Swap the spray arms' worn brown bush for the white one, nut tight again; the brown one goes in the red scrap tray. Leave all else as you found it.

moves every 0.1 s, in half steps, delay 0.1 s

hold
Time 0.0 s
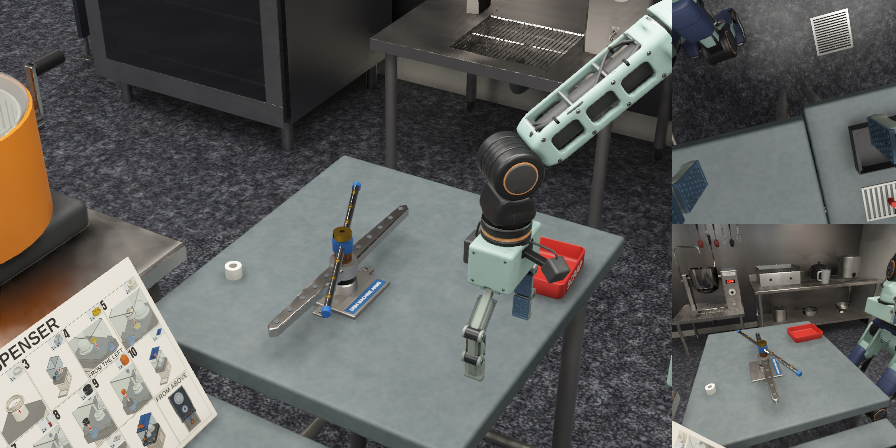C533 R547741545499600500448500415138e620625565

hold
Re498500508
hold
Re495500511
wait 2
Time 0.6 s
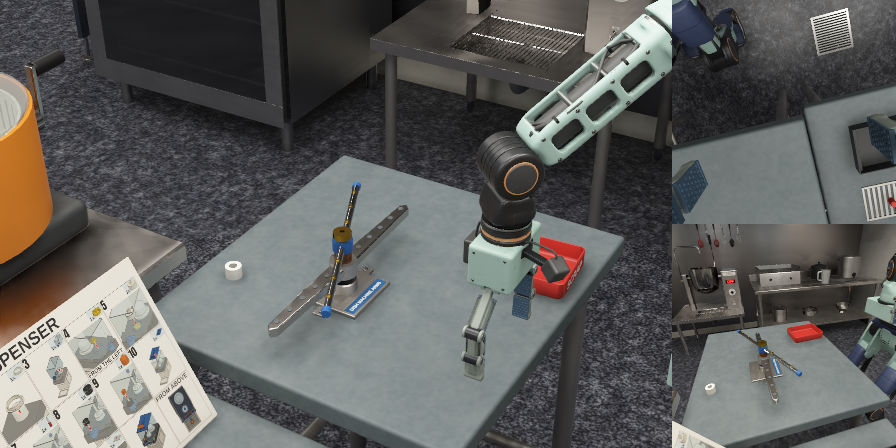C533 R547741544499600500448500415138e619625567

hold
B501500500
B508504500
B520509500
B534516500
B545521501
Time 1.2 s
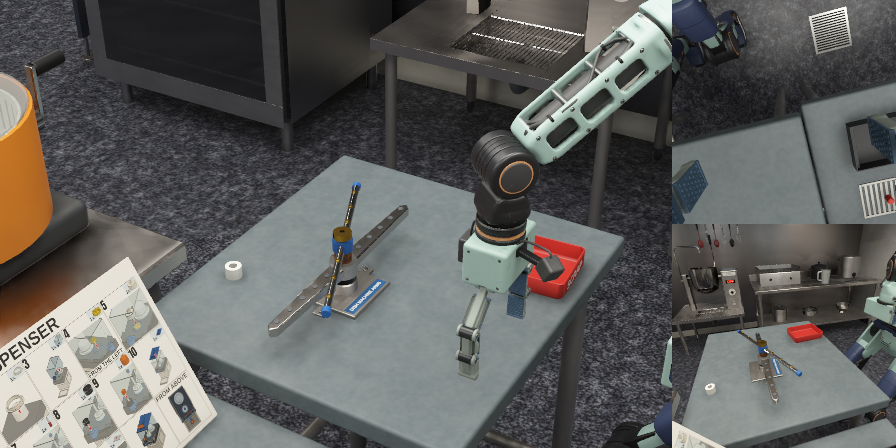C533 R541741545499600500448499415138e611625568

B550524501
B551524500
B547521500
B539517501
B528513501
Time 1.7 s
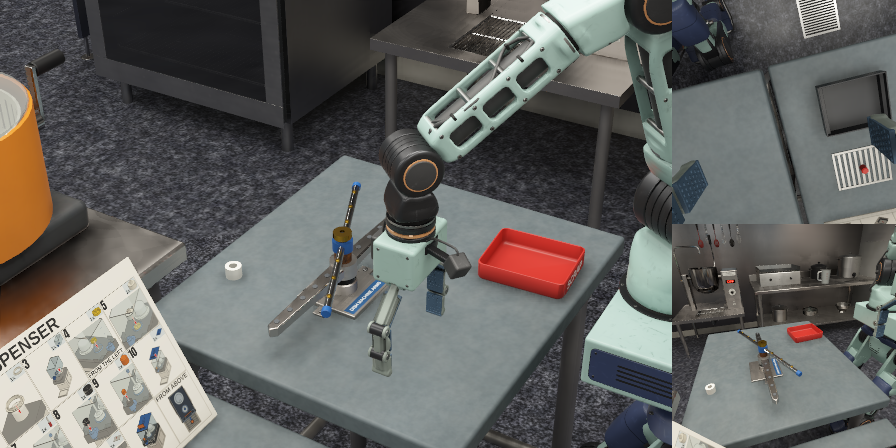C533 R512741548499600500448500415138e583625571

B513507500
hold
hold
hold
hold
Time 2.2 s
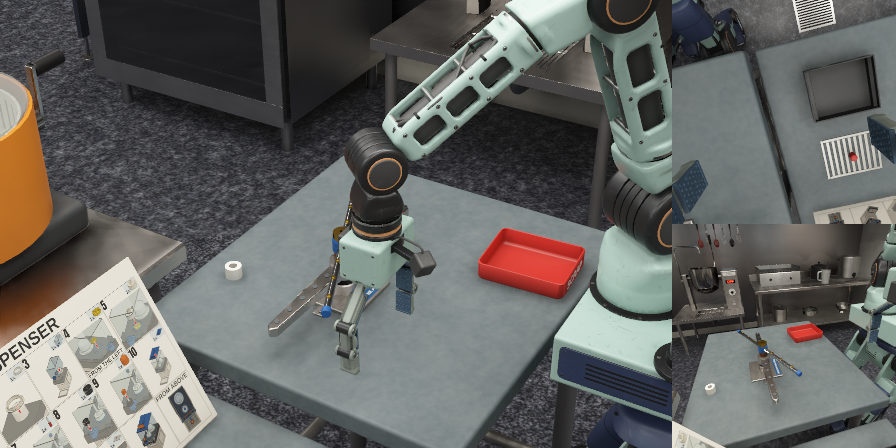C533 R507741549499600500448500415138e579625571

hold
R497500520500518500460
R495500542501540498460
R492500570501566498460
R489500590500586500460
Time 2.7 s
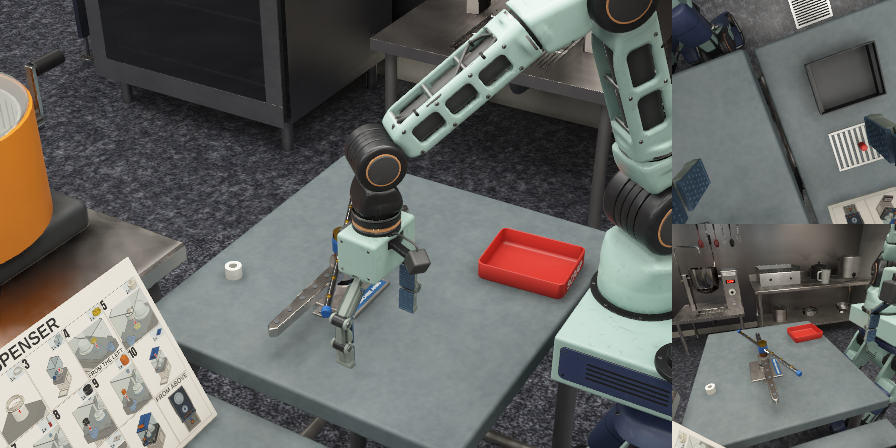C533 R506741555500600500432500427124e579625573

R486500604500600500460
R485500608500606500460
R485502608502604501467
R488500612503606499500
R488500612501608498500
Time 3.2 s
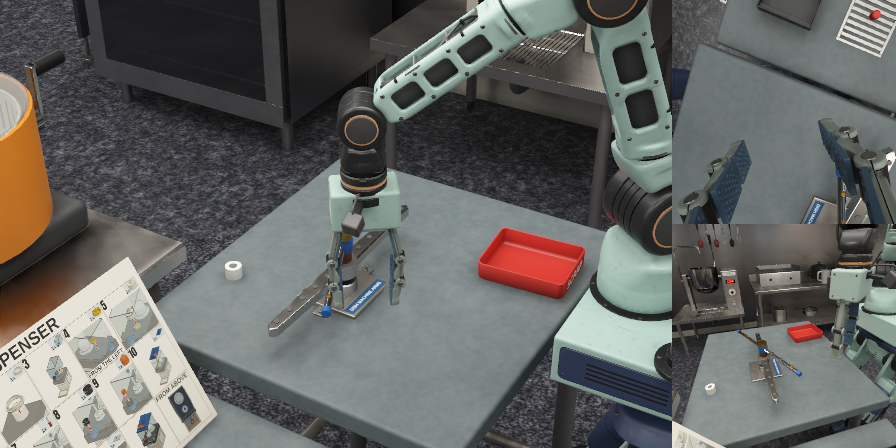C533 R502741583500600500401500513056e577625577

R485502608502606501500
R485502608502604501500
R486500611503606499500e457518502
R484500610503606499500
R485500608503606499500
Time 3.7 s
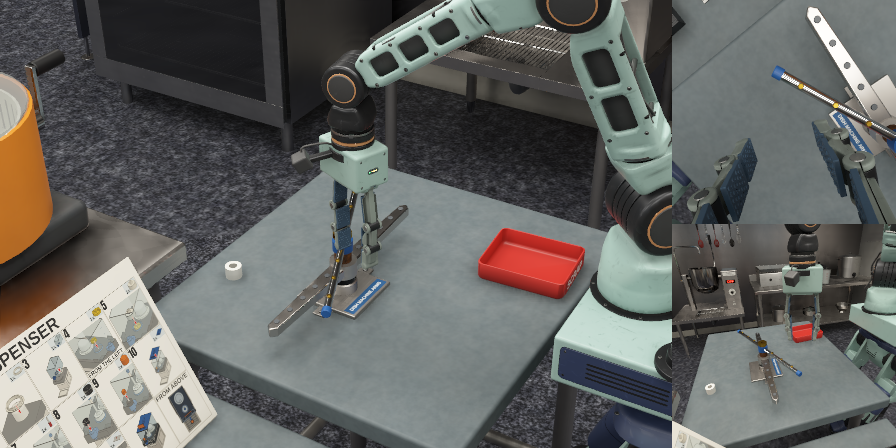C533 R499741614500600500458501591056e566630579

R486502611502608501500
R486504611502606501500
R486512604502602501500
R488524591503594499500
R492530563503572499500e441546504
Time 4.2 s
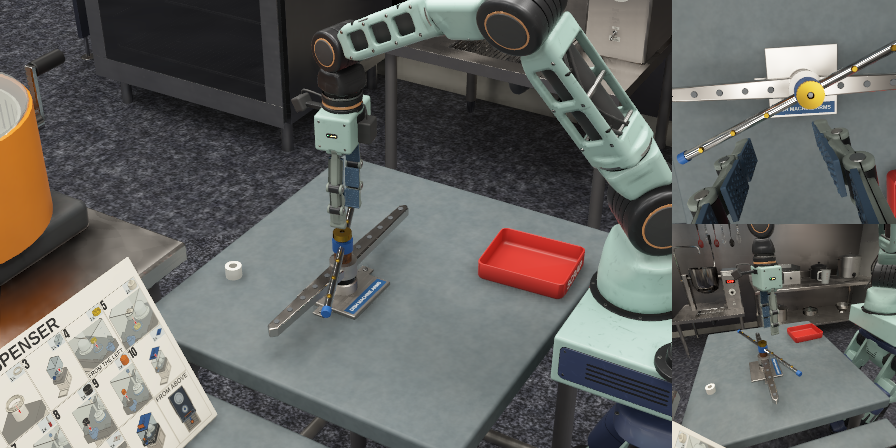C533 R495743643500600499552500585056e549640585

R496530533502546501500e451542484
R496518510502522501500
R499508502502508501500
R500500500
hold
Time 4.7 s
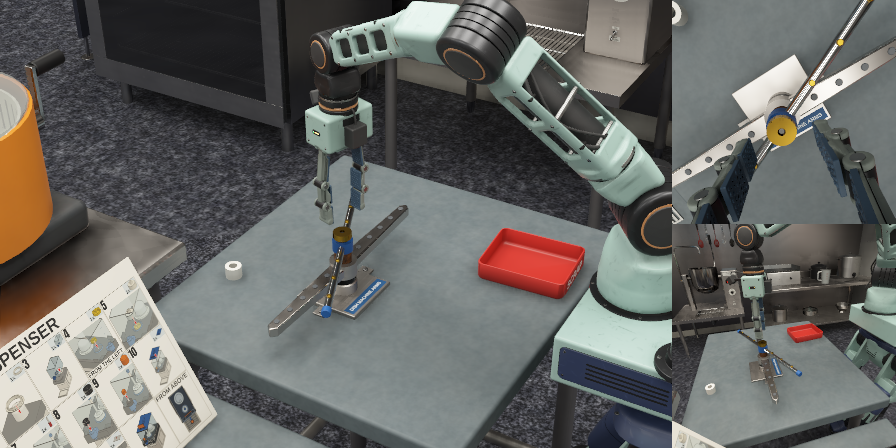C533 R494748649500600500576500565056e542646583

hold
hold
R499514497500500500488e489512491
R498528496e479522485
R498536496e478522489
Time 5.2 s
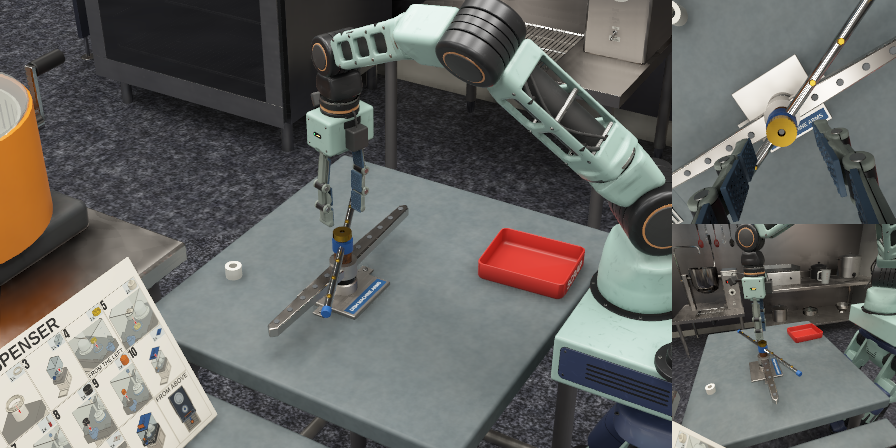C533 R494751649500600500576500566050e540648581

R500538500
R501536498
R500530500
R500516500
hold
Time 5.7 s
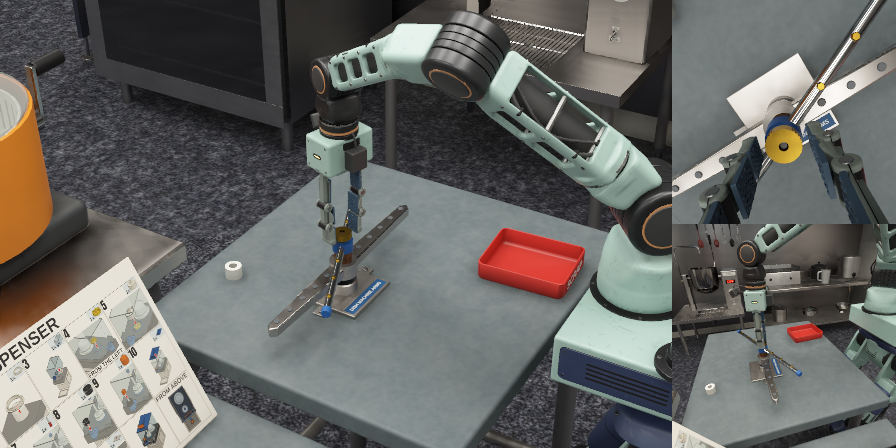C533 R494759649500600500575500566044e537652581

hold
hold
R500500500500500500460
R500500500500500500460
R500500500500500500460
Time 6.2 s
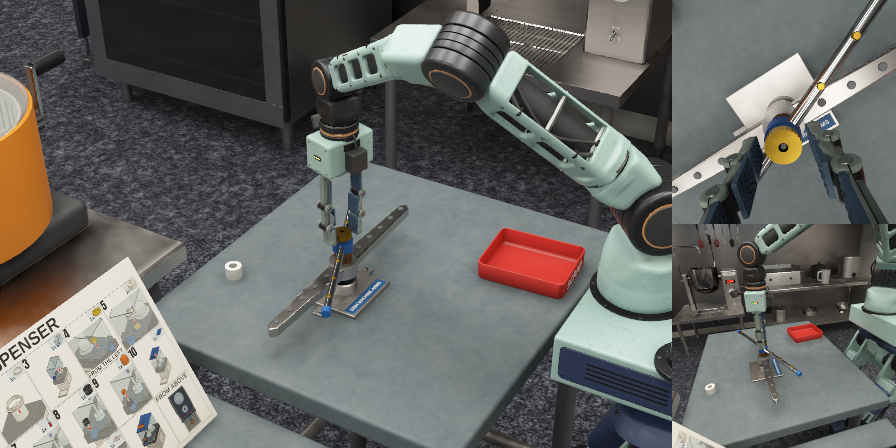C533 R494759648500600500575500566035e537652581

R500500500500500500465
hold
hold
R502500501500494500500
R502500501500460500500
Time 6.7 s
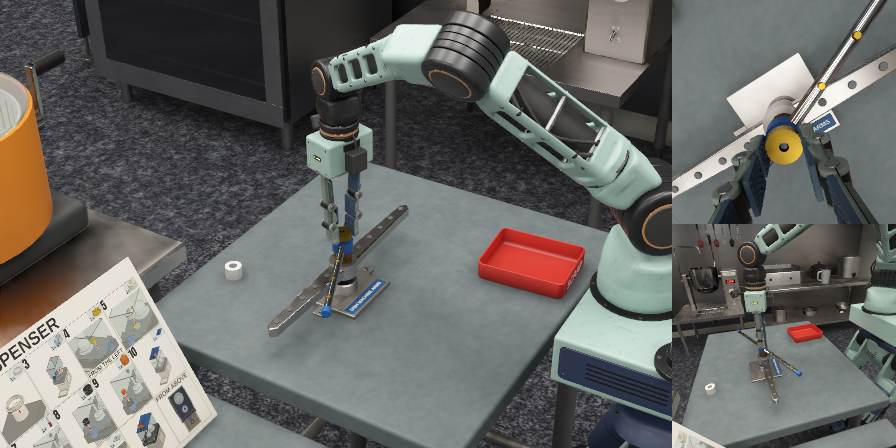C533 R494759648500600500575500566030e537651581

R500500500500424500500
R500500500500400500500
R500500500500390500500
R500500500500386500500
R500500500500388500500
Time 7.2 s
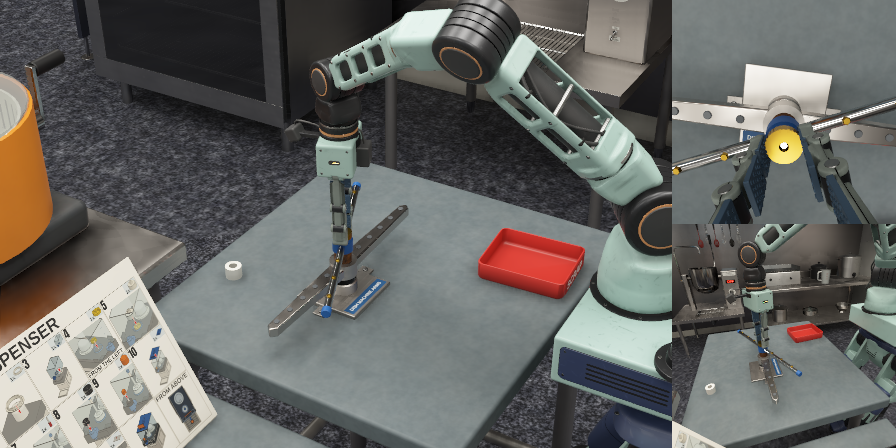C533 R494759648500600500496500600029e542647588

R500502500500388500500
R501502498498390499500
R501502498498390499500
R501502498498390499500
R501502498498390499500
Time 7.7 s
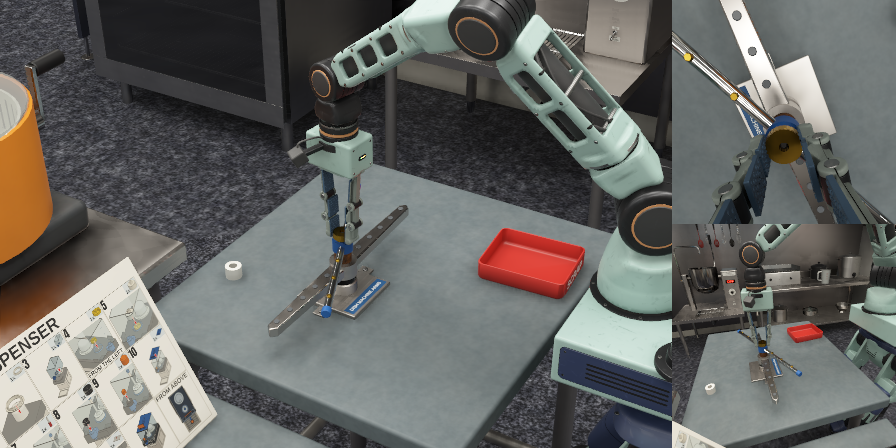C533 R494759648500600501412500547029e547643596

R501502498498388499500
R501502498498388499500
R503502499498388499500
R503502499498388499500e512496522
R504502498498388499500
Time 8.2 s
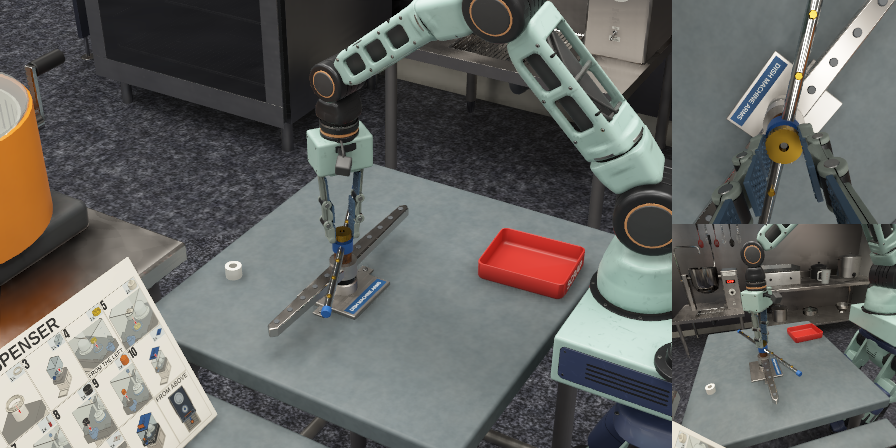C533 R493759648499600501415500448029e552640603

R504502498498388499500
R504502498498390499500
R504502498499390497500
R504502498499388497500
R504502498499388497500
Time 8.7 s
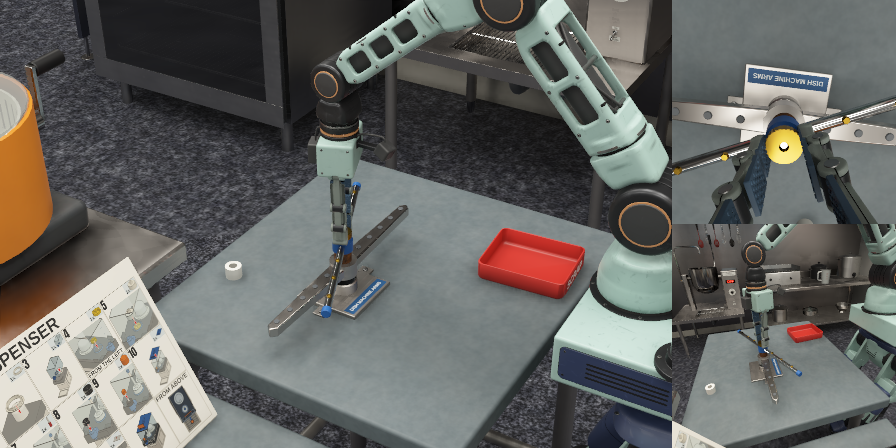C533 R493759649499600501503501400029e556640610

R504502498498390499500
R504504498498388499500
R504504498499388497500
R503504499499390497500
R503504499498388499500
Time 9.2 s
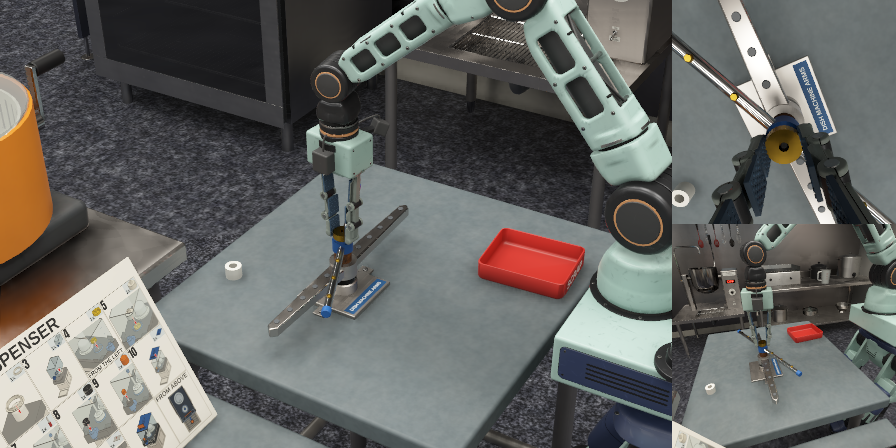C533 R493759649499600501588501452029e560640617

R503504499498388499500
R504504498498390499500
R502504497498388499500
R502504497498388499500
R502504497497388498500e508510526
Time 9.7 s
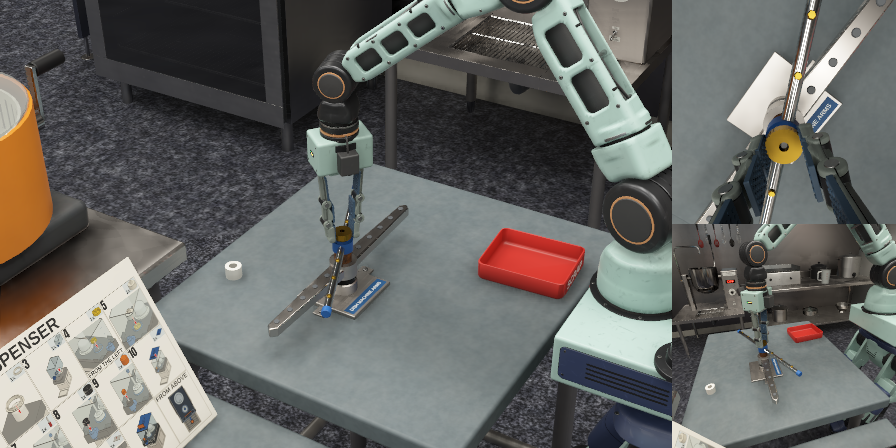C533 R493758649499600501585500552029e565642624

R502504497498396496500
R502504497499436497500
R502504497498478499500
hold
hold
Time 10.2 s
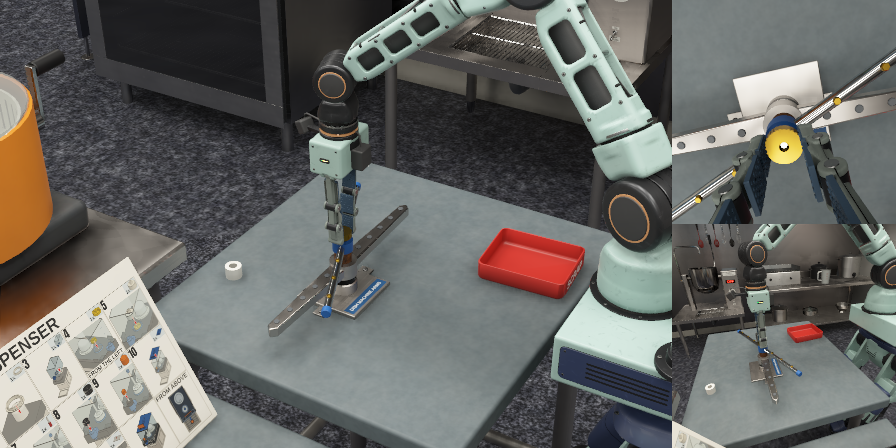C533 R493758649499600501550500587029e566643628

R501502498498502499514
R501502498498512499500
R500500500500548500500
R499498502501586498500
R499498502501606498500
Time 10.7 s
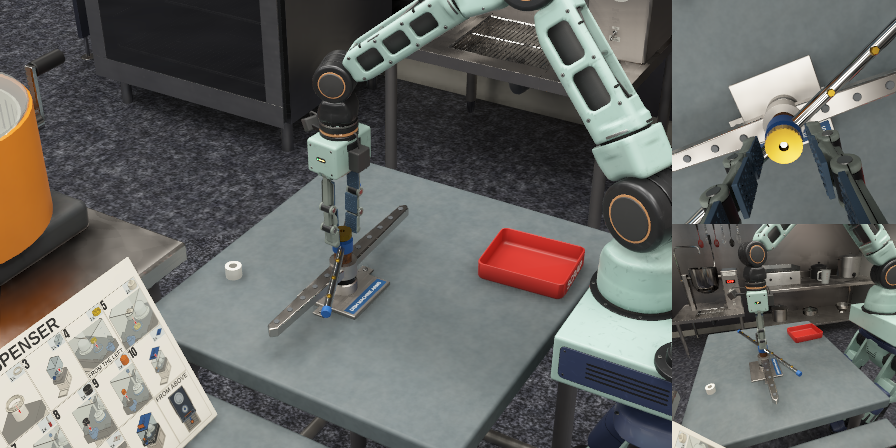C533 R494758649500600500576500565043e564642625

R499500502500612500500
R500500500502612501500
R500500500503612499500
R500500500501610498500
R500500500500612500500
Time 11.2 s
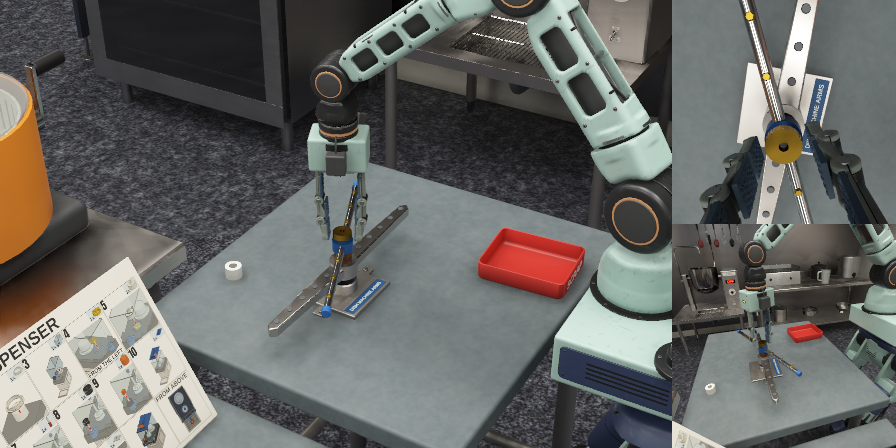C533 R493759649500600500595500468043e560640618

R502500501500612500500
R500500500501612498500
R500500500501612498500
R500500500503612499500
R500500500502612501500
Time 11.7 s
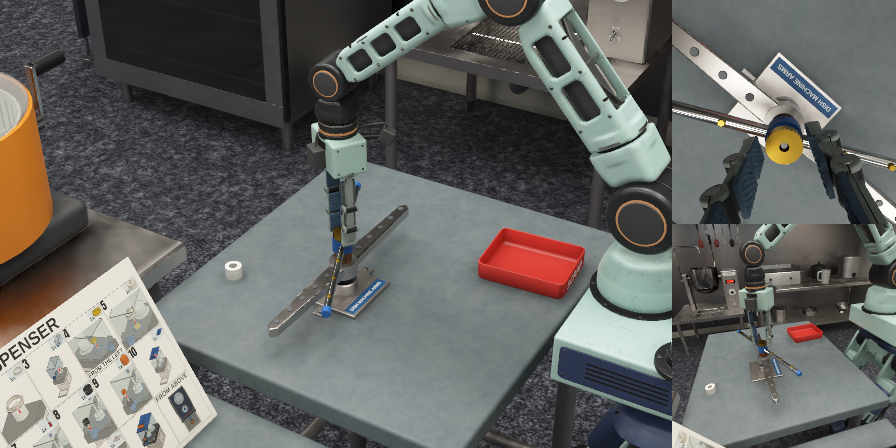C533 R494759649500600500519500402043e557640611

R500500500500610500500
R500500500500610500500
R500500500500612500500
R501500498501612498500
R500500500501612498500
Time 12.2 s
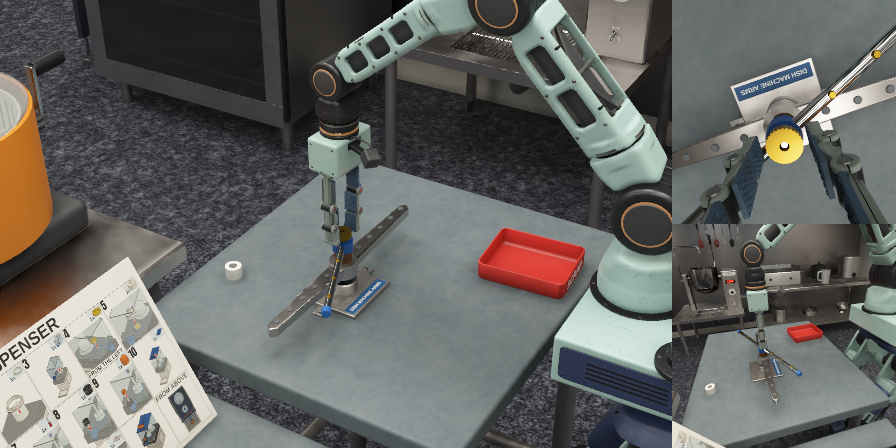C533 R494759649500600500425500434043e553640605

R500500500502612501500
R500500500502612501500
R500500500500610500500e479510469
R500500500500612500500
R500500500501610498500
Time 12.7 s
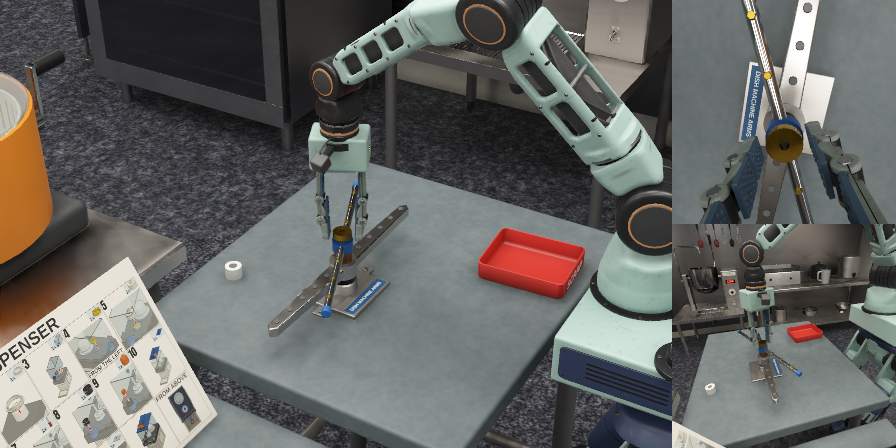C533 R494759648500600500405500532043e548642597

R500500500501610498500
R500500500500612500500
R500500500500612500500
R500500500502610501500
R500502500503612499500
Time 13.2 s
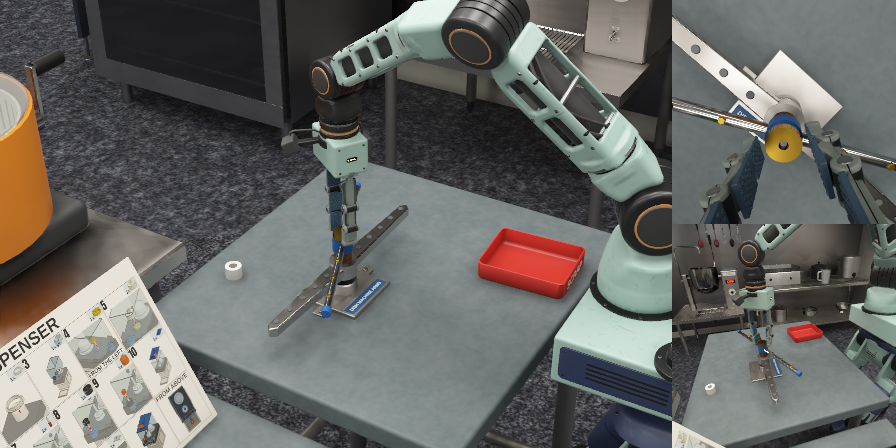C533 R494759649500600500480500598043e543645589

R501500498500612500500
R500500500500604500500
R500500500500566500500
hold
hold
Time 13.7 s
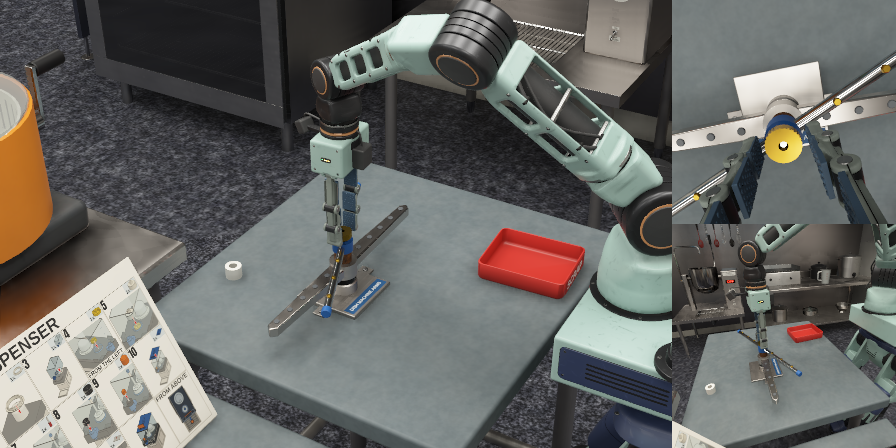C533 R494759648500600500548500588043e540649584

R500500500500500500500
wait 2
R500502500500498500479
R500502500500488500500
R500502500500452500500
R500500500500414500500
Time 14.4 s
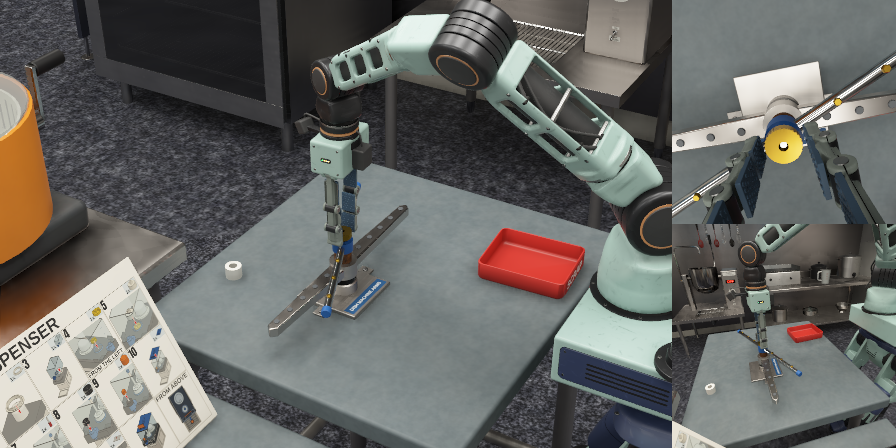C533 R494759648500600500542500591030e540648585

R502500501500394500500
R502500501498390499500
R502500501498390499500
R502500501500390500504
R502500501500390500500e516490524
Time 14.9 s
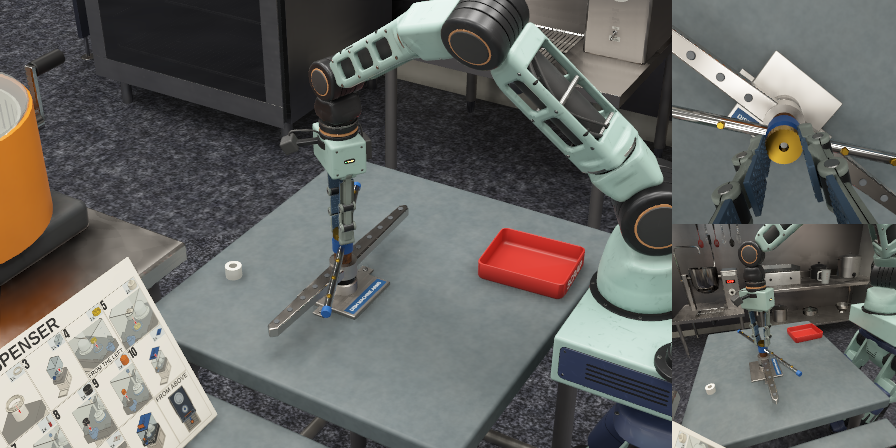C533 R494759648500600500447500585029e546644593

R502500501498388499500
R502500501498388499500
R500500500498390499500
R500500500498390499500
R500500500498390499500
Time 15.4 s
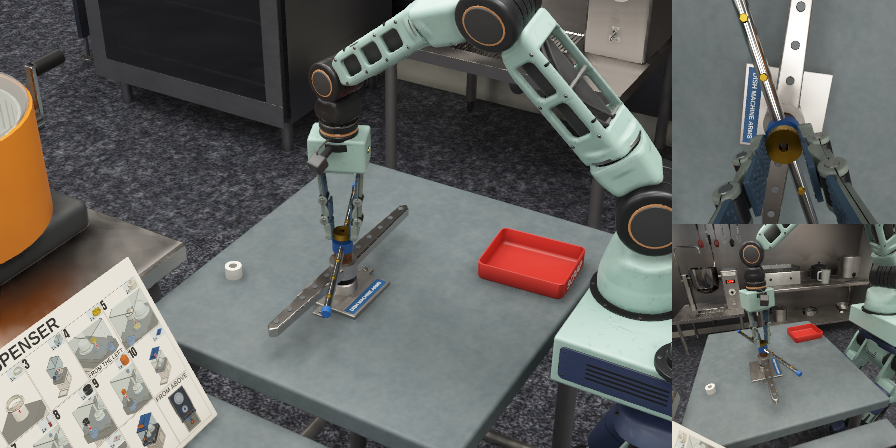C533 R493759648500600501400500496029e550641600

R500502500498388499500
R500502500498388499500
R500502500498388499500
R500502500498390499500
R500502500498390499500
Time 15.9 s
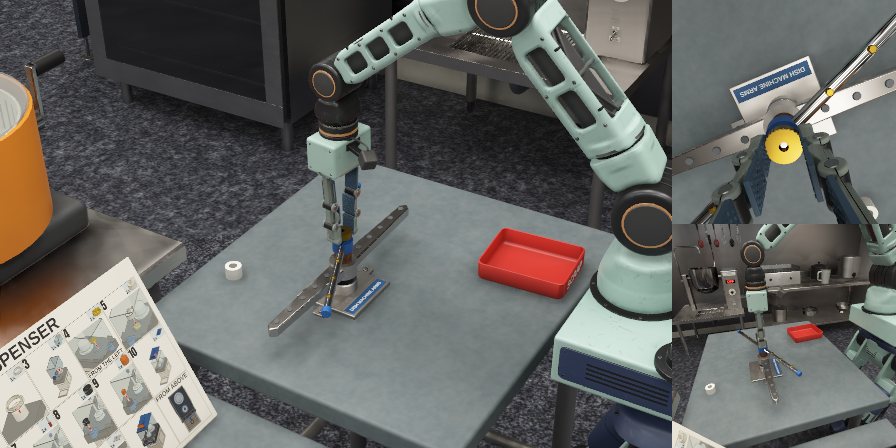C533 R493759649500600501453500412029e555640607

R500502500498388499500
R500502500497388501500
R500502500497388501500
R500500500498390499500e511500521
R500500500498388499500
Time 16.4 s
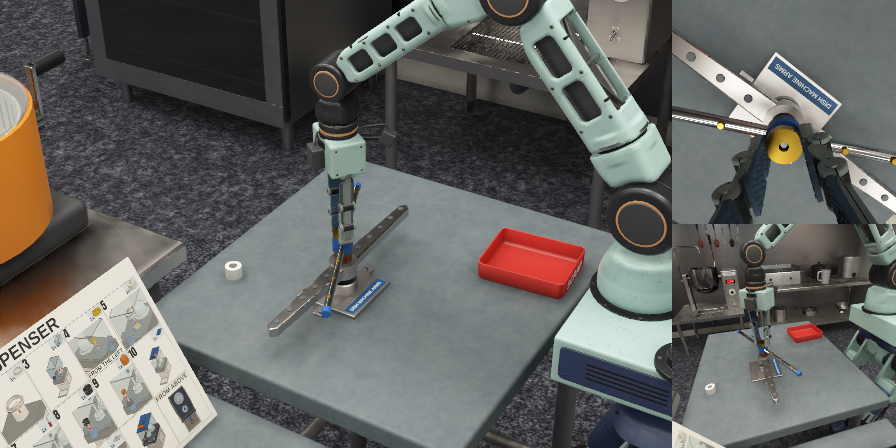C533 R493758649500600500552500415029e558640614

R501500498498388499500
R501500498497390501500
R501500498497388501500
R501500498498388499500
R501500498498388499500
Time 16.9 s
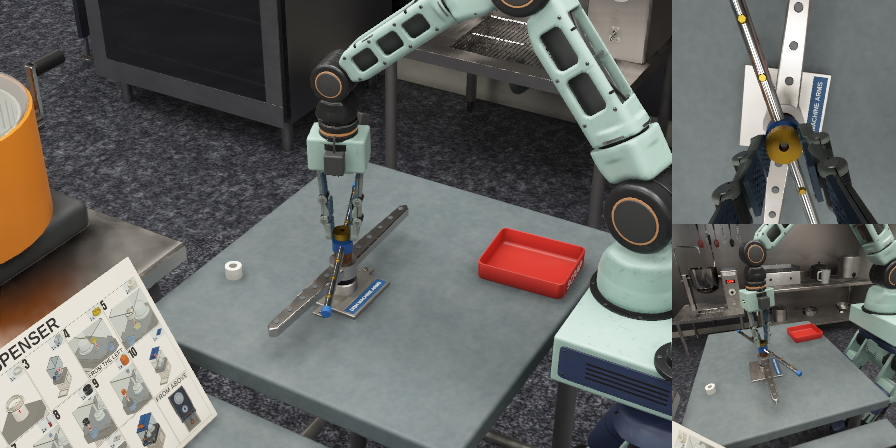C533 R493758649500600501600500503029e563641621

R500500500498388499500
R502500501498388499500
R502500501498396499500
R500500500498434499500
hold
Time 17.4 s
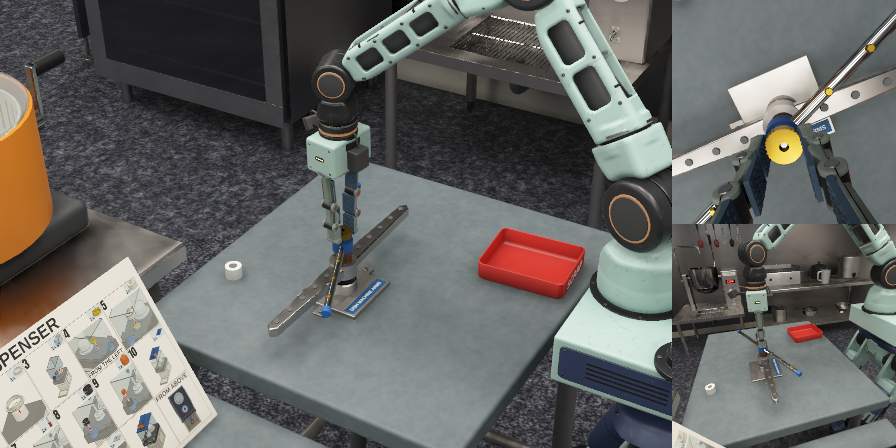C533 R493758649500600501553499585029e566643628

hold
hold
R500500500500502500514
R500502500500512500500
R500502500500548500500
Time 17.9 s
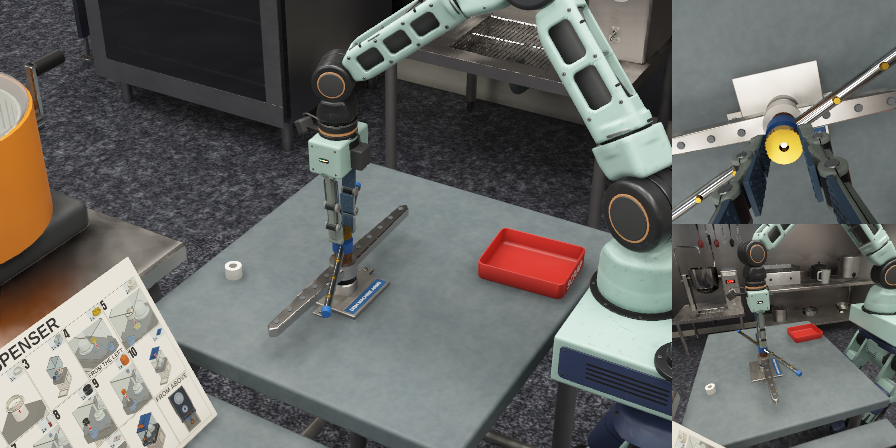C533 R494758649500600501553499585037e566643628

R500500500500586500500
R500498500500604500500
R500498500500608500500
R500500500502610501500
R500500500503612499500
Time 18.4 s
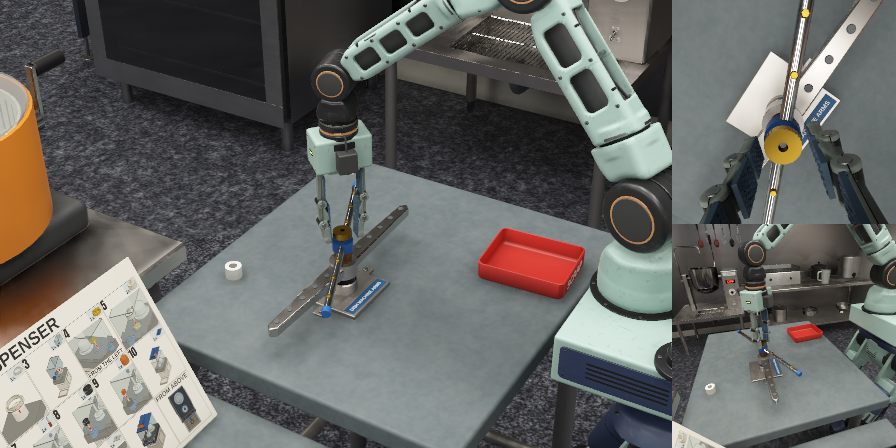C533 R494758649500600500600500509043e563641622

R500500500501612498500
R500500500500610500500e482496468
R500500500500610500500
R500498500501612498500
R500500500501612498500
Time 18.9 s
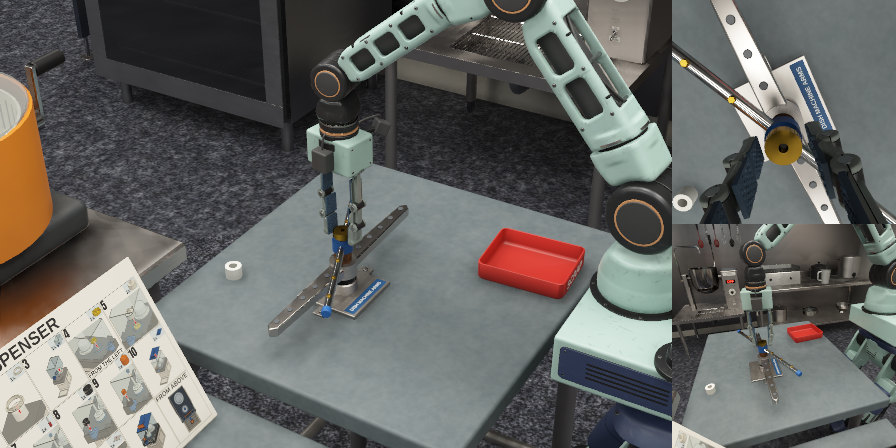C533 R494758649500600500557500418043e558640614

R500500500502610501500
R500500500502610501500
R500500500500612500500
R500502500501610498500
R500500500501610498500
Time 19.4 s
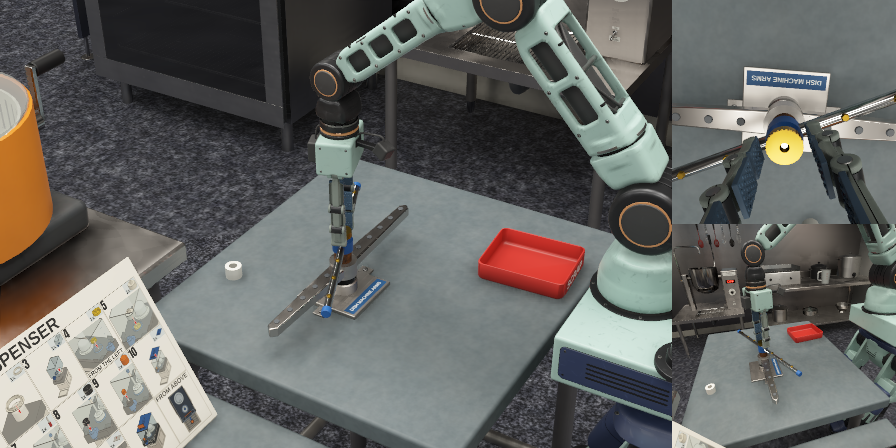C533 R494759649500600500459500409043e554640607

R500500500500612500500
R500500500500610500500
R500500500501612498500
R498500499501612498500
R500500500502612501500
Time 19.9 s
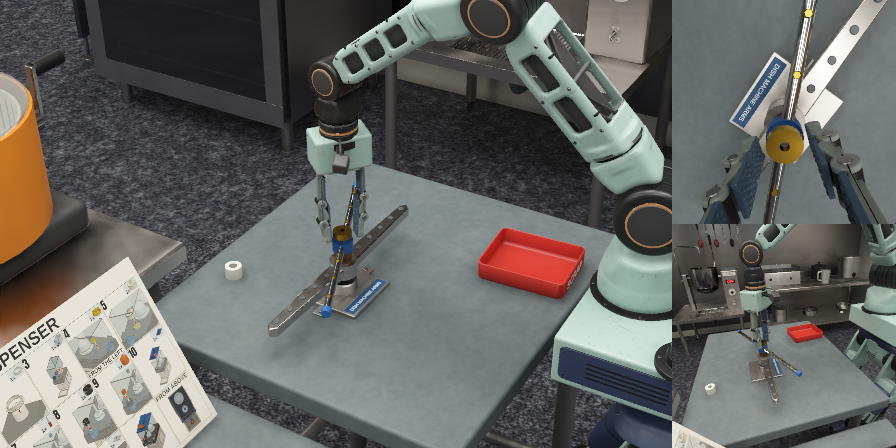C533 R494759648500600500400500491043e550641600

R500500500502610501500
R500500500500610500500
R500500500500610500500
R500500500501612498500e479514466
R501500498501612498500
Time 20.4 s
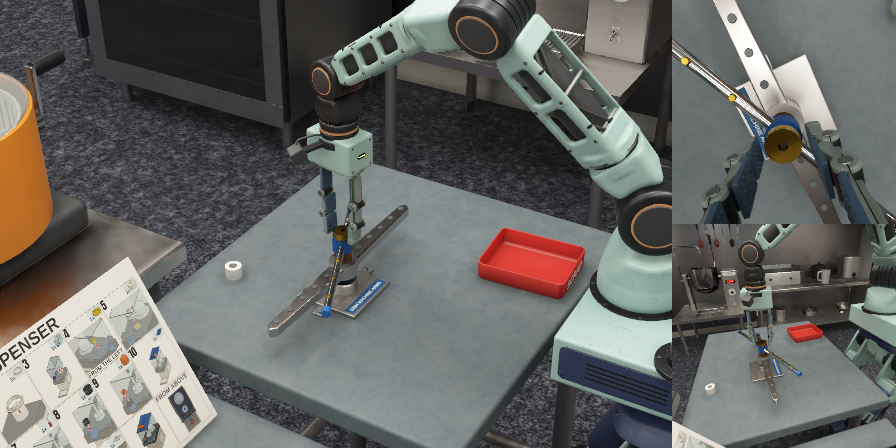C533 R494759648500600500442500582043e545644593

R498500499500610500500
R502500501500610500500
R502500501500612500500
R500500500503604499500
R500500500501564498500
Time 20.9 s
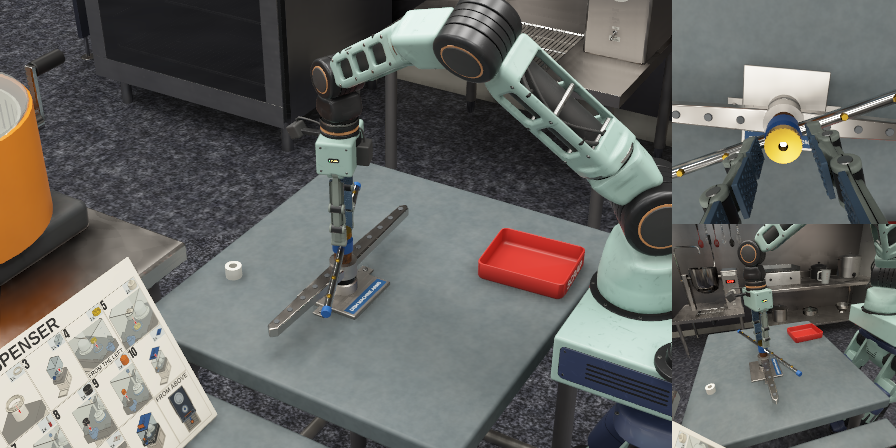C533 R494759648500600500539500592043e540648585

R498502499500524500500
hold
R500500500
R500498500500498500479
R500500500500496500500
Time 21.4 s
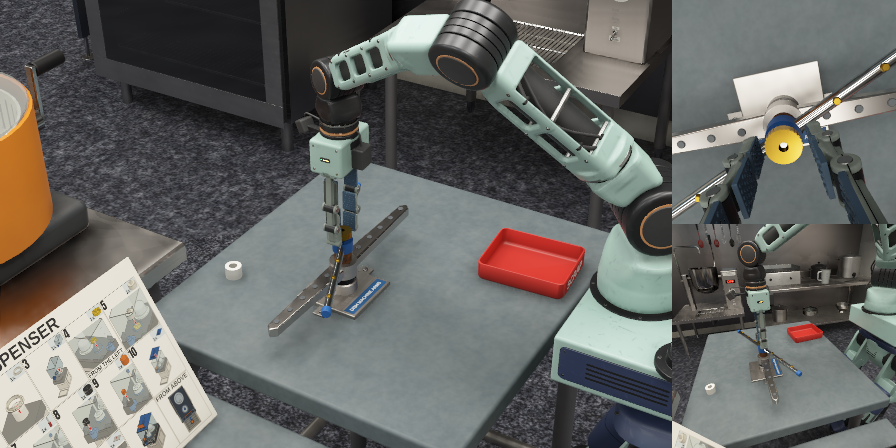C533 R494759648500600500548500587043e540649584

R500500500500488500500
R500500500500454500500
R500500500500416500500
R500500500500394500500
R500500500500388500500
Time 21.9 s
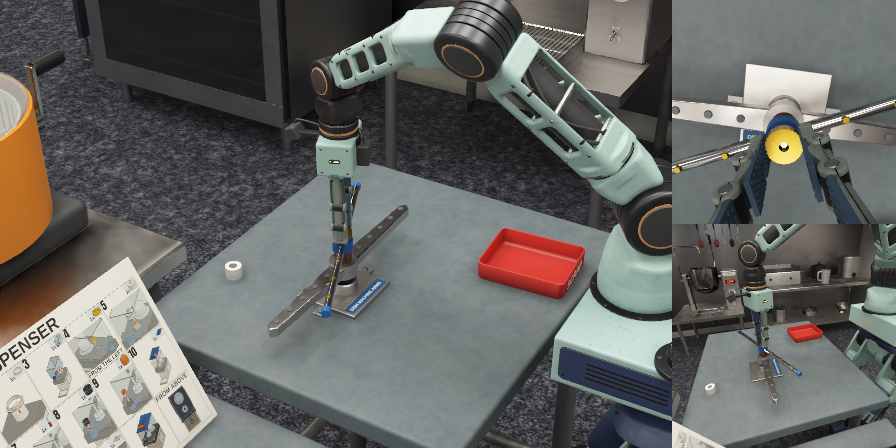C533 R494759648500600500496500600029e543646588

R500500500500388500504
R500500500498390499500e516488524
R500500500498390499500
R500500500498388499500
R502500501498390499500
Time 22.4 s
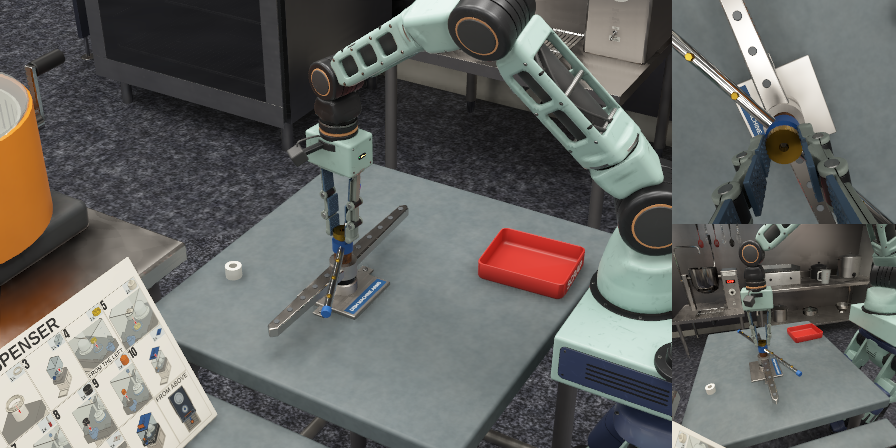C533 R494758648500600501411500546029e547642596

R502500501498390499500
R502500501498388499500
R502500501498388499500
R502500501498388499500
R502500501498388499500
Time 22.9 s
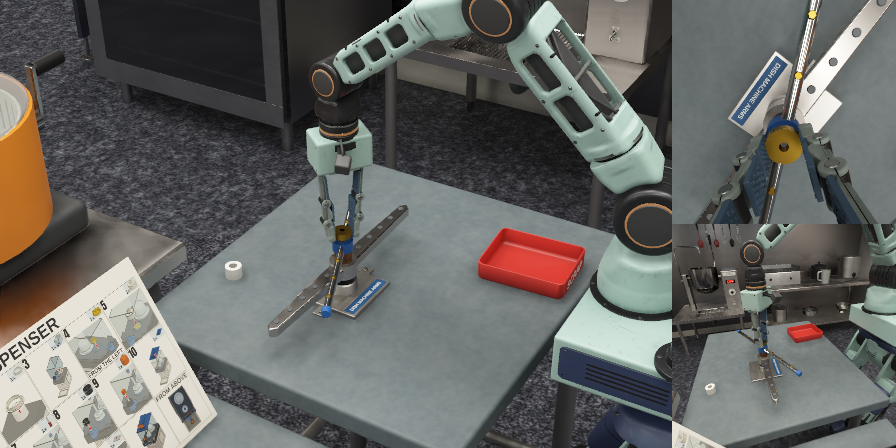C533 R493758648500600501415500447029e552640603

R502500501498388499500
R502500501498388499500
R502500501498388499500
R502500501498388499500
R502500501498390499500
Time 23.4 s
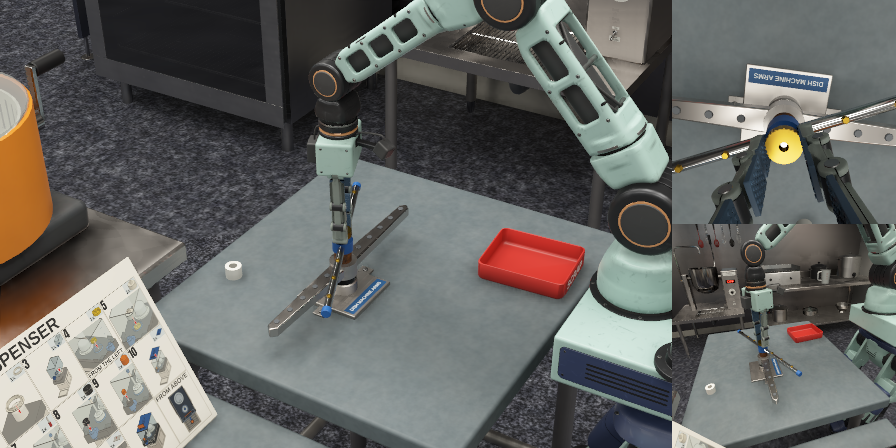C533 R493758649500600501503501400029e557640610

R502500501498388499500e511502521
R502500501498388499500
R502500501498388499500
R502500501498388499500
R502500501498388499500
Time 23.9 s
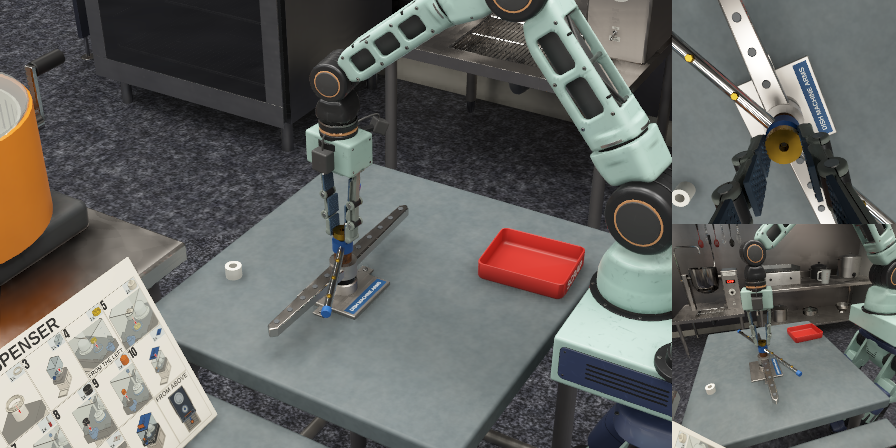C533 R493758649500600501588501453029e560640616

R502500501498388499500
R502500501498390499500
R502500501498388499500
R502500501498388499500
R502500501498388499500
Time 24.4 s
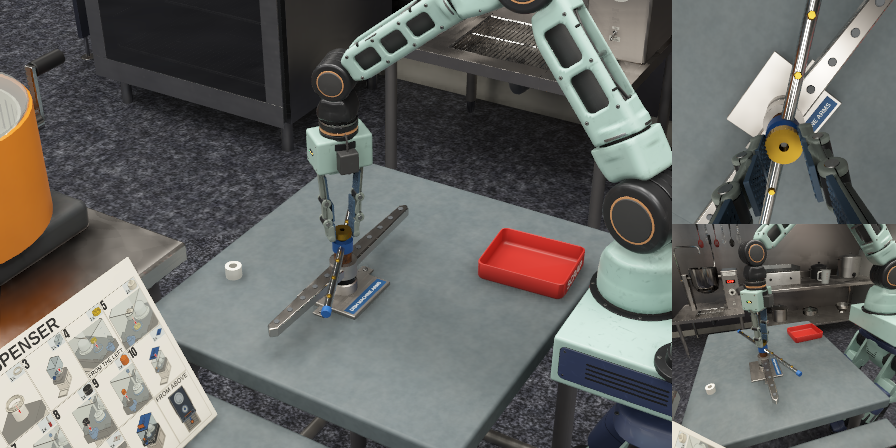C533 R493758649500600500585500552029e564642624

R500500500498396499500
R500500500498434499500
hold
R502500501500496500500
hold
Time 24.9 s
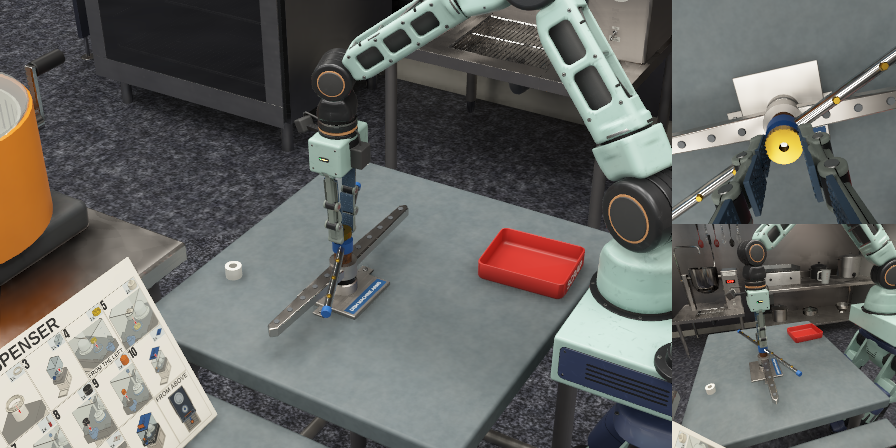C533 R493758649500600500550500587029e566643628

R500500500500500500514
R500500500500504500500
R500500500500512500500
R500500500500546500500
R500500500500586500500
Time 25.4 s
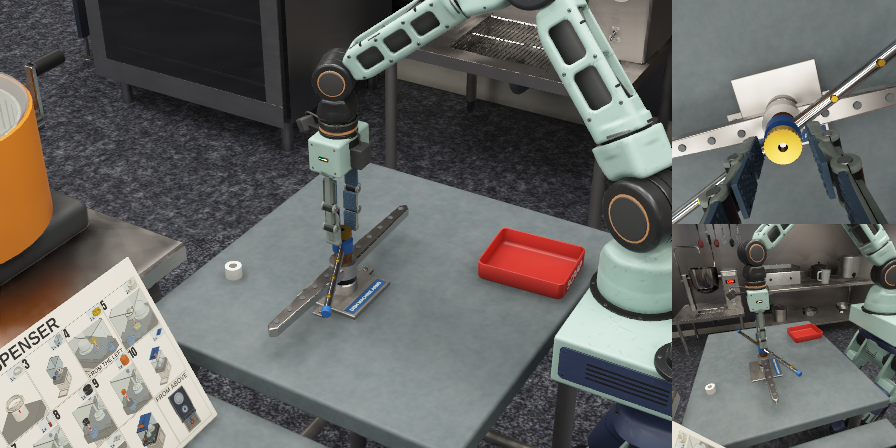C533 R494758649500600500563500578043e566643627

R498500499500606500500
R498500499501610498500
R500500500503612499500
R500500500502610501500
R501500498500610500500
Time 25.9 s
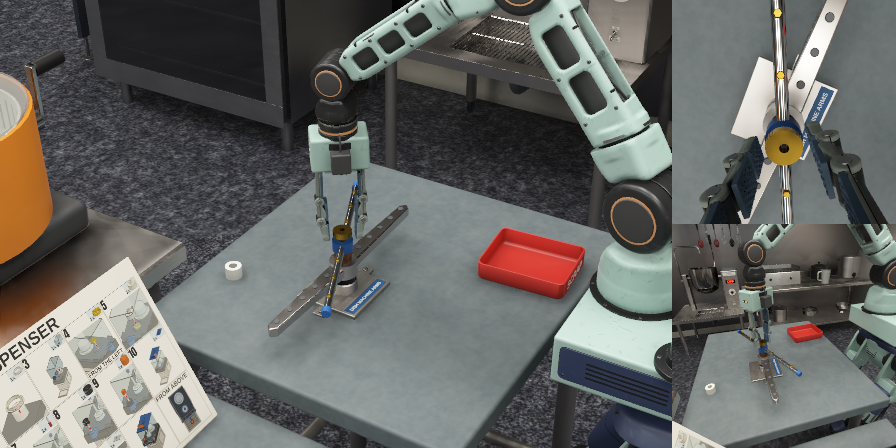C533 R493758649500600500599500488043e562641620

R500500500500612500500
R500500500501612498500e480496467
R500500500501610498500
R498500499503610499500
R500500500502610501500
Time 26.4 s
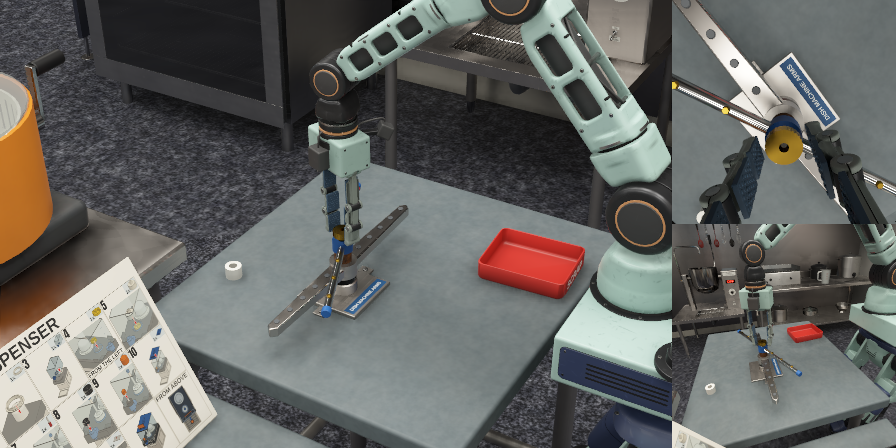C533 R493758649500600500539500408043e557640612

R500500500500612500500
R502500501500612500500
R500502500501610498500
R500500500501612498500
R500500500500612500500
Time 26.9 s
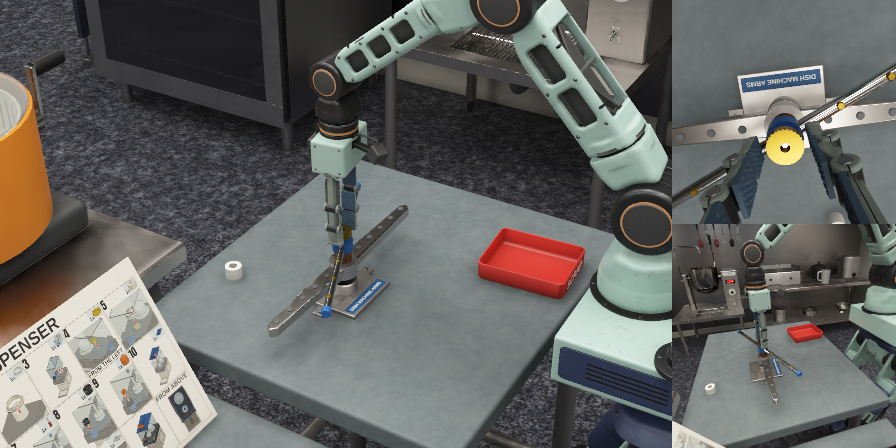C533 R494758649500600500440500420043e553640606

R500500500502612501500
R500500500500610500500
R498500499500610500500
R500500500501610498500
R501500498501610498500
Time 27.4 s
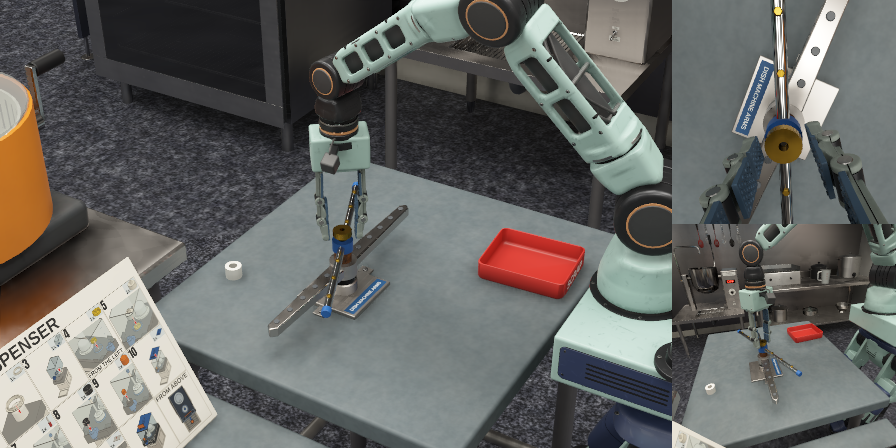C533 R494758649500600500401500511043e549642599

R500502500502612501500
R500502500502612501500
R500500500500612500500e478514468
R500500500500610500500
R500500500501610498500
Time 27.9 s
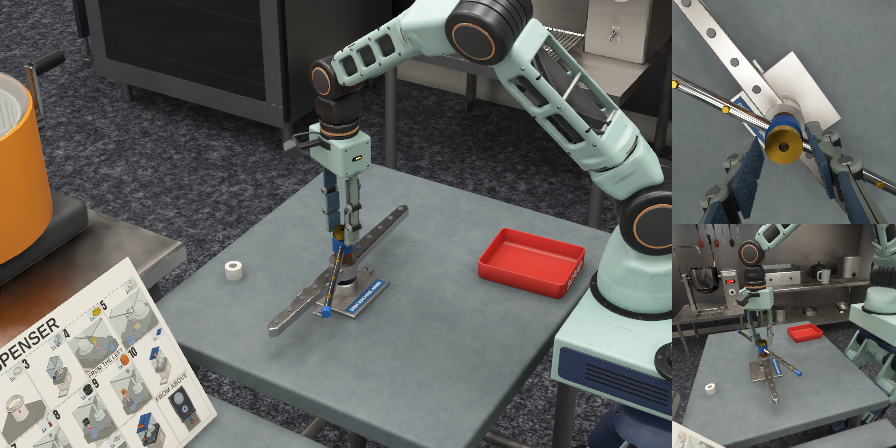C533 R494759648500600500460500592043e544645591

R500500500501612498500
R500500500500610500500
R500500500500602500500
R500500500500566500500
hold
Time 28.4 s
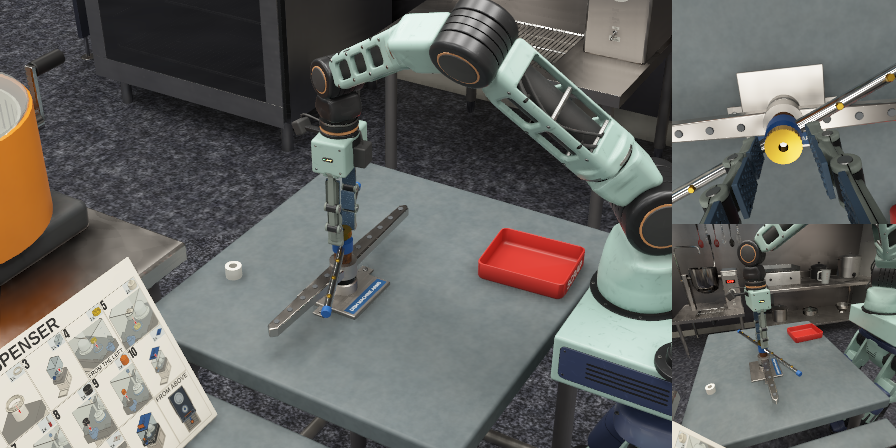C533 R494759648500600500547500588043e539649584

hold
R500500500500500500500
R500500500
R500500500500500500479
R500500500500498500500
R500500500500488500500
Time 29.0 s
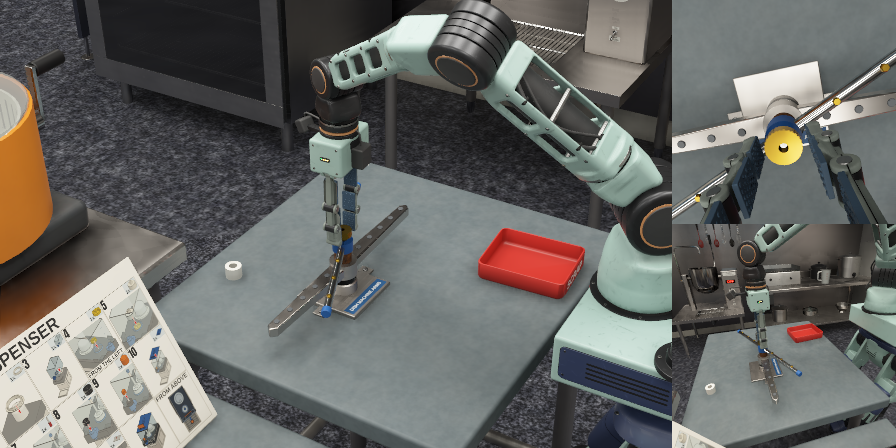C533 R494759648500600500548500588034e539649584

R500500500500452500500
R502500501500416500500
R502500501500396500500
R502500501500390500500
R502500501500388500504
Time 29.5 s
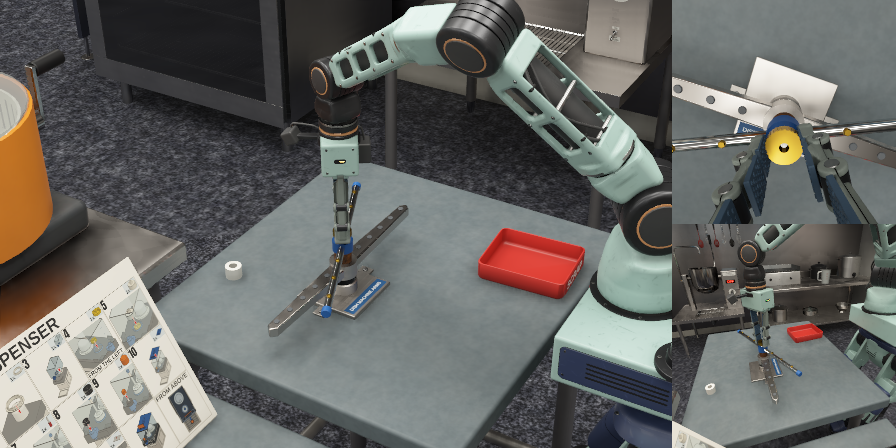C533 R494759648500600500476500597029e543645590

R502500501500388500500
R502500501500390500500
R502500501498390499500
R502500501498388499500
R502500501498390499500
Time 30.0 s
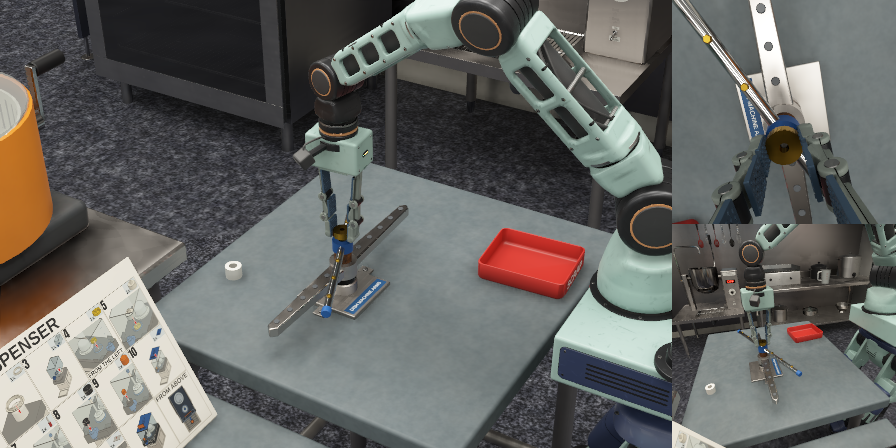C533 R493758648500600501404500528029e549642597

R501500503498390499500
R501500503498392499500e512496522
R501500503498390499500
R502500501498390499500
R502500501498388499500
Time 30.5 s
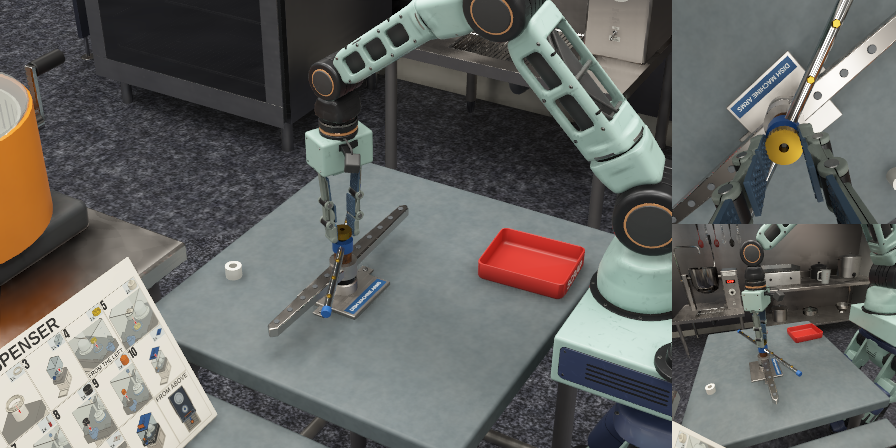C533 R493758648500600500426500432029e553640604

R502500501498388499500
R502500501497390501500
R502500501497390501500
R502500501498392499500
R502500501498390499500
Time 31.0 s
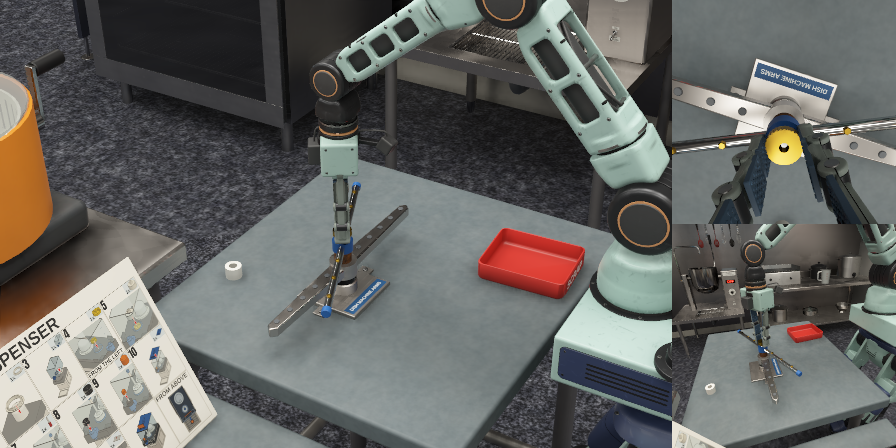C533 R493758649500600501522501402029e557640611

R502500501498390499500
R502500501498390499500
R502500501498390499500
R502500501498388499500
R502500501498390499500
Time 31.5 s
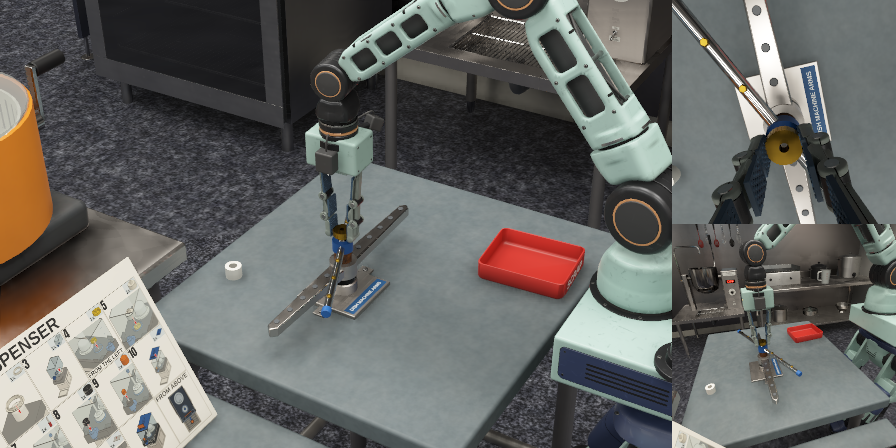C533 R493758649500600501595501469029e561640618

R500498500498390499500
R500498500498388499500e510506522
R500496500498388499500
R500496500498390499500
R502494501498394499500
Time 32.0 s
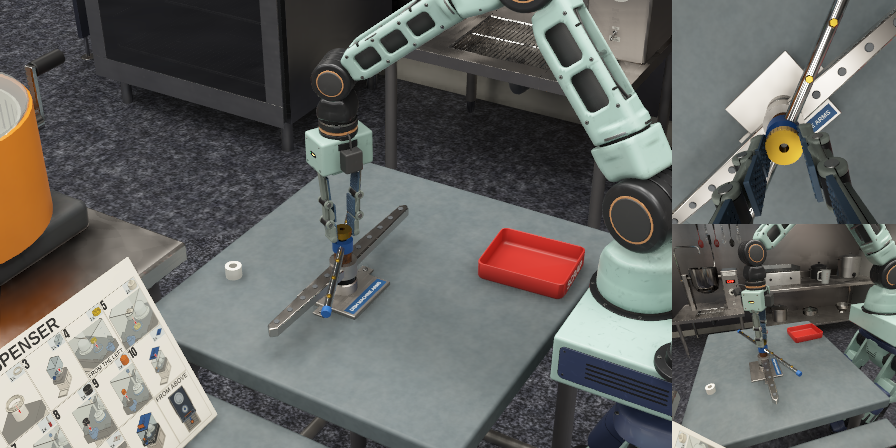C533 R493758649500600500576500565029e565642625

R500496500498412499500
R500498500500434500500e518512532
R501500498500444500500e525522551
R502502497497448501500e538544580
R500500500497468501500e530540565
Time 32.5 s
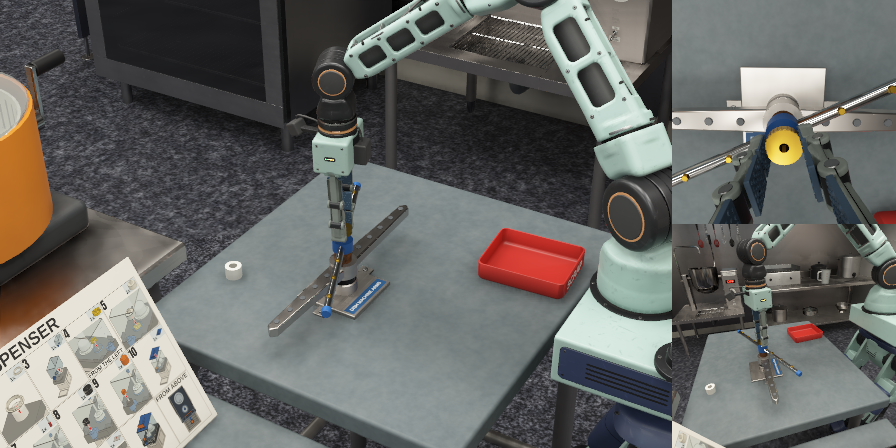C533 R494757649500600501520499598029e571647637

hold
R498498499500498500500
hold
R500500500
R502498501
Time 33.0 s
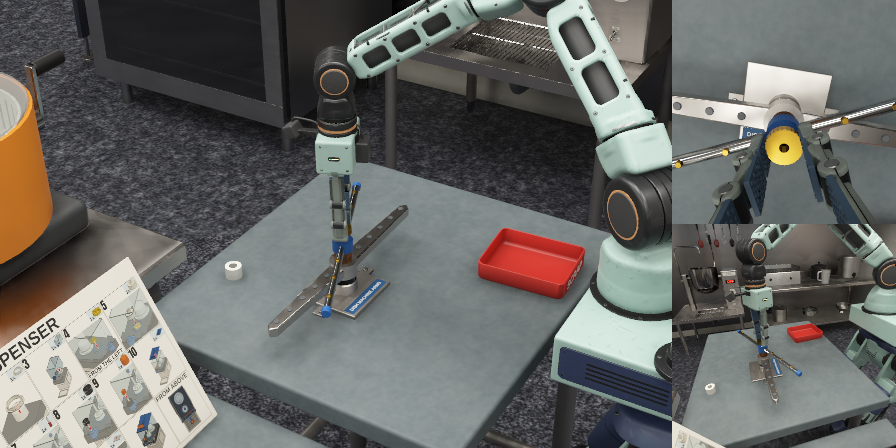C533 R493757649500600500515500599029e572650641

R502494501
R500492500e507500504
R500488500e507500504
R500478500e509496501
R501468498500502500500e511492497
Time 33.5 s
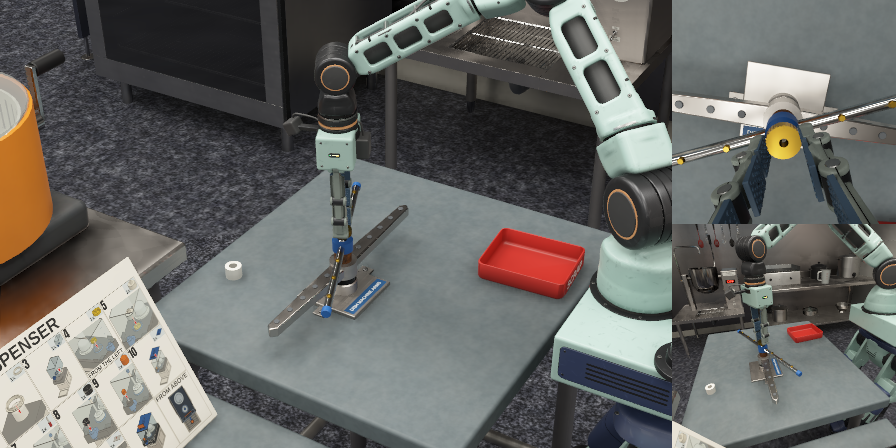C533 R494754649500600500515500599030e574649641

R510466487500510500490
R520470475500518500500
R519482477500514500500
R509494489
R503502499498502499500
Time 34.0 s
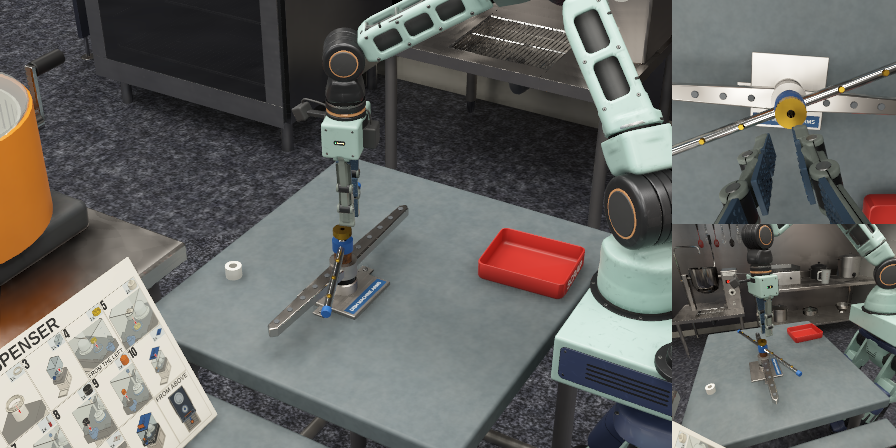C533 R497748645500600501524500597020e578644637

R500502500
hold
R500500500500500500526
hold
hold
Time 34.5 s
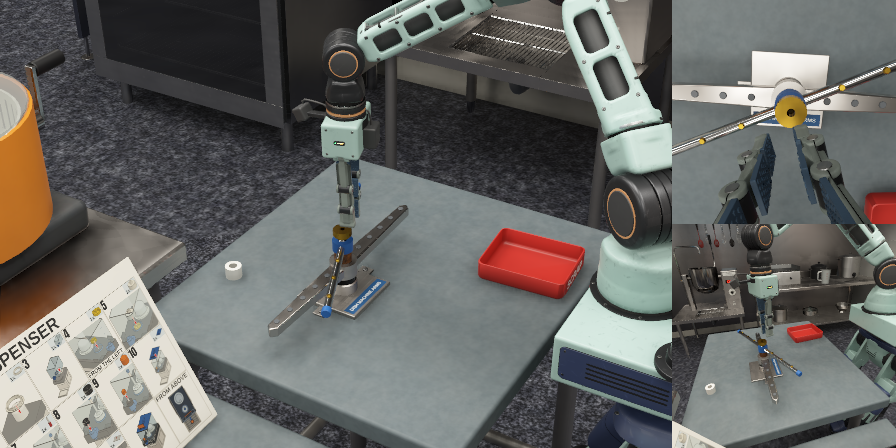C533 R497748645500600500525500597030e578644638

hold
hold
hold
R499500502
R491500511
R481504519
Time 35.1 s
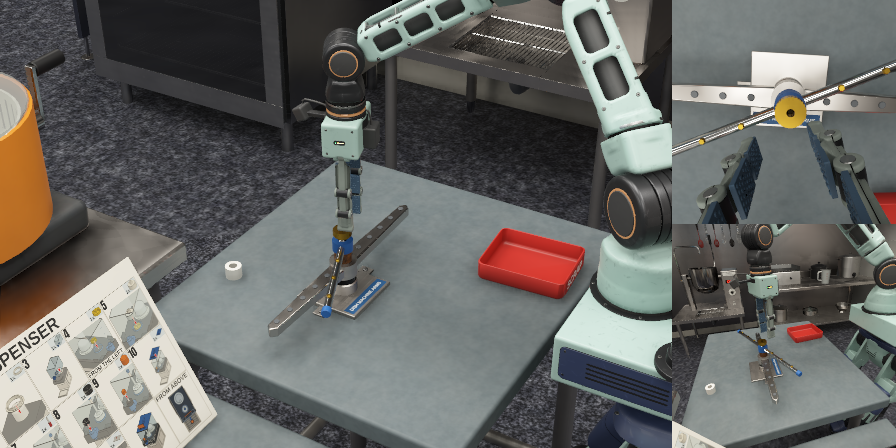C533 R496748646500600500525500597046e577645638

R481524519
R488542512
R495546504
R497536501
R500520500
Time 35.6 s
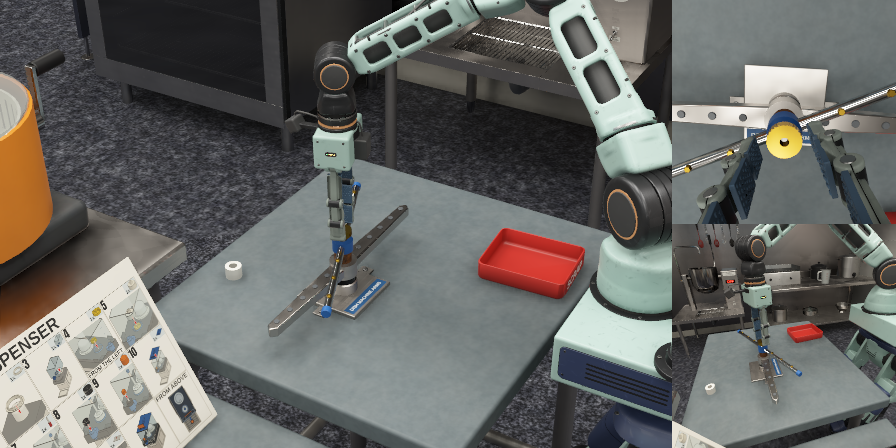C533 R493757649500600500525500597046e573650642

hold
hold
hold
R500500500500500500476
hold
hold
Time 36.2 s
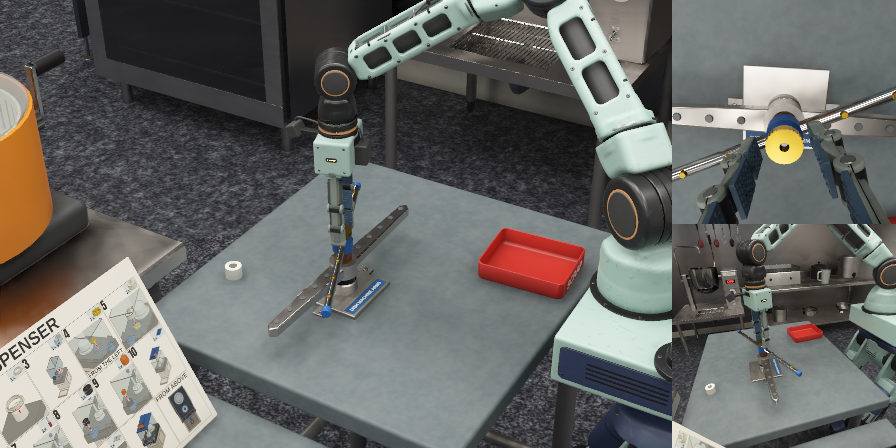C533 R493758649500600500525500597041e573651642

hold
hold
hold
hold
R499496497
R499494497
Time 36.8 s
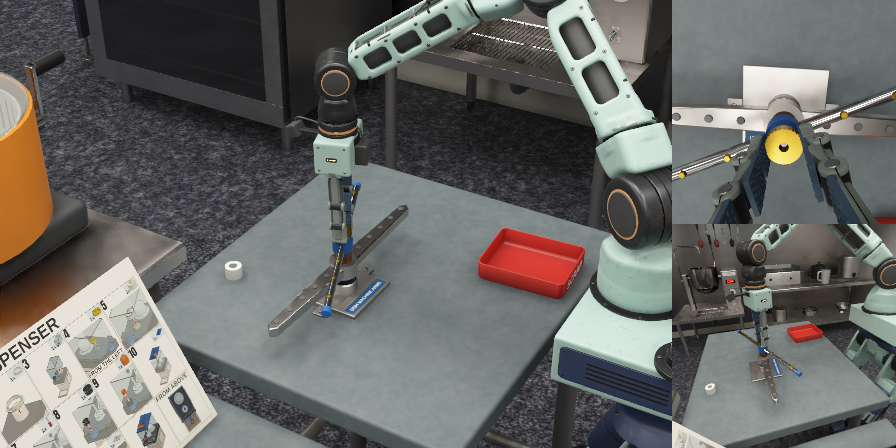C533 R494758649500600500525500597029e573651642

R498492499
R498490499
R498486499
R501488498500500500504
R502480501
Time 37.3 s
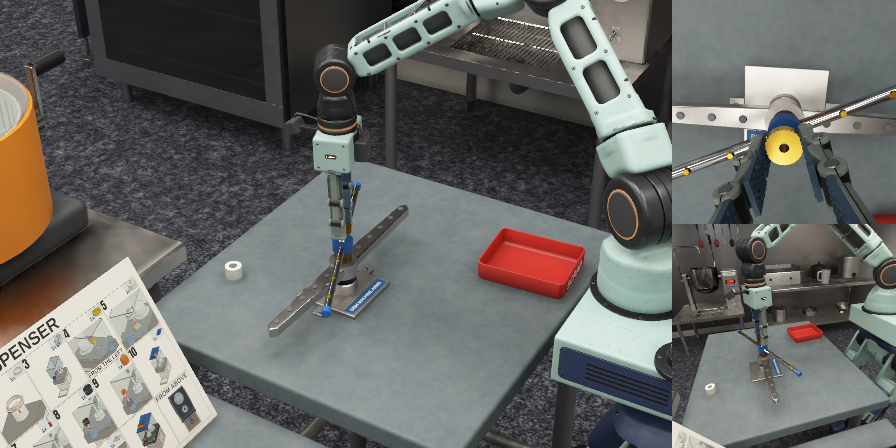C533 R493755649500600500525500597029e573650641

R503470499
R508464491500506500500
R518468478500516500500
R535484458500524500500
R550504442501528498500
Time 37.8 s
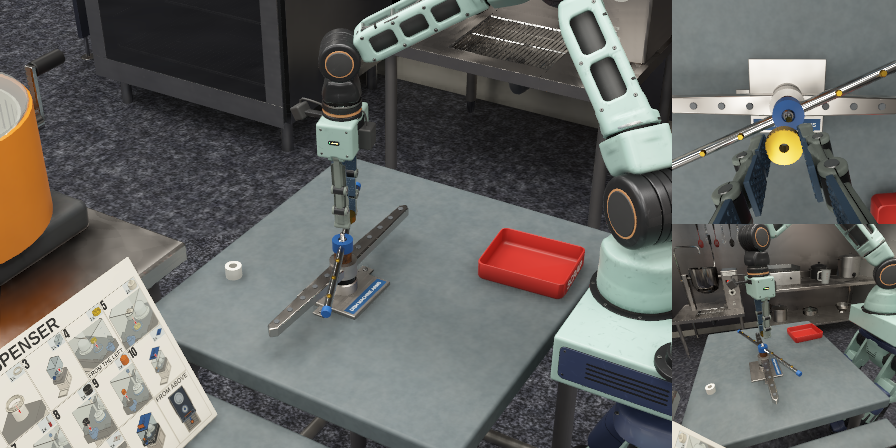C533 R497748644500600500535500594029e578643636

R559520431501532498500
R562530430498534499500
R559544435498534499500
R552558438498534499500
R540572450500532500500
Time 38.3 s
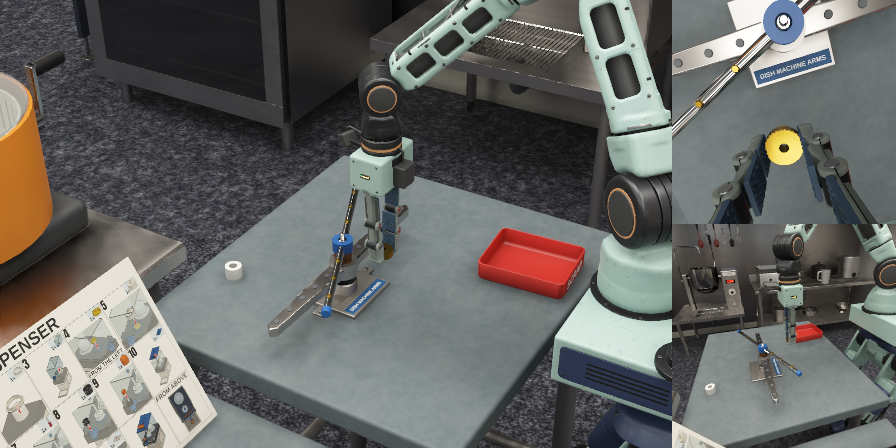C533 R513759626500600500562500579029e582634625

R531582465501534498500
R519590477500534500500
R510590487500530500500
R506576494500518500500
R503558499500508500500
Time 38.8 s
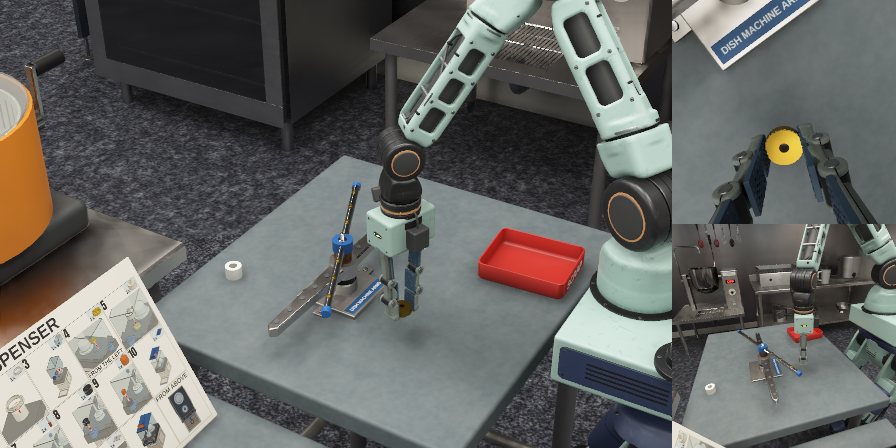C533 R517782620500600500580500559029e569641627

R500536500
R500520500
R500510500
hold
hold
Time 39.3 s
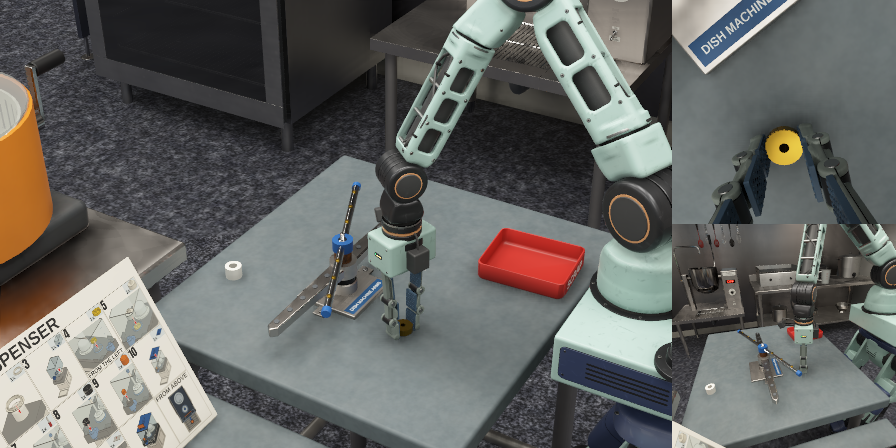C533 R518788620500600500581500559029e565644628

hold
R500500500500500500523
hold
hold
hold
hold
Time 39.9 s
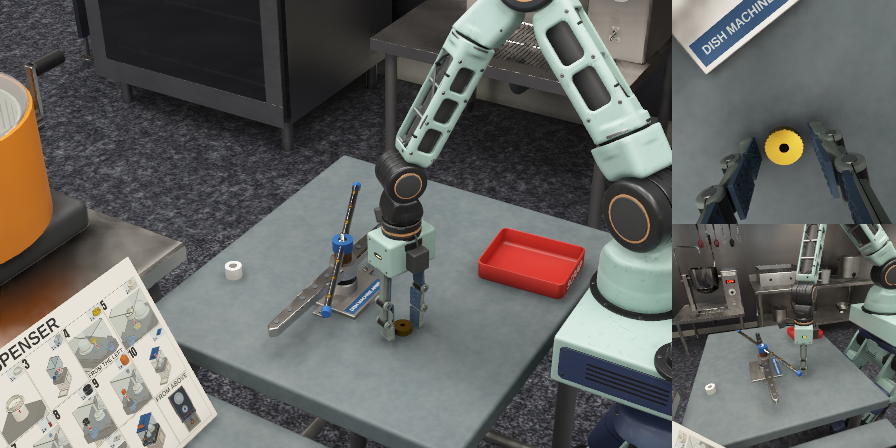C533 R517788620500600500581500559052e564644628

hold
R500490500
R500476500
R499454502500506500500
R497434505500518500500
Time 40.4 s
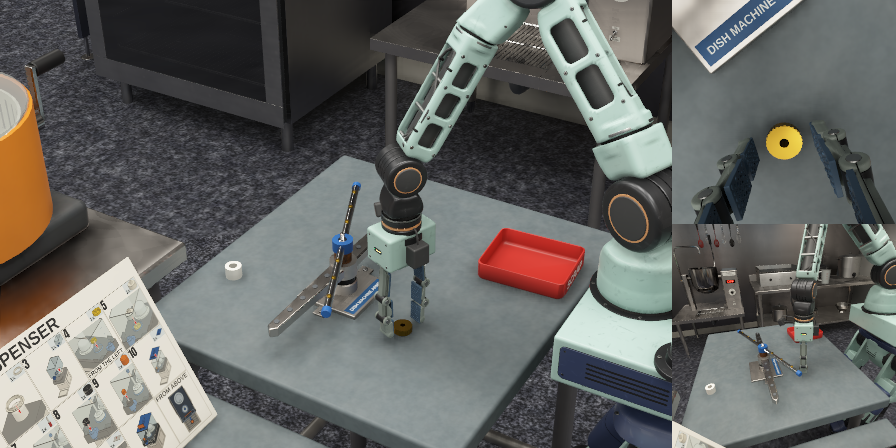C533 R518782620500600500582500557052e568641627

R489420510500528500500
R483416520500534500500
R474422531500534500500
R464432544500534500500
R453444553500536500500
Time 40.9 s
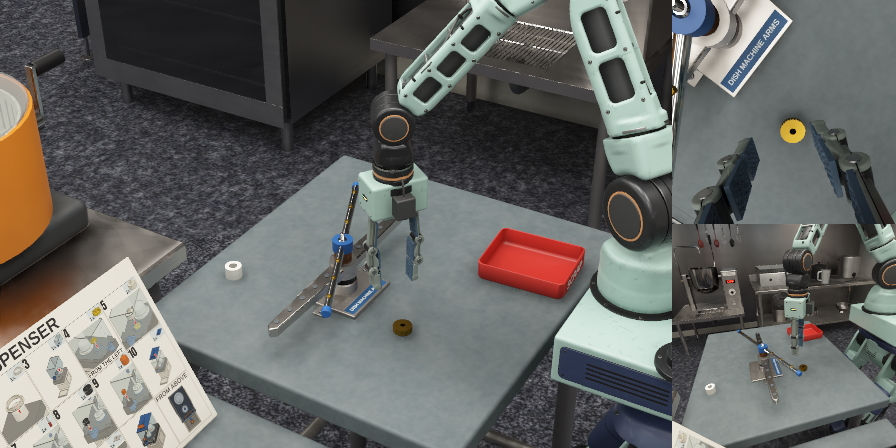C533 R512761627499600500595500531052e578633621

R448456562498536499500
R443466566501536498500
R444476569501536498500
R448488562502532501500
R457504555502526501500
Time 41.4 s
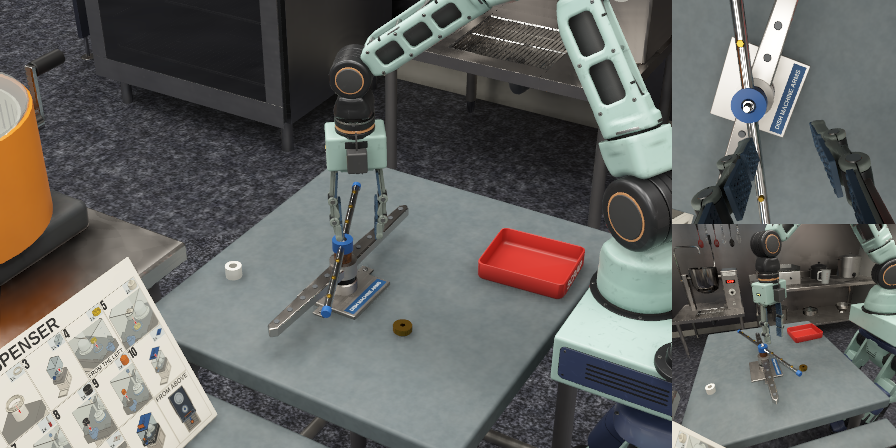C533 R498752644500600500600500498052e572639626

R468522537502520501500
R485544517502514501500
R497550505
R500544500
R500528500
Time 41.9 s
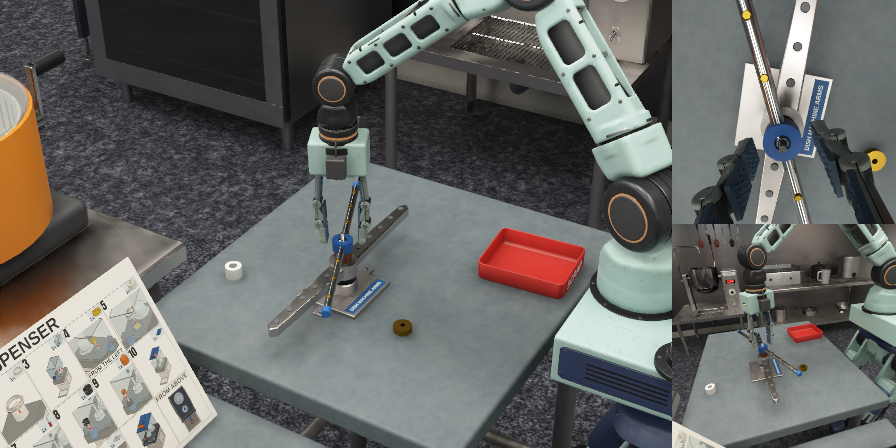C533 R494762649500600500599500487052e565645631

R501512498
R501502498500500500500
hold
hold
R500500500500500500475
hold
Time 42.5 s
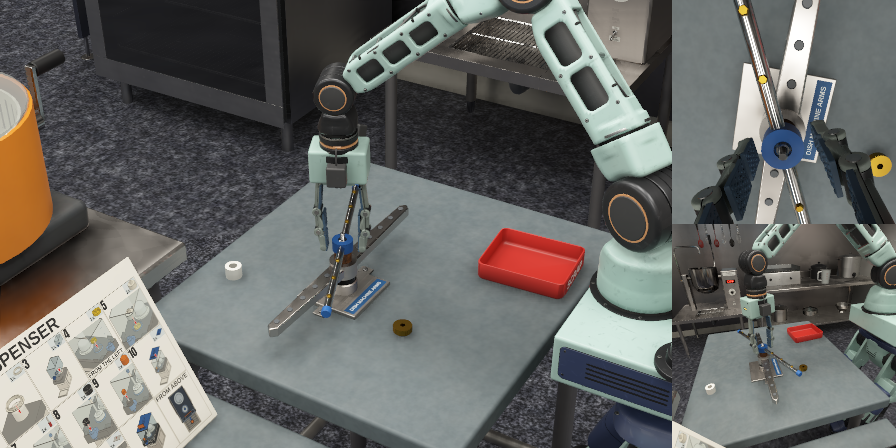C533 R494764649500600500599500487052e565646631

hold
hold
hold
hold
R500490500
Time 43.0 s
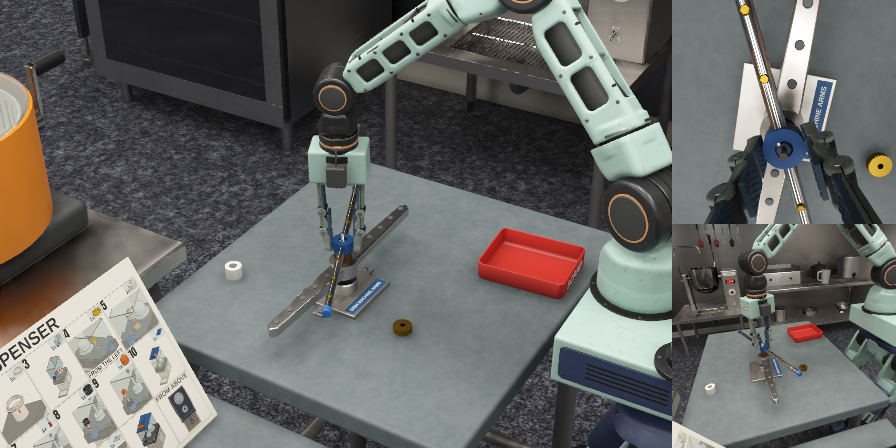C533 R494764649500600500599500487035e565646631

R500476500
R500458500
R500444500
R510444499
R526460495
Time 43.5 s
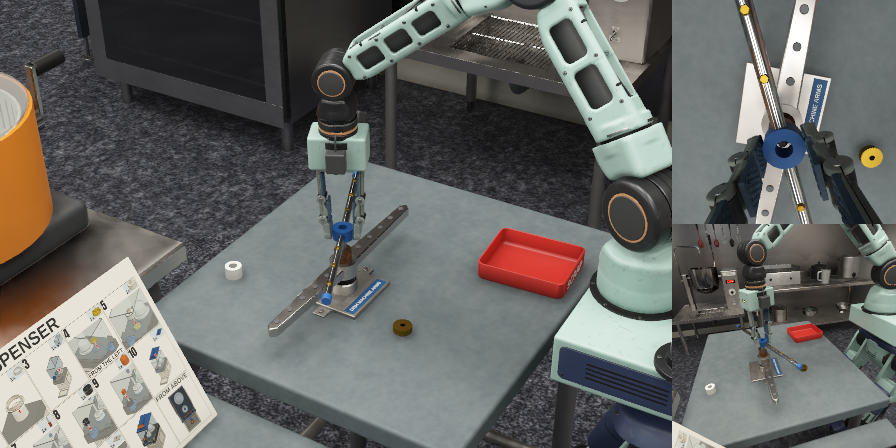C533 R494754649500600500599500487035e569641628

R550480491
R574500487
R590516483
R594526480
R594532480
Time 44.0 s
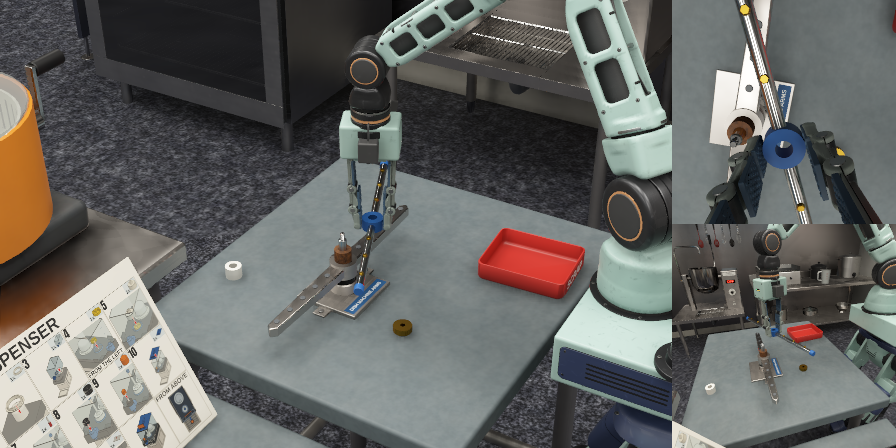C533 R512753645500600501599500487035e582632621

R593538482
R586550482
R575562485
R558576489
R539586494
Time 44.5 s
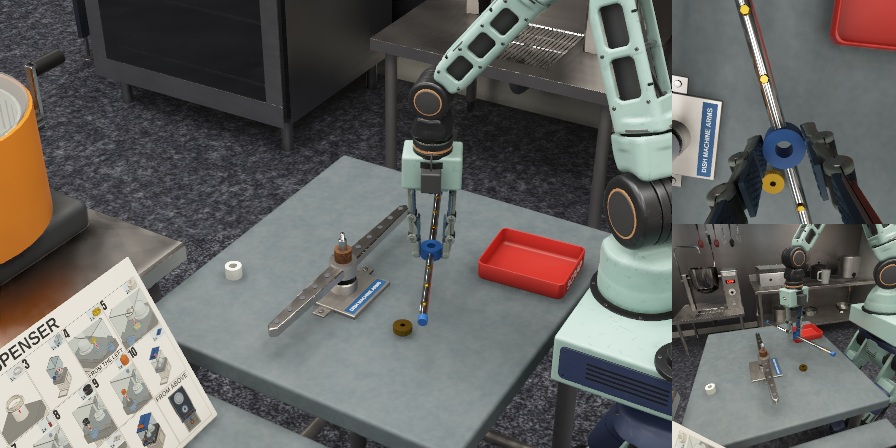C533 R534767641500600500599500488035e586631620

R519582495
R508570498
R503548499
R500530500
R500514500
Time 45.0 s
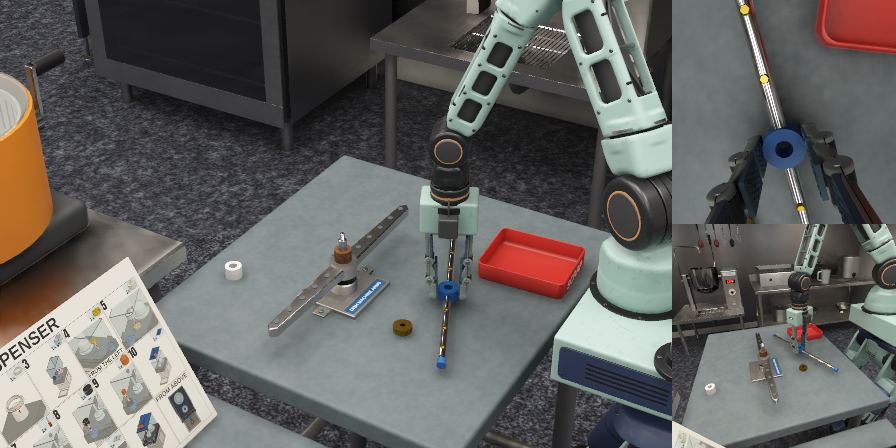C533 R538786640500600500599500488035e577638629

hold
hold
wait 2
R500502500
R500506500
R500500500
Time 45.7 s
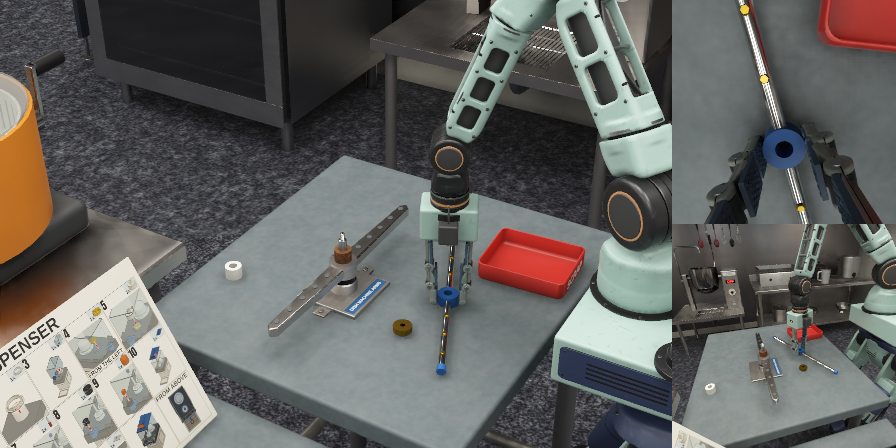C533 R538787640500600500599500488035e576639629

hold
hold
hold
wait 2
R500500500500500500511
hold
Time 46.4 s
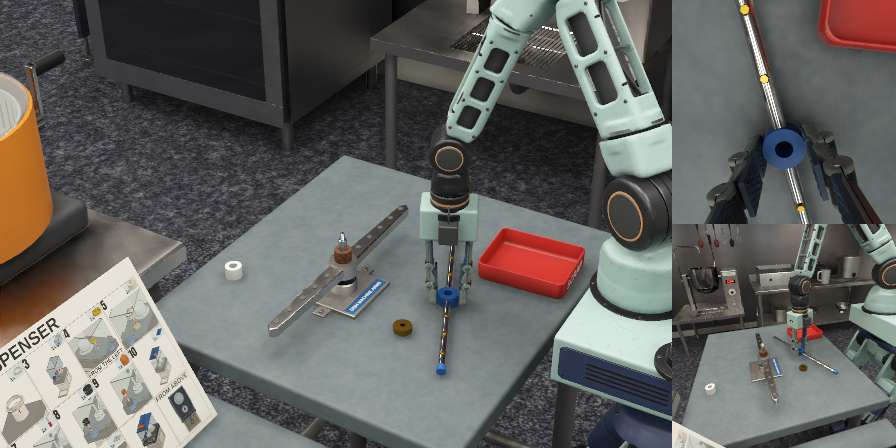C533 R538787640500600500599500488038e576639629

hold
hold
hold
R500490500
R500474500
R497450501
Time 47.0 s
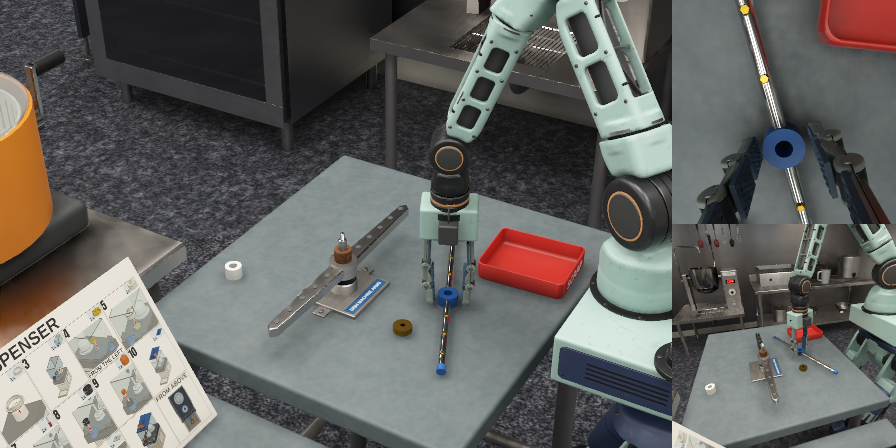C533 R538786640500600500599500488046e578637628

R493426500
R478414505
R460416508
R439424512
R423436514
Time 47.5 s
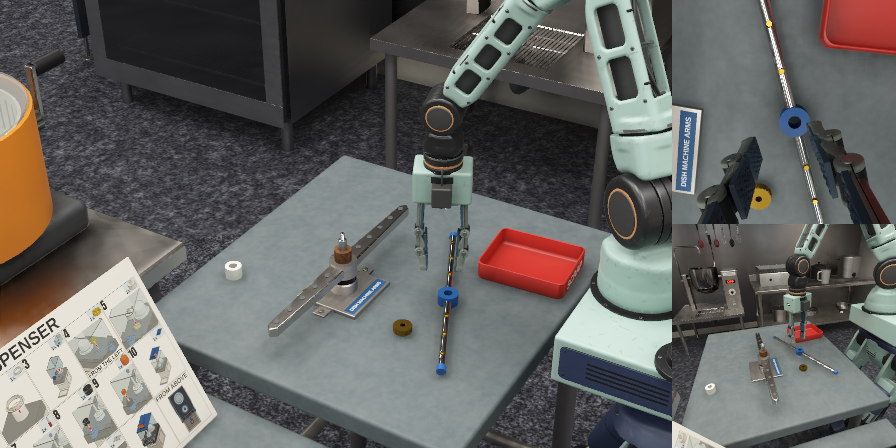C533 R532765642500600501599500488046e586630619

R412450517
R404458519
R402464518
R404470519
R411482518
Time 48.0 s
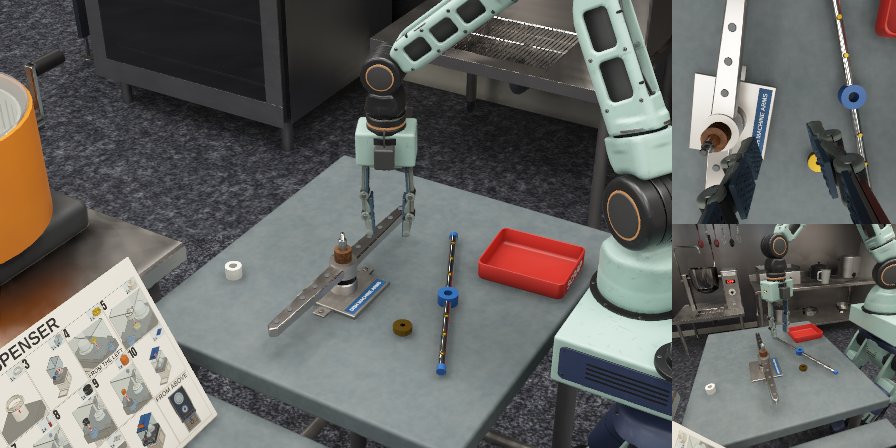C533 R508752646501600500599499488046e576636624

R426498513
R450520509
R475542506
R492558502
R500564500
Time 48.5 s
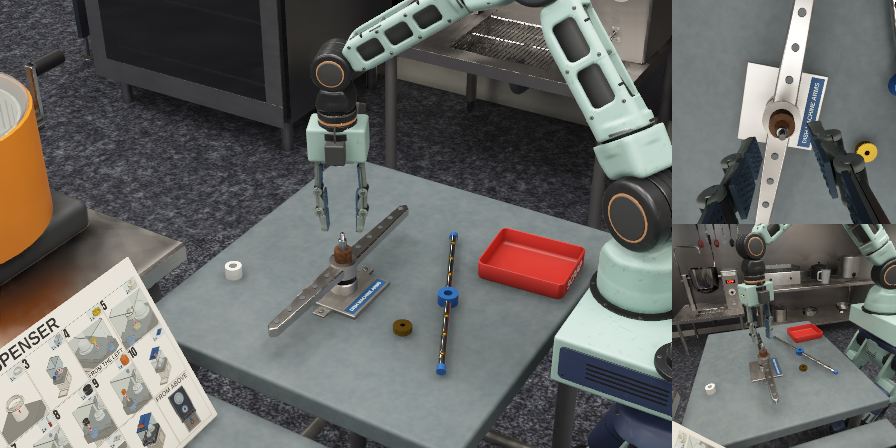C533 R493757649501600500599499487046e566644630

R501558498
R500544500
R502526501
hold
hold
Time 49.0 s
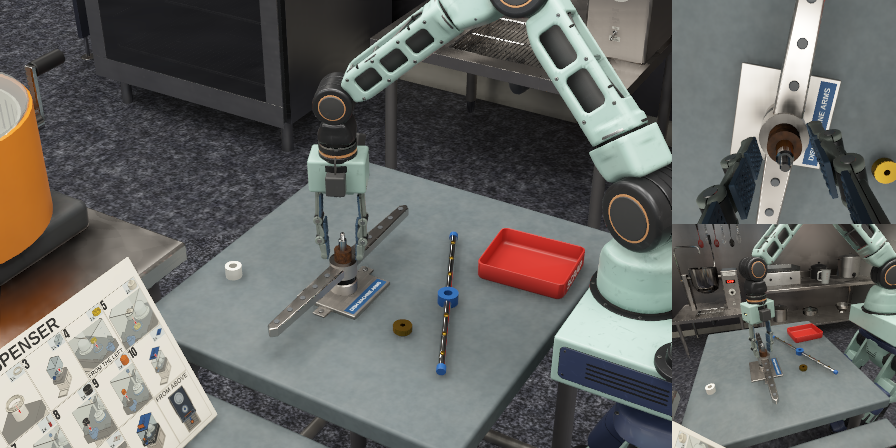C533 R493769649500600500599500487046e563648632

hold
R500500500500500500477
hold
hold
hold
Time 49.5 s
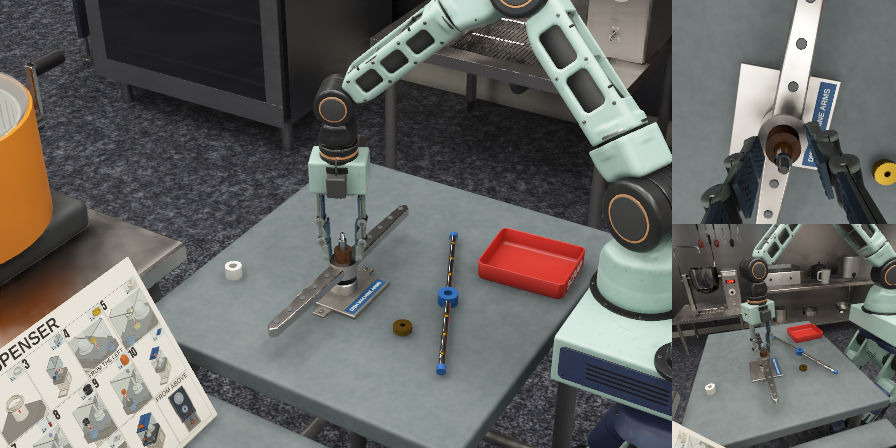C533 R494769649500600500599500487030e563648632

R500500500
hold
hold
R500490500
R500472500
R500452500
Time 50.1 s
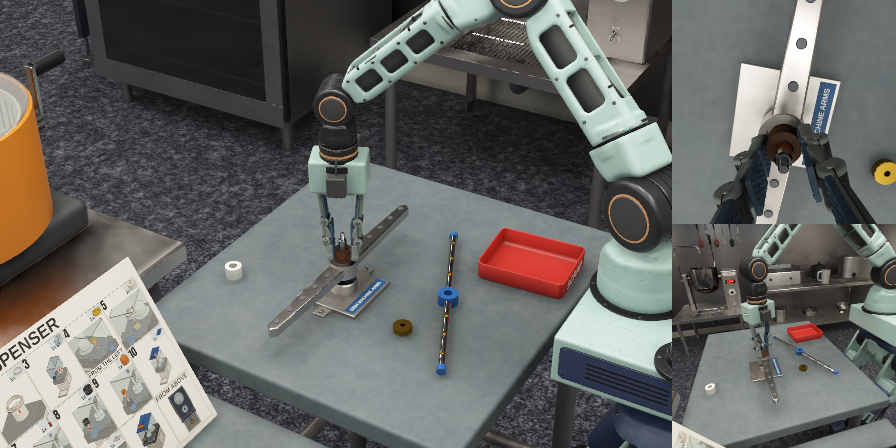C533 R493767649500600500599500487027e564647631

R500436500
R502432501
R507438500
R527456505
R556476508
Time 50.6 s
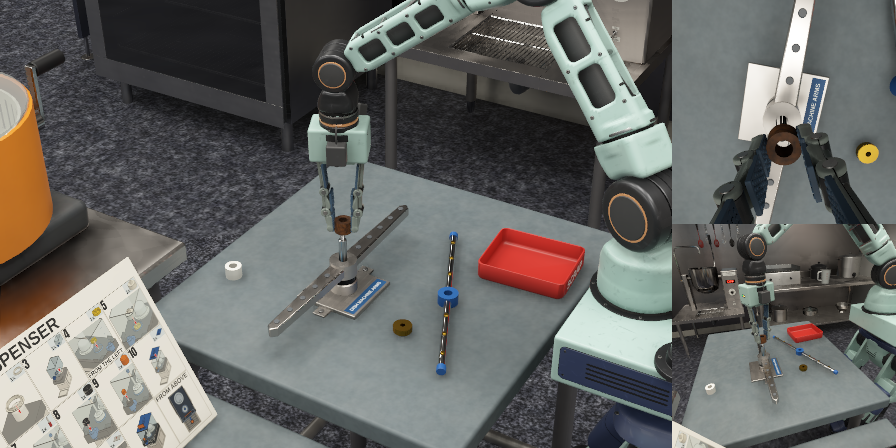C533 R495751649500600500599500487027e571640627

R582494512
R594510515
R598520516
R601524515
R601524515
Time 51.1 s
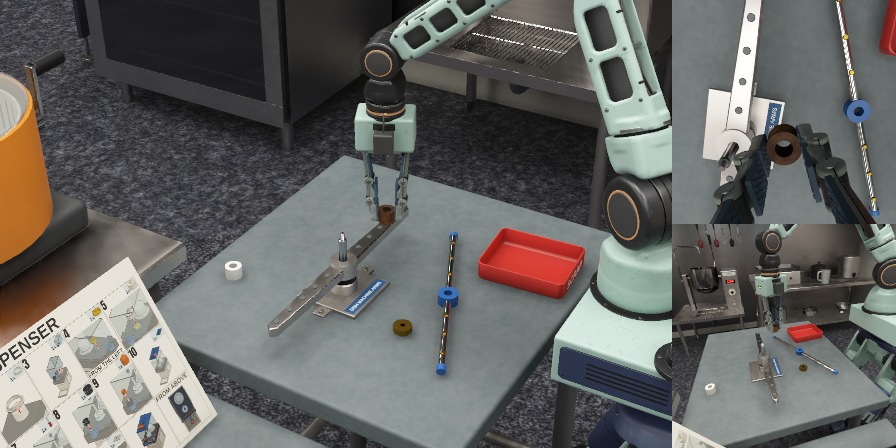C533 R518752653500600500599500488027e585632622

R601524515
R600524517
R598524516498502499500
R598524513
R601524515500500500500
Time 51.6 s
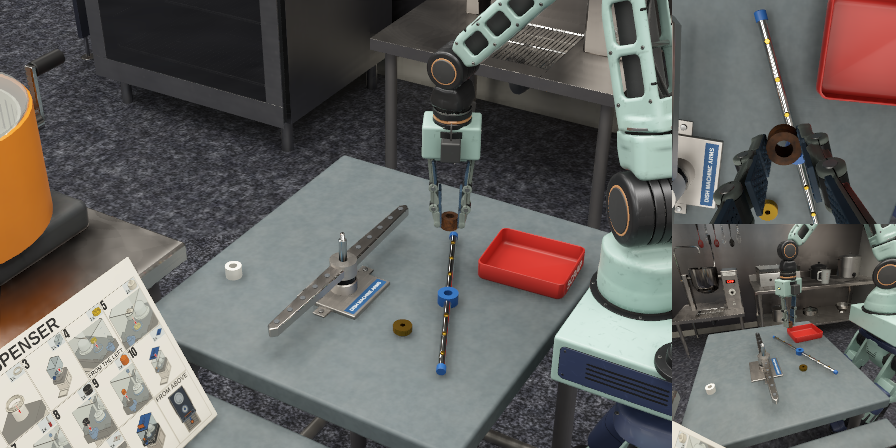C533 R545759657500600500599500487027e596628618

R598524516
R597526515
R590534513
R582542512
R558542509
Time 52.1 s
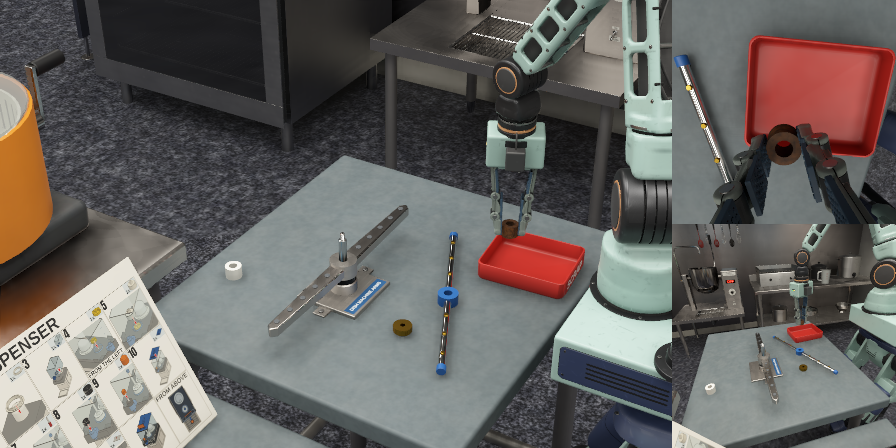C533 R571768661499600500599501487027e605628619

R530536504
R513522501
R504510500
hold
hold
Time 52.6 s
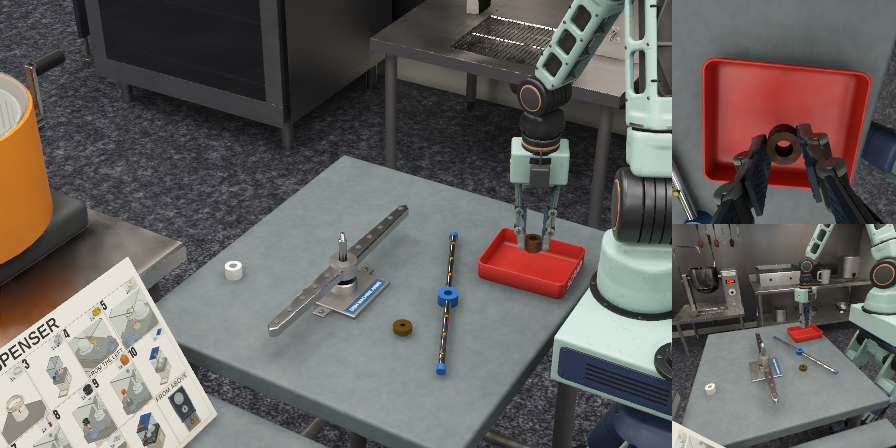C533 R578774662500600500599500487027e605630624

R498502499
R500514500
R500530500
R500542500
R500546500
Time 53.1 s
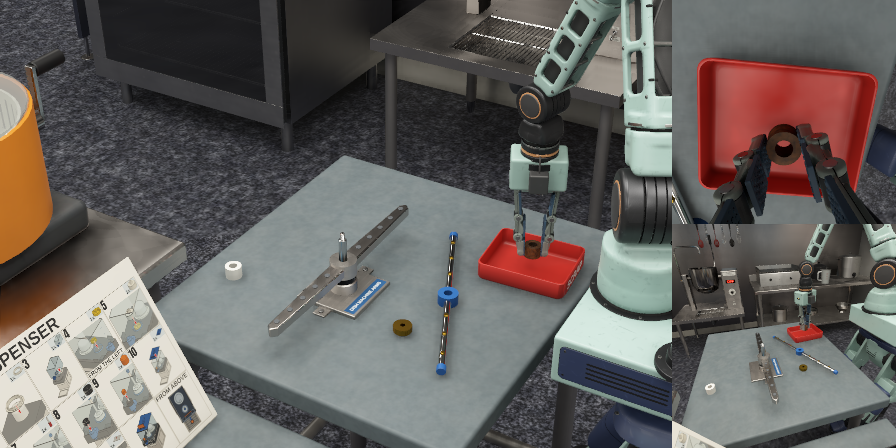C533 R578780662500600500599500487027e604633629

R500536500
R500524500
R501510498
hold
hold
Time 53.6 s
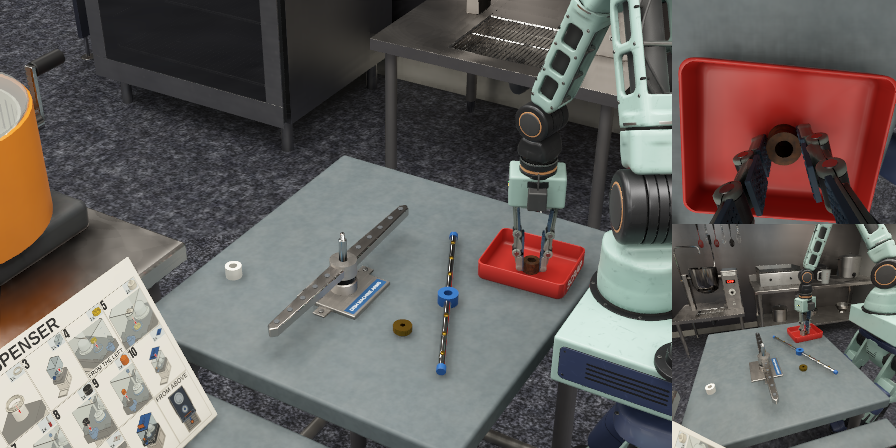C533 R578786662500600500599500487027e601636634

hold
R500502500
R500506500
R500500500
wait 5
R499500502500500500527
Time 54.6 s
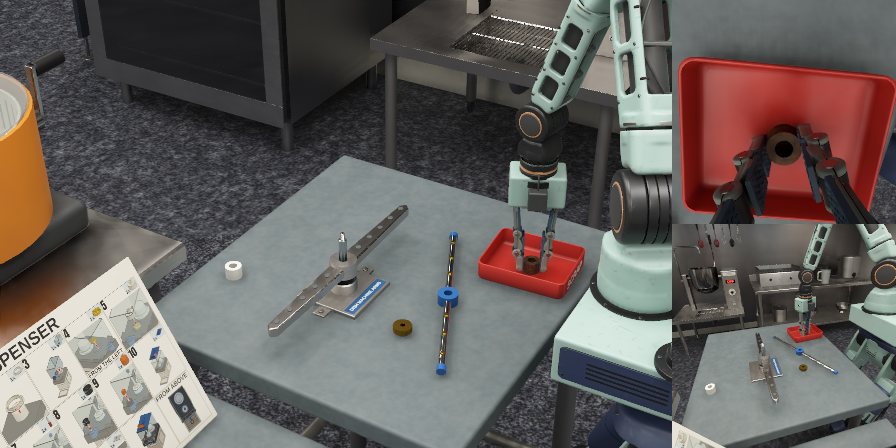C533 R578786662500600500599500487027e601636634

hold
R500500500
hold
hold
hold
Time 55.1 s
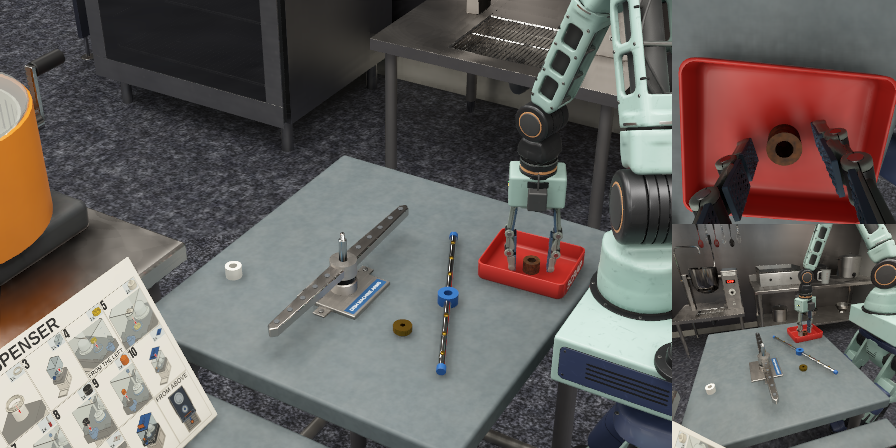C533 R578786662500600500599500487054e601636634

R500496500
R500482500
R497462501
R491442499
R477430500
R451436500
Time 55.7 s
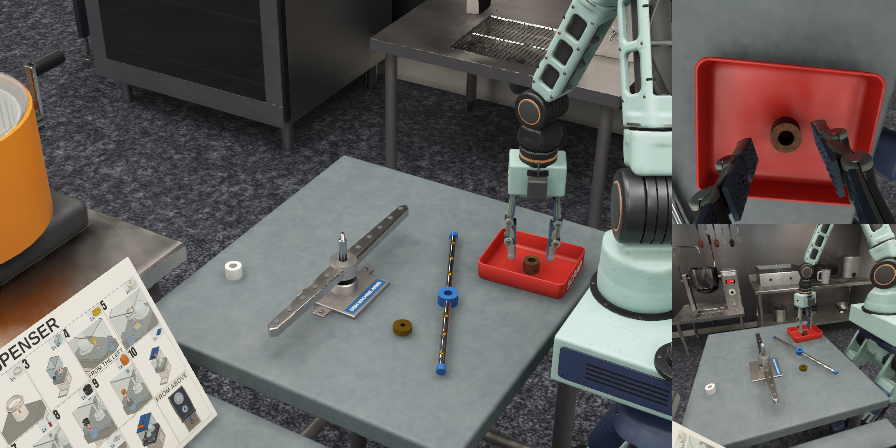C533 R576776662500600500599500487054e604630624

R423452502
R405474502
R398488501
R397496500
R394500501
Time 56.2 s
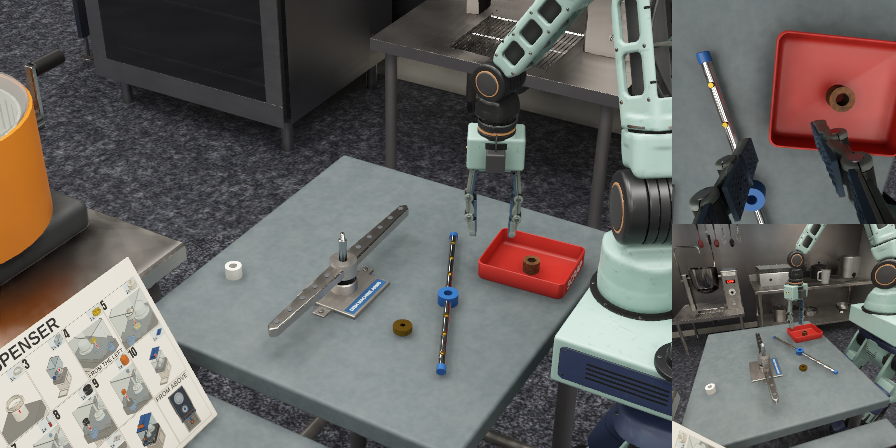C533 R553767662500600500599500487054e595631624

R396502502
R396500502
R397500500
R394500501
R396500502
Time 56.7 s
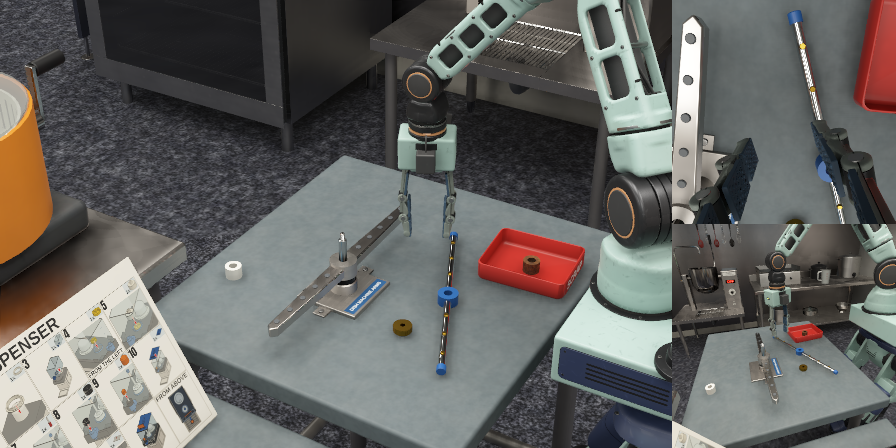C533 R525767662500600500599499487054e580639632

R396500502
R394500501
R394500501
R396500502502498501500
R395500499
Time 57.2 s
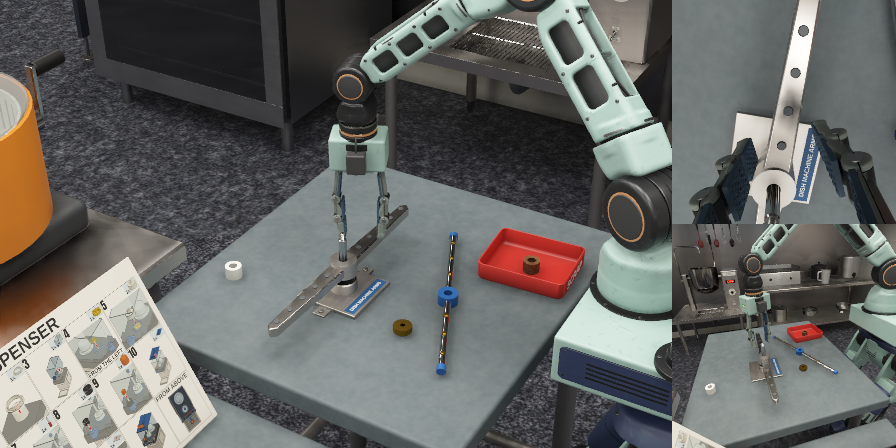C533 R496766662501600499599499487054e563651636

R392500500
R394500501
R394500501
R394502501
R401506500
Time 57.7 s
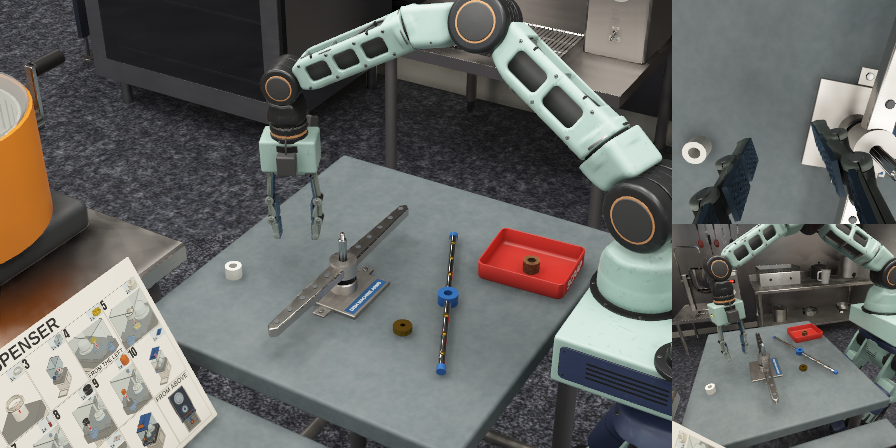C533 R468766662501600499599499488054e543670635

R407508502
R423514502
R442524502
R456526503
R471520501
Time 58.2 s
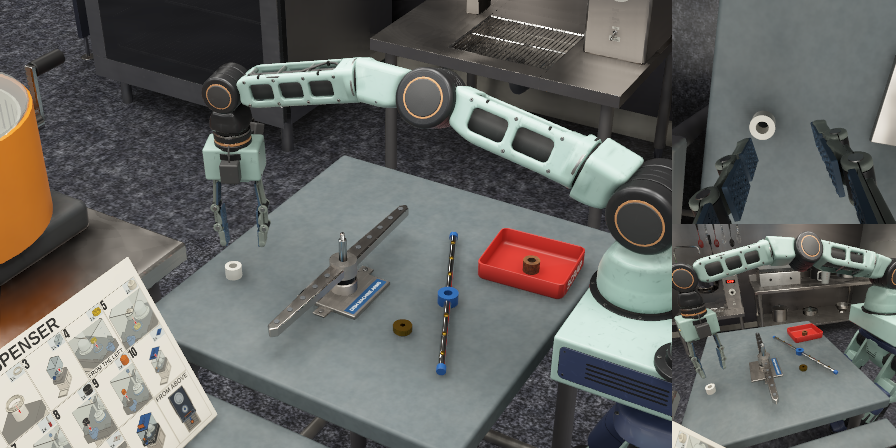C533 R448771662501600499599499487054e526700626

hold
hold
R500496504502500501500
hold
R499500502
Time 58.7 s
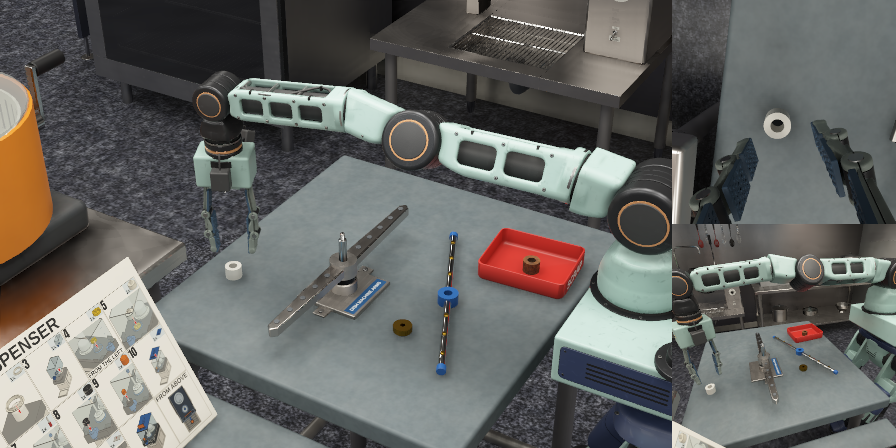C533 R446773662500600500599500487054e525704624

R499506502500500500491
R499514502e507498504
R500512500
hold
hold
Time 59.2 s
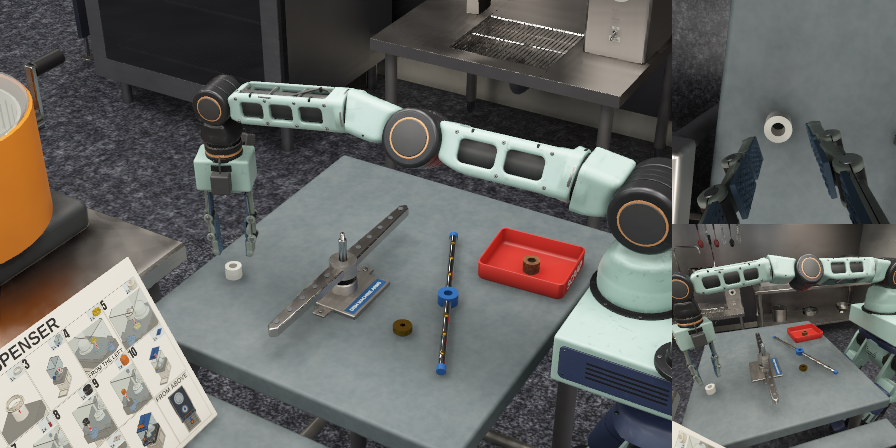C533 R446775663500600500599500487045e525705624

R500500500
hold
hold
hold
R500500500500500500478
hold
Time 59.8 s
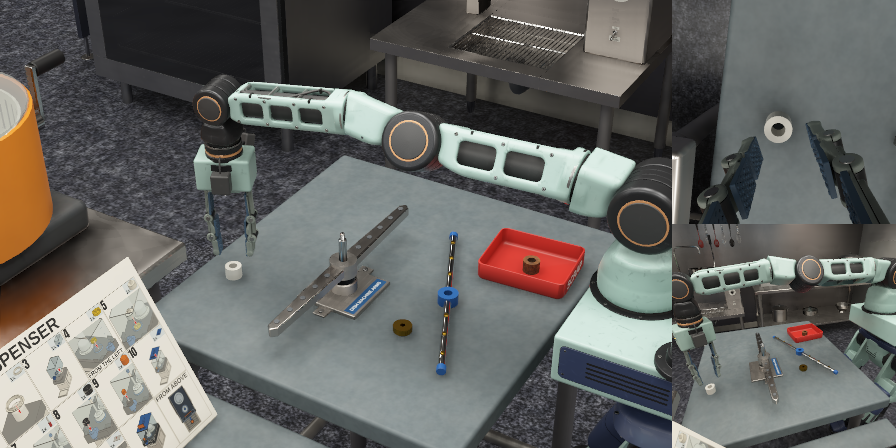C533 R446775662500600500599500487045e525706624

hold
hold
hold
hold
R500492500
R500476500
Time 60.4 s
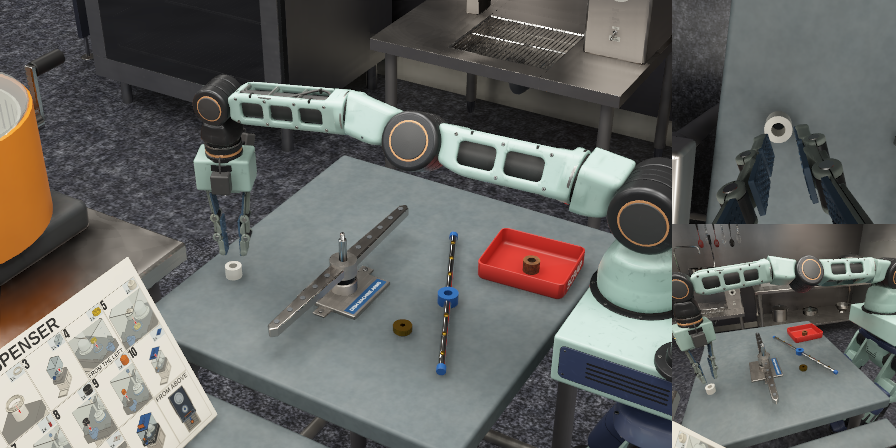C533 R446774662500600500599500487023e525705624

R503452499
R508428498
R519418495
R533424492
R541436490
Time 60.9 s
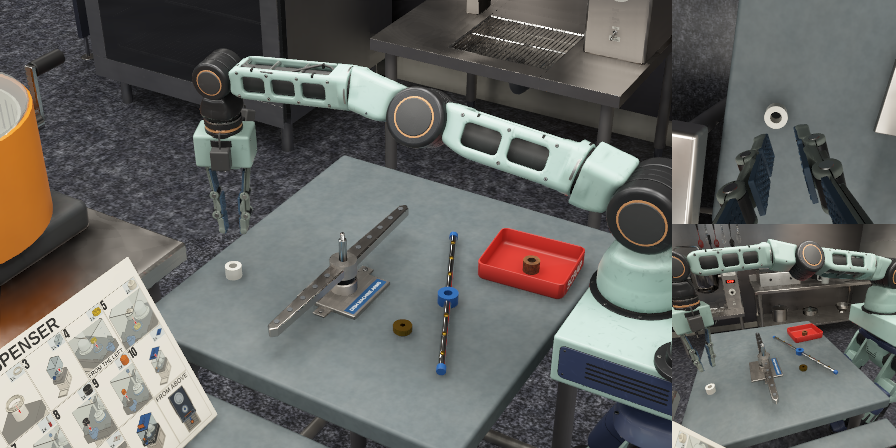C533 R448758662500600501599500487023e531685627

R552444485
R572448478
R591452474
R598460471
R599466469
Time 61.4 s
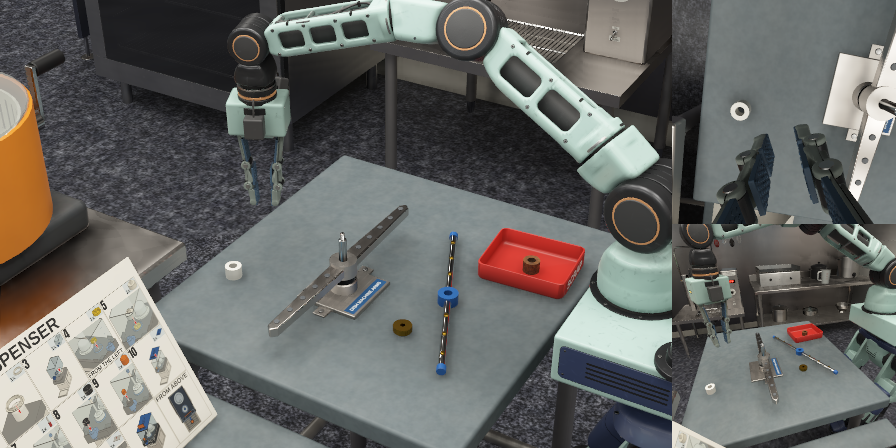C533 R467744656499600501599501487023e552654629

R598468471
R595476471497502498500
R587490473
R569504479
R541518487
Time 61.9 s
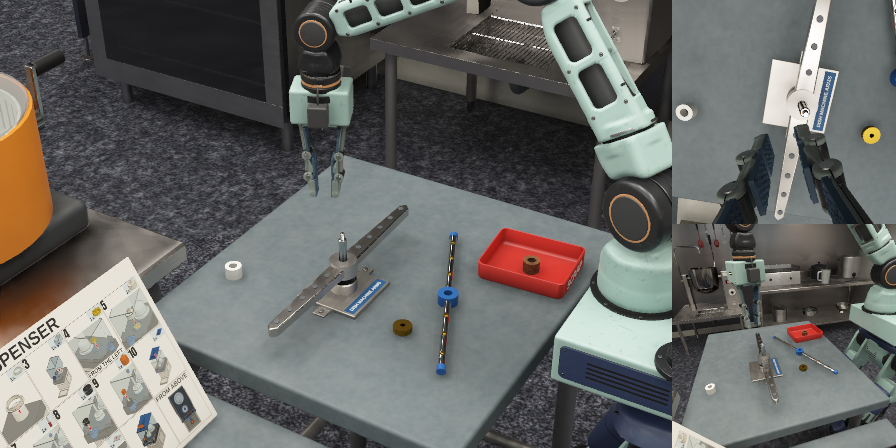C533 R491738649499600501599501487023e571637623

R517520496
R506512499
hold
hold
R497500501
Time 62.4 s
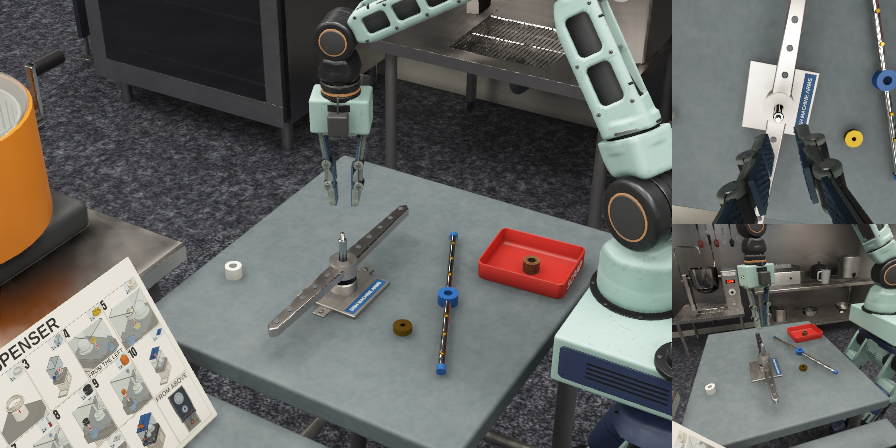C533 R495741648500600500599500487023e572637623

R491502504500500500531
R479506508
R459514513502500501500
R437520518501498503500
R421524522500500504500
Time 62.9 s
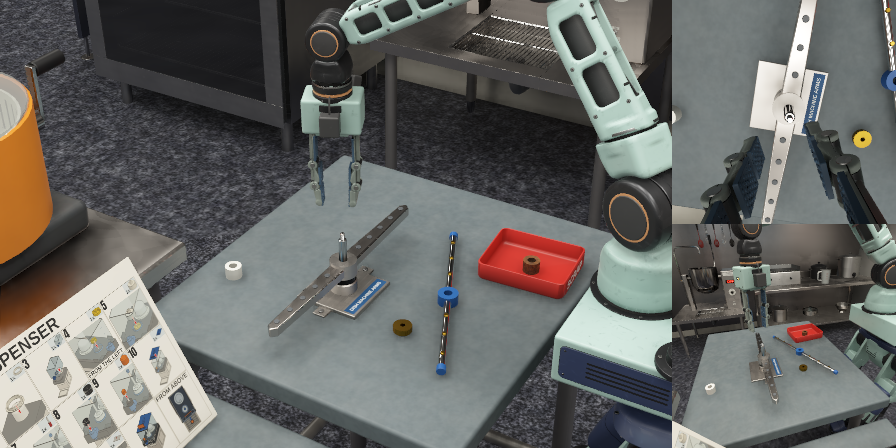C533 R488743650499600500599501487054e565642626

R413526527501500506500
R409528526
R408530528501500506500
R411536527501500506500
R414544525501500506500
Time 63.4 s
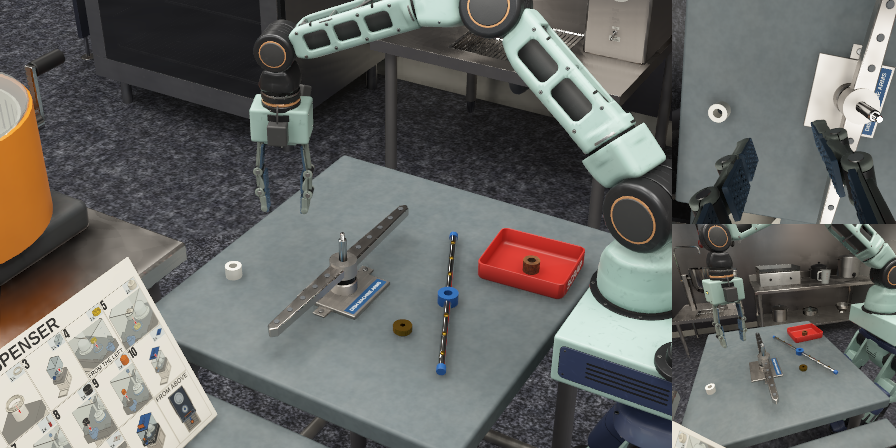C533 R465750657496600500599504487054e547662631

R423556523501498506500
R431566521
R446574516502500504500
R461576509
R477566507
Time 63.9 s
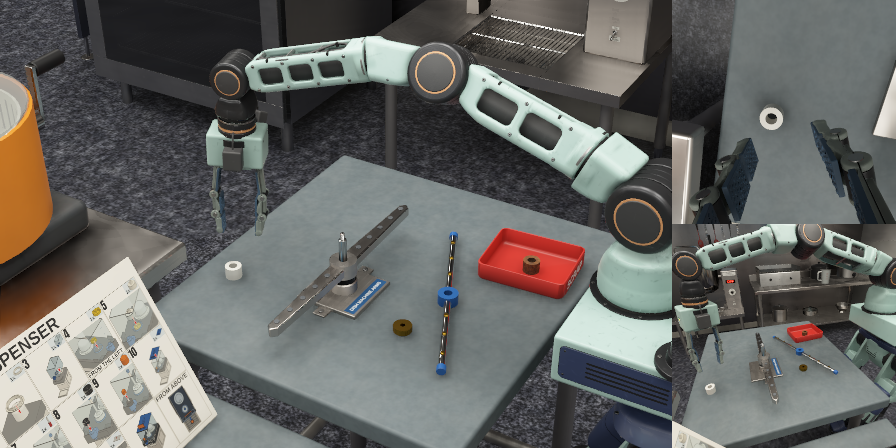C533 R447767662494600500599506487054e532687630

R488550504
R494528501
hold
hold
hold
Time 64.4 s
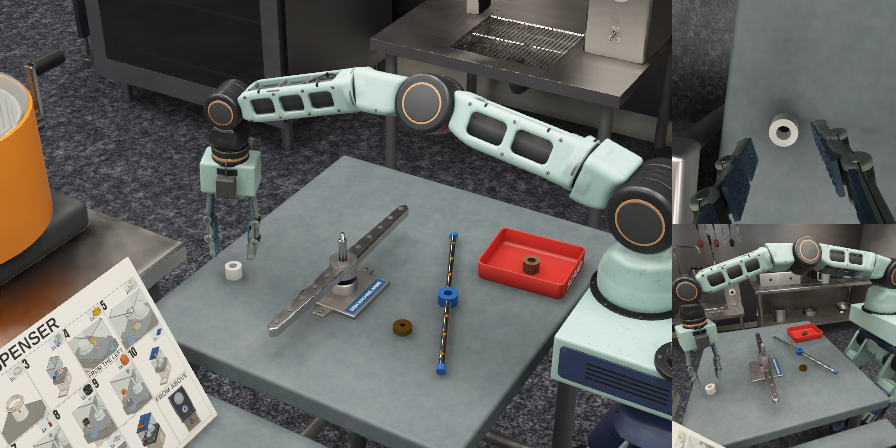C533 R445776663493600501599507487054e530693630

hold
R498510499500500500491
R498522499
R498536499
R497540501
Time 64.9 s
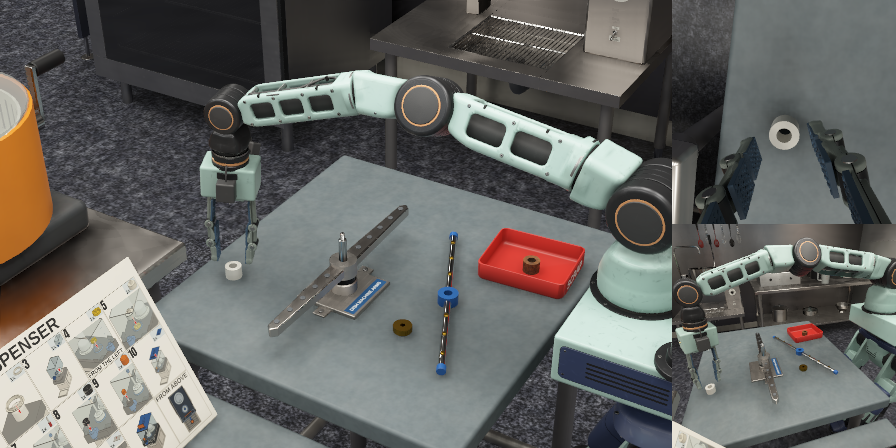C533 R445780663493600501599507487045e529695630

R497536501
R497524501
R500512500
R500504500
hold
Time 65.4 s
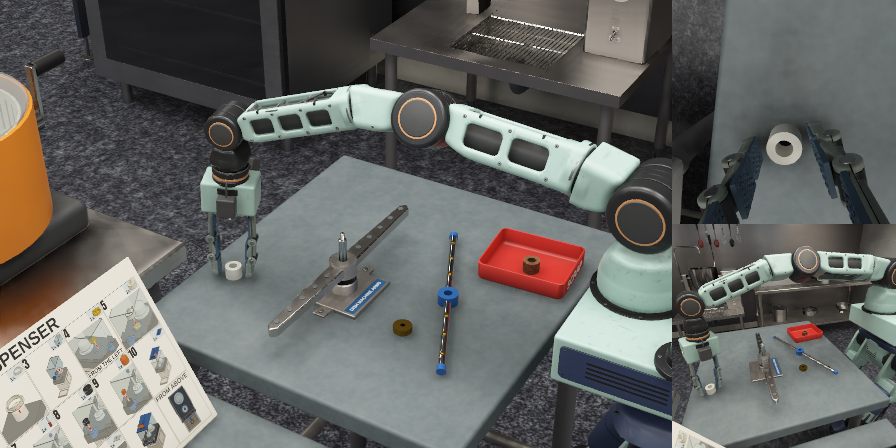C533 R444786663493600501599507487045e529699630

hold
R500500500500500500478
hold
hold
hold
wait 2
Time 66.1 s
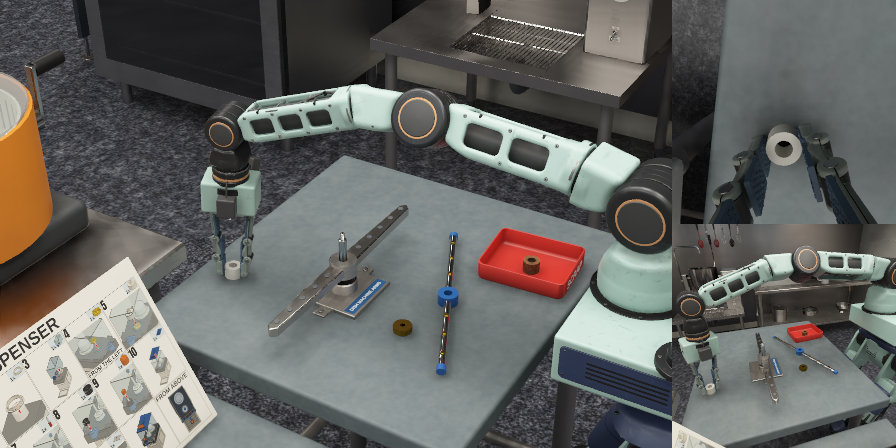C533 R444786663493600501599507487028e529699630

R500490500
R502474501
R504448500
R508424498
R517408496499500497500
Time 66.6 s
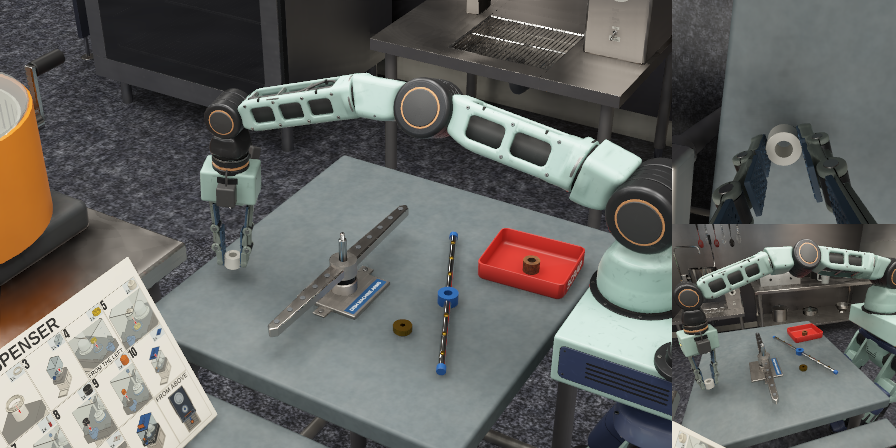C533 R445776663493600501599507487028e530691630

R529402492
R545406488499500494500
R564416483
R577440477498500496500
R591462474498500496500
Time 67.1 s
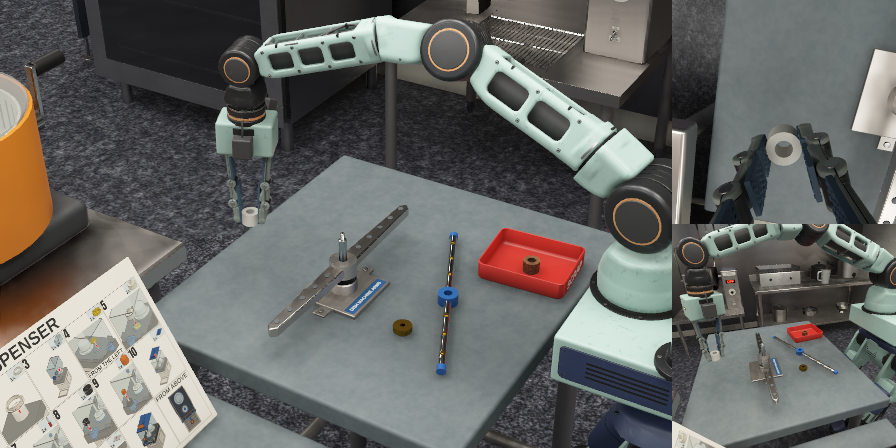C533 R459753659496600501599504488028e543665631

R601484473499500494500
R605498471499500494500
R600506470
R596506470498500496500e563448489
R578504475
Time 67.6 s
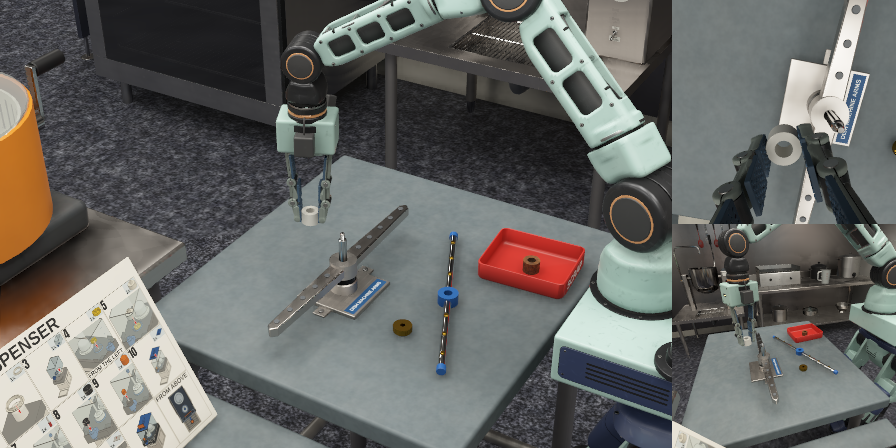C533 R485752651498600501599502488028e563645628

R554504484498500496500
R532502489
R512502496499500497500
hold
hold
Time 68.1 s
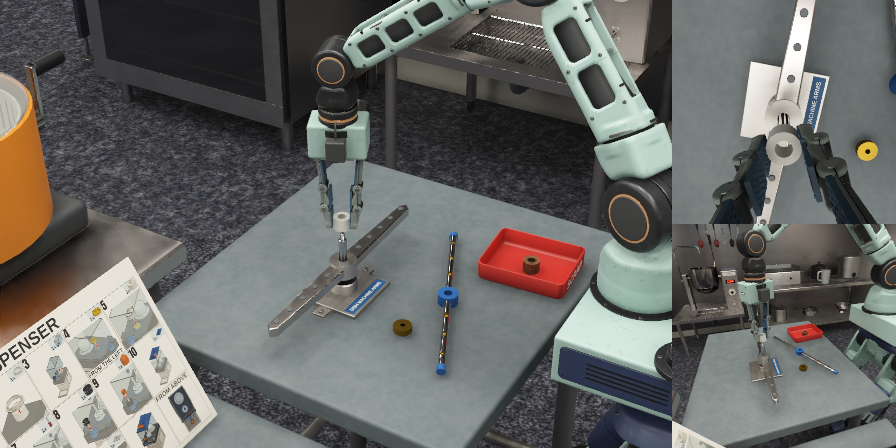C533 R493752649500600500599500488028e568641626

hold
R500516500
R500532500
R500542500
R501544498
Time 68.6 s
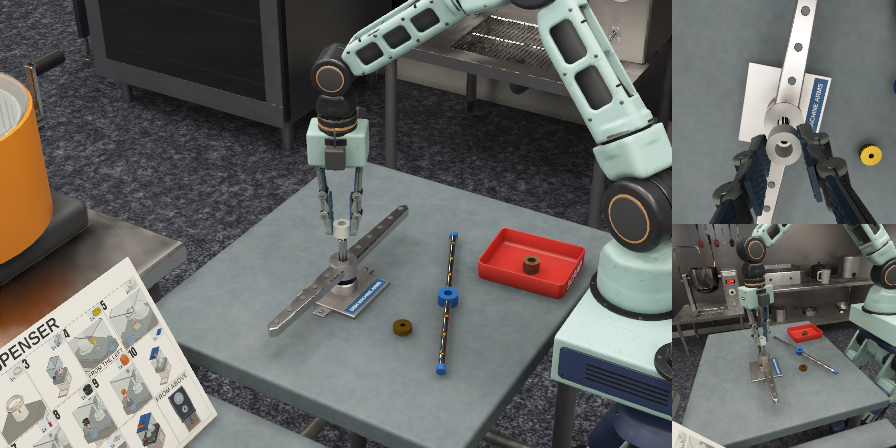C533 R493758649500600500599500488028e566643628

R500544500
R500544500
R500536500
R500528500
R500514500
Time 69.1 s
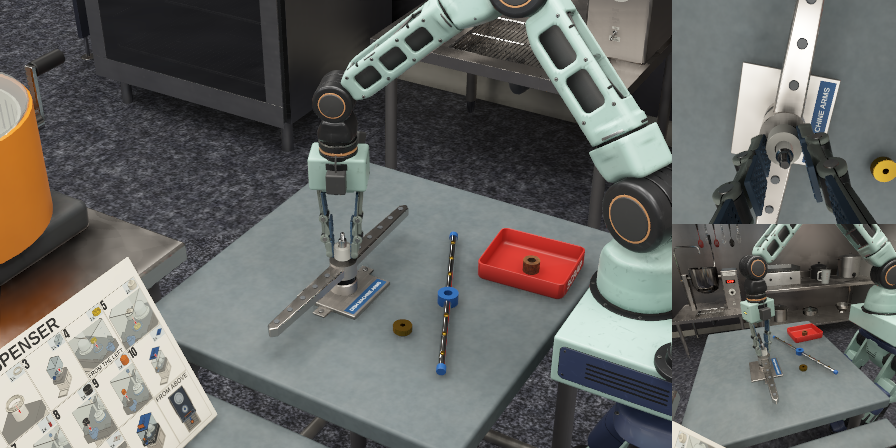C533 R493769649500600500599500488028e562647630

hold
hold
R500502500500500500532
hold
hold
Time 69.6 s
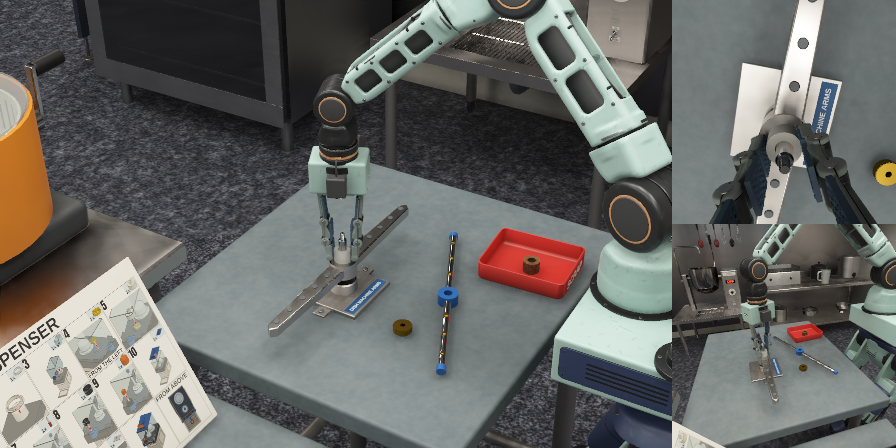C533 R493769649500600500599500488034e562647630

hold
hold
hold
R500490500
R500474500
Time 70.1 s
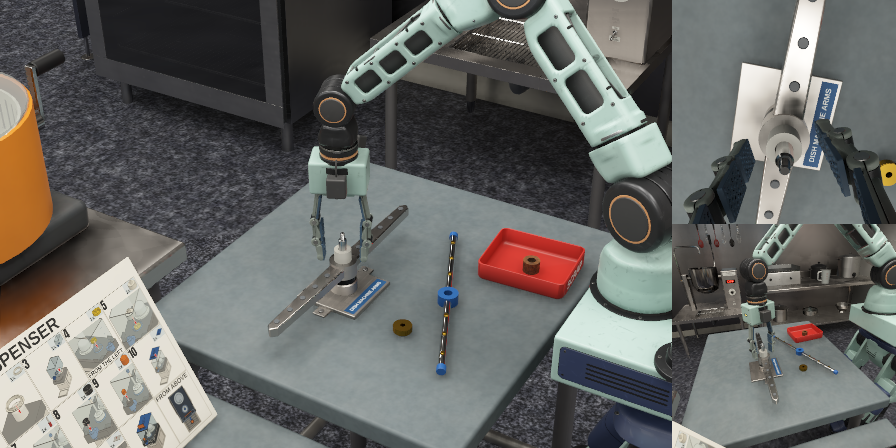C533 R493769649500600500599500488060e562647630

R500454500
R500436500
R503432499
R510442499
R529462494
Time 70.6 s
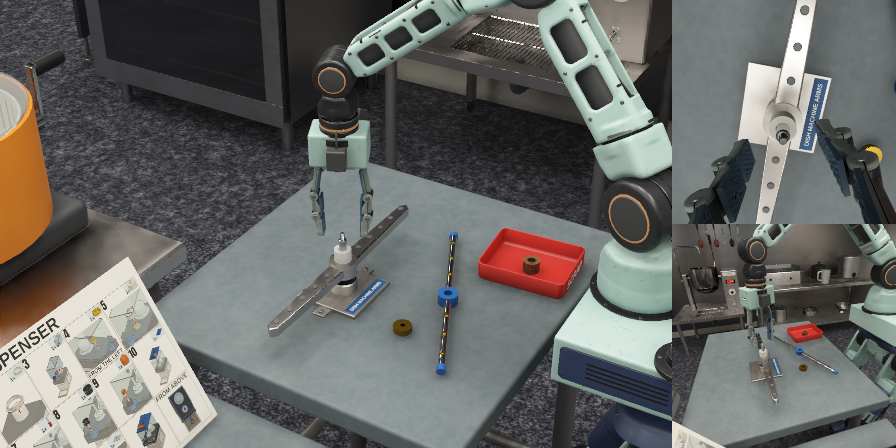C533 R494753649500600500599501488060e568641626

R557484488
R579504485
R592520484
R595530483
R596534481
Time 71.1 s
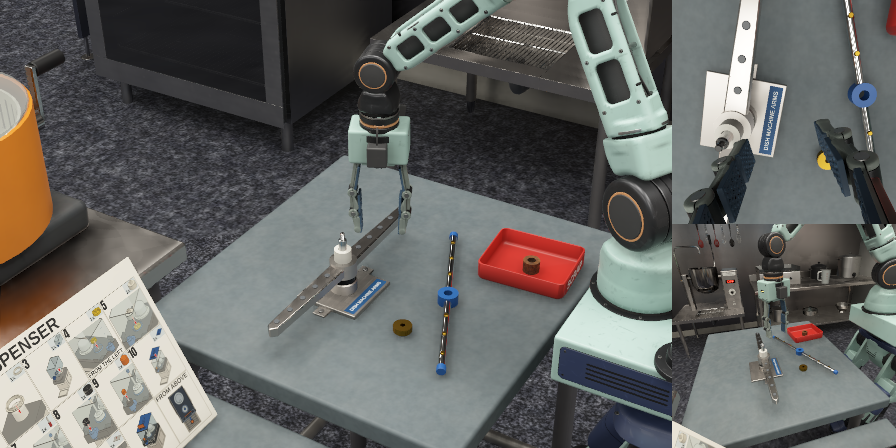C533 R515755645499600501599501488060e580632619

R593540482
R588548483
R574558487
R556568490
R535564493
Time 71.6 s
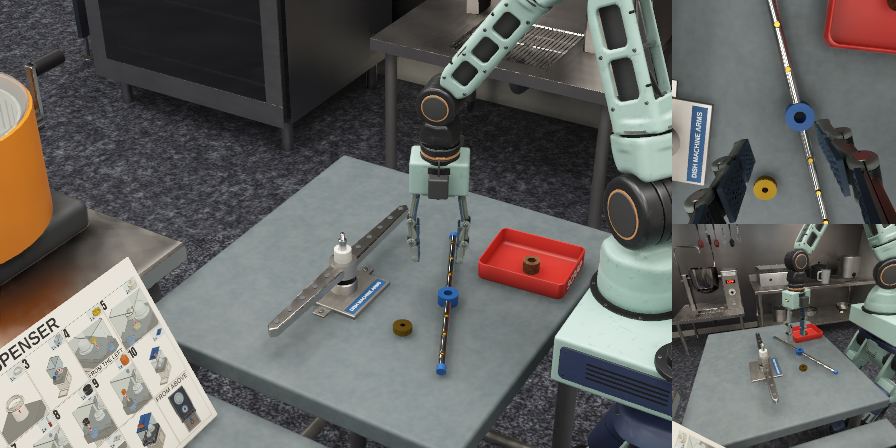C533 R536770641499600500599501488060e585630618

R517550496
R506528499
R500510500
hold
hold
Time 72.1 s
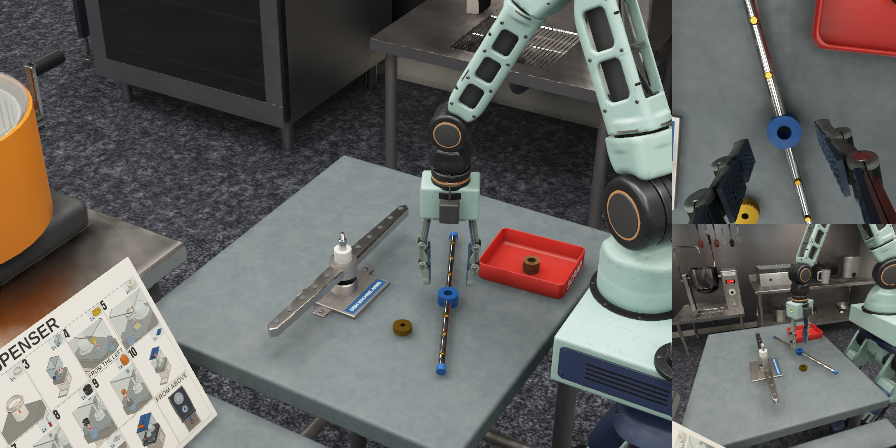C533 R538777640500600500599500488060e582633622

R500500500
R500502500500502500491
R500510500
R500520500
R500532500
R500540500
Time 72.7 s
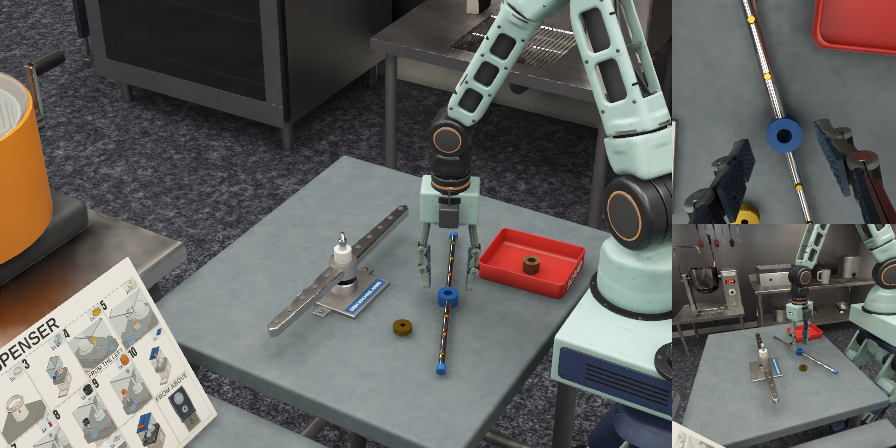C533 R538781640500600500599500487059e579635625

R500534500
R502524501
R500512500
R500504500
hold
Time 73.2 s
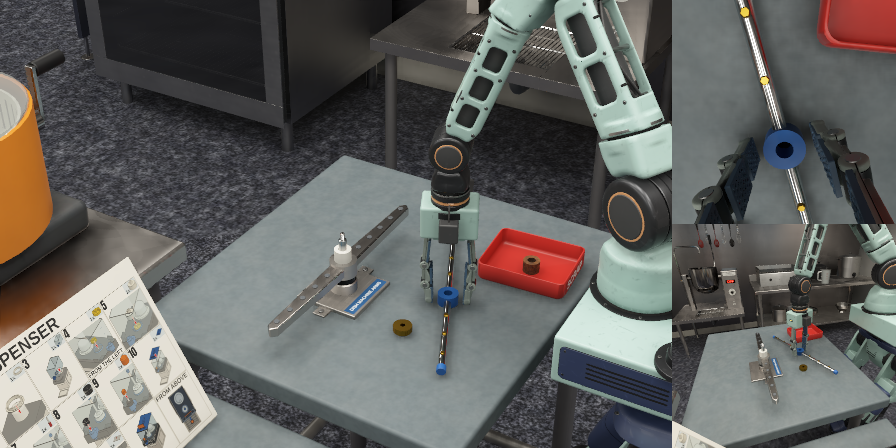C533 R538787640500600500599500487051e575638627

hold
R500500500500500500476
hold
hold
hold
hold
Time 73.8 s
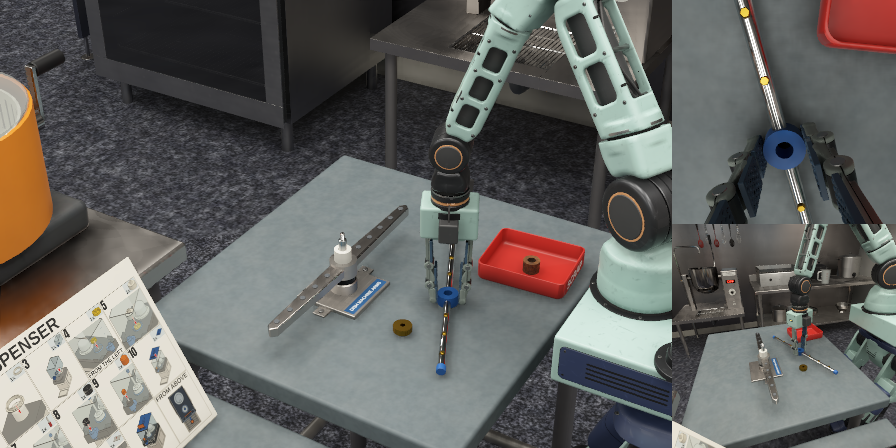C533 R538787641500600500599500487035e575638627

hold
R500490500
R500476500
R497452501
R494428501
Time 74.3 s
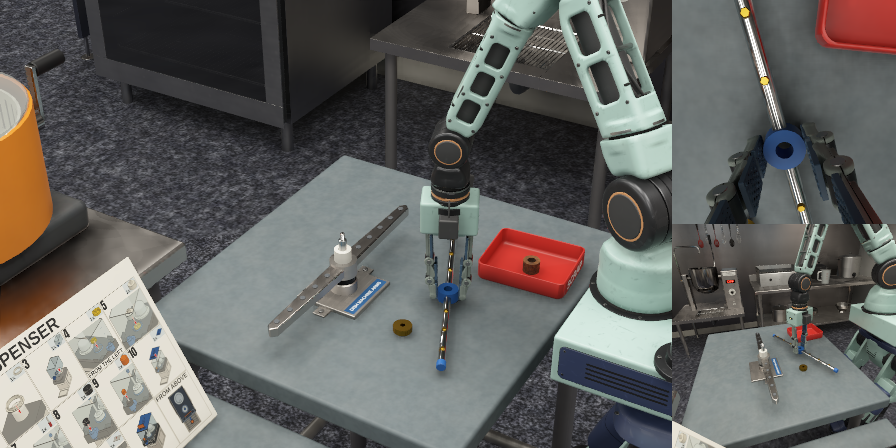C533 R538782640500600500599500487035e579635625

R483414504
R468412506
R447418510
R432430512
R418444515
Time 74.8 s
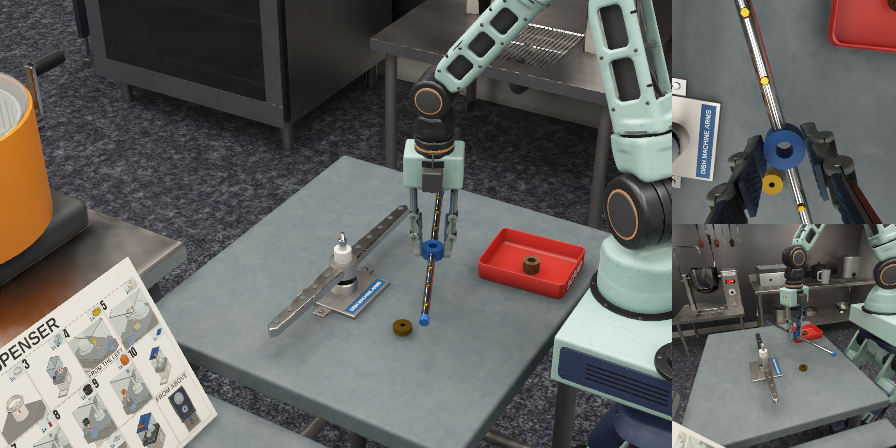C533 R527759642500600500599500487035e586629616

R411458518
R406466520
R405470517
R408478516
R418492515
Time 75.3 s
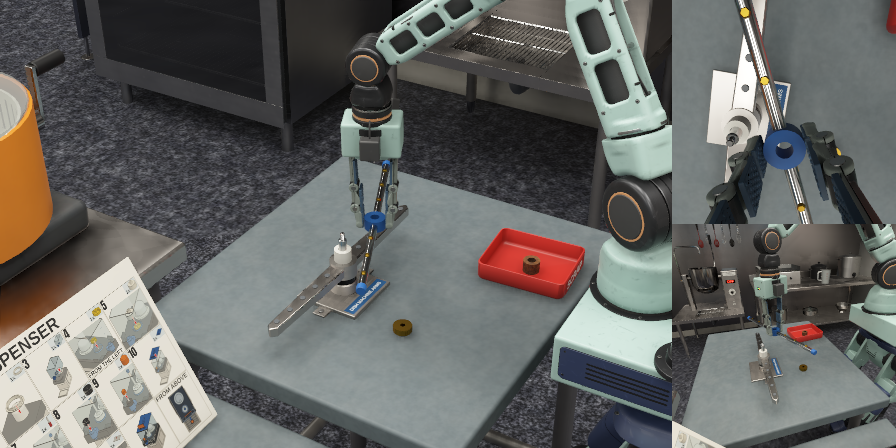C533 R503750647501600500599499487035e574636623

R438504513502498501500
R464516506
R485518502
hold
hold
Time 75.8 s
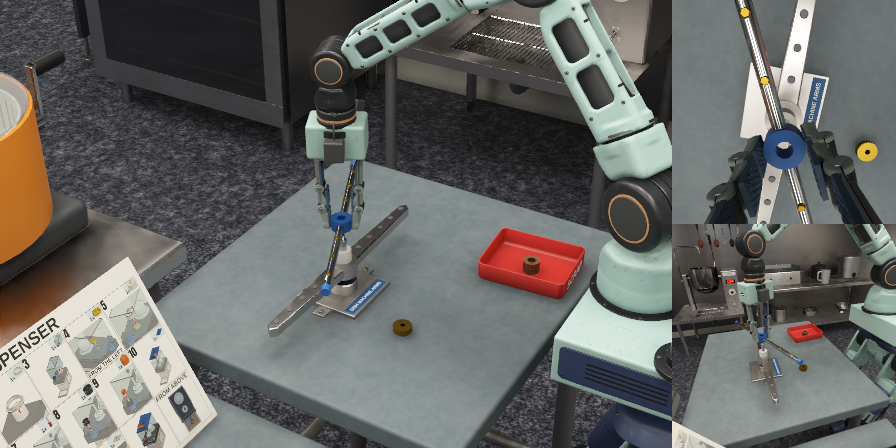C533 R493753649500600501599500488035e567641626

hold
hold
R500514500
R502530501497500501500
R502540501
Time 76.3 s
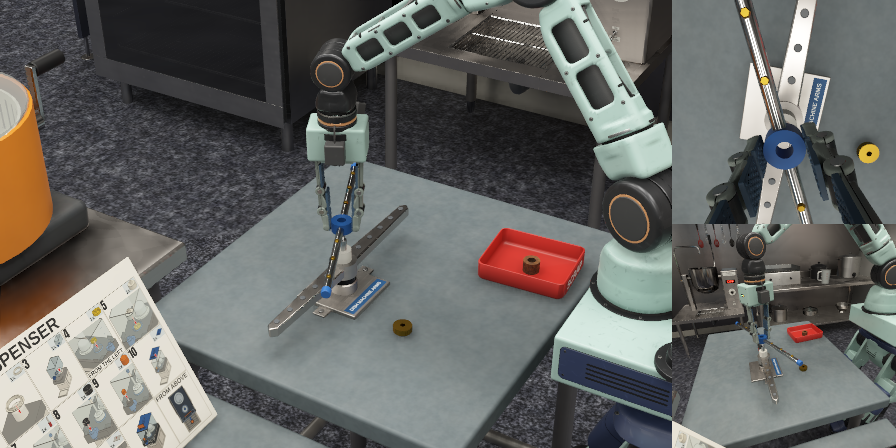C533 R493756649500600500599500488035e566642627

R502538501
R500532500
R500524500
R500512500
hold
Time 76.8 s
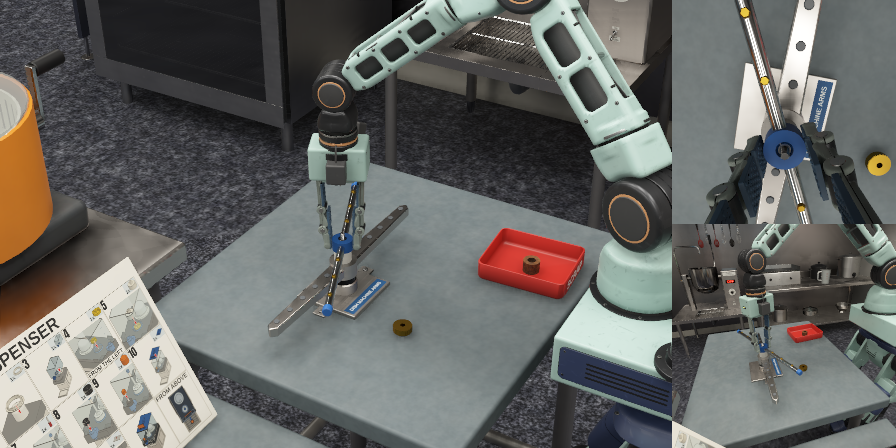C533 R493764649500600499599500488035e564645630

hold
R500500500500500500521
hold
hold
hold
hold
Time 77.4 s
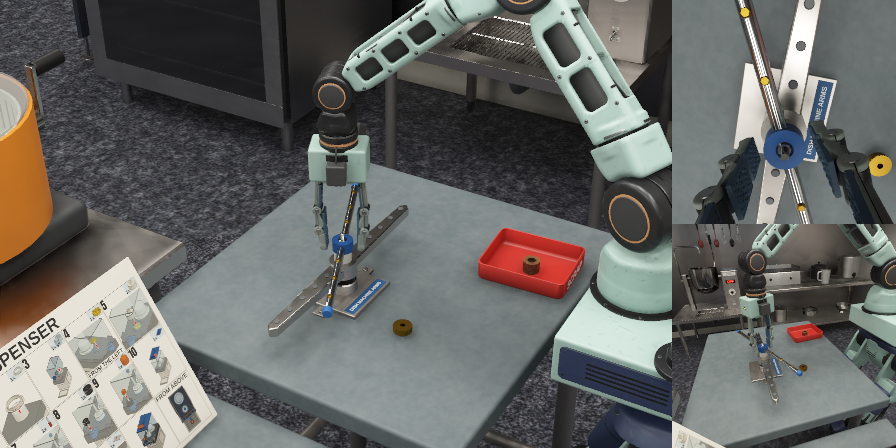C533 R493764649500600499599500488056e564645630

hold
R500492500
R500474500
R500454500500498500500
R502442497500494500500
R512450484500488500500
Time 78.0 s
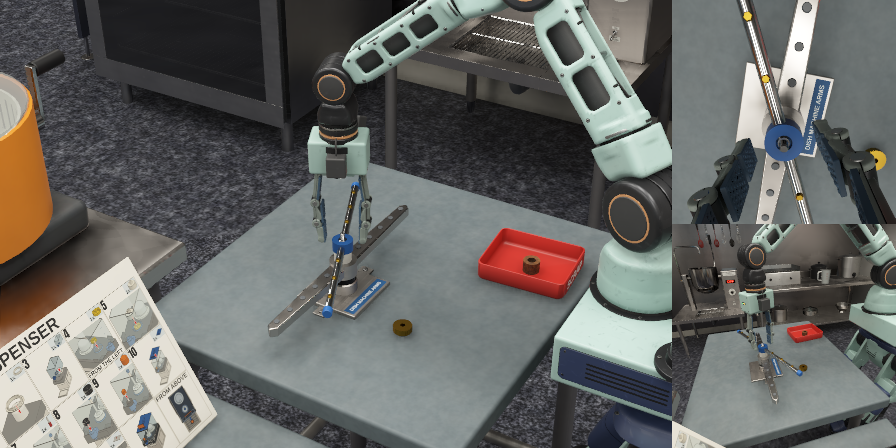C533 R494757649500600500599500489056e567642627

R528470466500480500500
R543492449500472500500
R552510438500466500500
R557524434500464500500
R557532434498462499500
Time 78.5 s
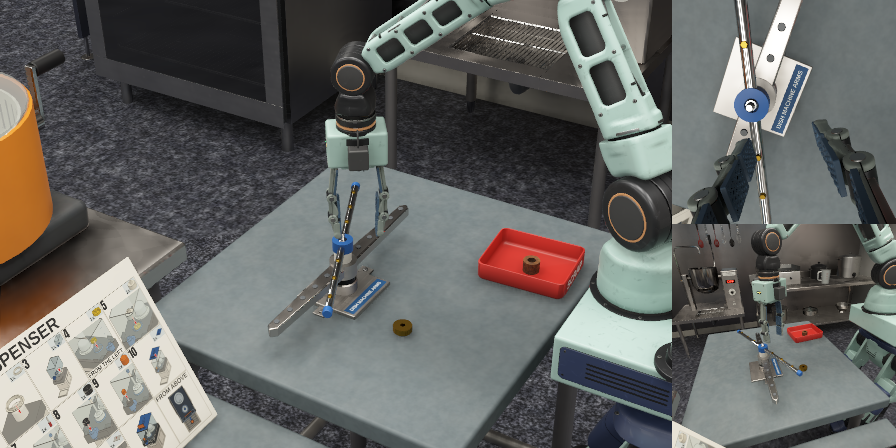C533 R503753637499600500599501513056e576634620

R553542436498462499500
R547552442498464499500
R538562453498464499500
R528572466498464499500
R517568480500470500500
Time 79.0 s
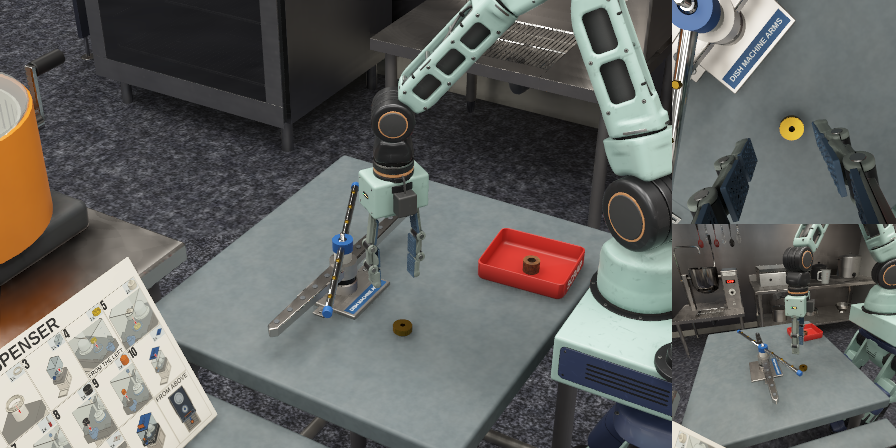C533 R516767622500600500589500546056e575634620

R509554489500478500500
R503532495500486500500
R502514501
hold
hold
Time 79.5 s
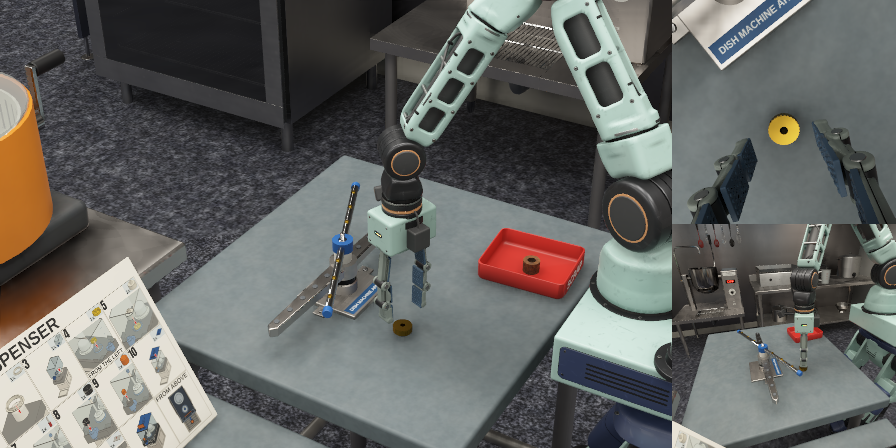C533 R518777620500600500581500559056e571637623

hold
R500510500500500500491
R500522500
R500534500
R500538500
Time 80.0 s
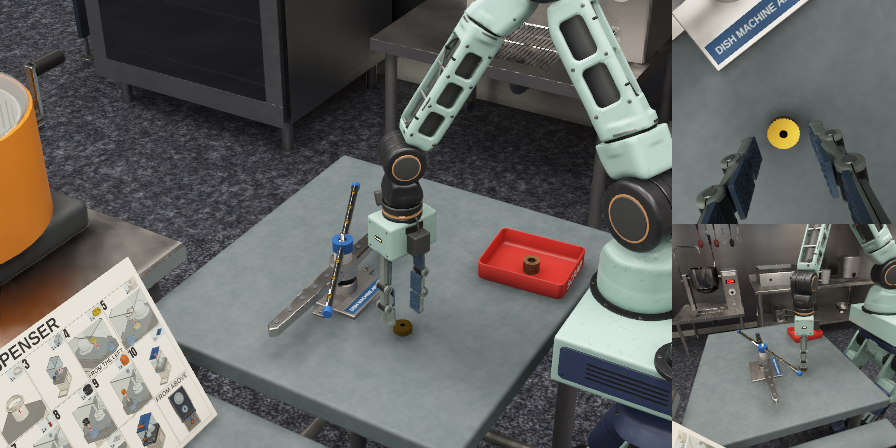C533 R518782620500600500581500559047e568640624

R500534500
R500524500
R500512500
hold
hold
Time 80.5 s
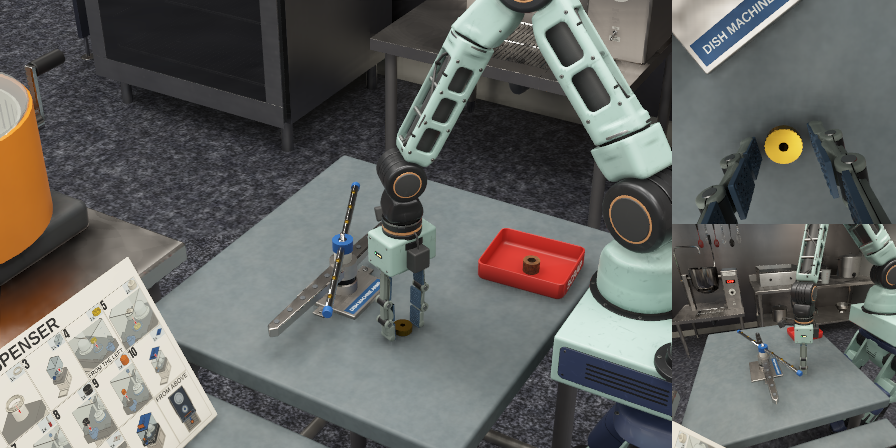C533 R518787620500600500581500559047e564643625

hold
R500500500500500500475
hold
hold
hold
hold
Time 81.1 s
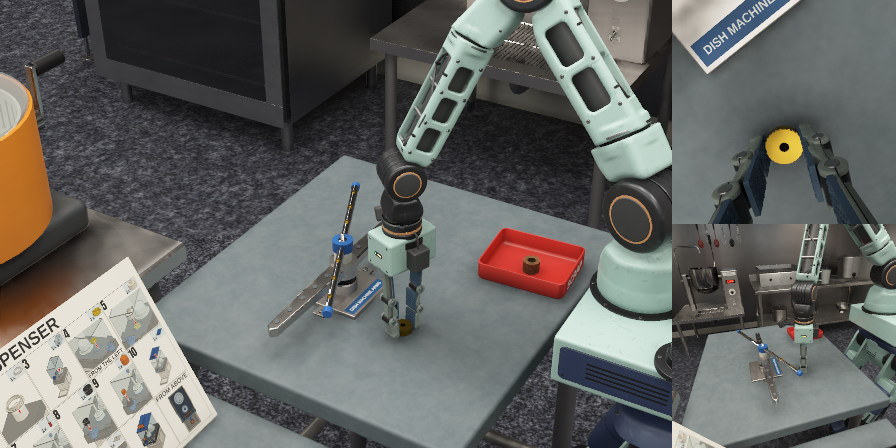C533 R518787620500600500581500559029e564643625

hold
R500492500
R500476500
R499454502500494500500
R498432503500482500500
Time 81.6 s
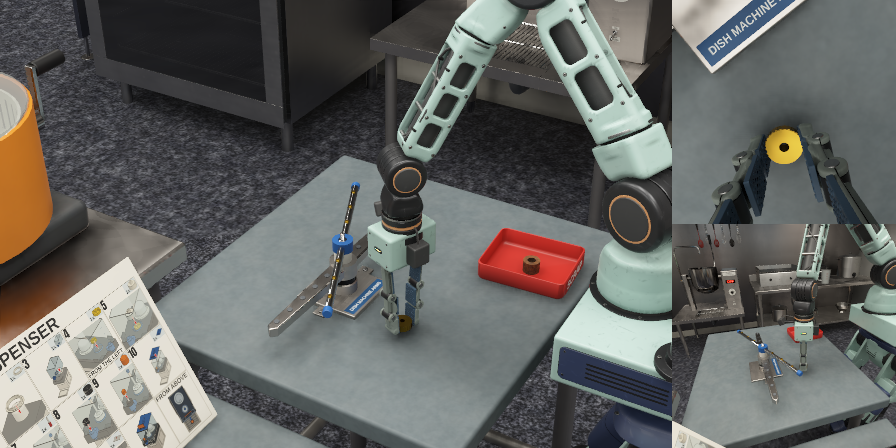C533 R517782620500600500580500560029e568640624

R493420507500472500500
R486416515498468499500
R477422526498466499500
R467426538498464499500
R459436548498464499500
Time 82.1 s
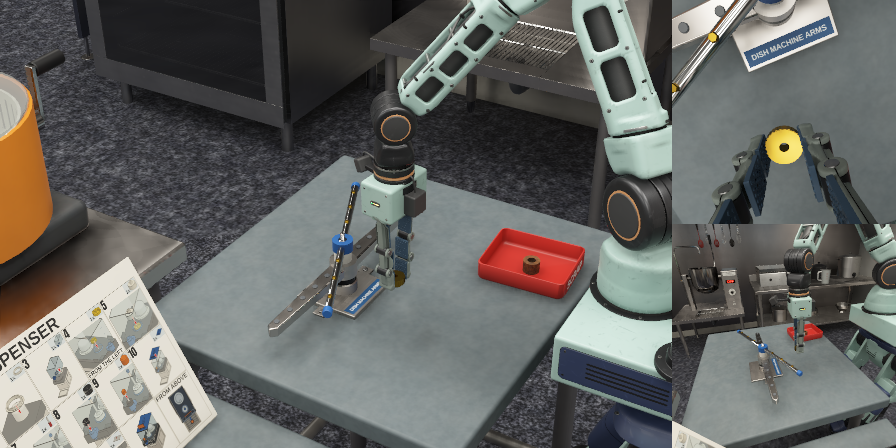C533 R513760625500600500558500581029e580634623

R454450556500466500500
R448464562500466500500
R446472565499466502500
R446482565499466502500
R449492560502468501500e480550556
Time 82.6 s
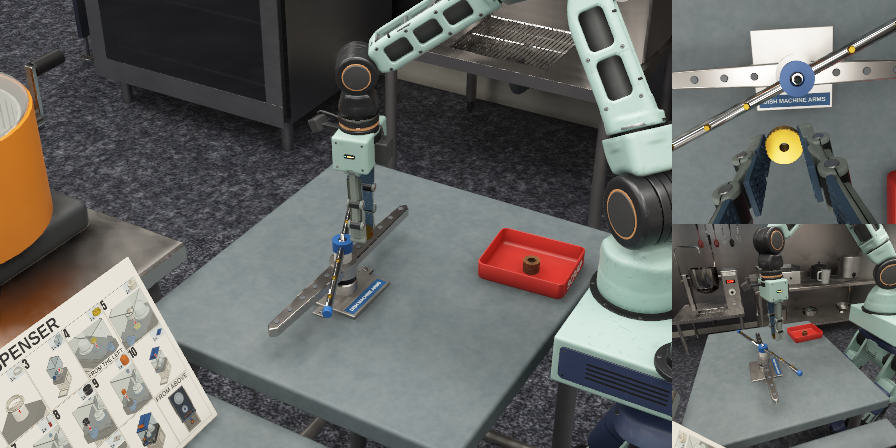C533 R499750642500600499530501596029e578641634

R458506545502474501500e485554559
R476520528502482501500e492546547
R491520511502490501500e498530529
hold
hold
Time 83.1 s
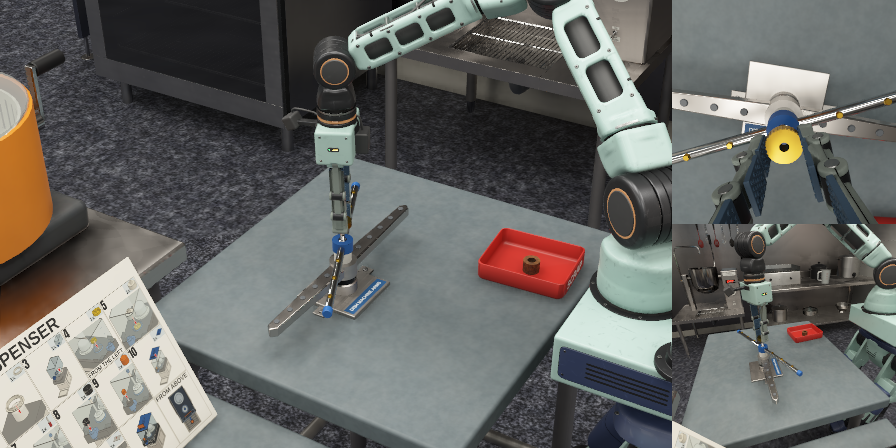C533 R493753649500600500515500599029e575652644

hold
R500500500
R500504500
R498510499
R498514499
R500514500
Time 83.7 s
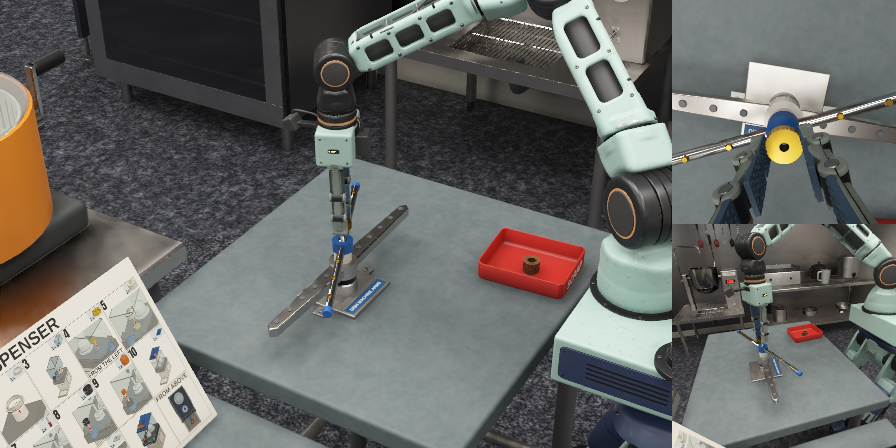C533 R493754649500600500515500599029e574652645

R502514501
R501512498
R499508497
R500504500
R500502500499500502504
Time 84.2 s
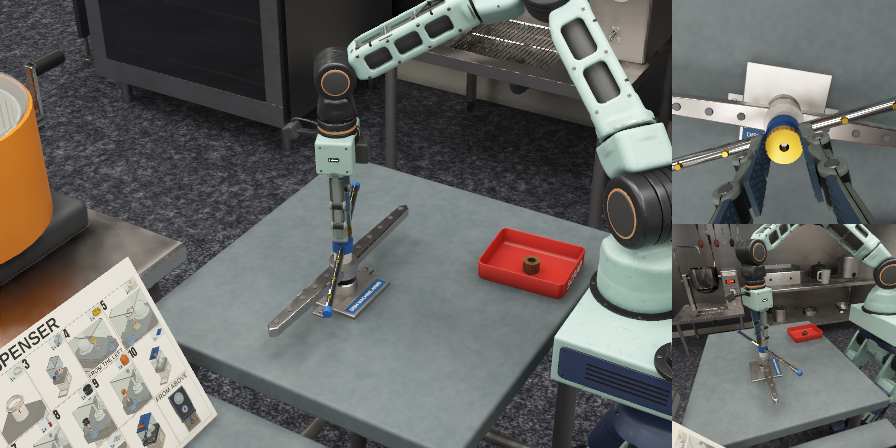C533 R493757649500600500515500599029e574653645

hold
hold
hold
hold
R500502500500546500500
R500500500500592500500
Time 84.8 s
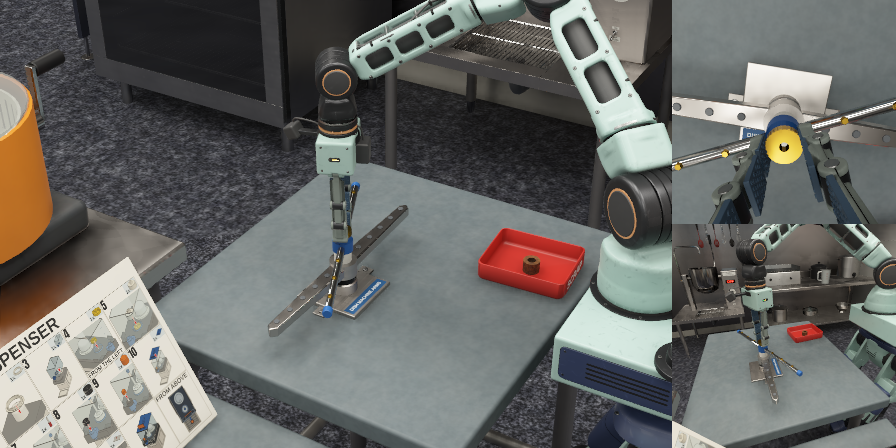C533 R493757649500600500528500596029e574652644

R499500502500608500500
R500500500501610498500
R500500500501610498500
R502500501501612498500
R502502501501612498500
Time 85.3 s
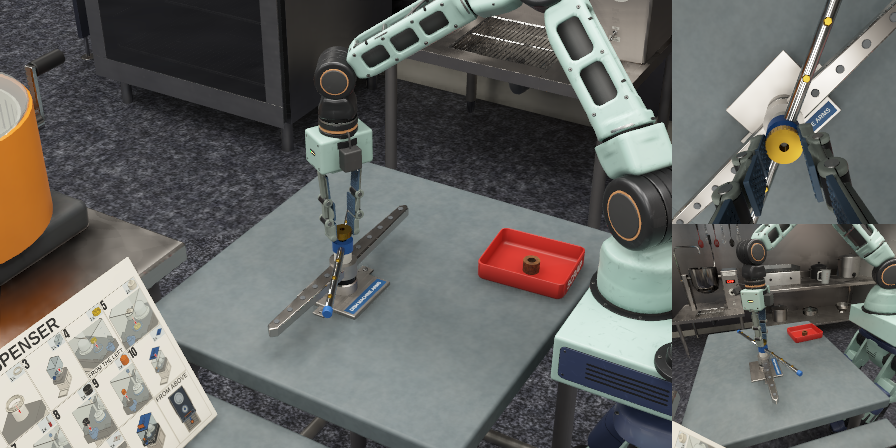C533 R493757649499600499597501525029e570646635

R502502501502608497500
R502502501502610497500
R502502501502612497500
R502502501501612498500
R502502501501612498500e487492476
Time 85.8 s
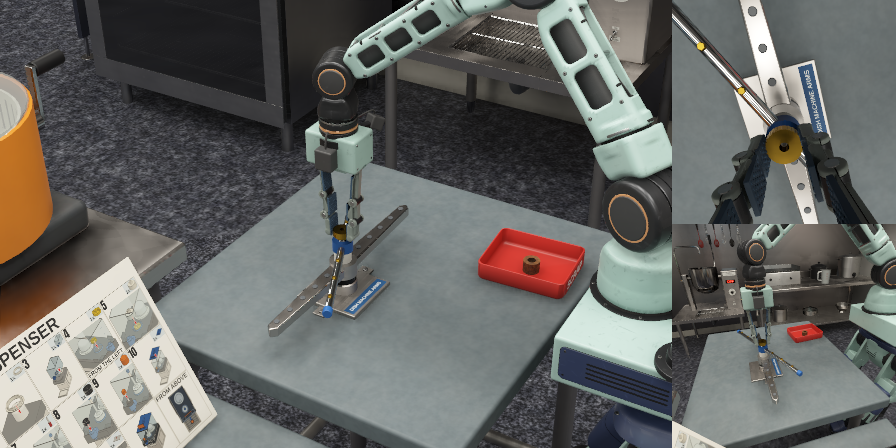C533 R494757649499600499571500430029e566642627

R502502501502610497500
R502502501502610497500
R502502501501610498500
R502502501501612498500
R502502501501612498500
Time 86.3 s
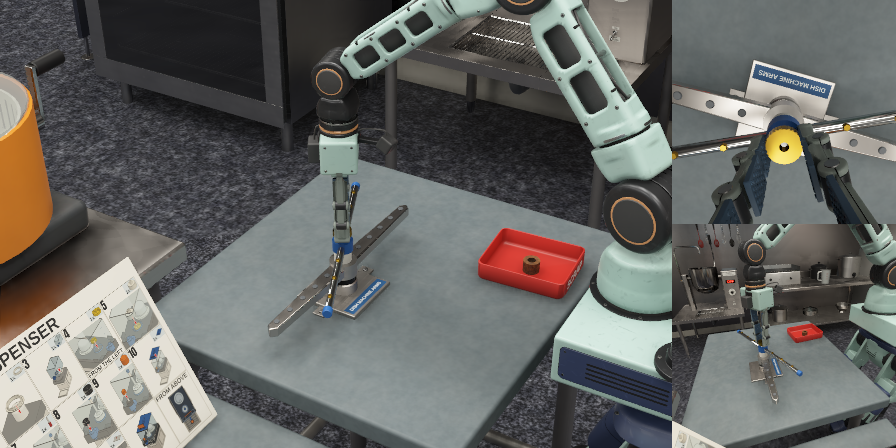C533 R494758649500600499476499403029e562641620

R502502501501610498500
R500502500501612498500
R500502500502612497500
R500502500502608497500
R502502501503608499500
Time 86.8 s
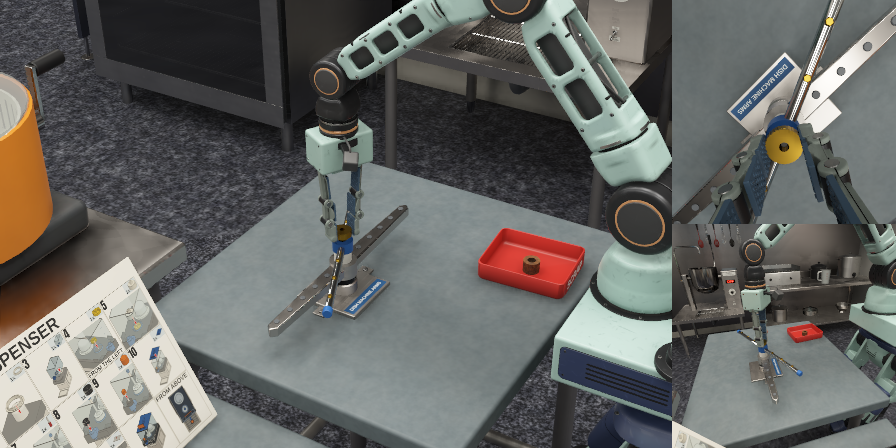C533 R493758649500600499404500471029e558640613

R502502501503612499500
R500502500501612498500e486502480
R500502500501610498500
R502502501501610498500
R502502501501612498500
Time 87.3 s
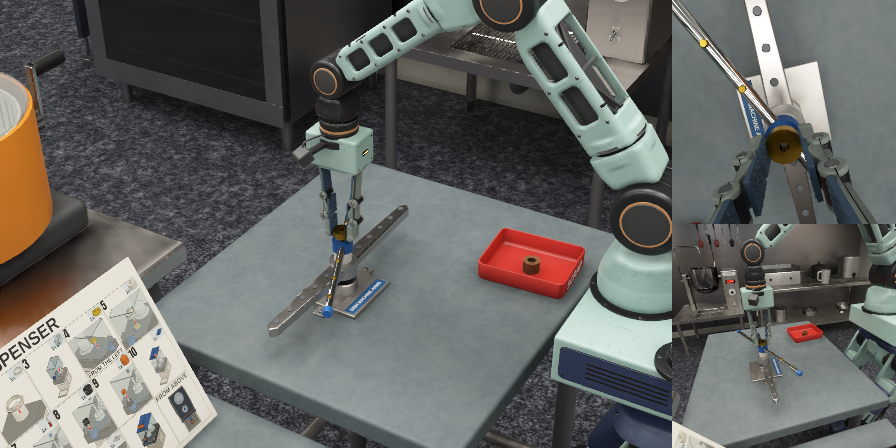C533 R493758648499600500426500567029e554640606

R502502501501612498500
R502502501501612498500
R502502501499610497500
R502504501499610497500
R502502501501602498500
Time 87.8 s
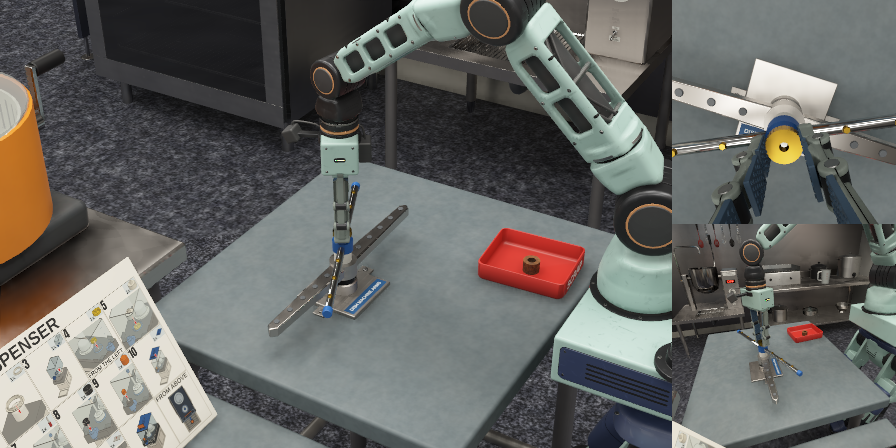C533 R493758648499600500521501598029e550641599

R502502501501564498500
R502502501501524498500
hold
hold
R500500500500500500500
hold
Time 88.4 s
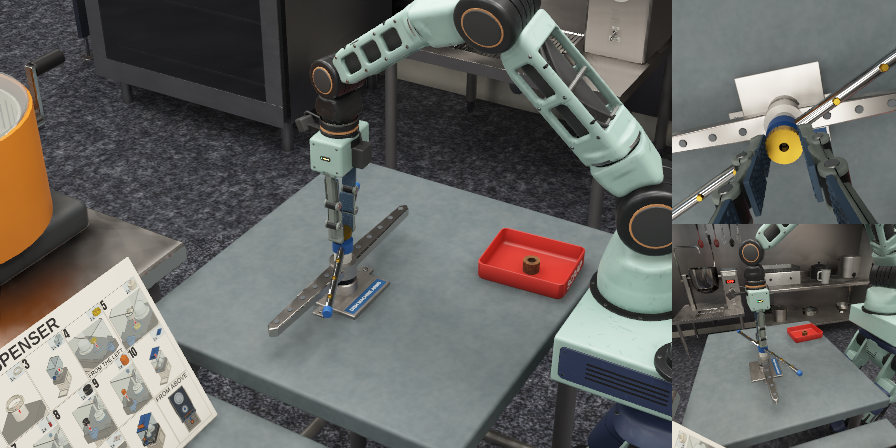C533 R493758648499600500549501587029e549642597

hold
hold
R502502501501496498514
R502504501501486498500
R500504500500452500500
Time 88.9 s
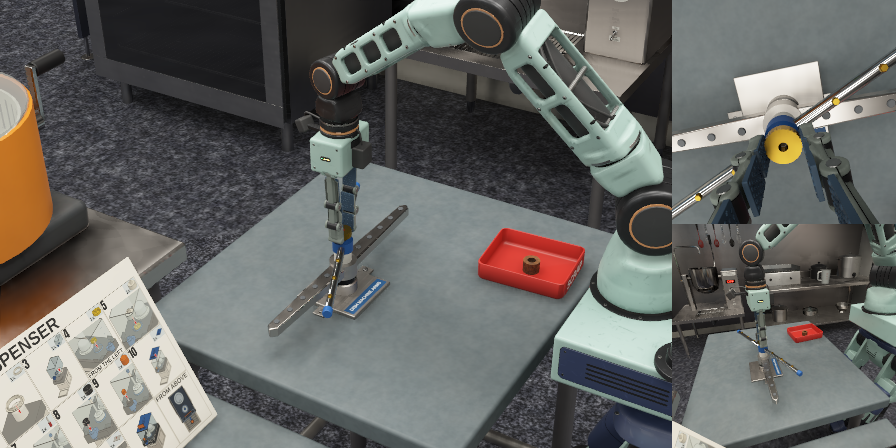C533 R494758649500600500545500589040e548642597

R500500500498414499500
R502498501500394500500
R500500500499390502500
R498500499499390502500
R500500500500390500500
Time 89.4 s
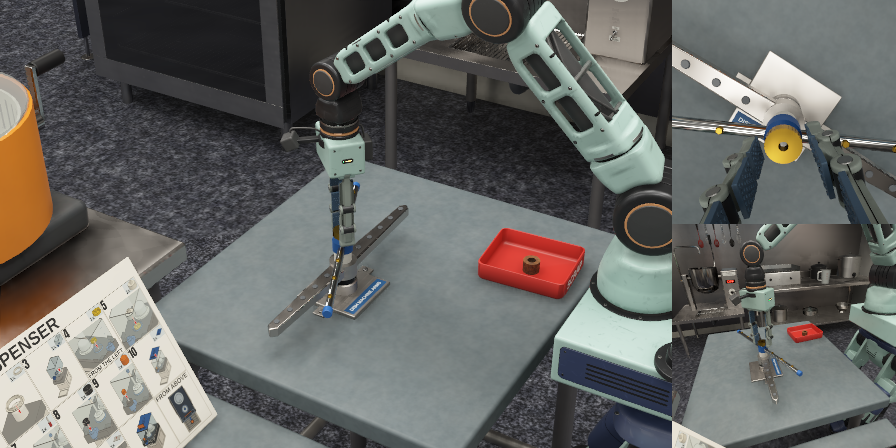C533 R494759649500600500456500590043e552641603

R500500500500388500500
R500500500497388501500
R500500500497388501500
R500500500500388500500
R500500500500390500500
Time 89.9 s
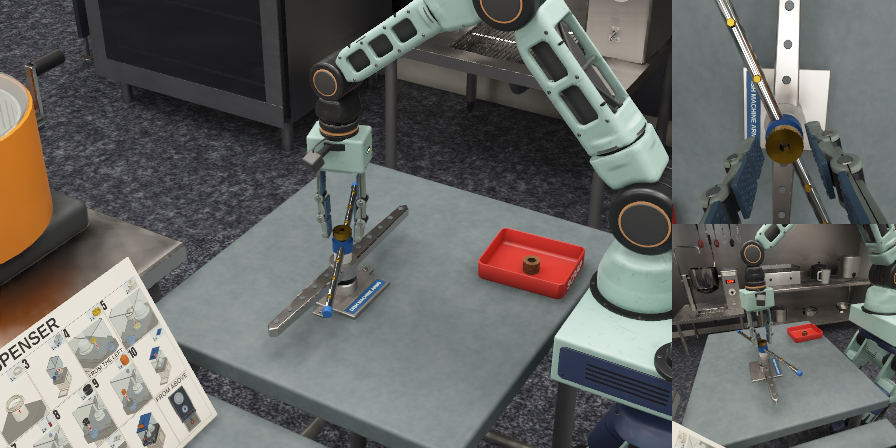C533 R494758649500600500400500506043e556640610

R500500500499390502500
R500500500497388501500
R500498500498388499500
R500500500500388500500
R500500500499390502500
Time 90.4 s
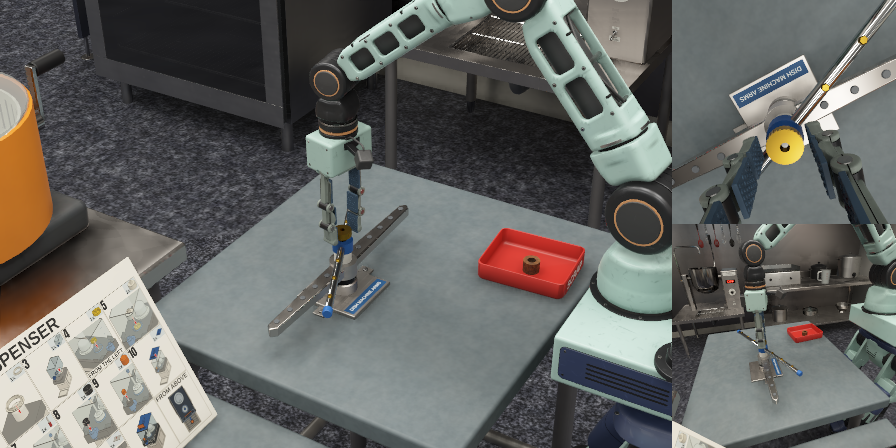C533 R494758649500600500445500417043e560640617

R500500500497390501500e518506532
R500500500498390499500
R500500500500390500500
R500500500499390502500
R500500500499388502500
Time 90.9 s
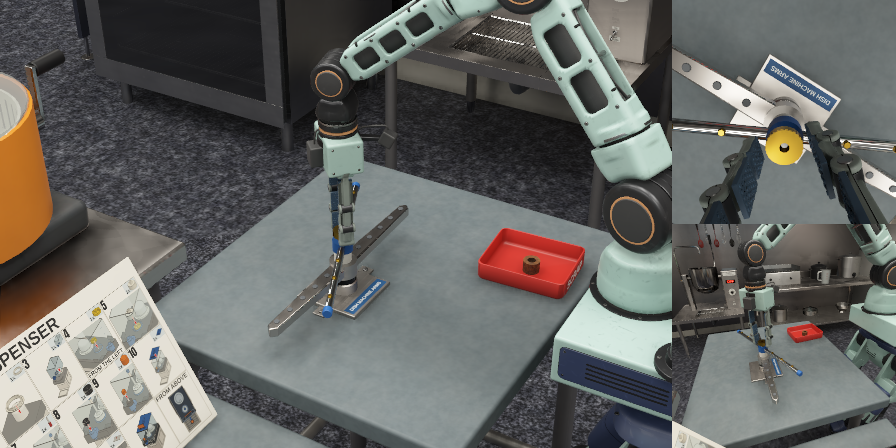C533 R494758649500600500544500410043e564642624

R500502500497390501500
R500500500498390499500
R500500500500390500500
R500500500499388502500e519514535
R500500500497388501500
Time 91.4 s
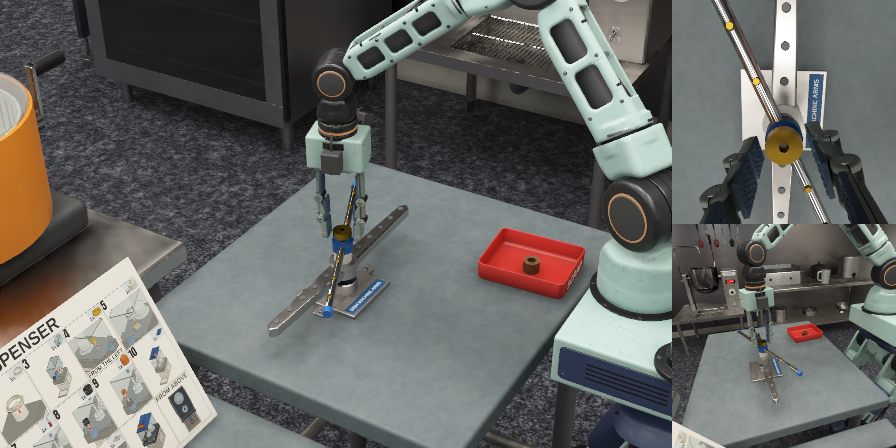C533 R494758649500600500600500493043e568645632

R500500500497388501500
R498500499499390502500
R501500498499390502500
R500500500499396502500
R500500500500434500500
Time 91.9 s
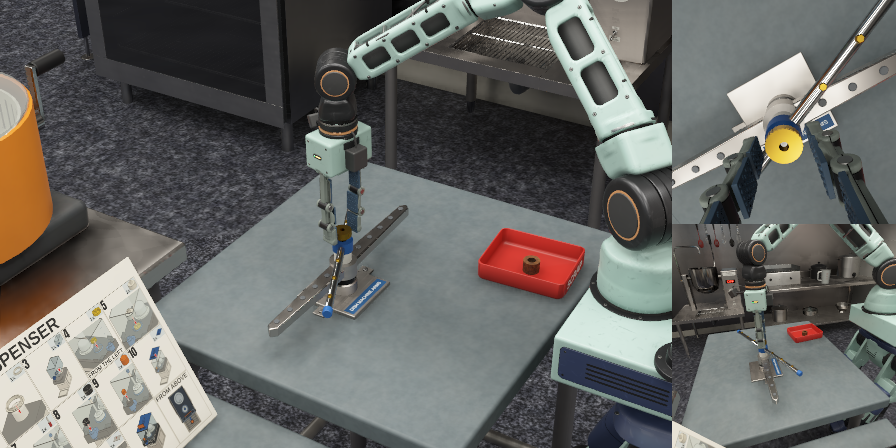C533 R494758649500600500558500582043e572650641

R500500500500478500500
hold
hold
R500500500500502500479
R498500499500510500500
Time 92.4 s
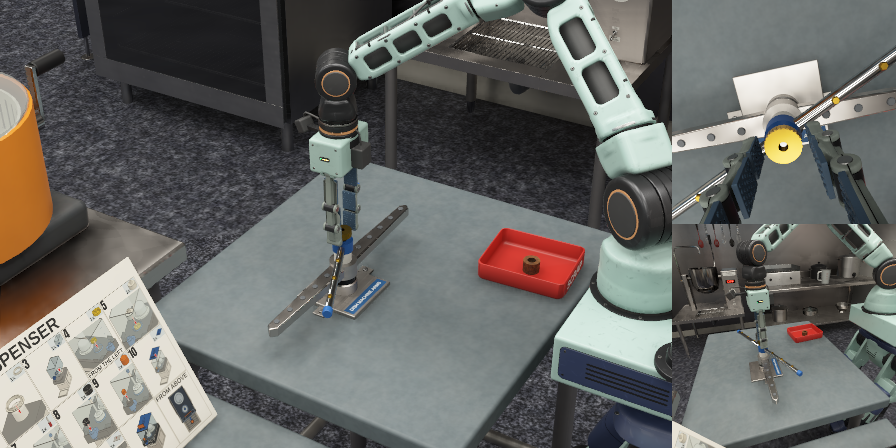C533 R494758649500600500550500587043e573650642

R500500500500548500500
R500500500500586500500
R500500500501604498500
R500500500501610498500
R500500500501612498500
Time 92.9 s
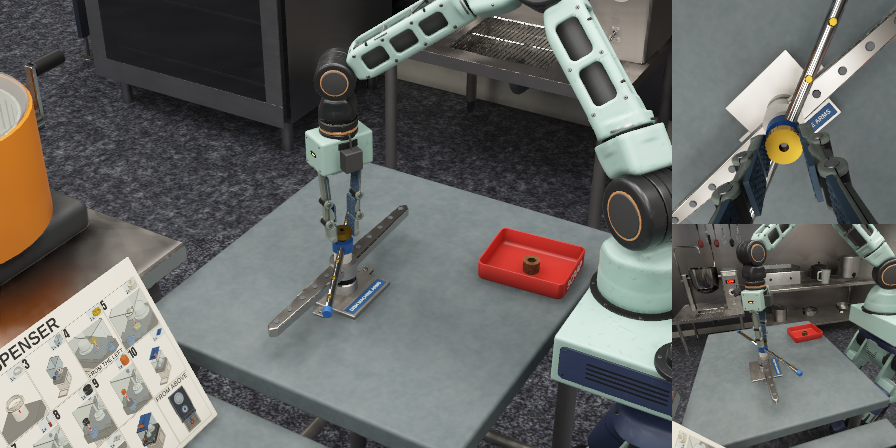C533 R493758649499600499595501530029e570646635

R500500500501612498504e485486472
R500500500502610497500
R500502500502612497500
R500502500502612497500
R502502501501610498500
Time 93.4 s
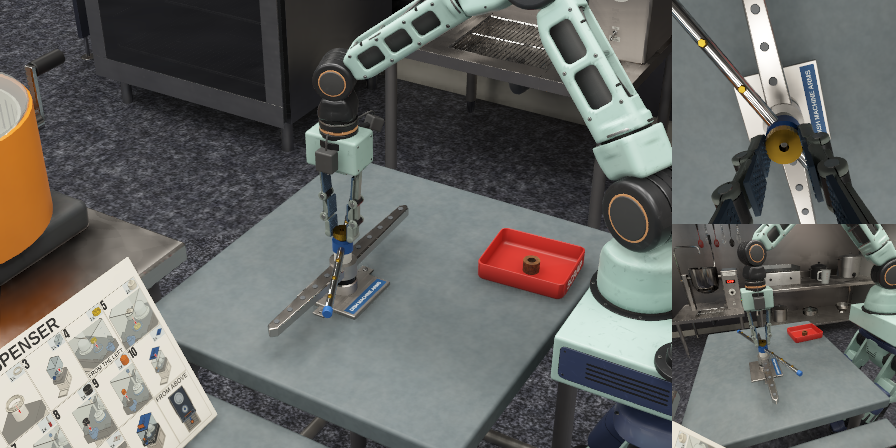C533 R493758649499600500574500432029e566643627

R502502501501612498500
R502502501501612498500
R502502501501610498500
R502502501501612498500
R502502501501612498500
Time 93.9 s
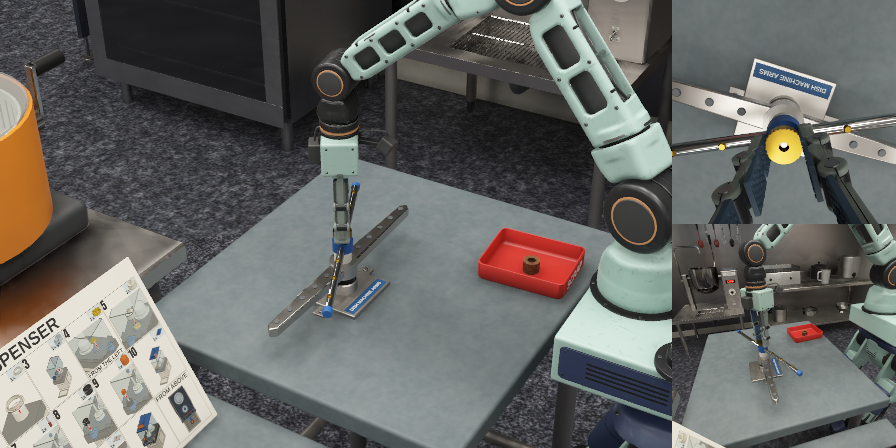C533 R493758649499600500479499402029e562640619

R502502501501612498500e486500480
R502502501499612497500
R502502501499612497500
R502502501501612498500
R502502501501610498500
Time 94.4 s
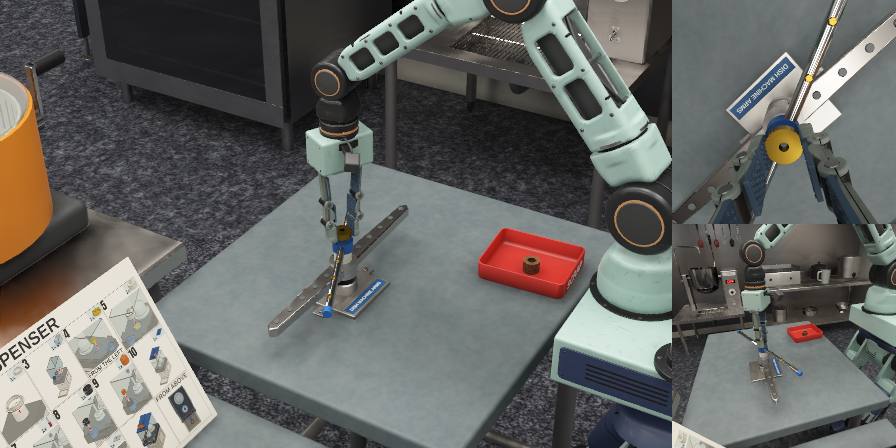C533 R493758649499600499405499470029e558640613

R502502501502610497500
R502502501502612497500
R502502501501612498500
R502502501501610498500
R502502501501610498500
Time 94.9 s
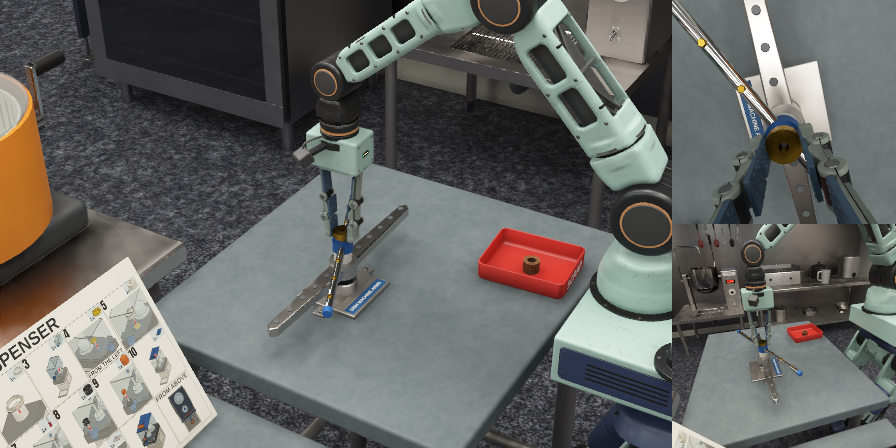C533 R494758649499600500426500567029e554640606

R502502501501612498500
R502502501499612497500
R502502501499612497500
R502502501501612498500
R502502501501604498500
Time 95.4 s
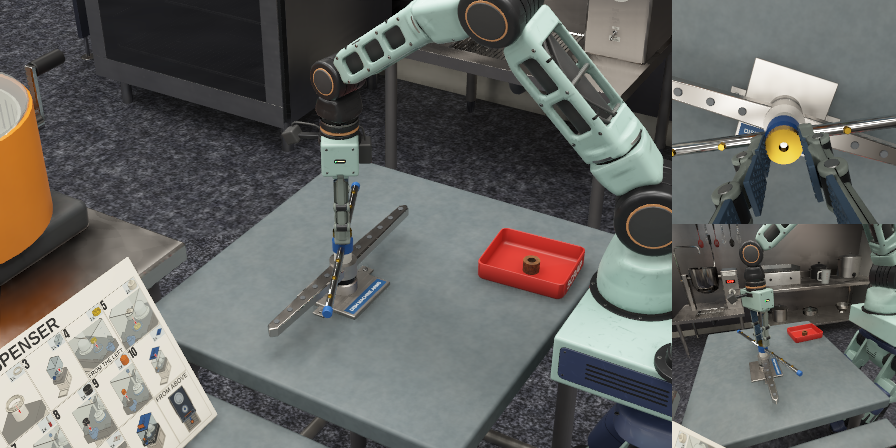C533 R494759648499600499520501598029e549642598

R502502501501566498500
R502502501501524498500
hold
hold
R502502501501496498514
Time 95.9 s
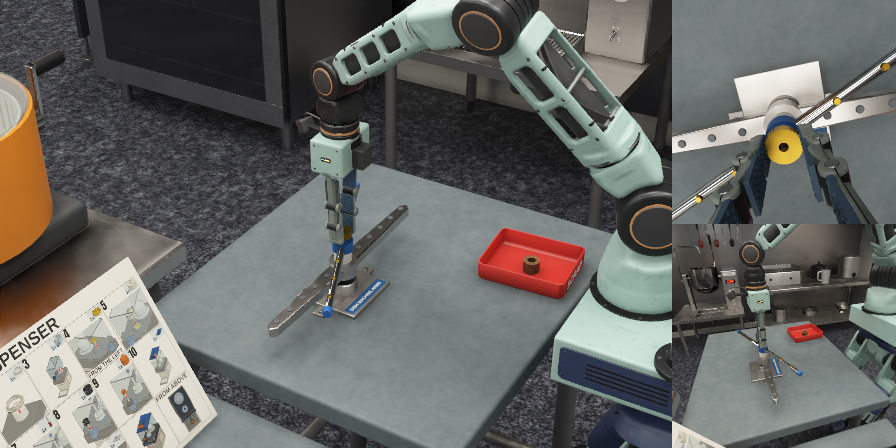C533 R494759648499600500549501587029e548642596

R502502501501488498500
R502502501501452498500
R498500499500412500500
R498500499500394500500e520490533
R500500500500390500500
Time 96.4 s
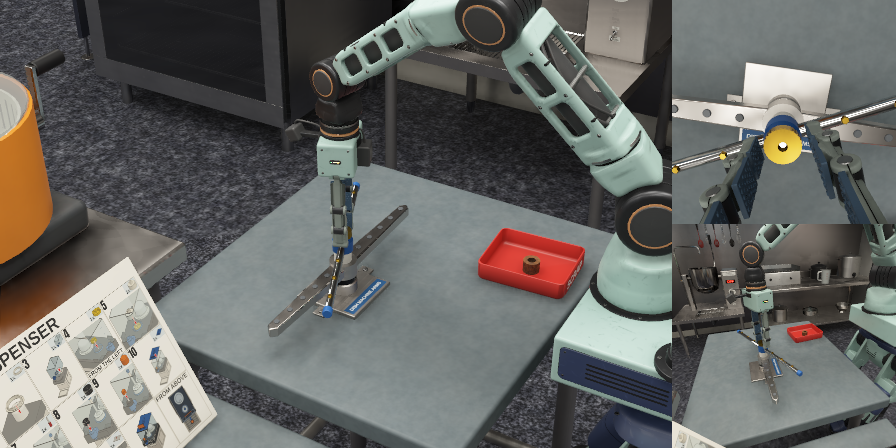C533 R494759649500600500495500600043e550641601

R500500500497390501500
R498500499497388501500
R500498500499388502500
R500498500499390502500
R500500500500390500500
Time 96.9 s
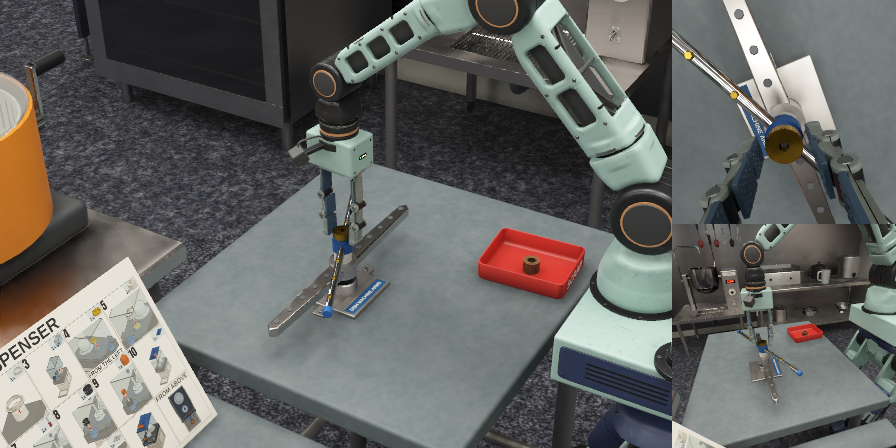C533 R494759649500600500412500547043e555640608

R500502500500388500500
R500500500499390502500
R500498500497390501500
R500500500498390499500
R498502499500388500500
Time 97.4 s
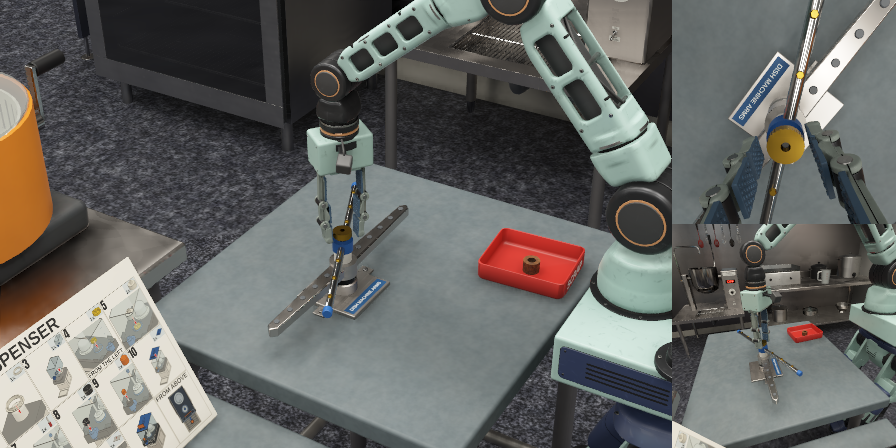C533 R494759649500600500415500447043e558640615

R500500500499388502500
R500500500499388502500
R500500500500388500500
R500500500498390499500
R500500500498390499500
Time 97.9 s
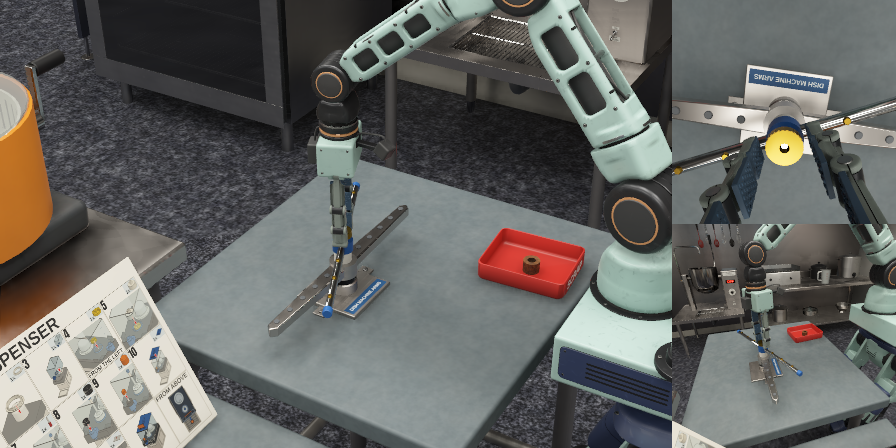C533 R494759649500600500504500400043e562641621

R500500500499390502500
R500500500499390502500
R500500500499390502500e519512535
R500500500498388499500
R500500500498390499500
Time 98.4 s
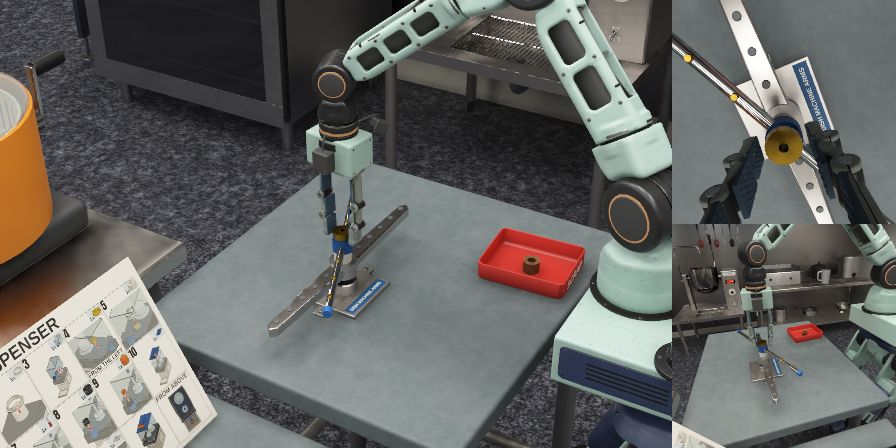C533 R494758649500600500588500453043e567644630

R498500499499388502500
R500500500499390502500
R502500501499388502500
R500500500499390502500
R500500500498390499500
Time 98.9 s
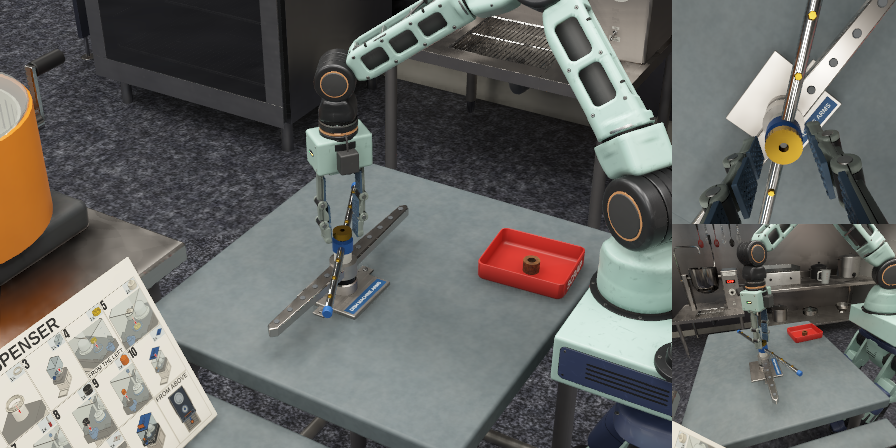C533 R494758649500600500585501552043e571648638

R500500500500396500500
R500500500500434500500
hold
hold
hold
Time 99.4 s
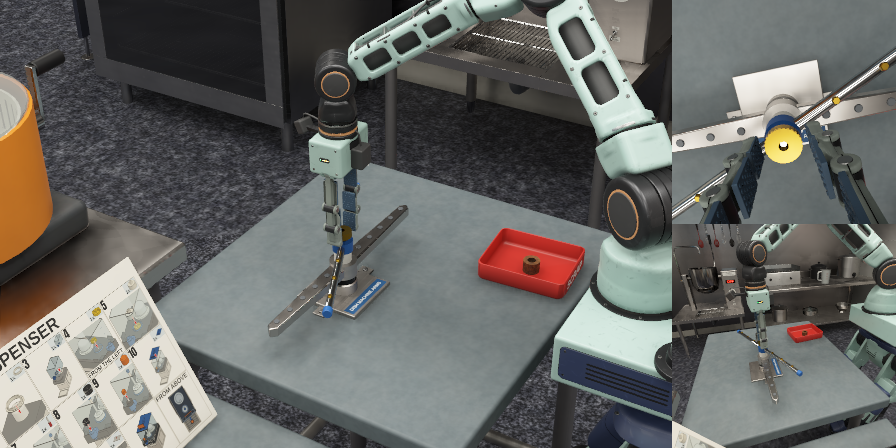C533 R494758649500600500549500587043e572650641

R500500500499502502479
R500500500500512500500
R500500500500548500500
R498502499500586500500
R500502500501604498500e487484476
R500502500501610498500
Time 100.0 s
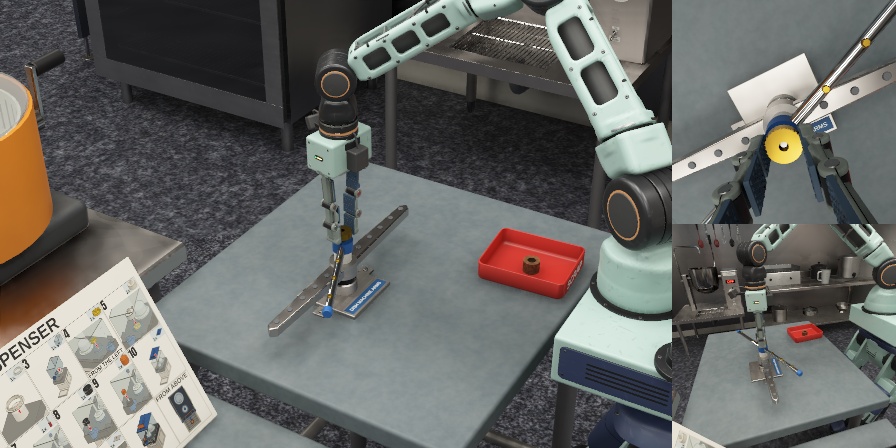C533 R494758649500600499582501557029e571648638

R500502500501612498500
R500502500501612498504
R500502500501614498500
R500502500502612497500
R502502501502610497500
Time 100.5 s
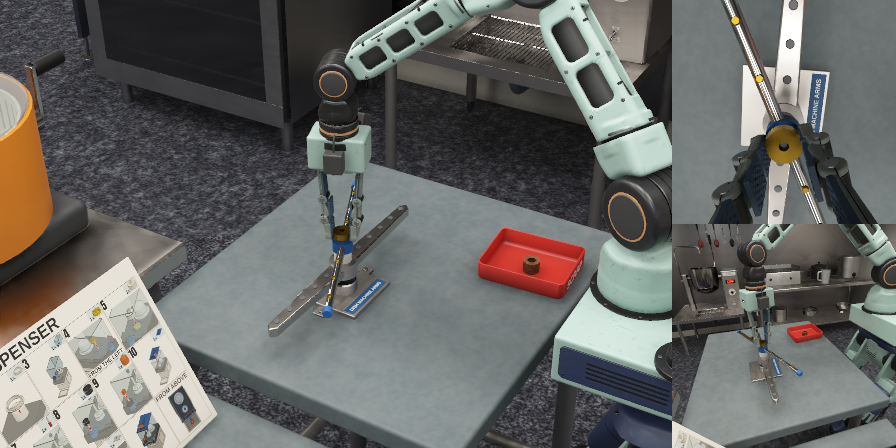C533 R493758649499600499591501458029e566643629

R502502501501612498500
R502502501501610498500
R502502501501610498500
R502502501501610498500
R502502501501610498500
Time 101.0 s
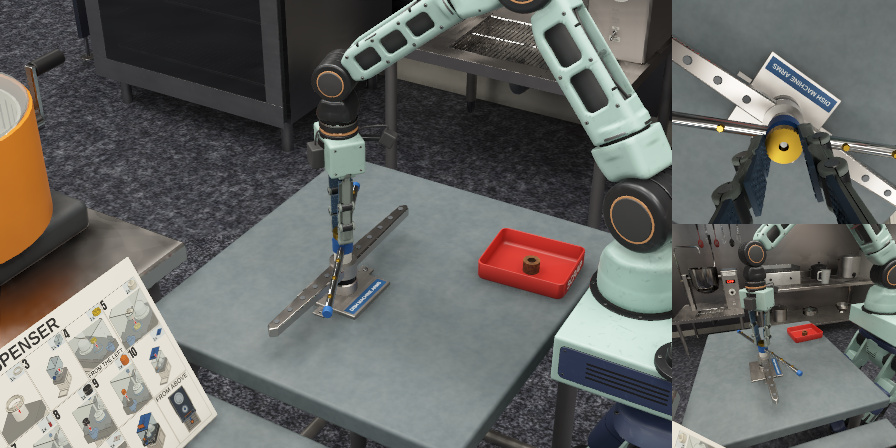C533 R493758649499600500510500400029e562641621

R502502501501612498500
R503502499499612497500e486500480
R503502499499612497500
R503502499499612497500
R503502499501612498500
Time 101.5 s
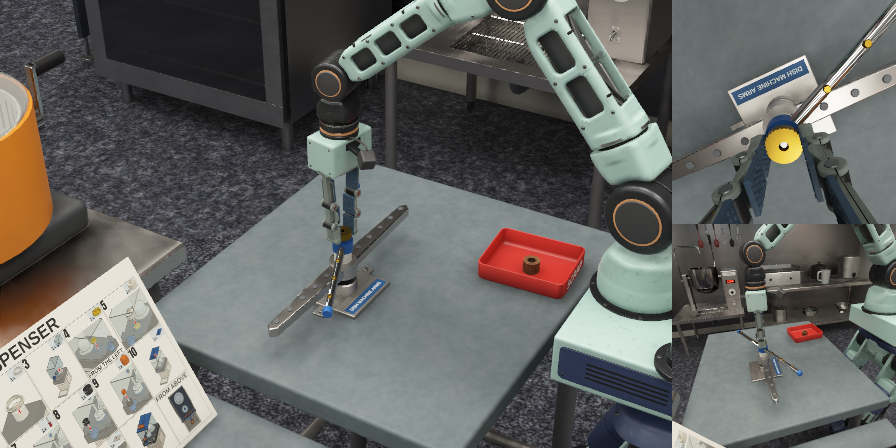C533 R493759649499600499419499442029e559640614

R503502499501610498500
R503504499499612497500
R503504499499612497500
R503504499500612496500
R503504499500612496500
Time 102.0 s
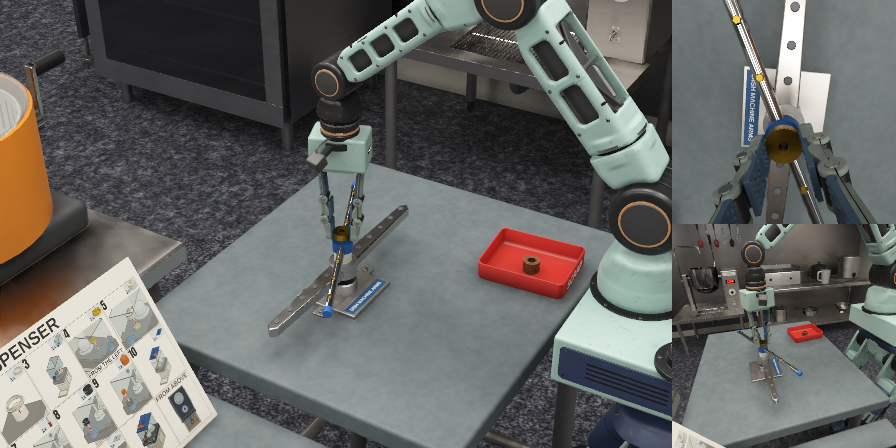C533 R494759649499600500409499541029e554640607

R503504499499612497500
R503504499501612498500
R501504498501610498500
R501504498499610497500
R503504499499612497500e483508478
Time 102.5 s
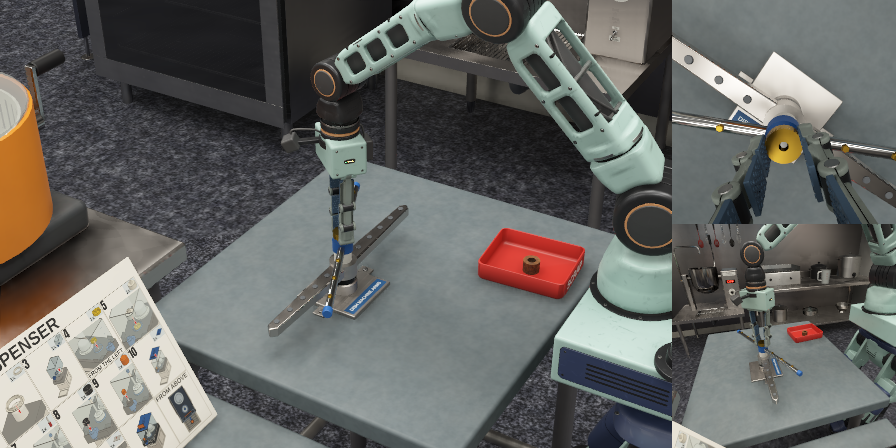C533 R494759648499600500489500599029e550641600

R502504501499604497500
R502504501501564498500
R502504501501524498500
hold
hold
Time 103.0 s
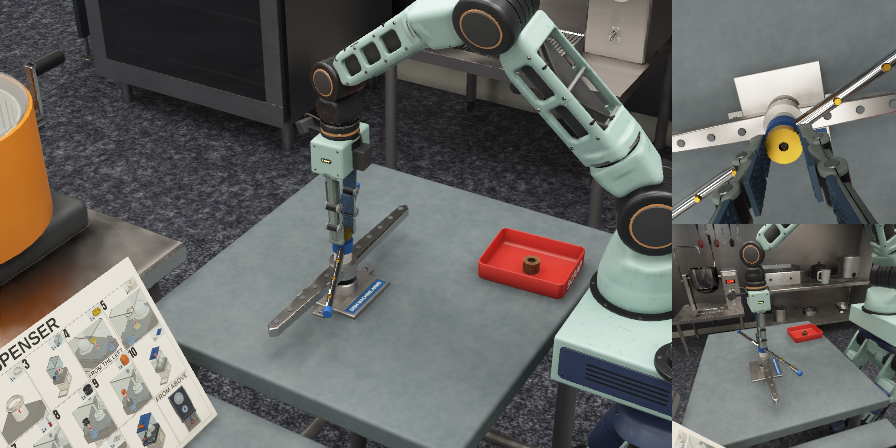C533 R494759648499600500549501587029e548642597

R500500500500500500500
hold
hold
hold
R500502500500496500514
R502502501501486498500
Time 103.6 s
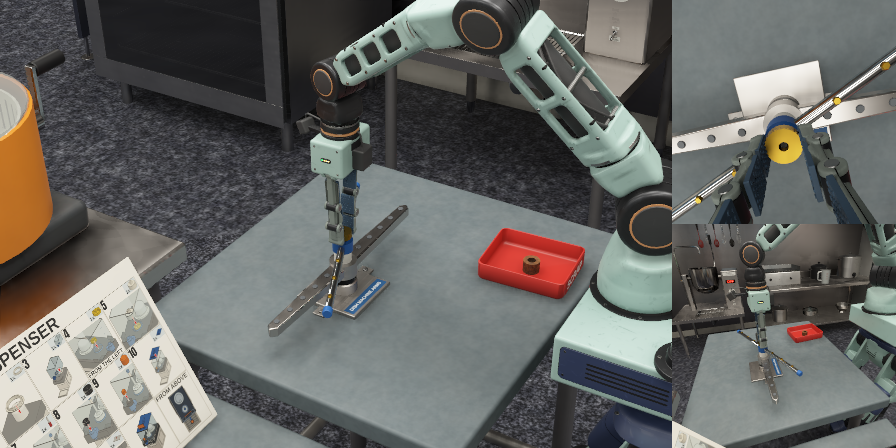C533 R494759648499600500549501587029e548642597

R502504501501450498500
R500502500500414500500
R500500500497396501500
R500498500498392499500
R498500499500388500500
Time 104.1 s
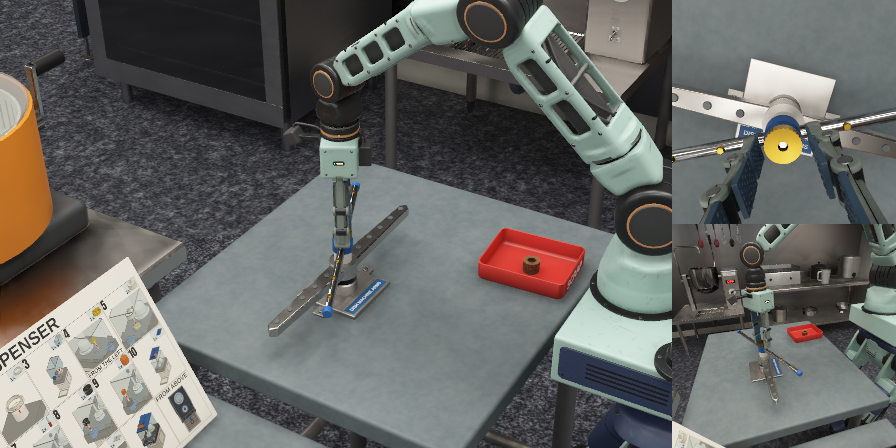C533 R494759649500600499486501599043e551641602

R498500499499388502500
R500500500499388502500
R499498502499388502500
R500500500500388500500
R500500500500388500500
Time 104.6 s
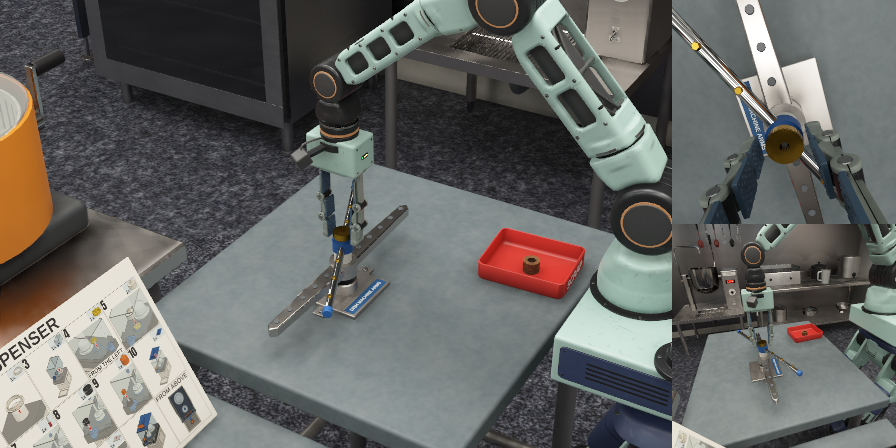C533 R494759649500600500407500536043e555640608

R500500500498390499500
R500500500497388501500
R500500500497390501500
R500500500499388502500
R500500500500388500500
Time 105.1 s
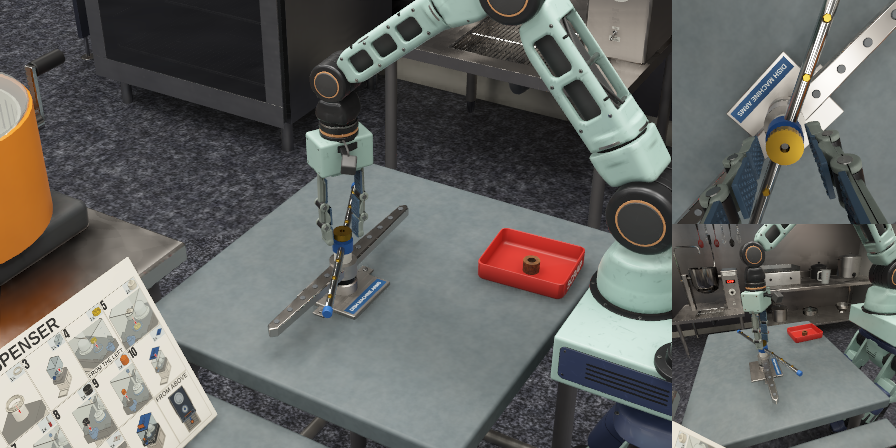C533 R494759649500600500421500438043e559640615

R500500500500388500500
R500500500499388502500
R500500500497390501500e519506535
R500500500498388499500
R499500502500388500500
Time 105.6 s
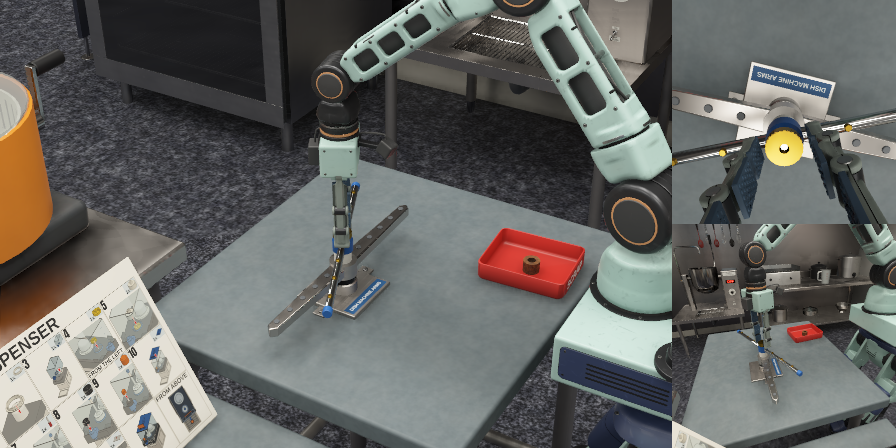C533 R494759649500600500514500401043e563642623

R500500500499388502500
R500500500499390502500
R500500500499390502500
R500500500498390499500
R500500500498390499500
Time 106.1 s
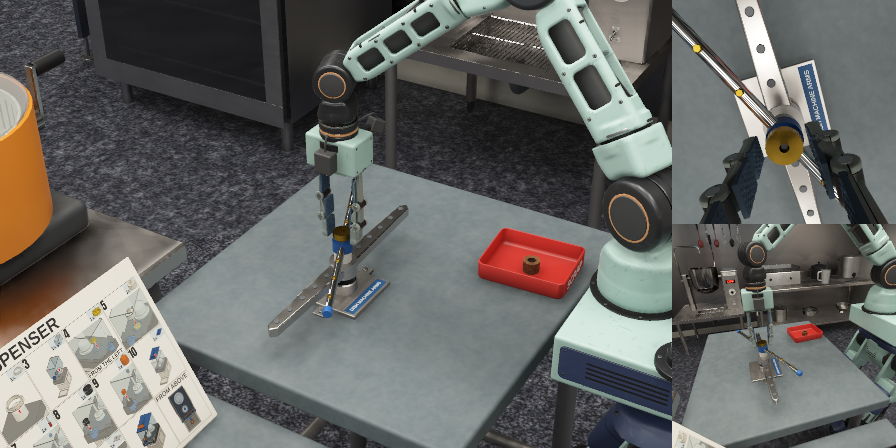C533 R494759649500600500593500462043e567644631

R498500499499388502500
R501500498499388502500
R500500500499390502500
R500502500498388499500e516526538
R500500500500396500500
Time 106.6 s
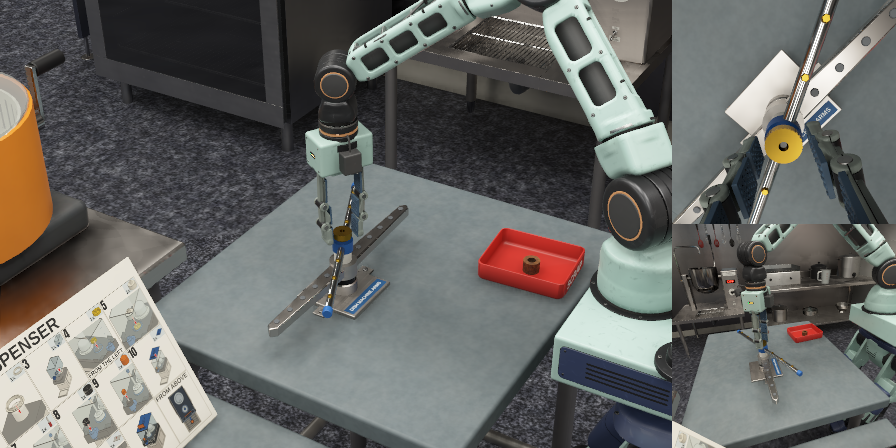C533 R494759649500600500579500561043e571649640

R499500502499436502500
hold
R500500500500498500500
hold
R498500499500500500460
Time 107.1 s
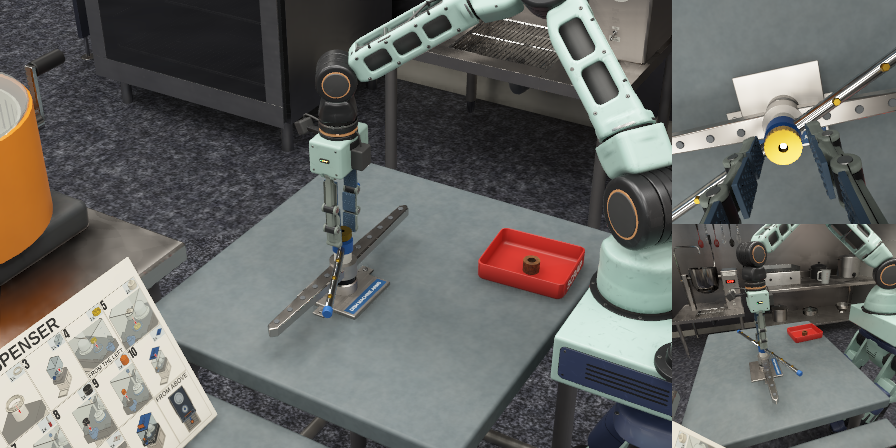C533 R494759649500600500550500587043e573651642

R500500500500502500460
R500500500500510500460
R500500500500544500467
R500500500500580500500
R500500500501598498500
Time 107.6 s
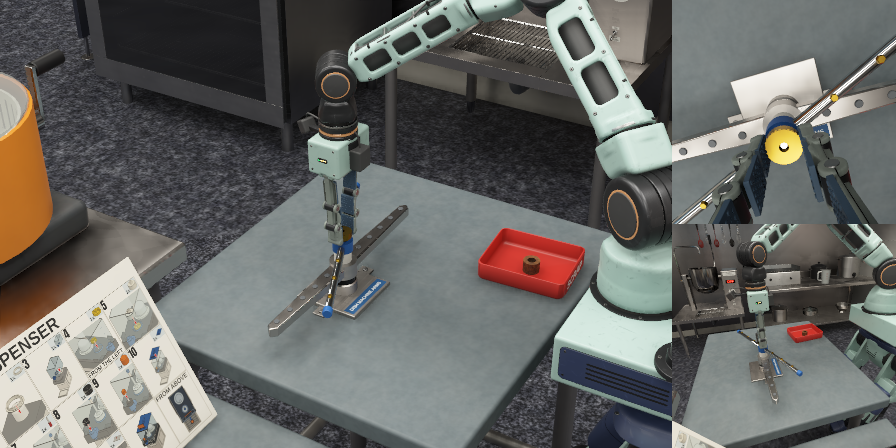C533 R493759649500600500568500573029e571649639

R500500500501604498500
R500500500501606498500
R500500500501604498500
R502500501501604498500
R502500501502604497500
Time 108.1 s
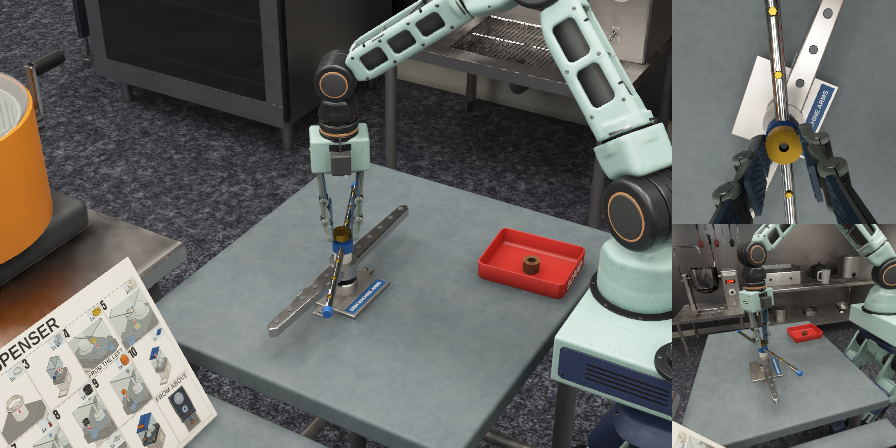C533 R493759649499600499599501486029e568644631

R502500501502606497500
R502500501502604497500
R502500501501604498500
R502500501501604498500
R502500501501604498500
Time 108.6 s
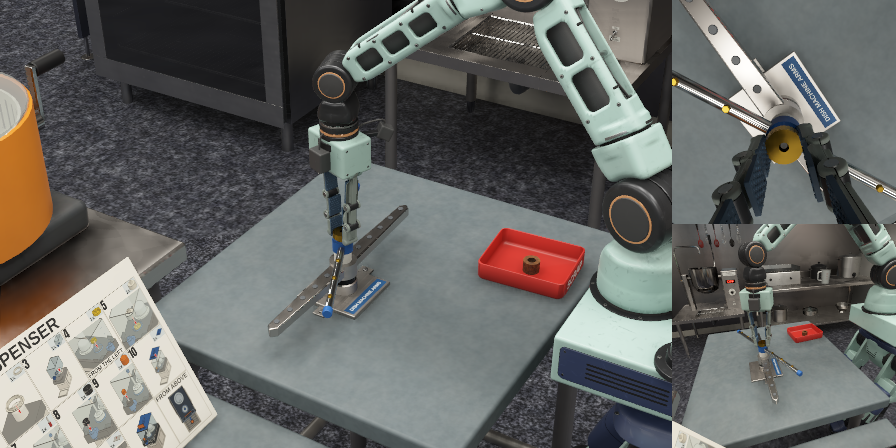C533 R493759649499600500543500410029e564641623

R503500499499604497500
R503500499499604497500e486498480
R503500499501606498500
R503500499501606498500
R503500499499602497500
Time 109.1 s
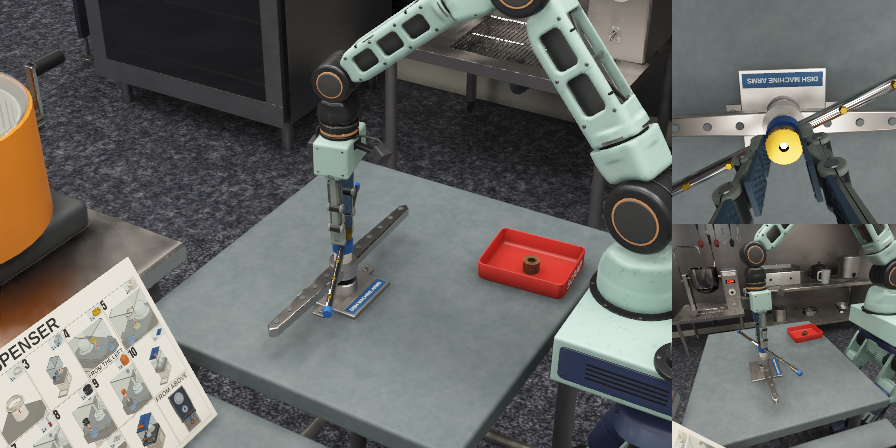C533 R493759649499600500449499414029e560640617

R503500499499604497500
R503500499499606497500
R503500499499604497500
R503500499499604497500
R503500499499604497500
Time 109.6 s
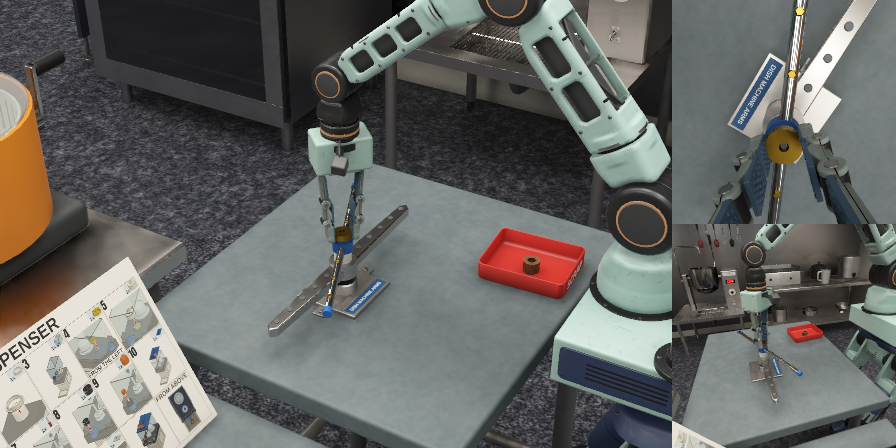C533 R493759649499600500400499494029e556640610

R503500499499604497500
R503500499499606497500
R503500499499606497500
R503500499499604497500
R502500501499600497500e484506483
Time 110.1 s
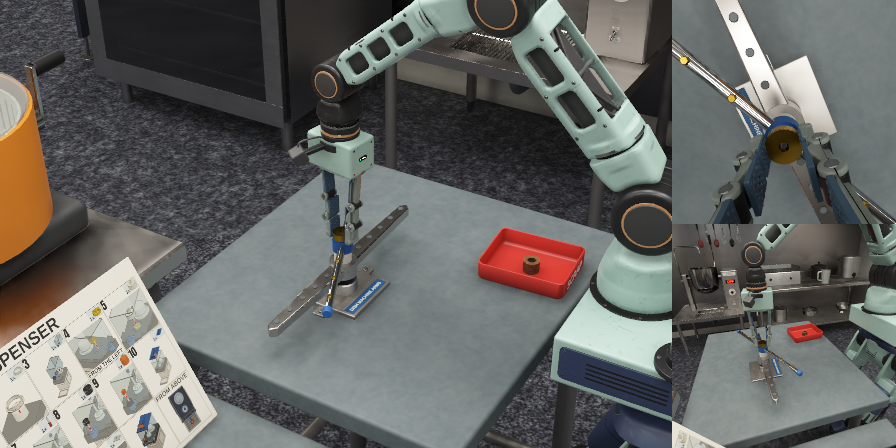C533 R494759649499600500439499579029e552640603

R502500501499578497500
R502500501499554497500
R502500501498544499500
R502500501498542499500
R502500501498542499500
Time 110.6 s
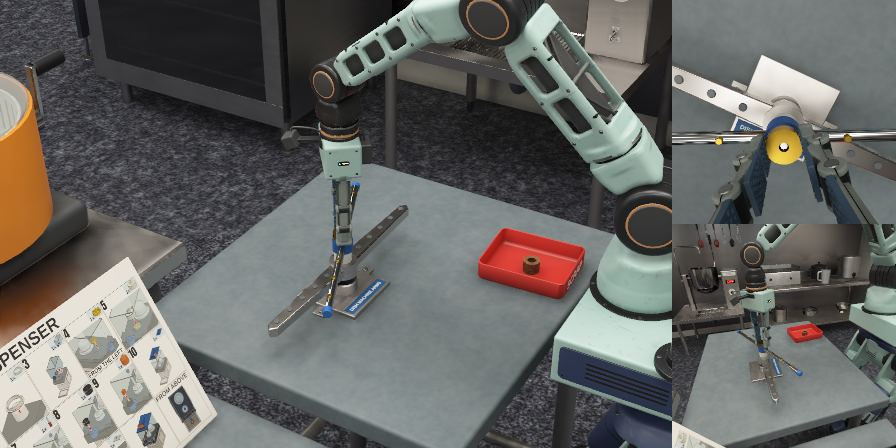C533 R494759648499600501496499600029e550641600

R502500501498542499500
R502500501498542499500
R502500501498540499500
R502500501498532499500
R500500500502488501500
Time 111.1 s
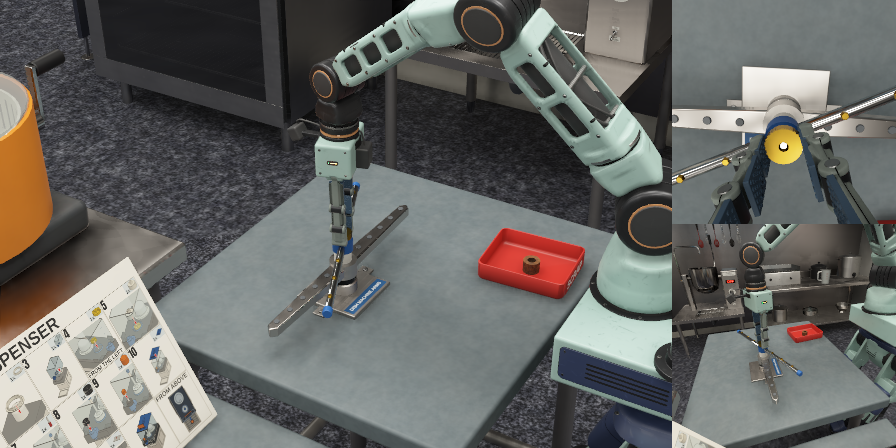C533 R494759648500600499530501595030e548642598

hold
hold
hold
hold
R499498502500514500500
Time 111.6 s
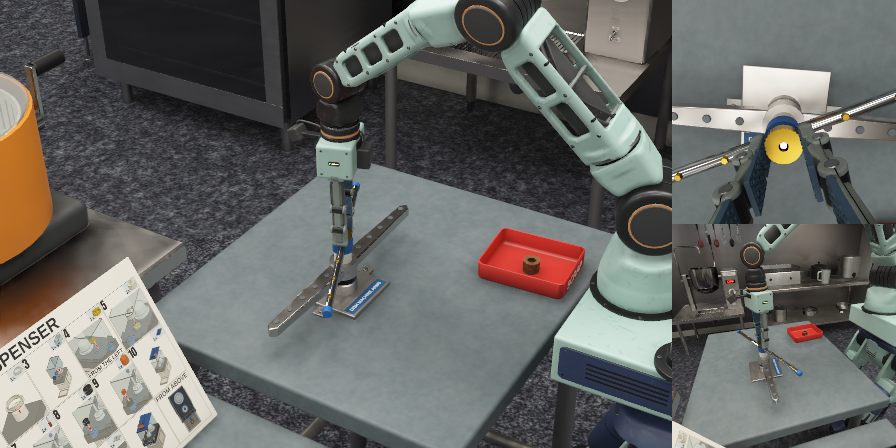C533 R494760648499600500522500597029e549642598

R499498502499526497500
R499498502501536498500
R500498500500536500500
R502498501500524500500
R500498500500510500500
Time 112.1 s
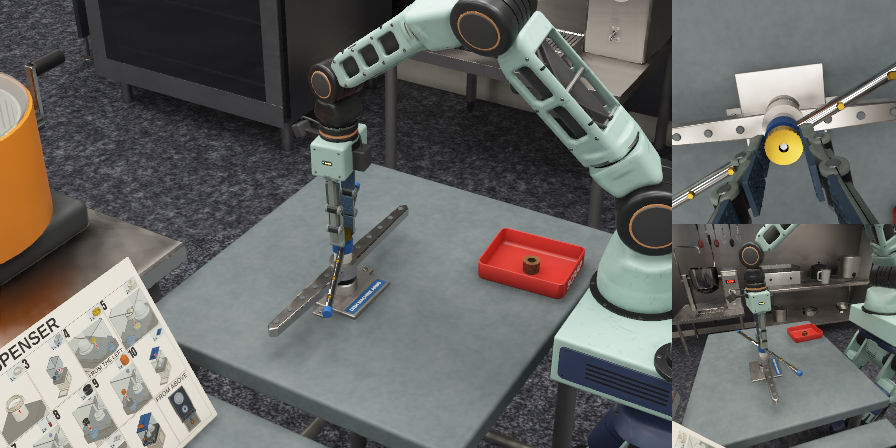C533 R494760648500600500544500590031e547643597

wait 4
R499496502
hold
hold
R499496502500502500539
hold
hold
hold
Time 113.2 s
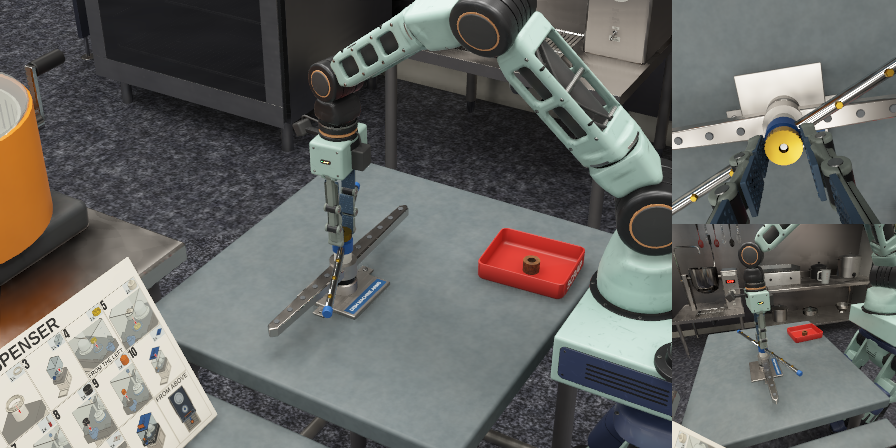C533 R493759649500600500545500589043e547643597

R501500498
hold
hold
hold
R500490500
R500472500
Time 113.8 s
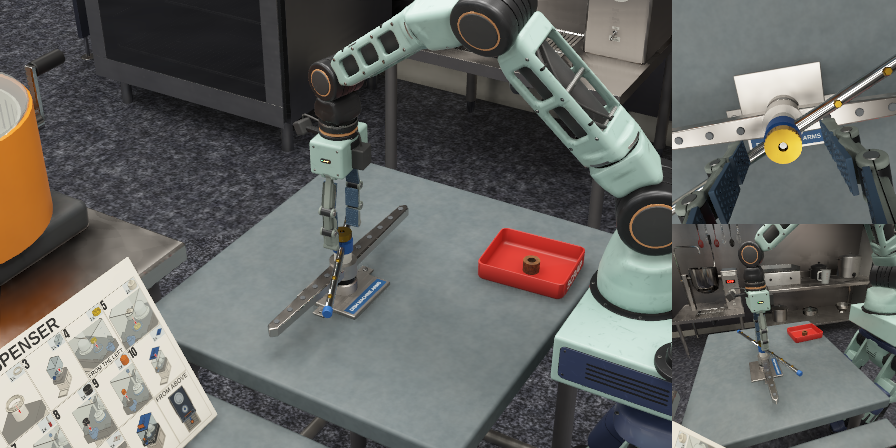C533 R494759649500600500545500589070e548643596

R504446498
R511422493
R529414480
R552422469
R570434459
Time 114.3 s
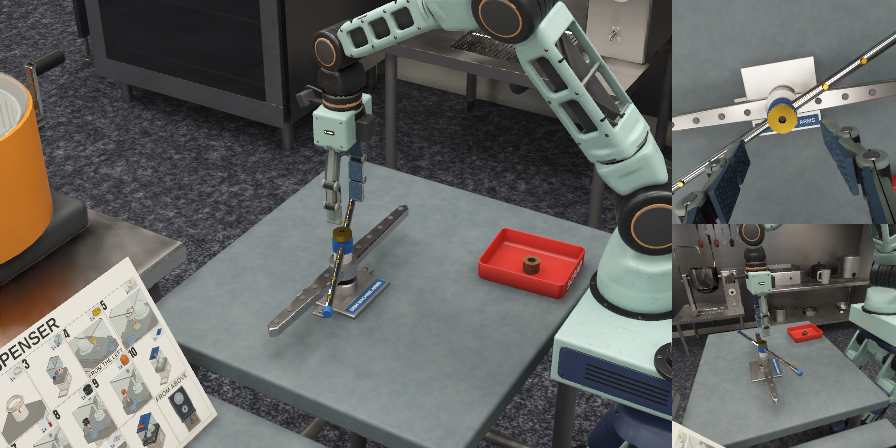C533 R498741646500600500545500589070e560633591

R577446455
R567460459
R547474473
R527486483
hold
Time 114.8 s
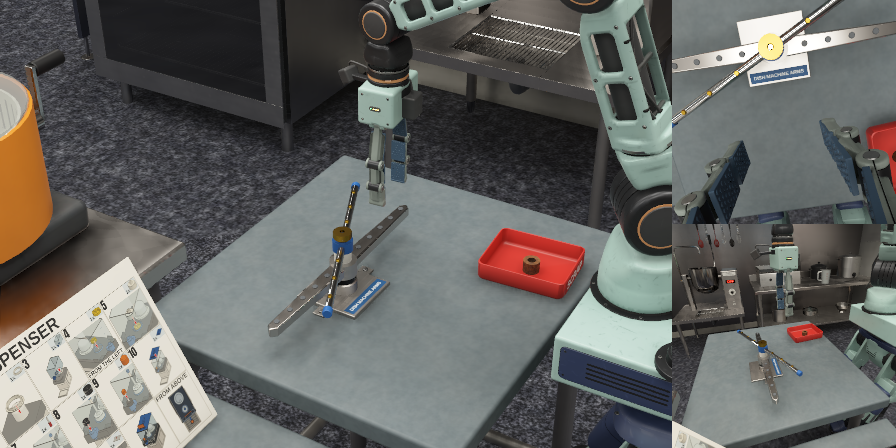C533 R515729636500600500545500589070e580624587

hold
hold
hold
hold
hold
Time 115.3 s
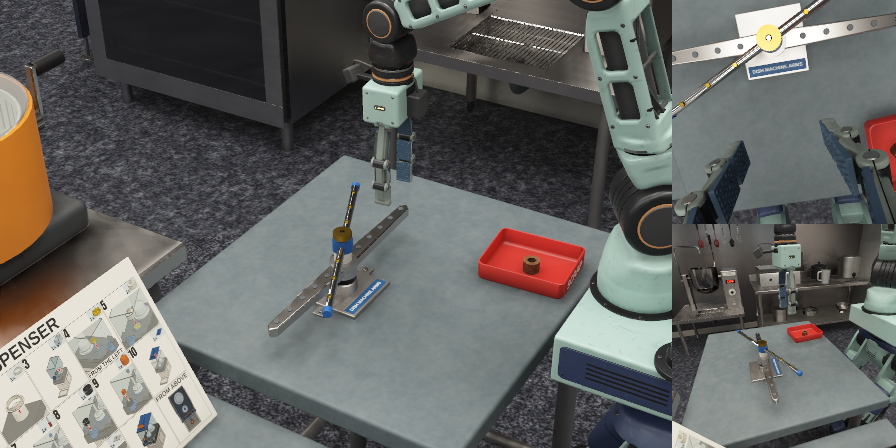C533 R515729636500600500545500589070e580624587

R500502500
hold
hold
hold
hold
hold
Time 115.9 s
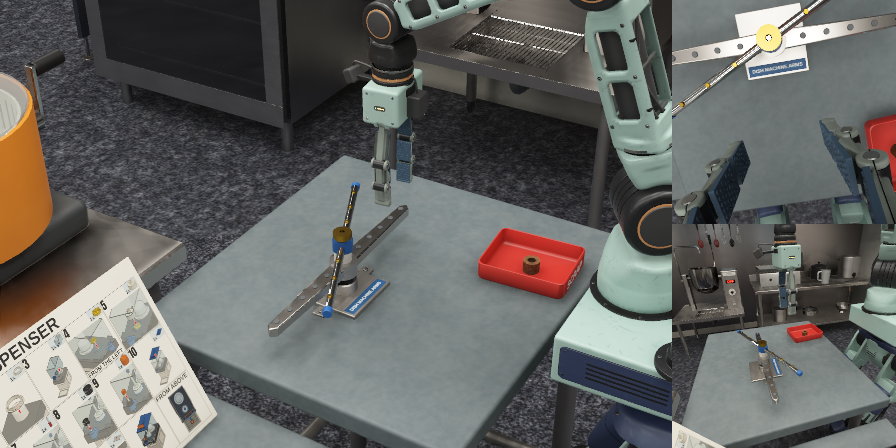C533 R515729636500600500545500589070e579624587

hold
hold
hold
hold
hold
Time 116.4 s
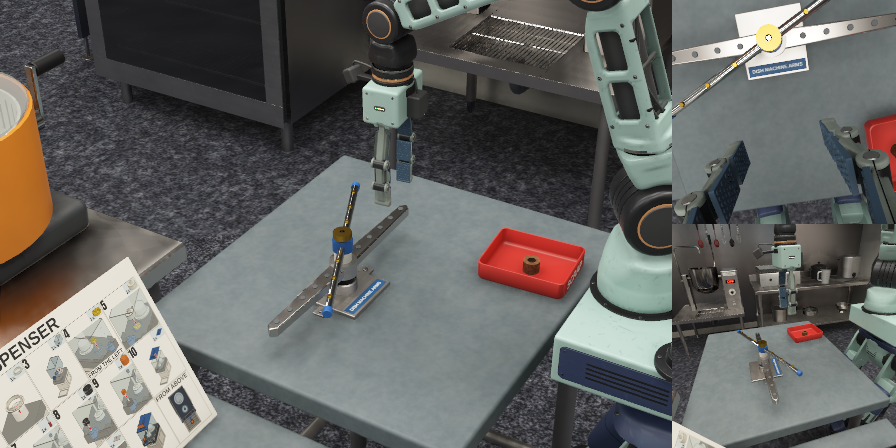C533 R515729636500600500545500589070e579624587

done
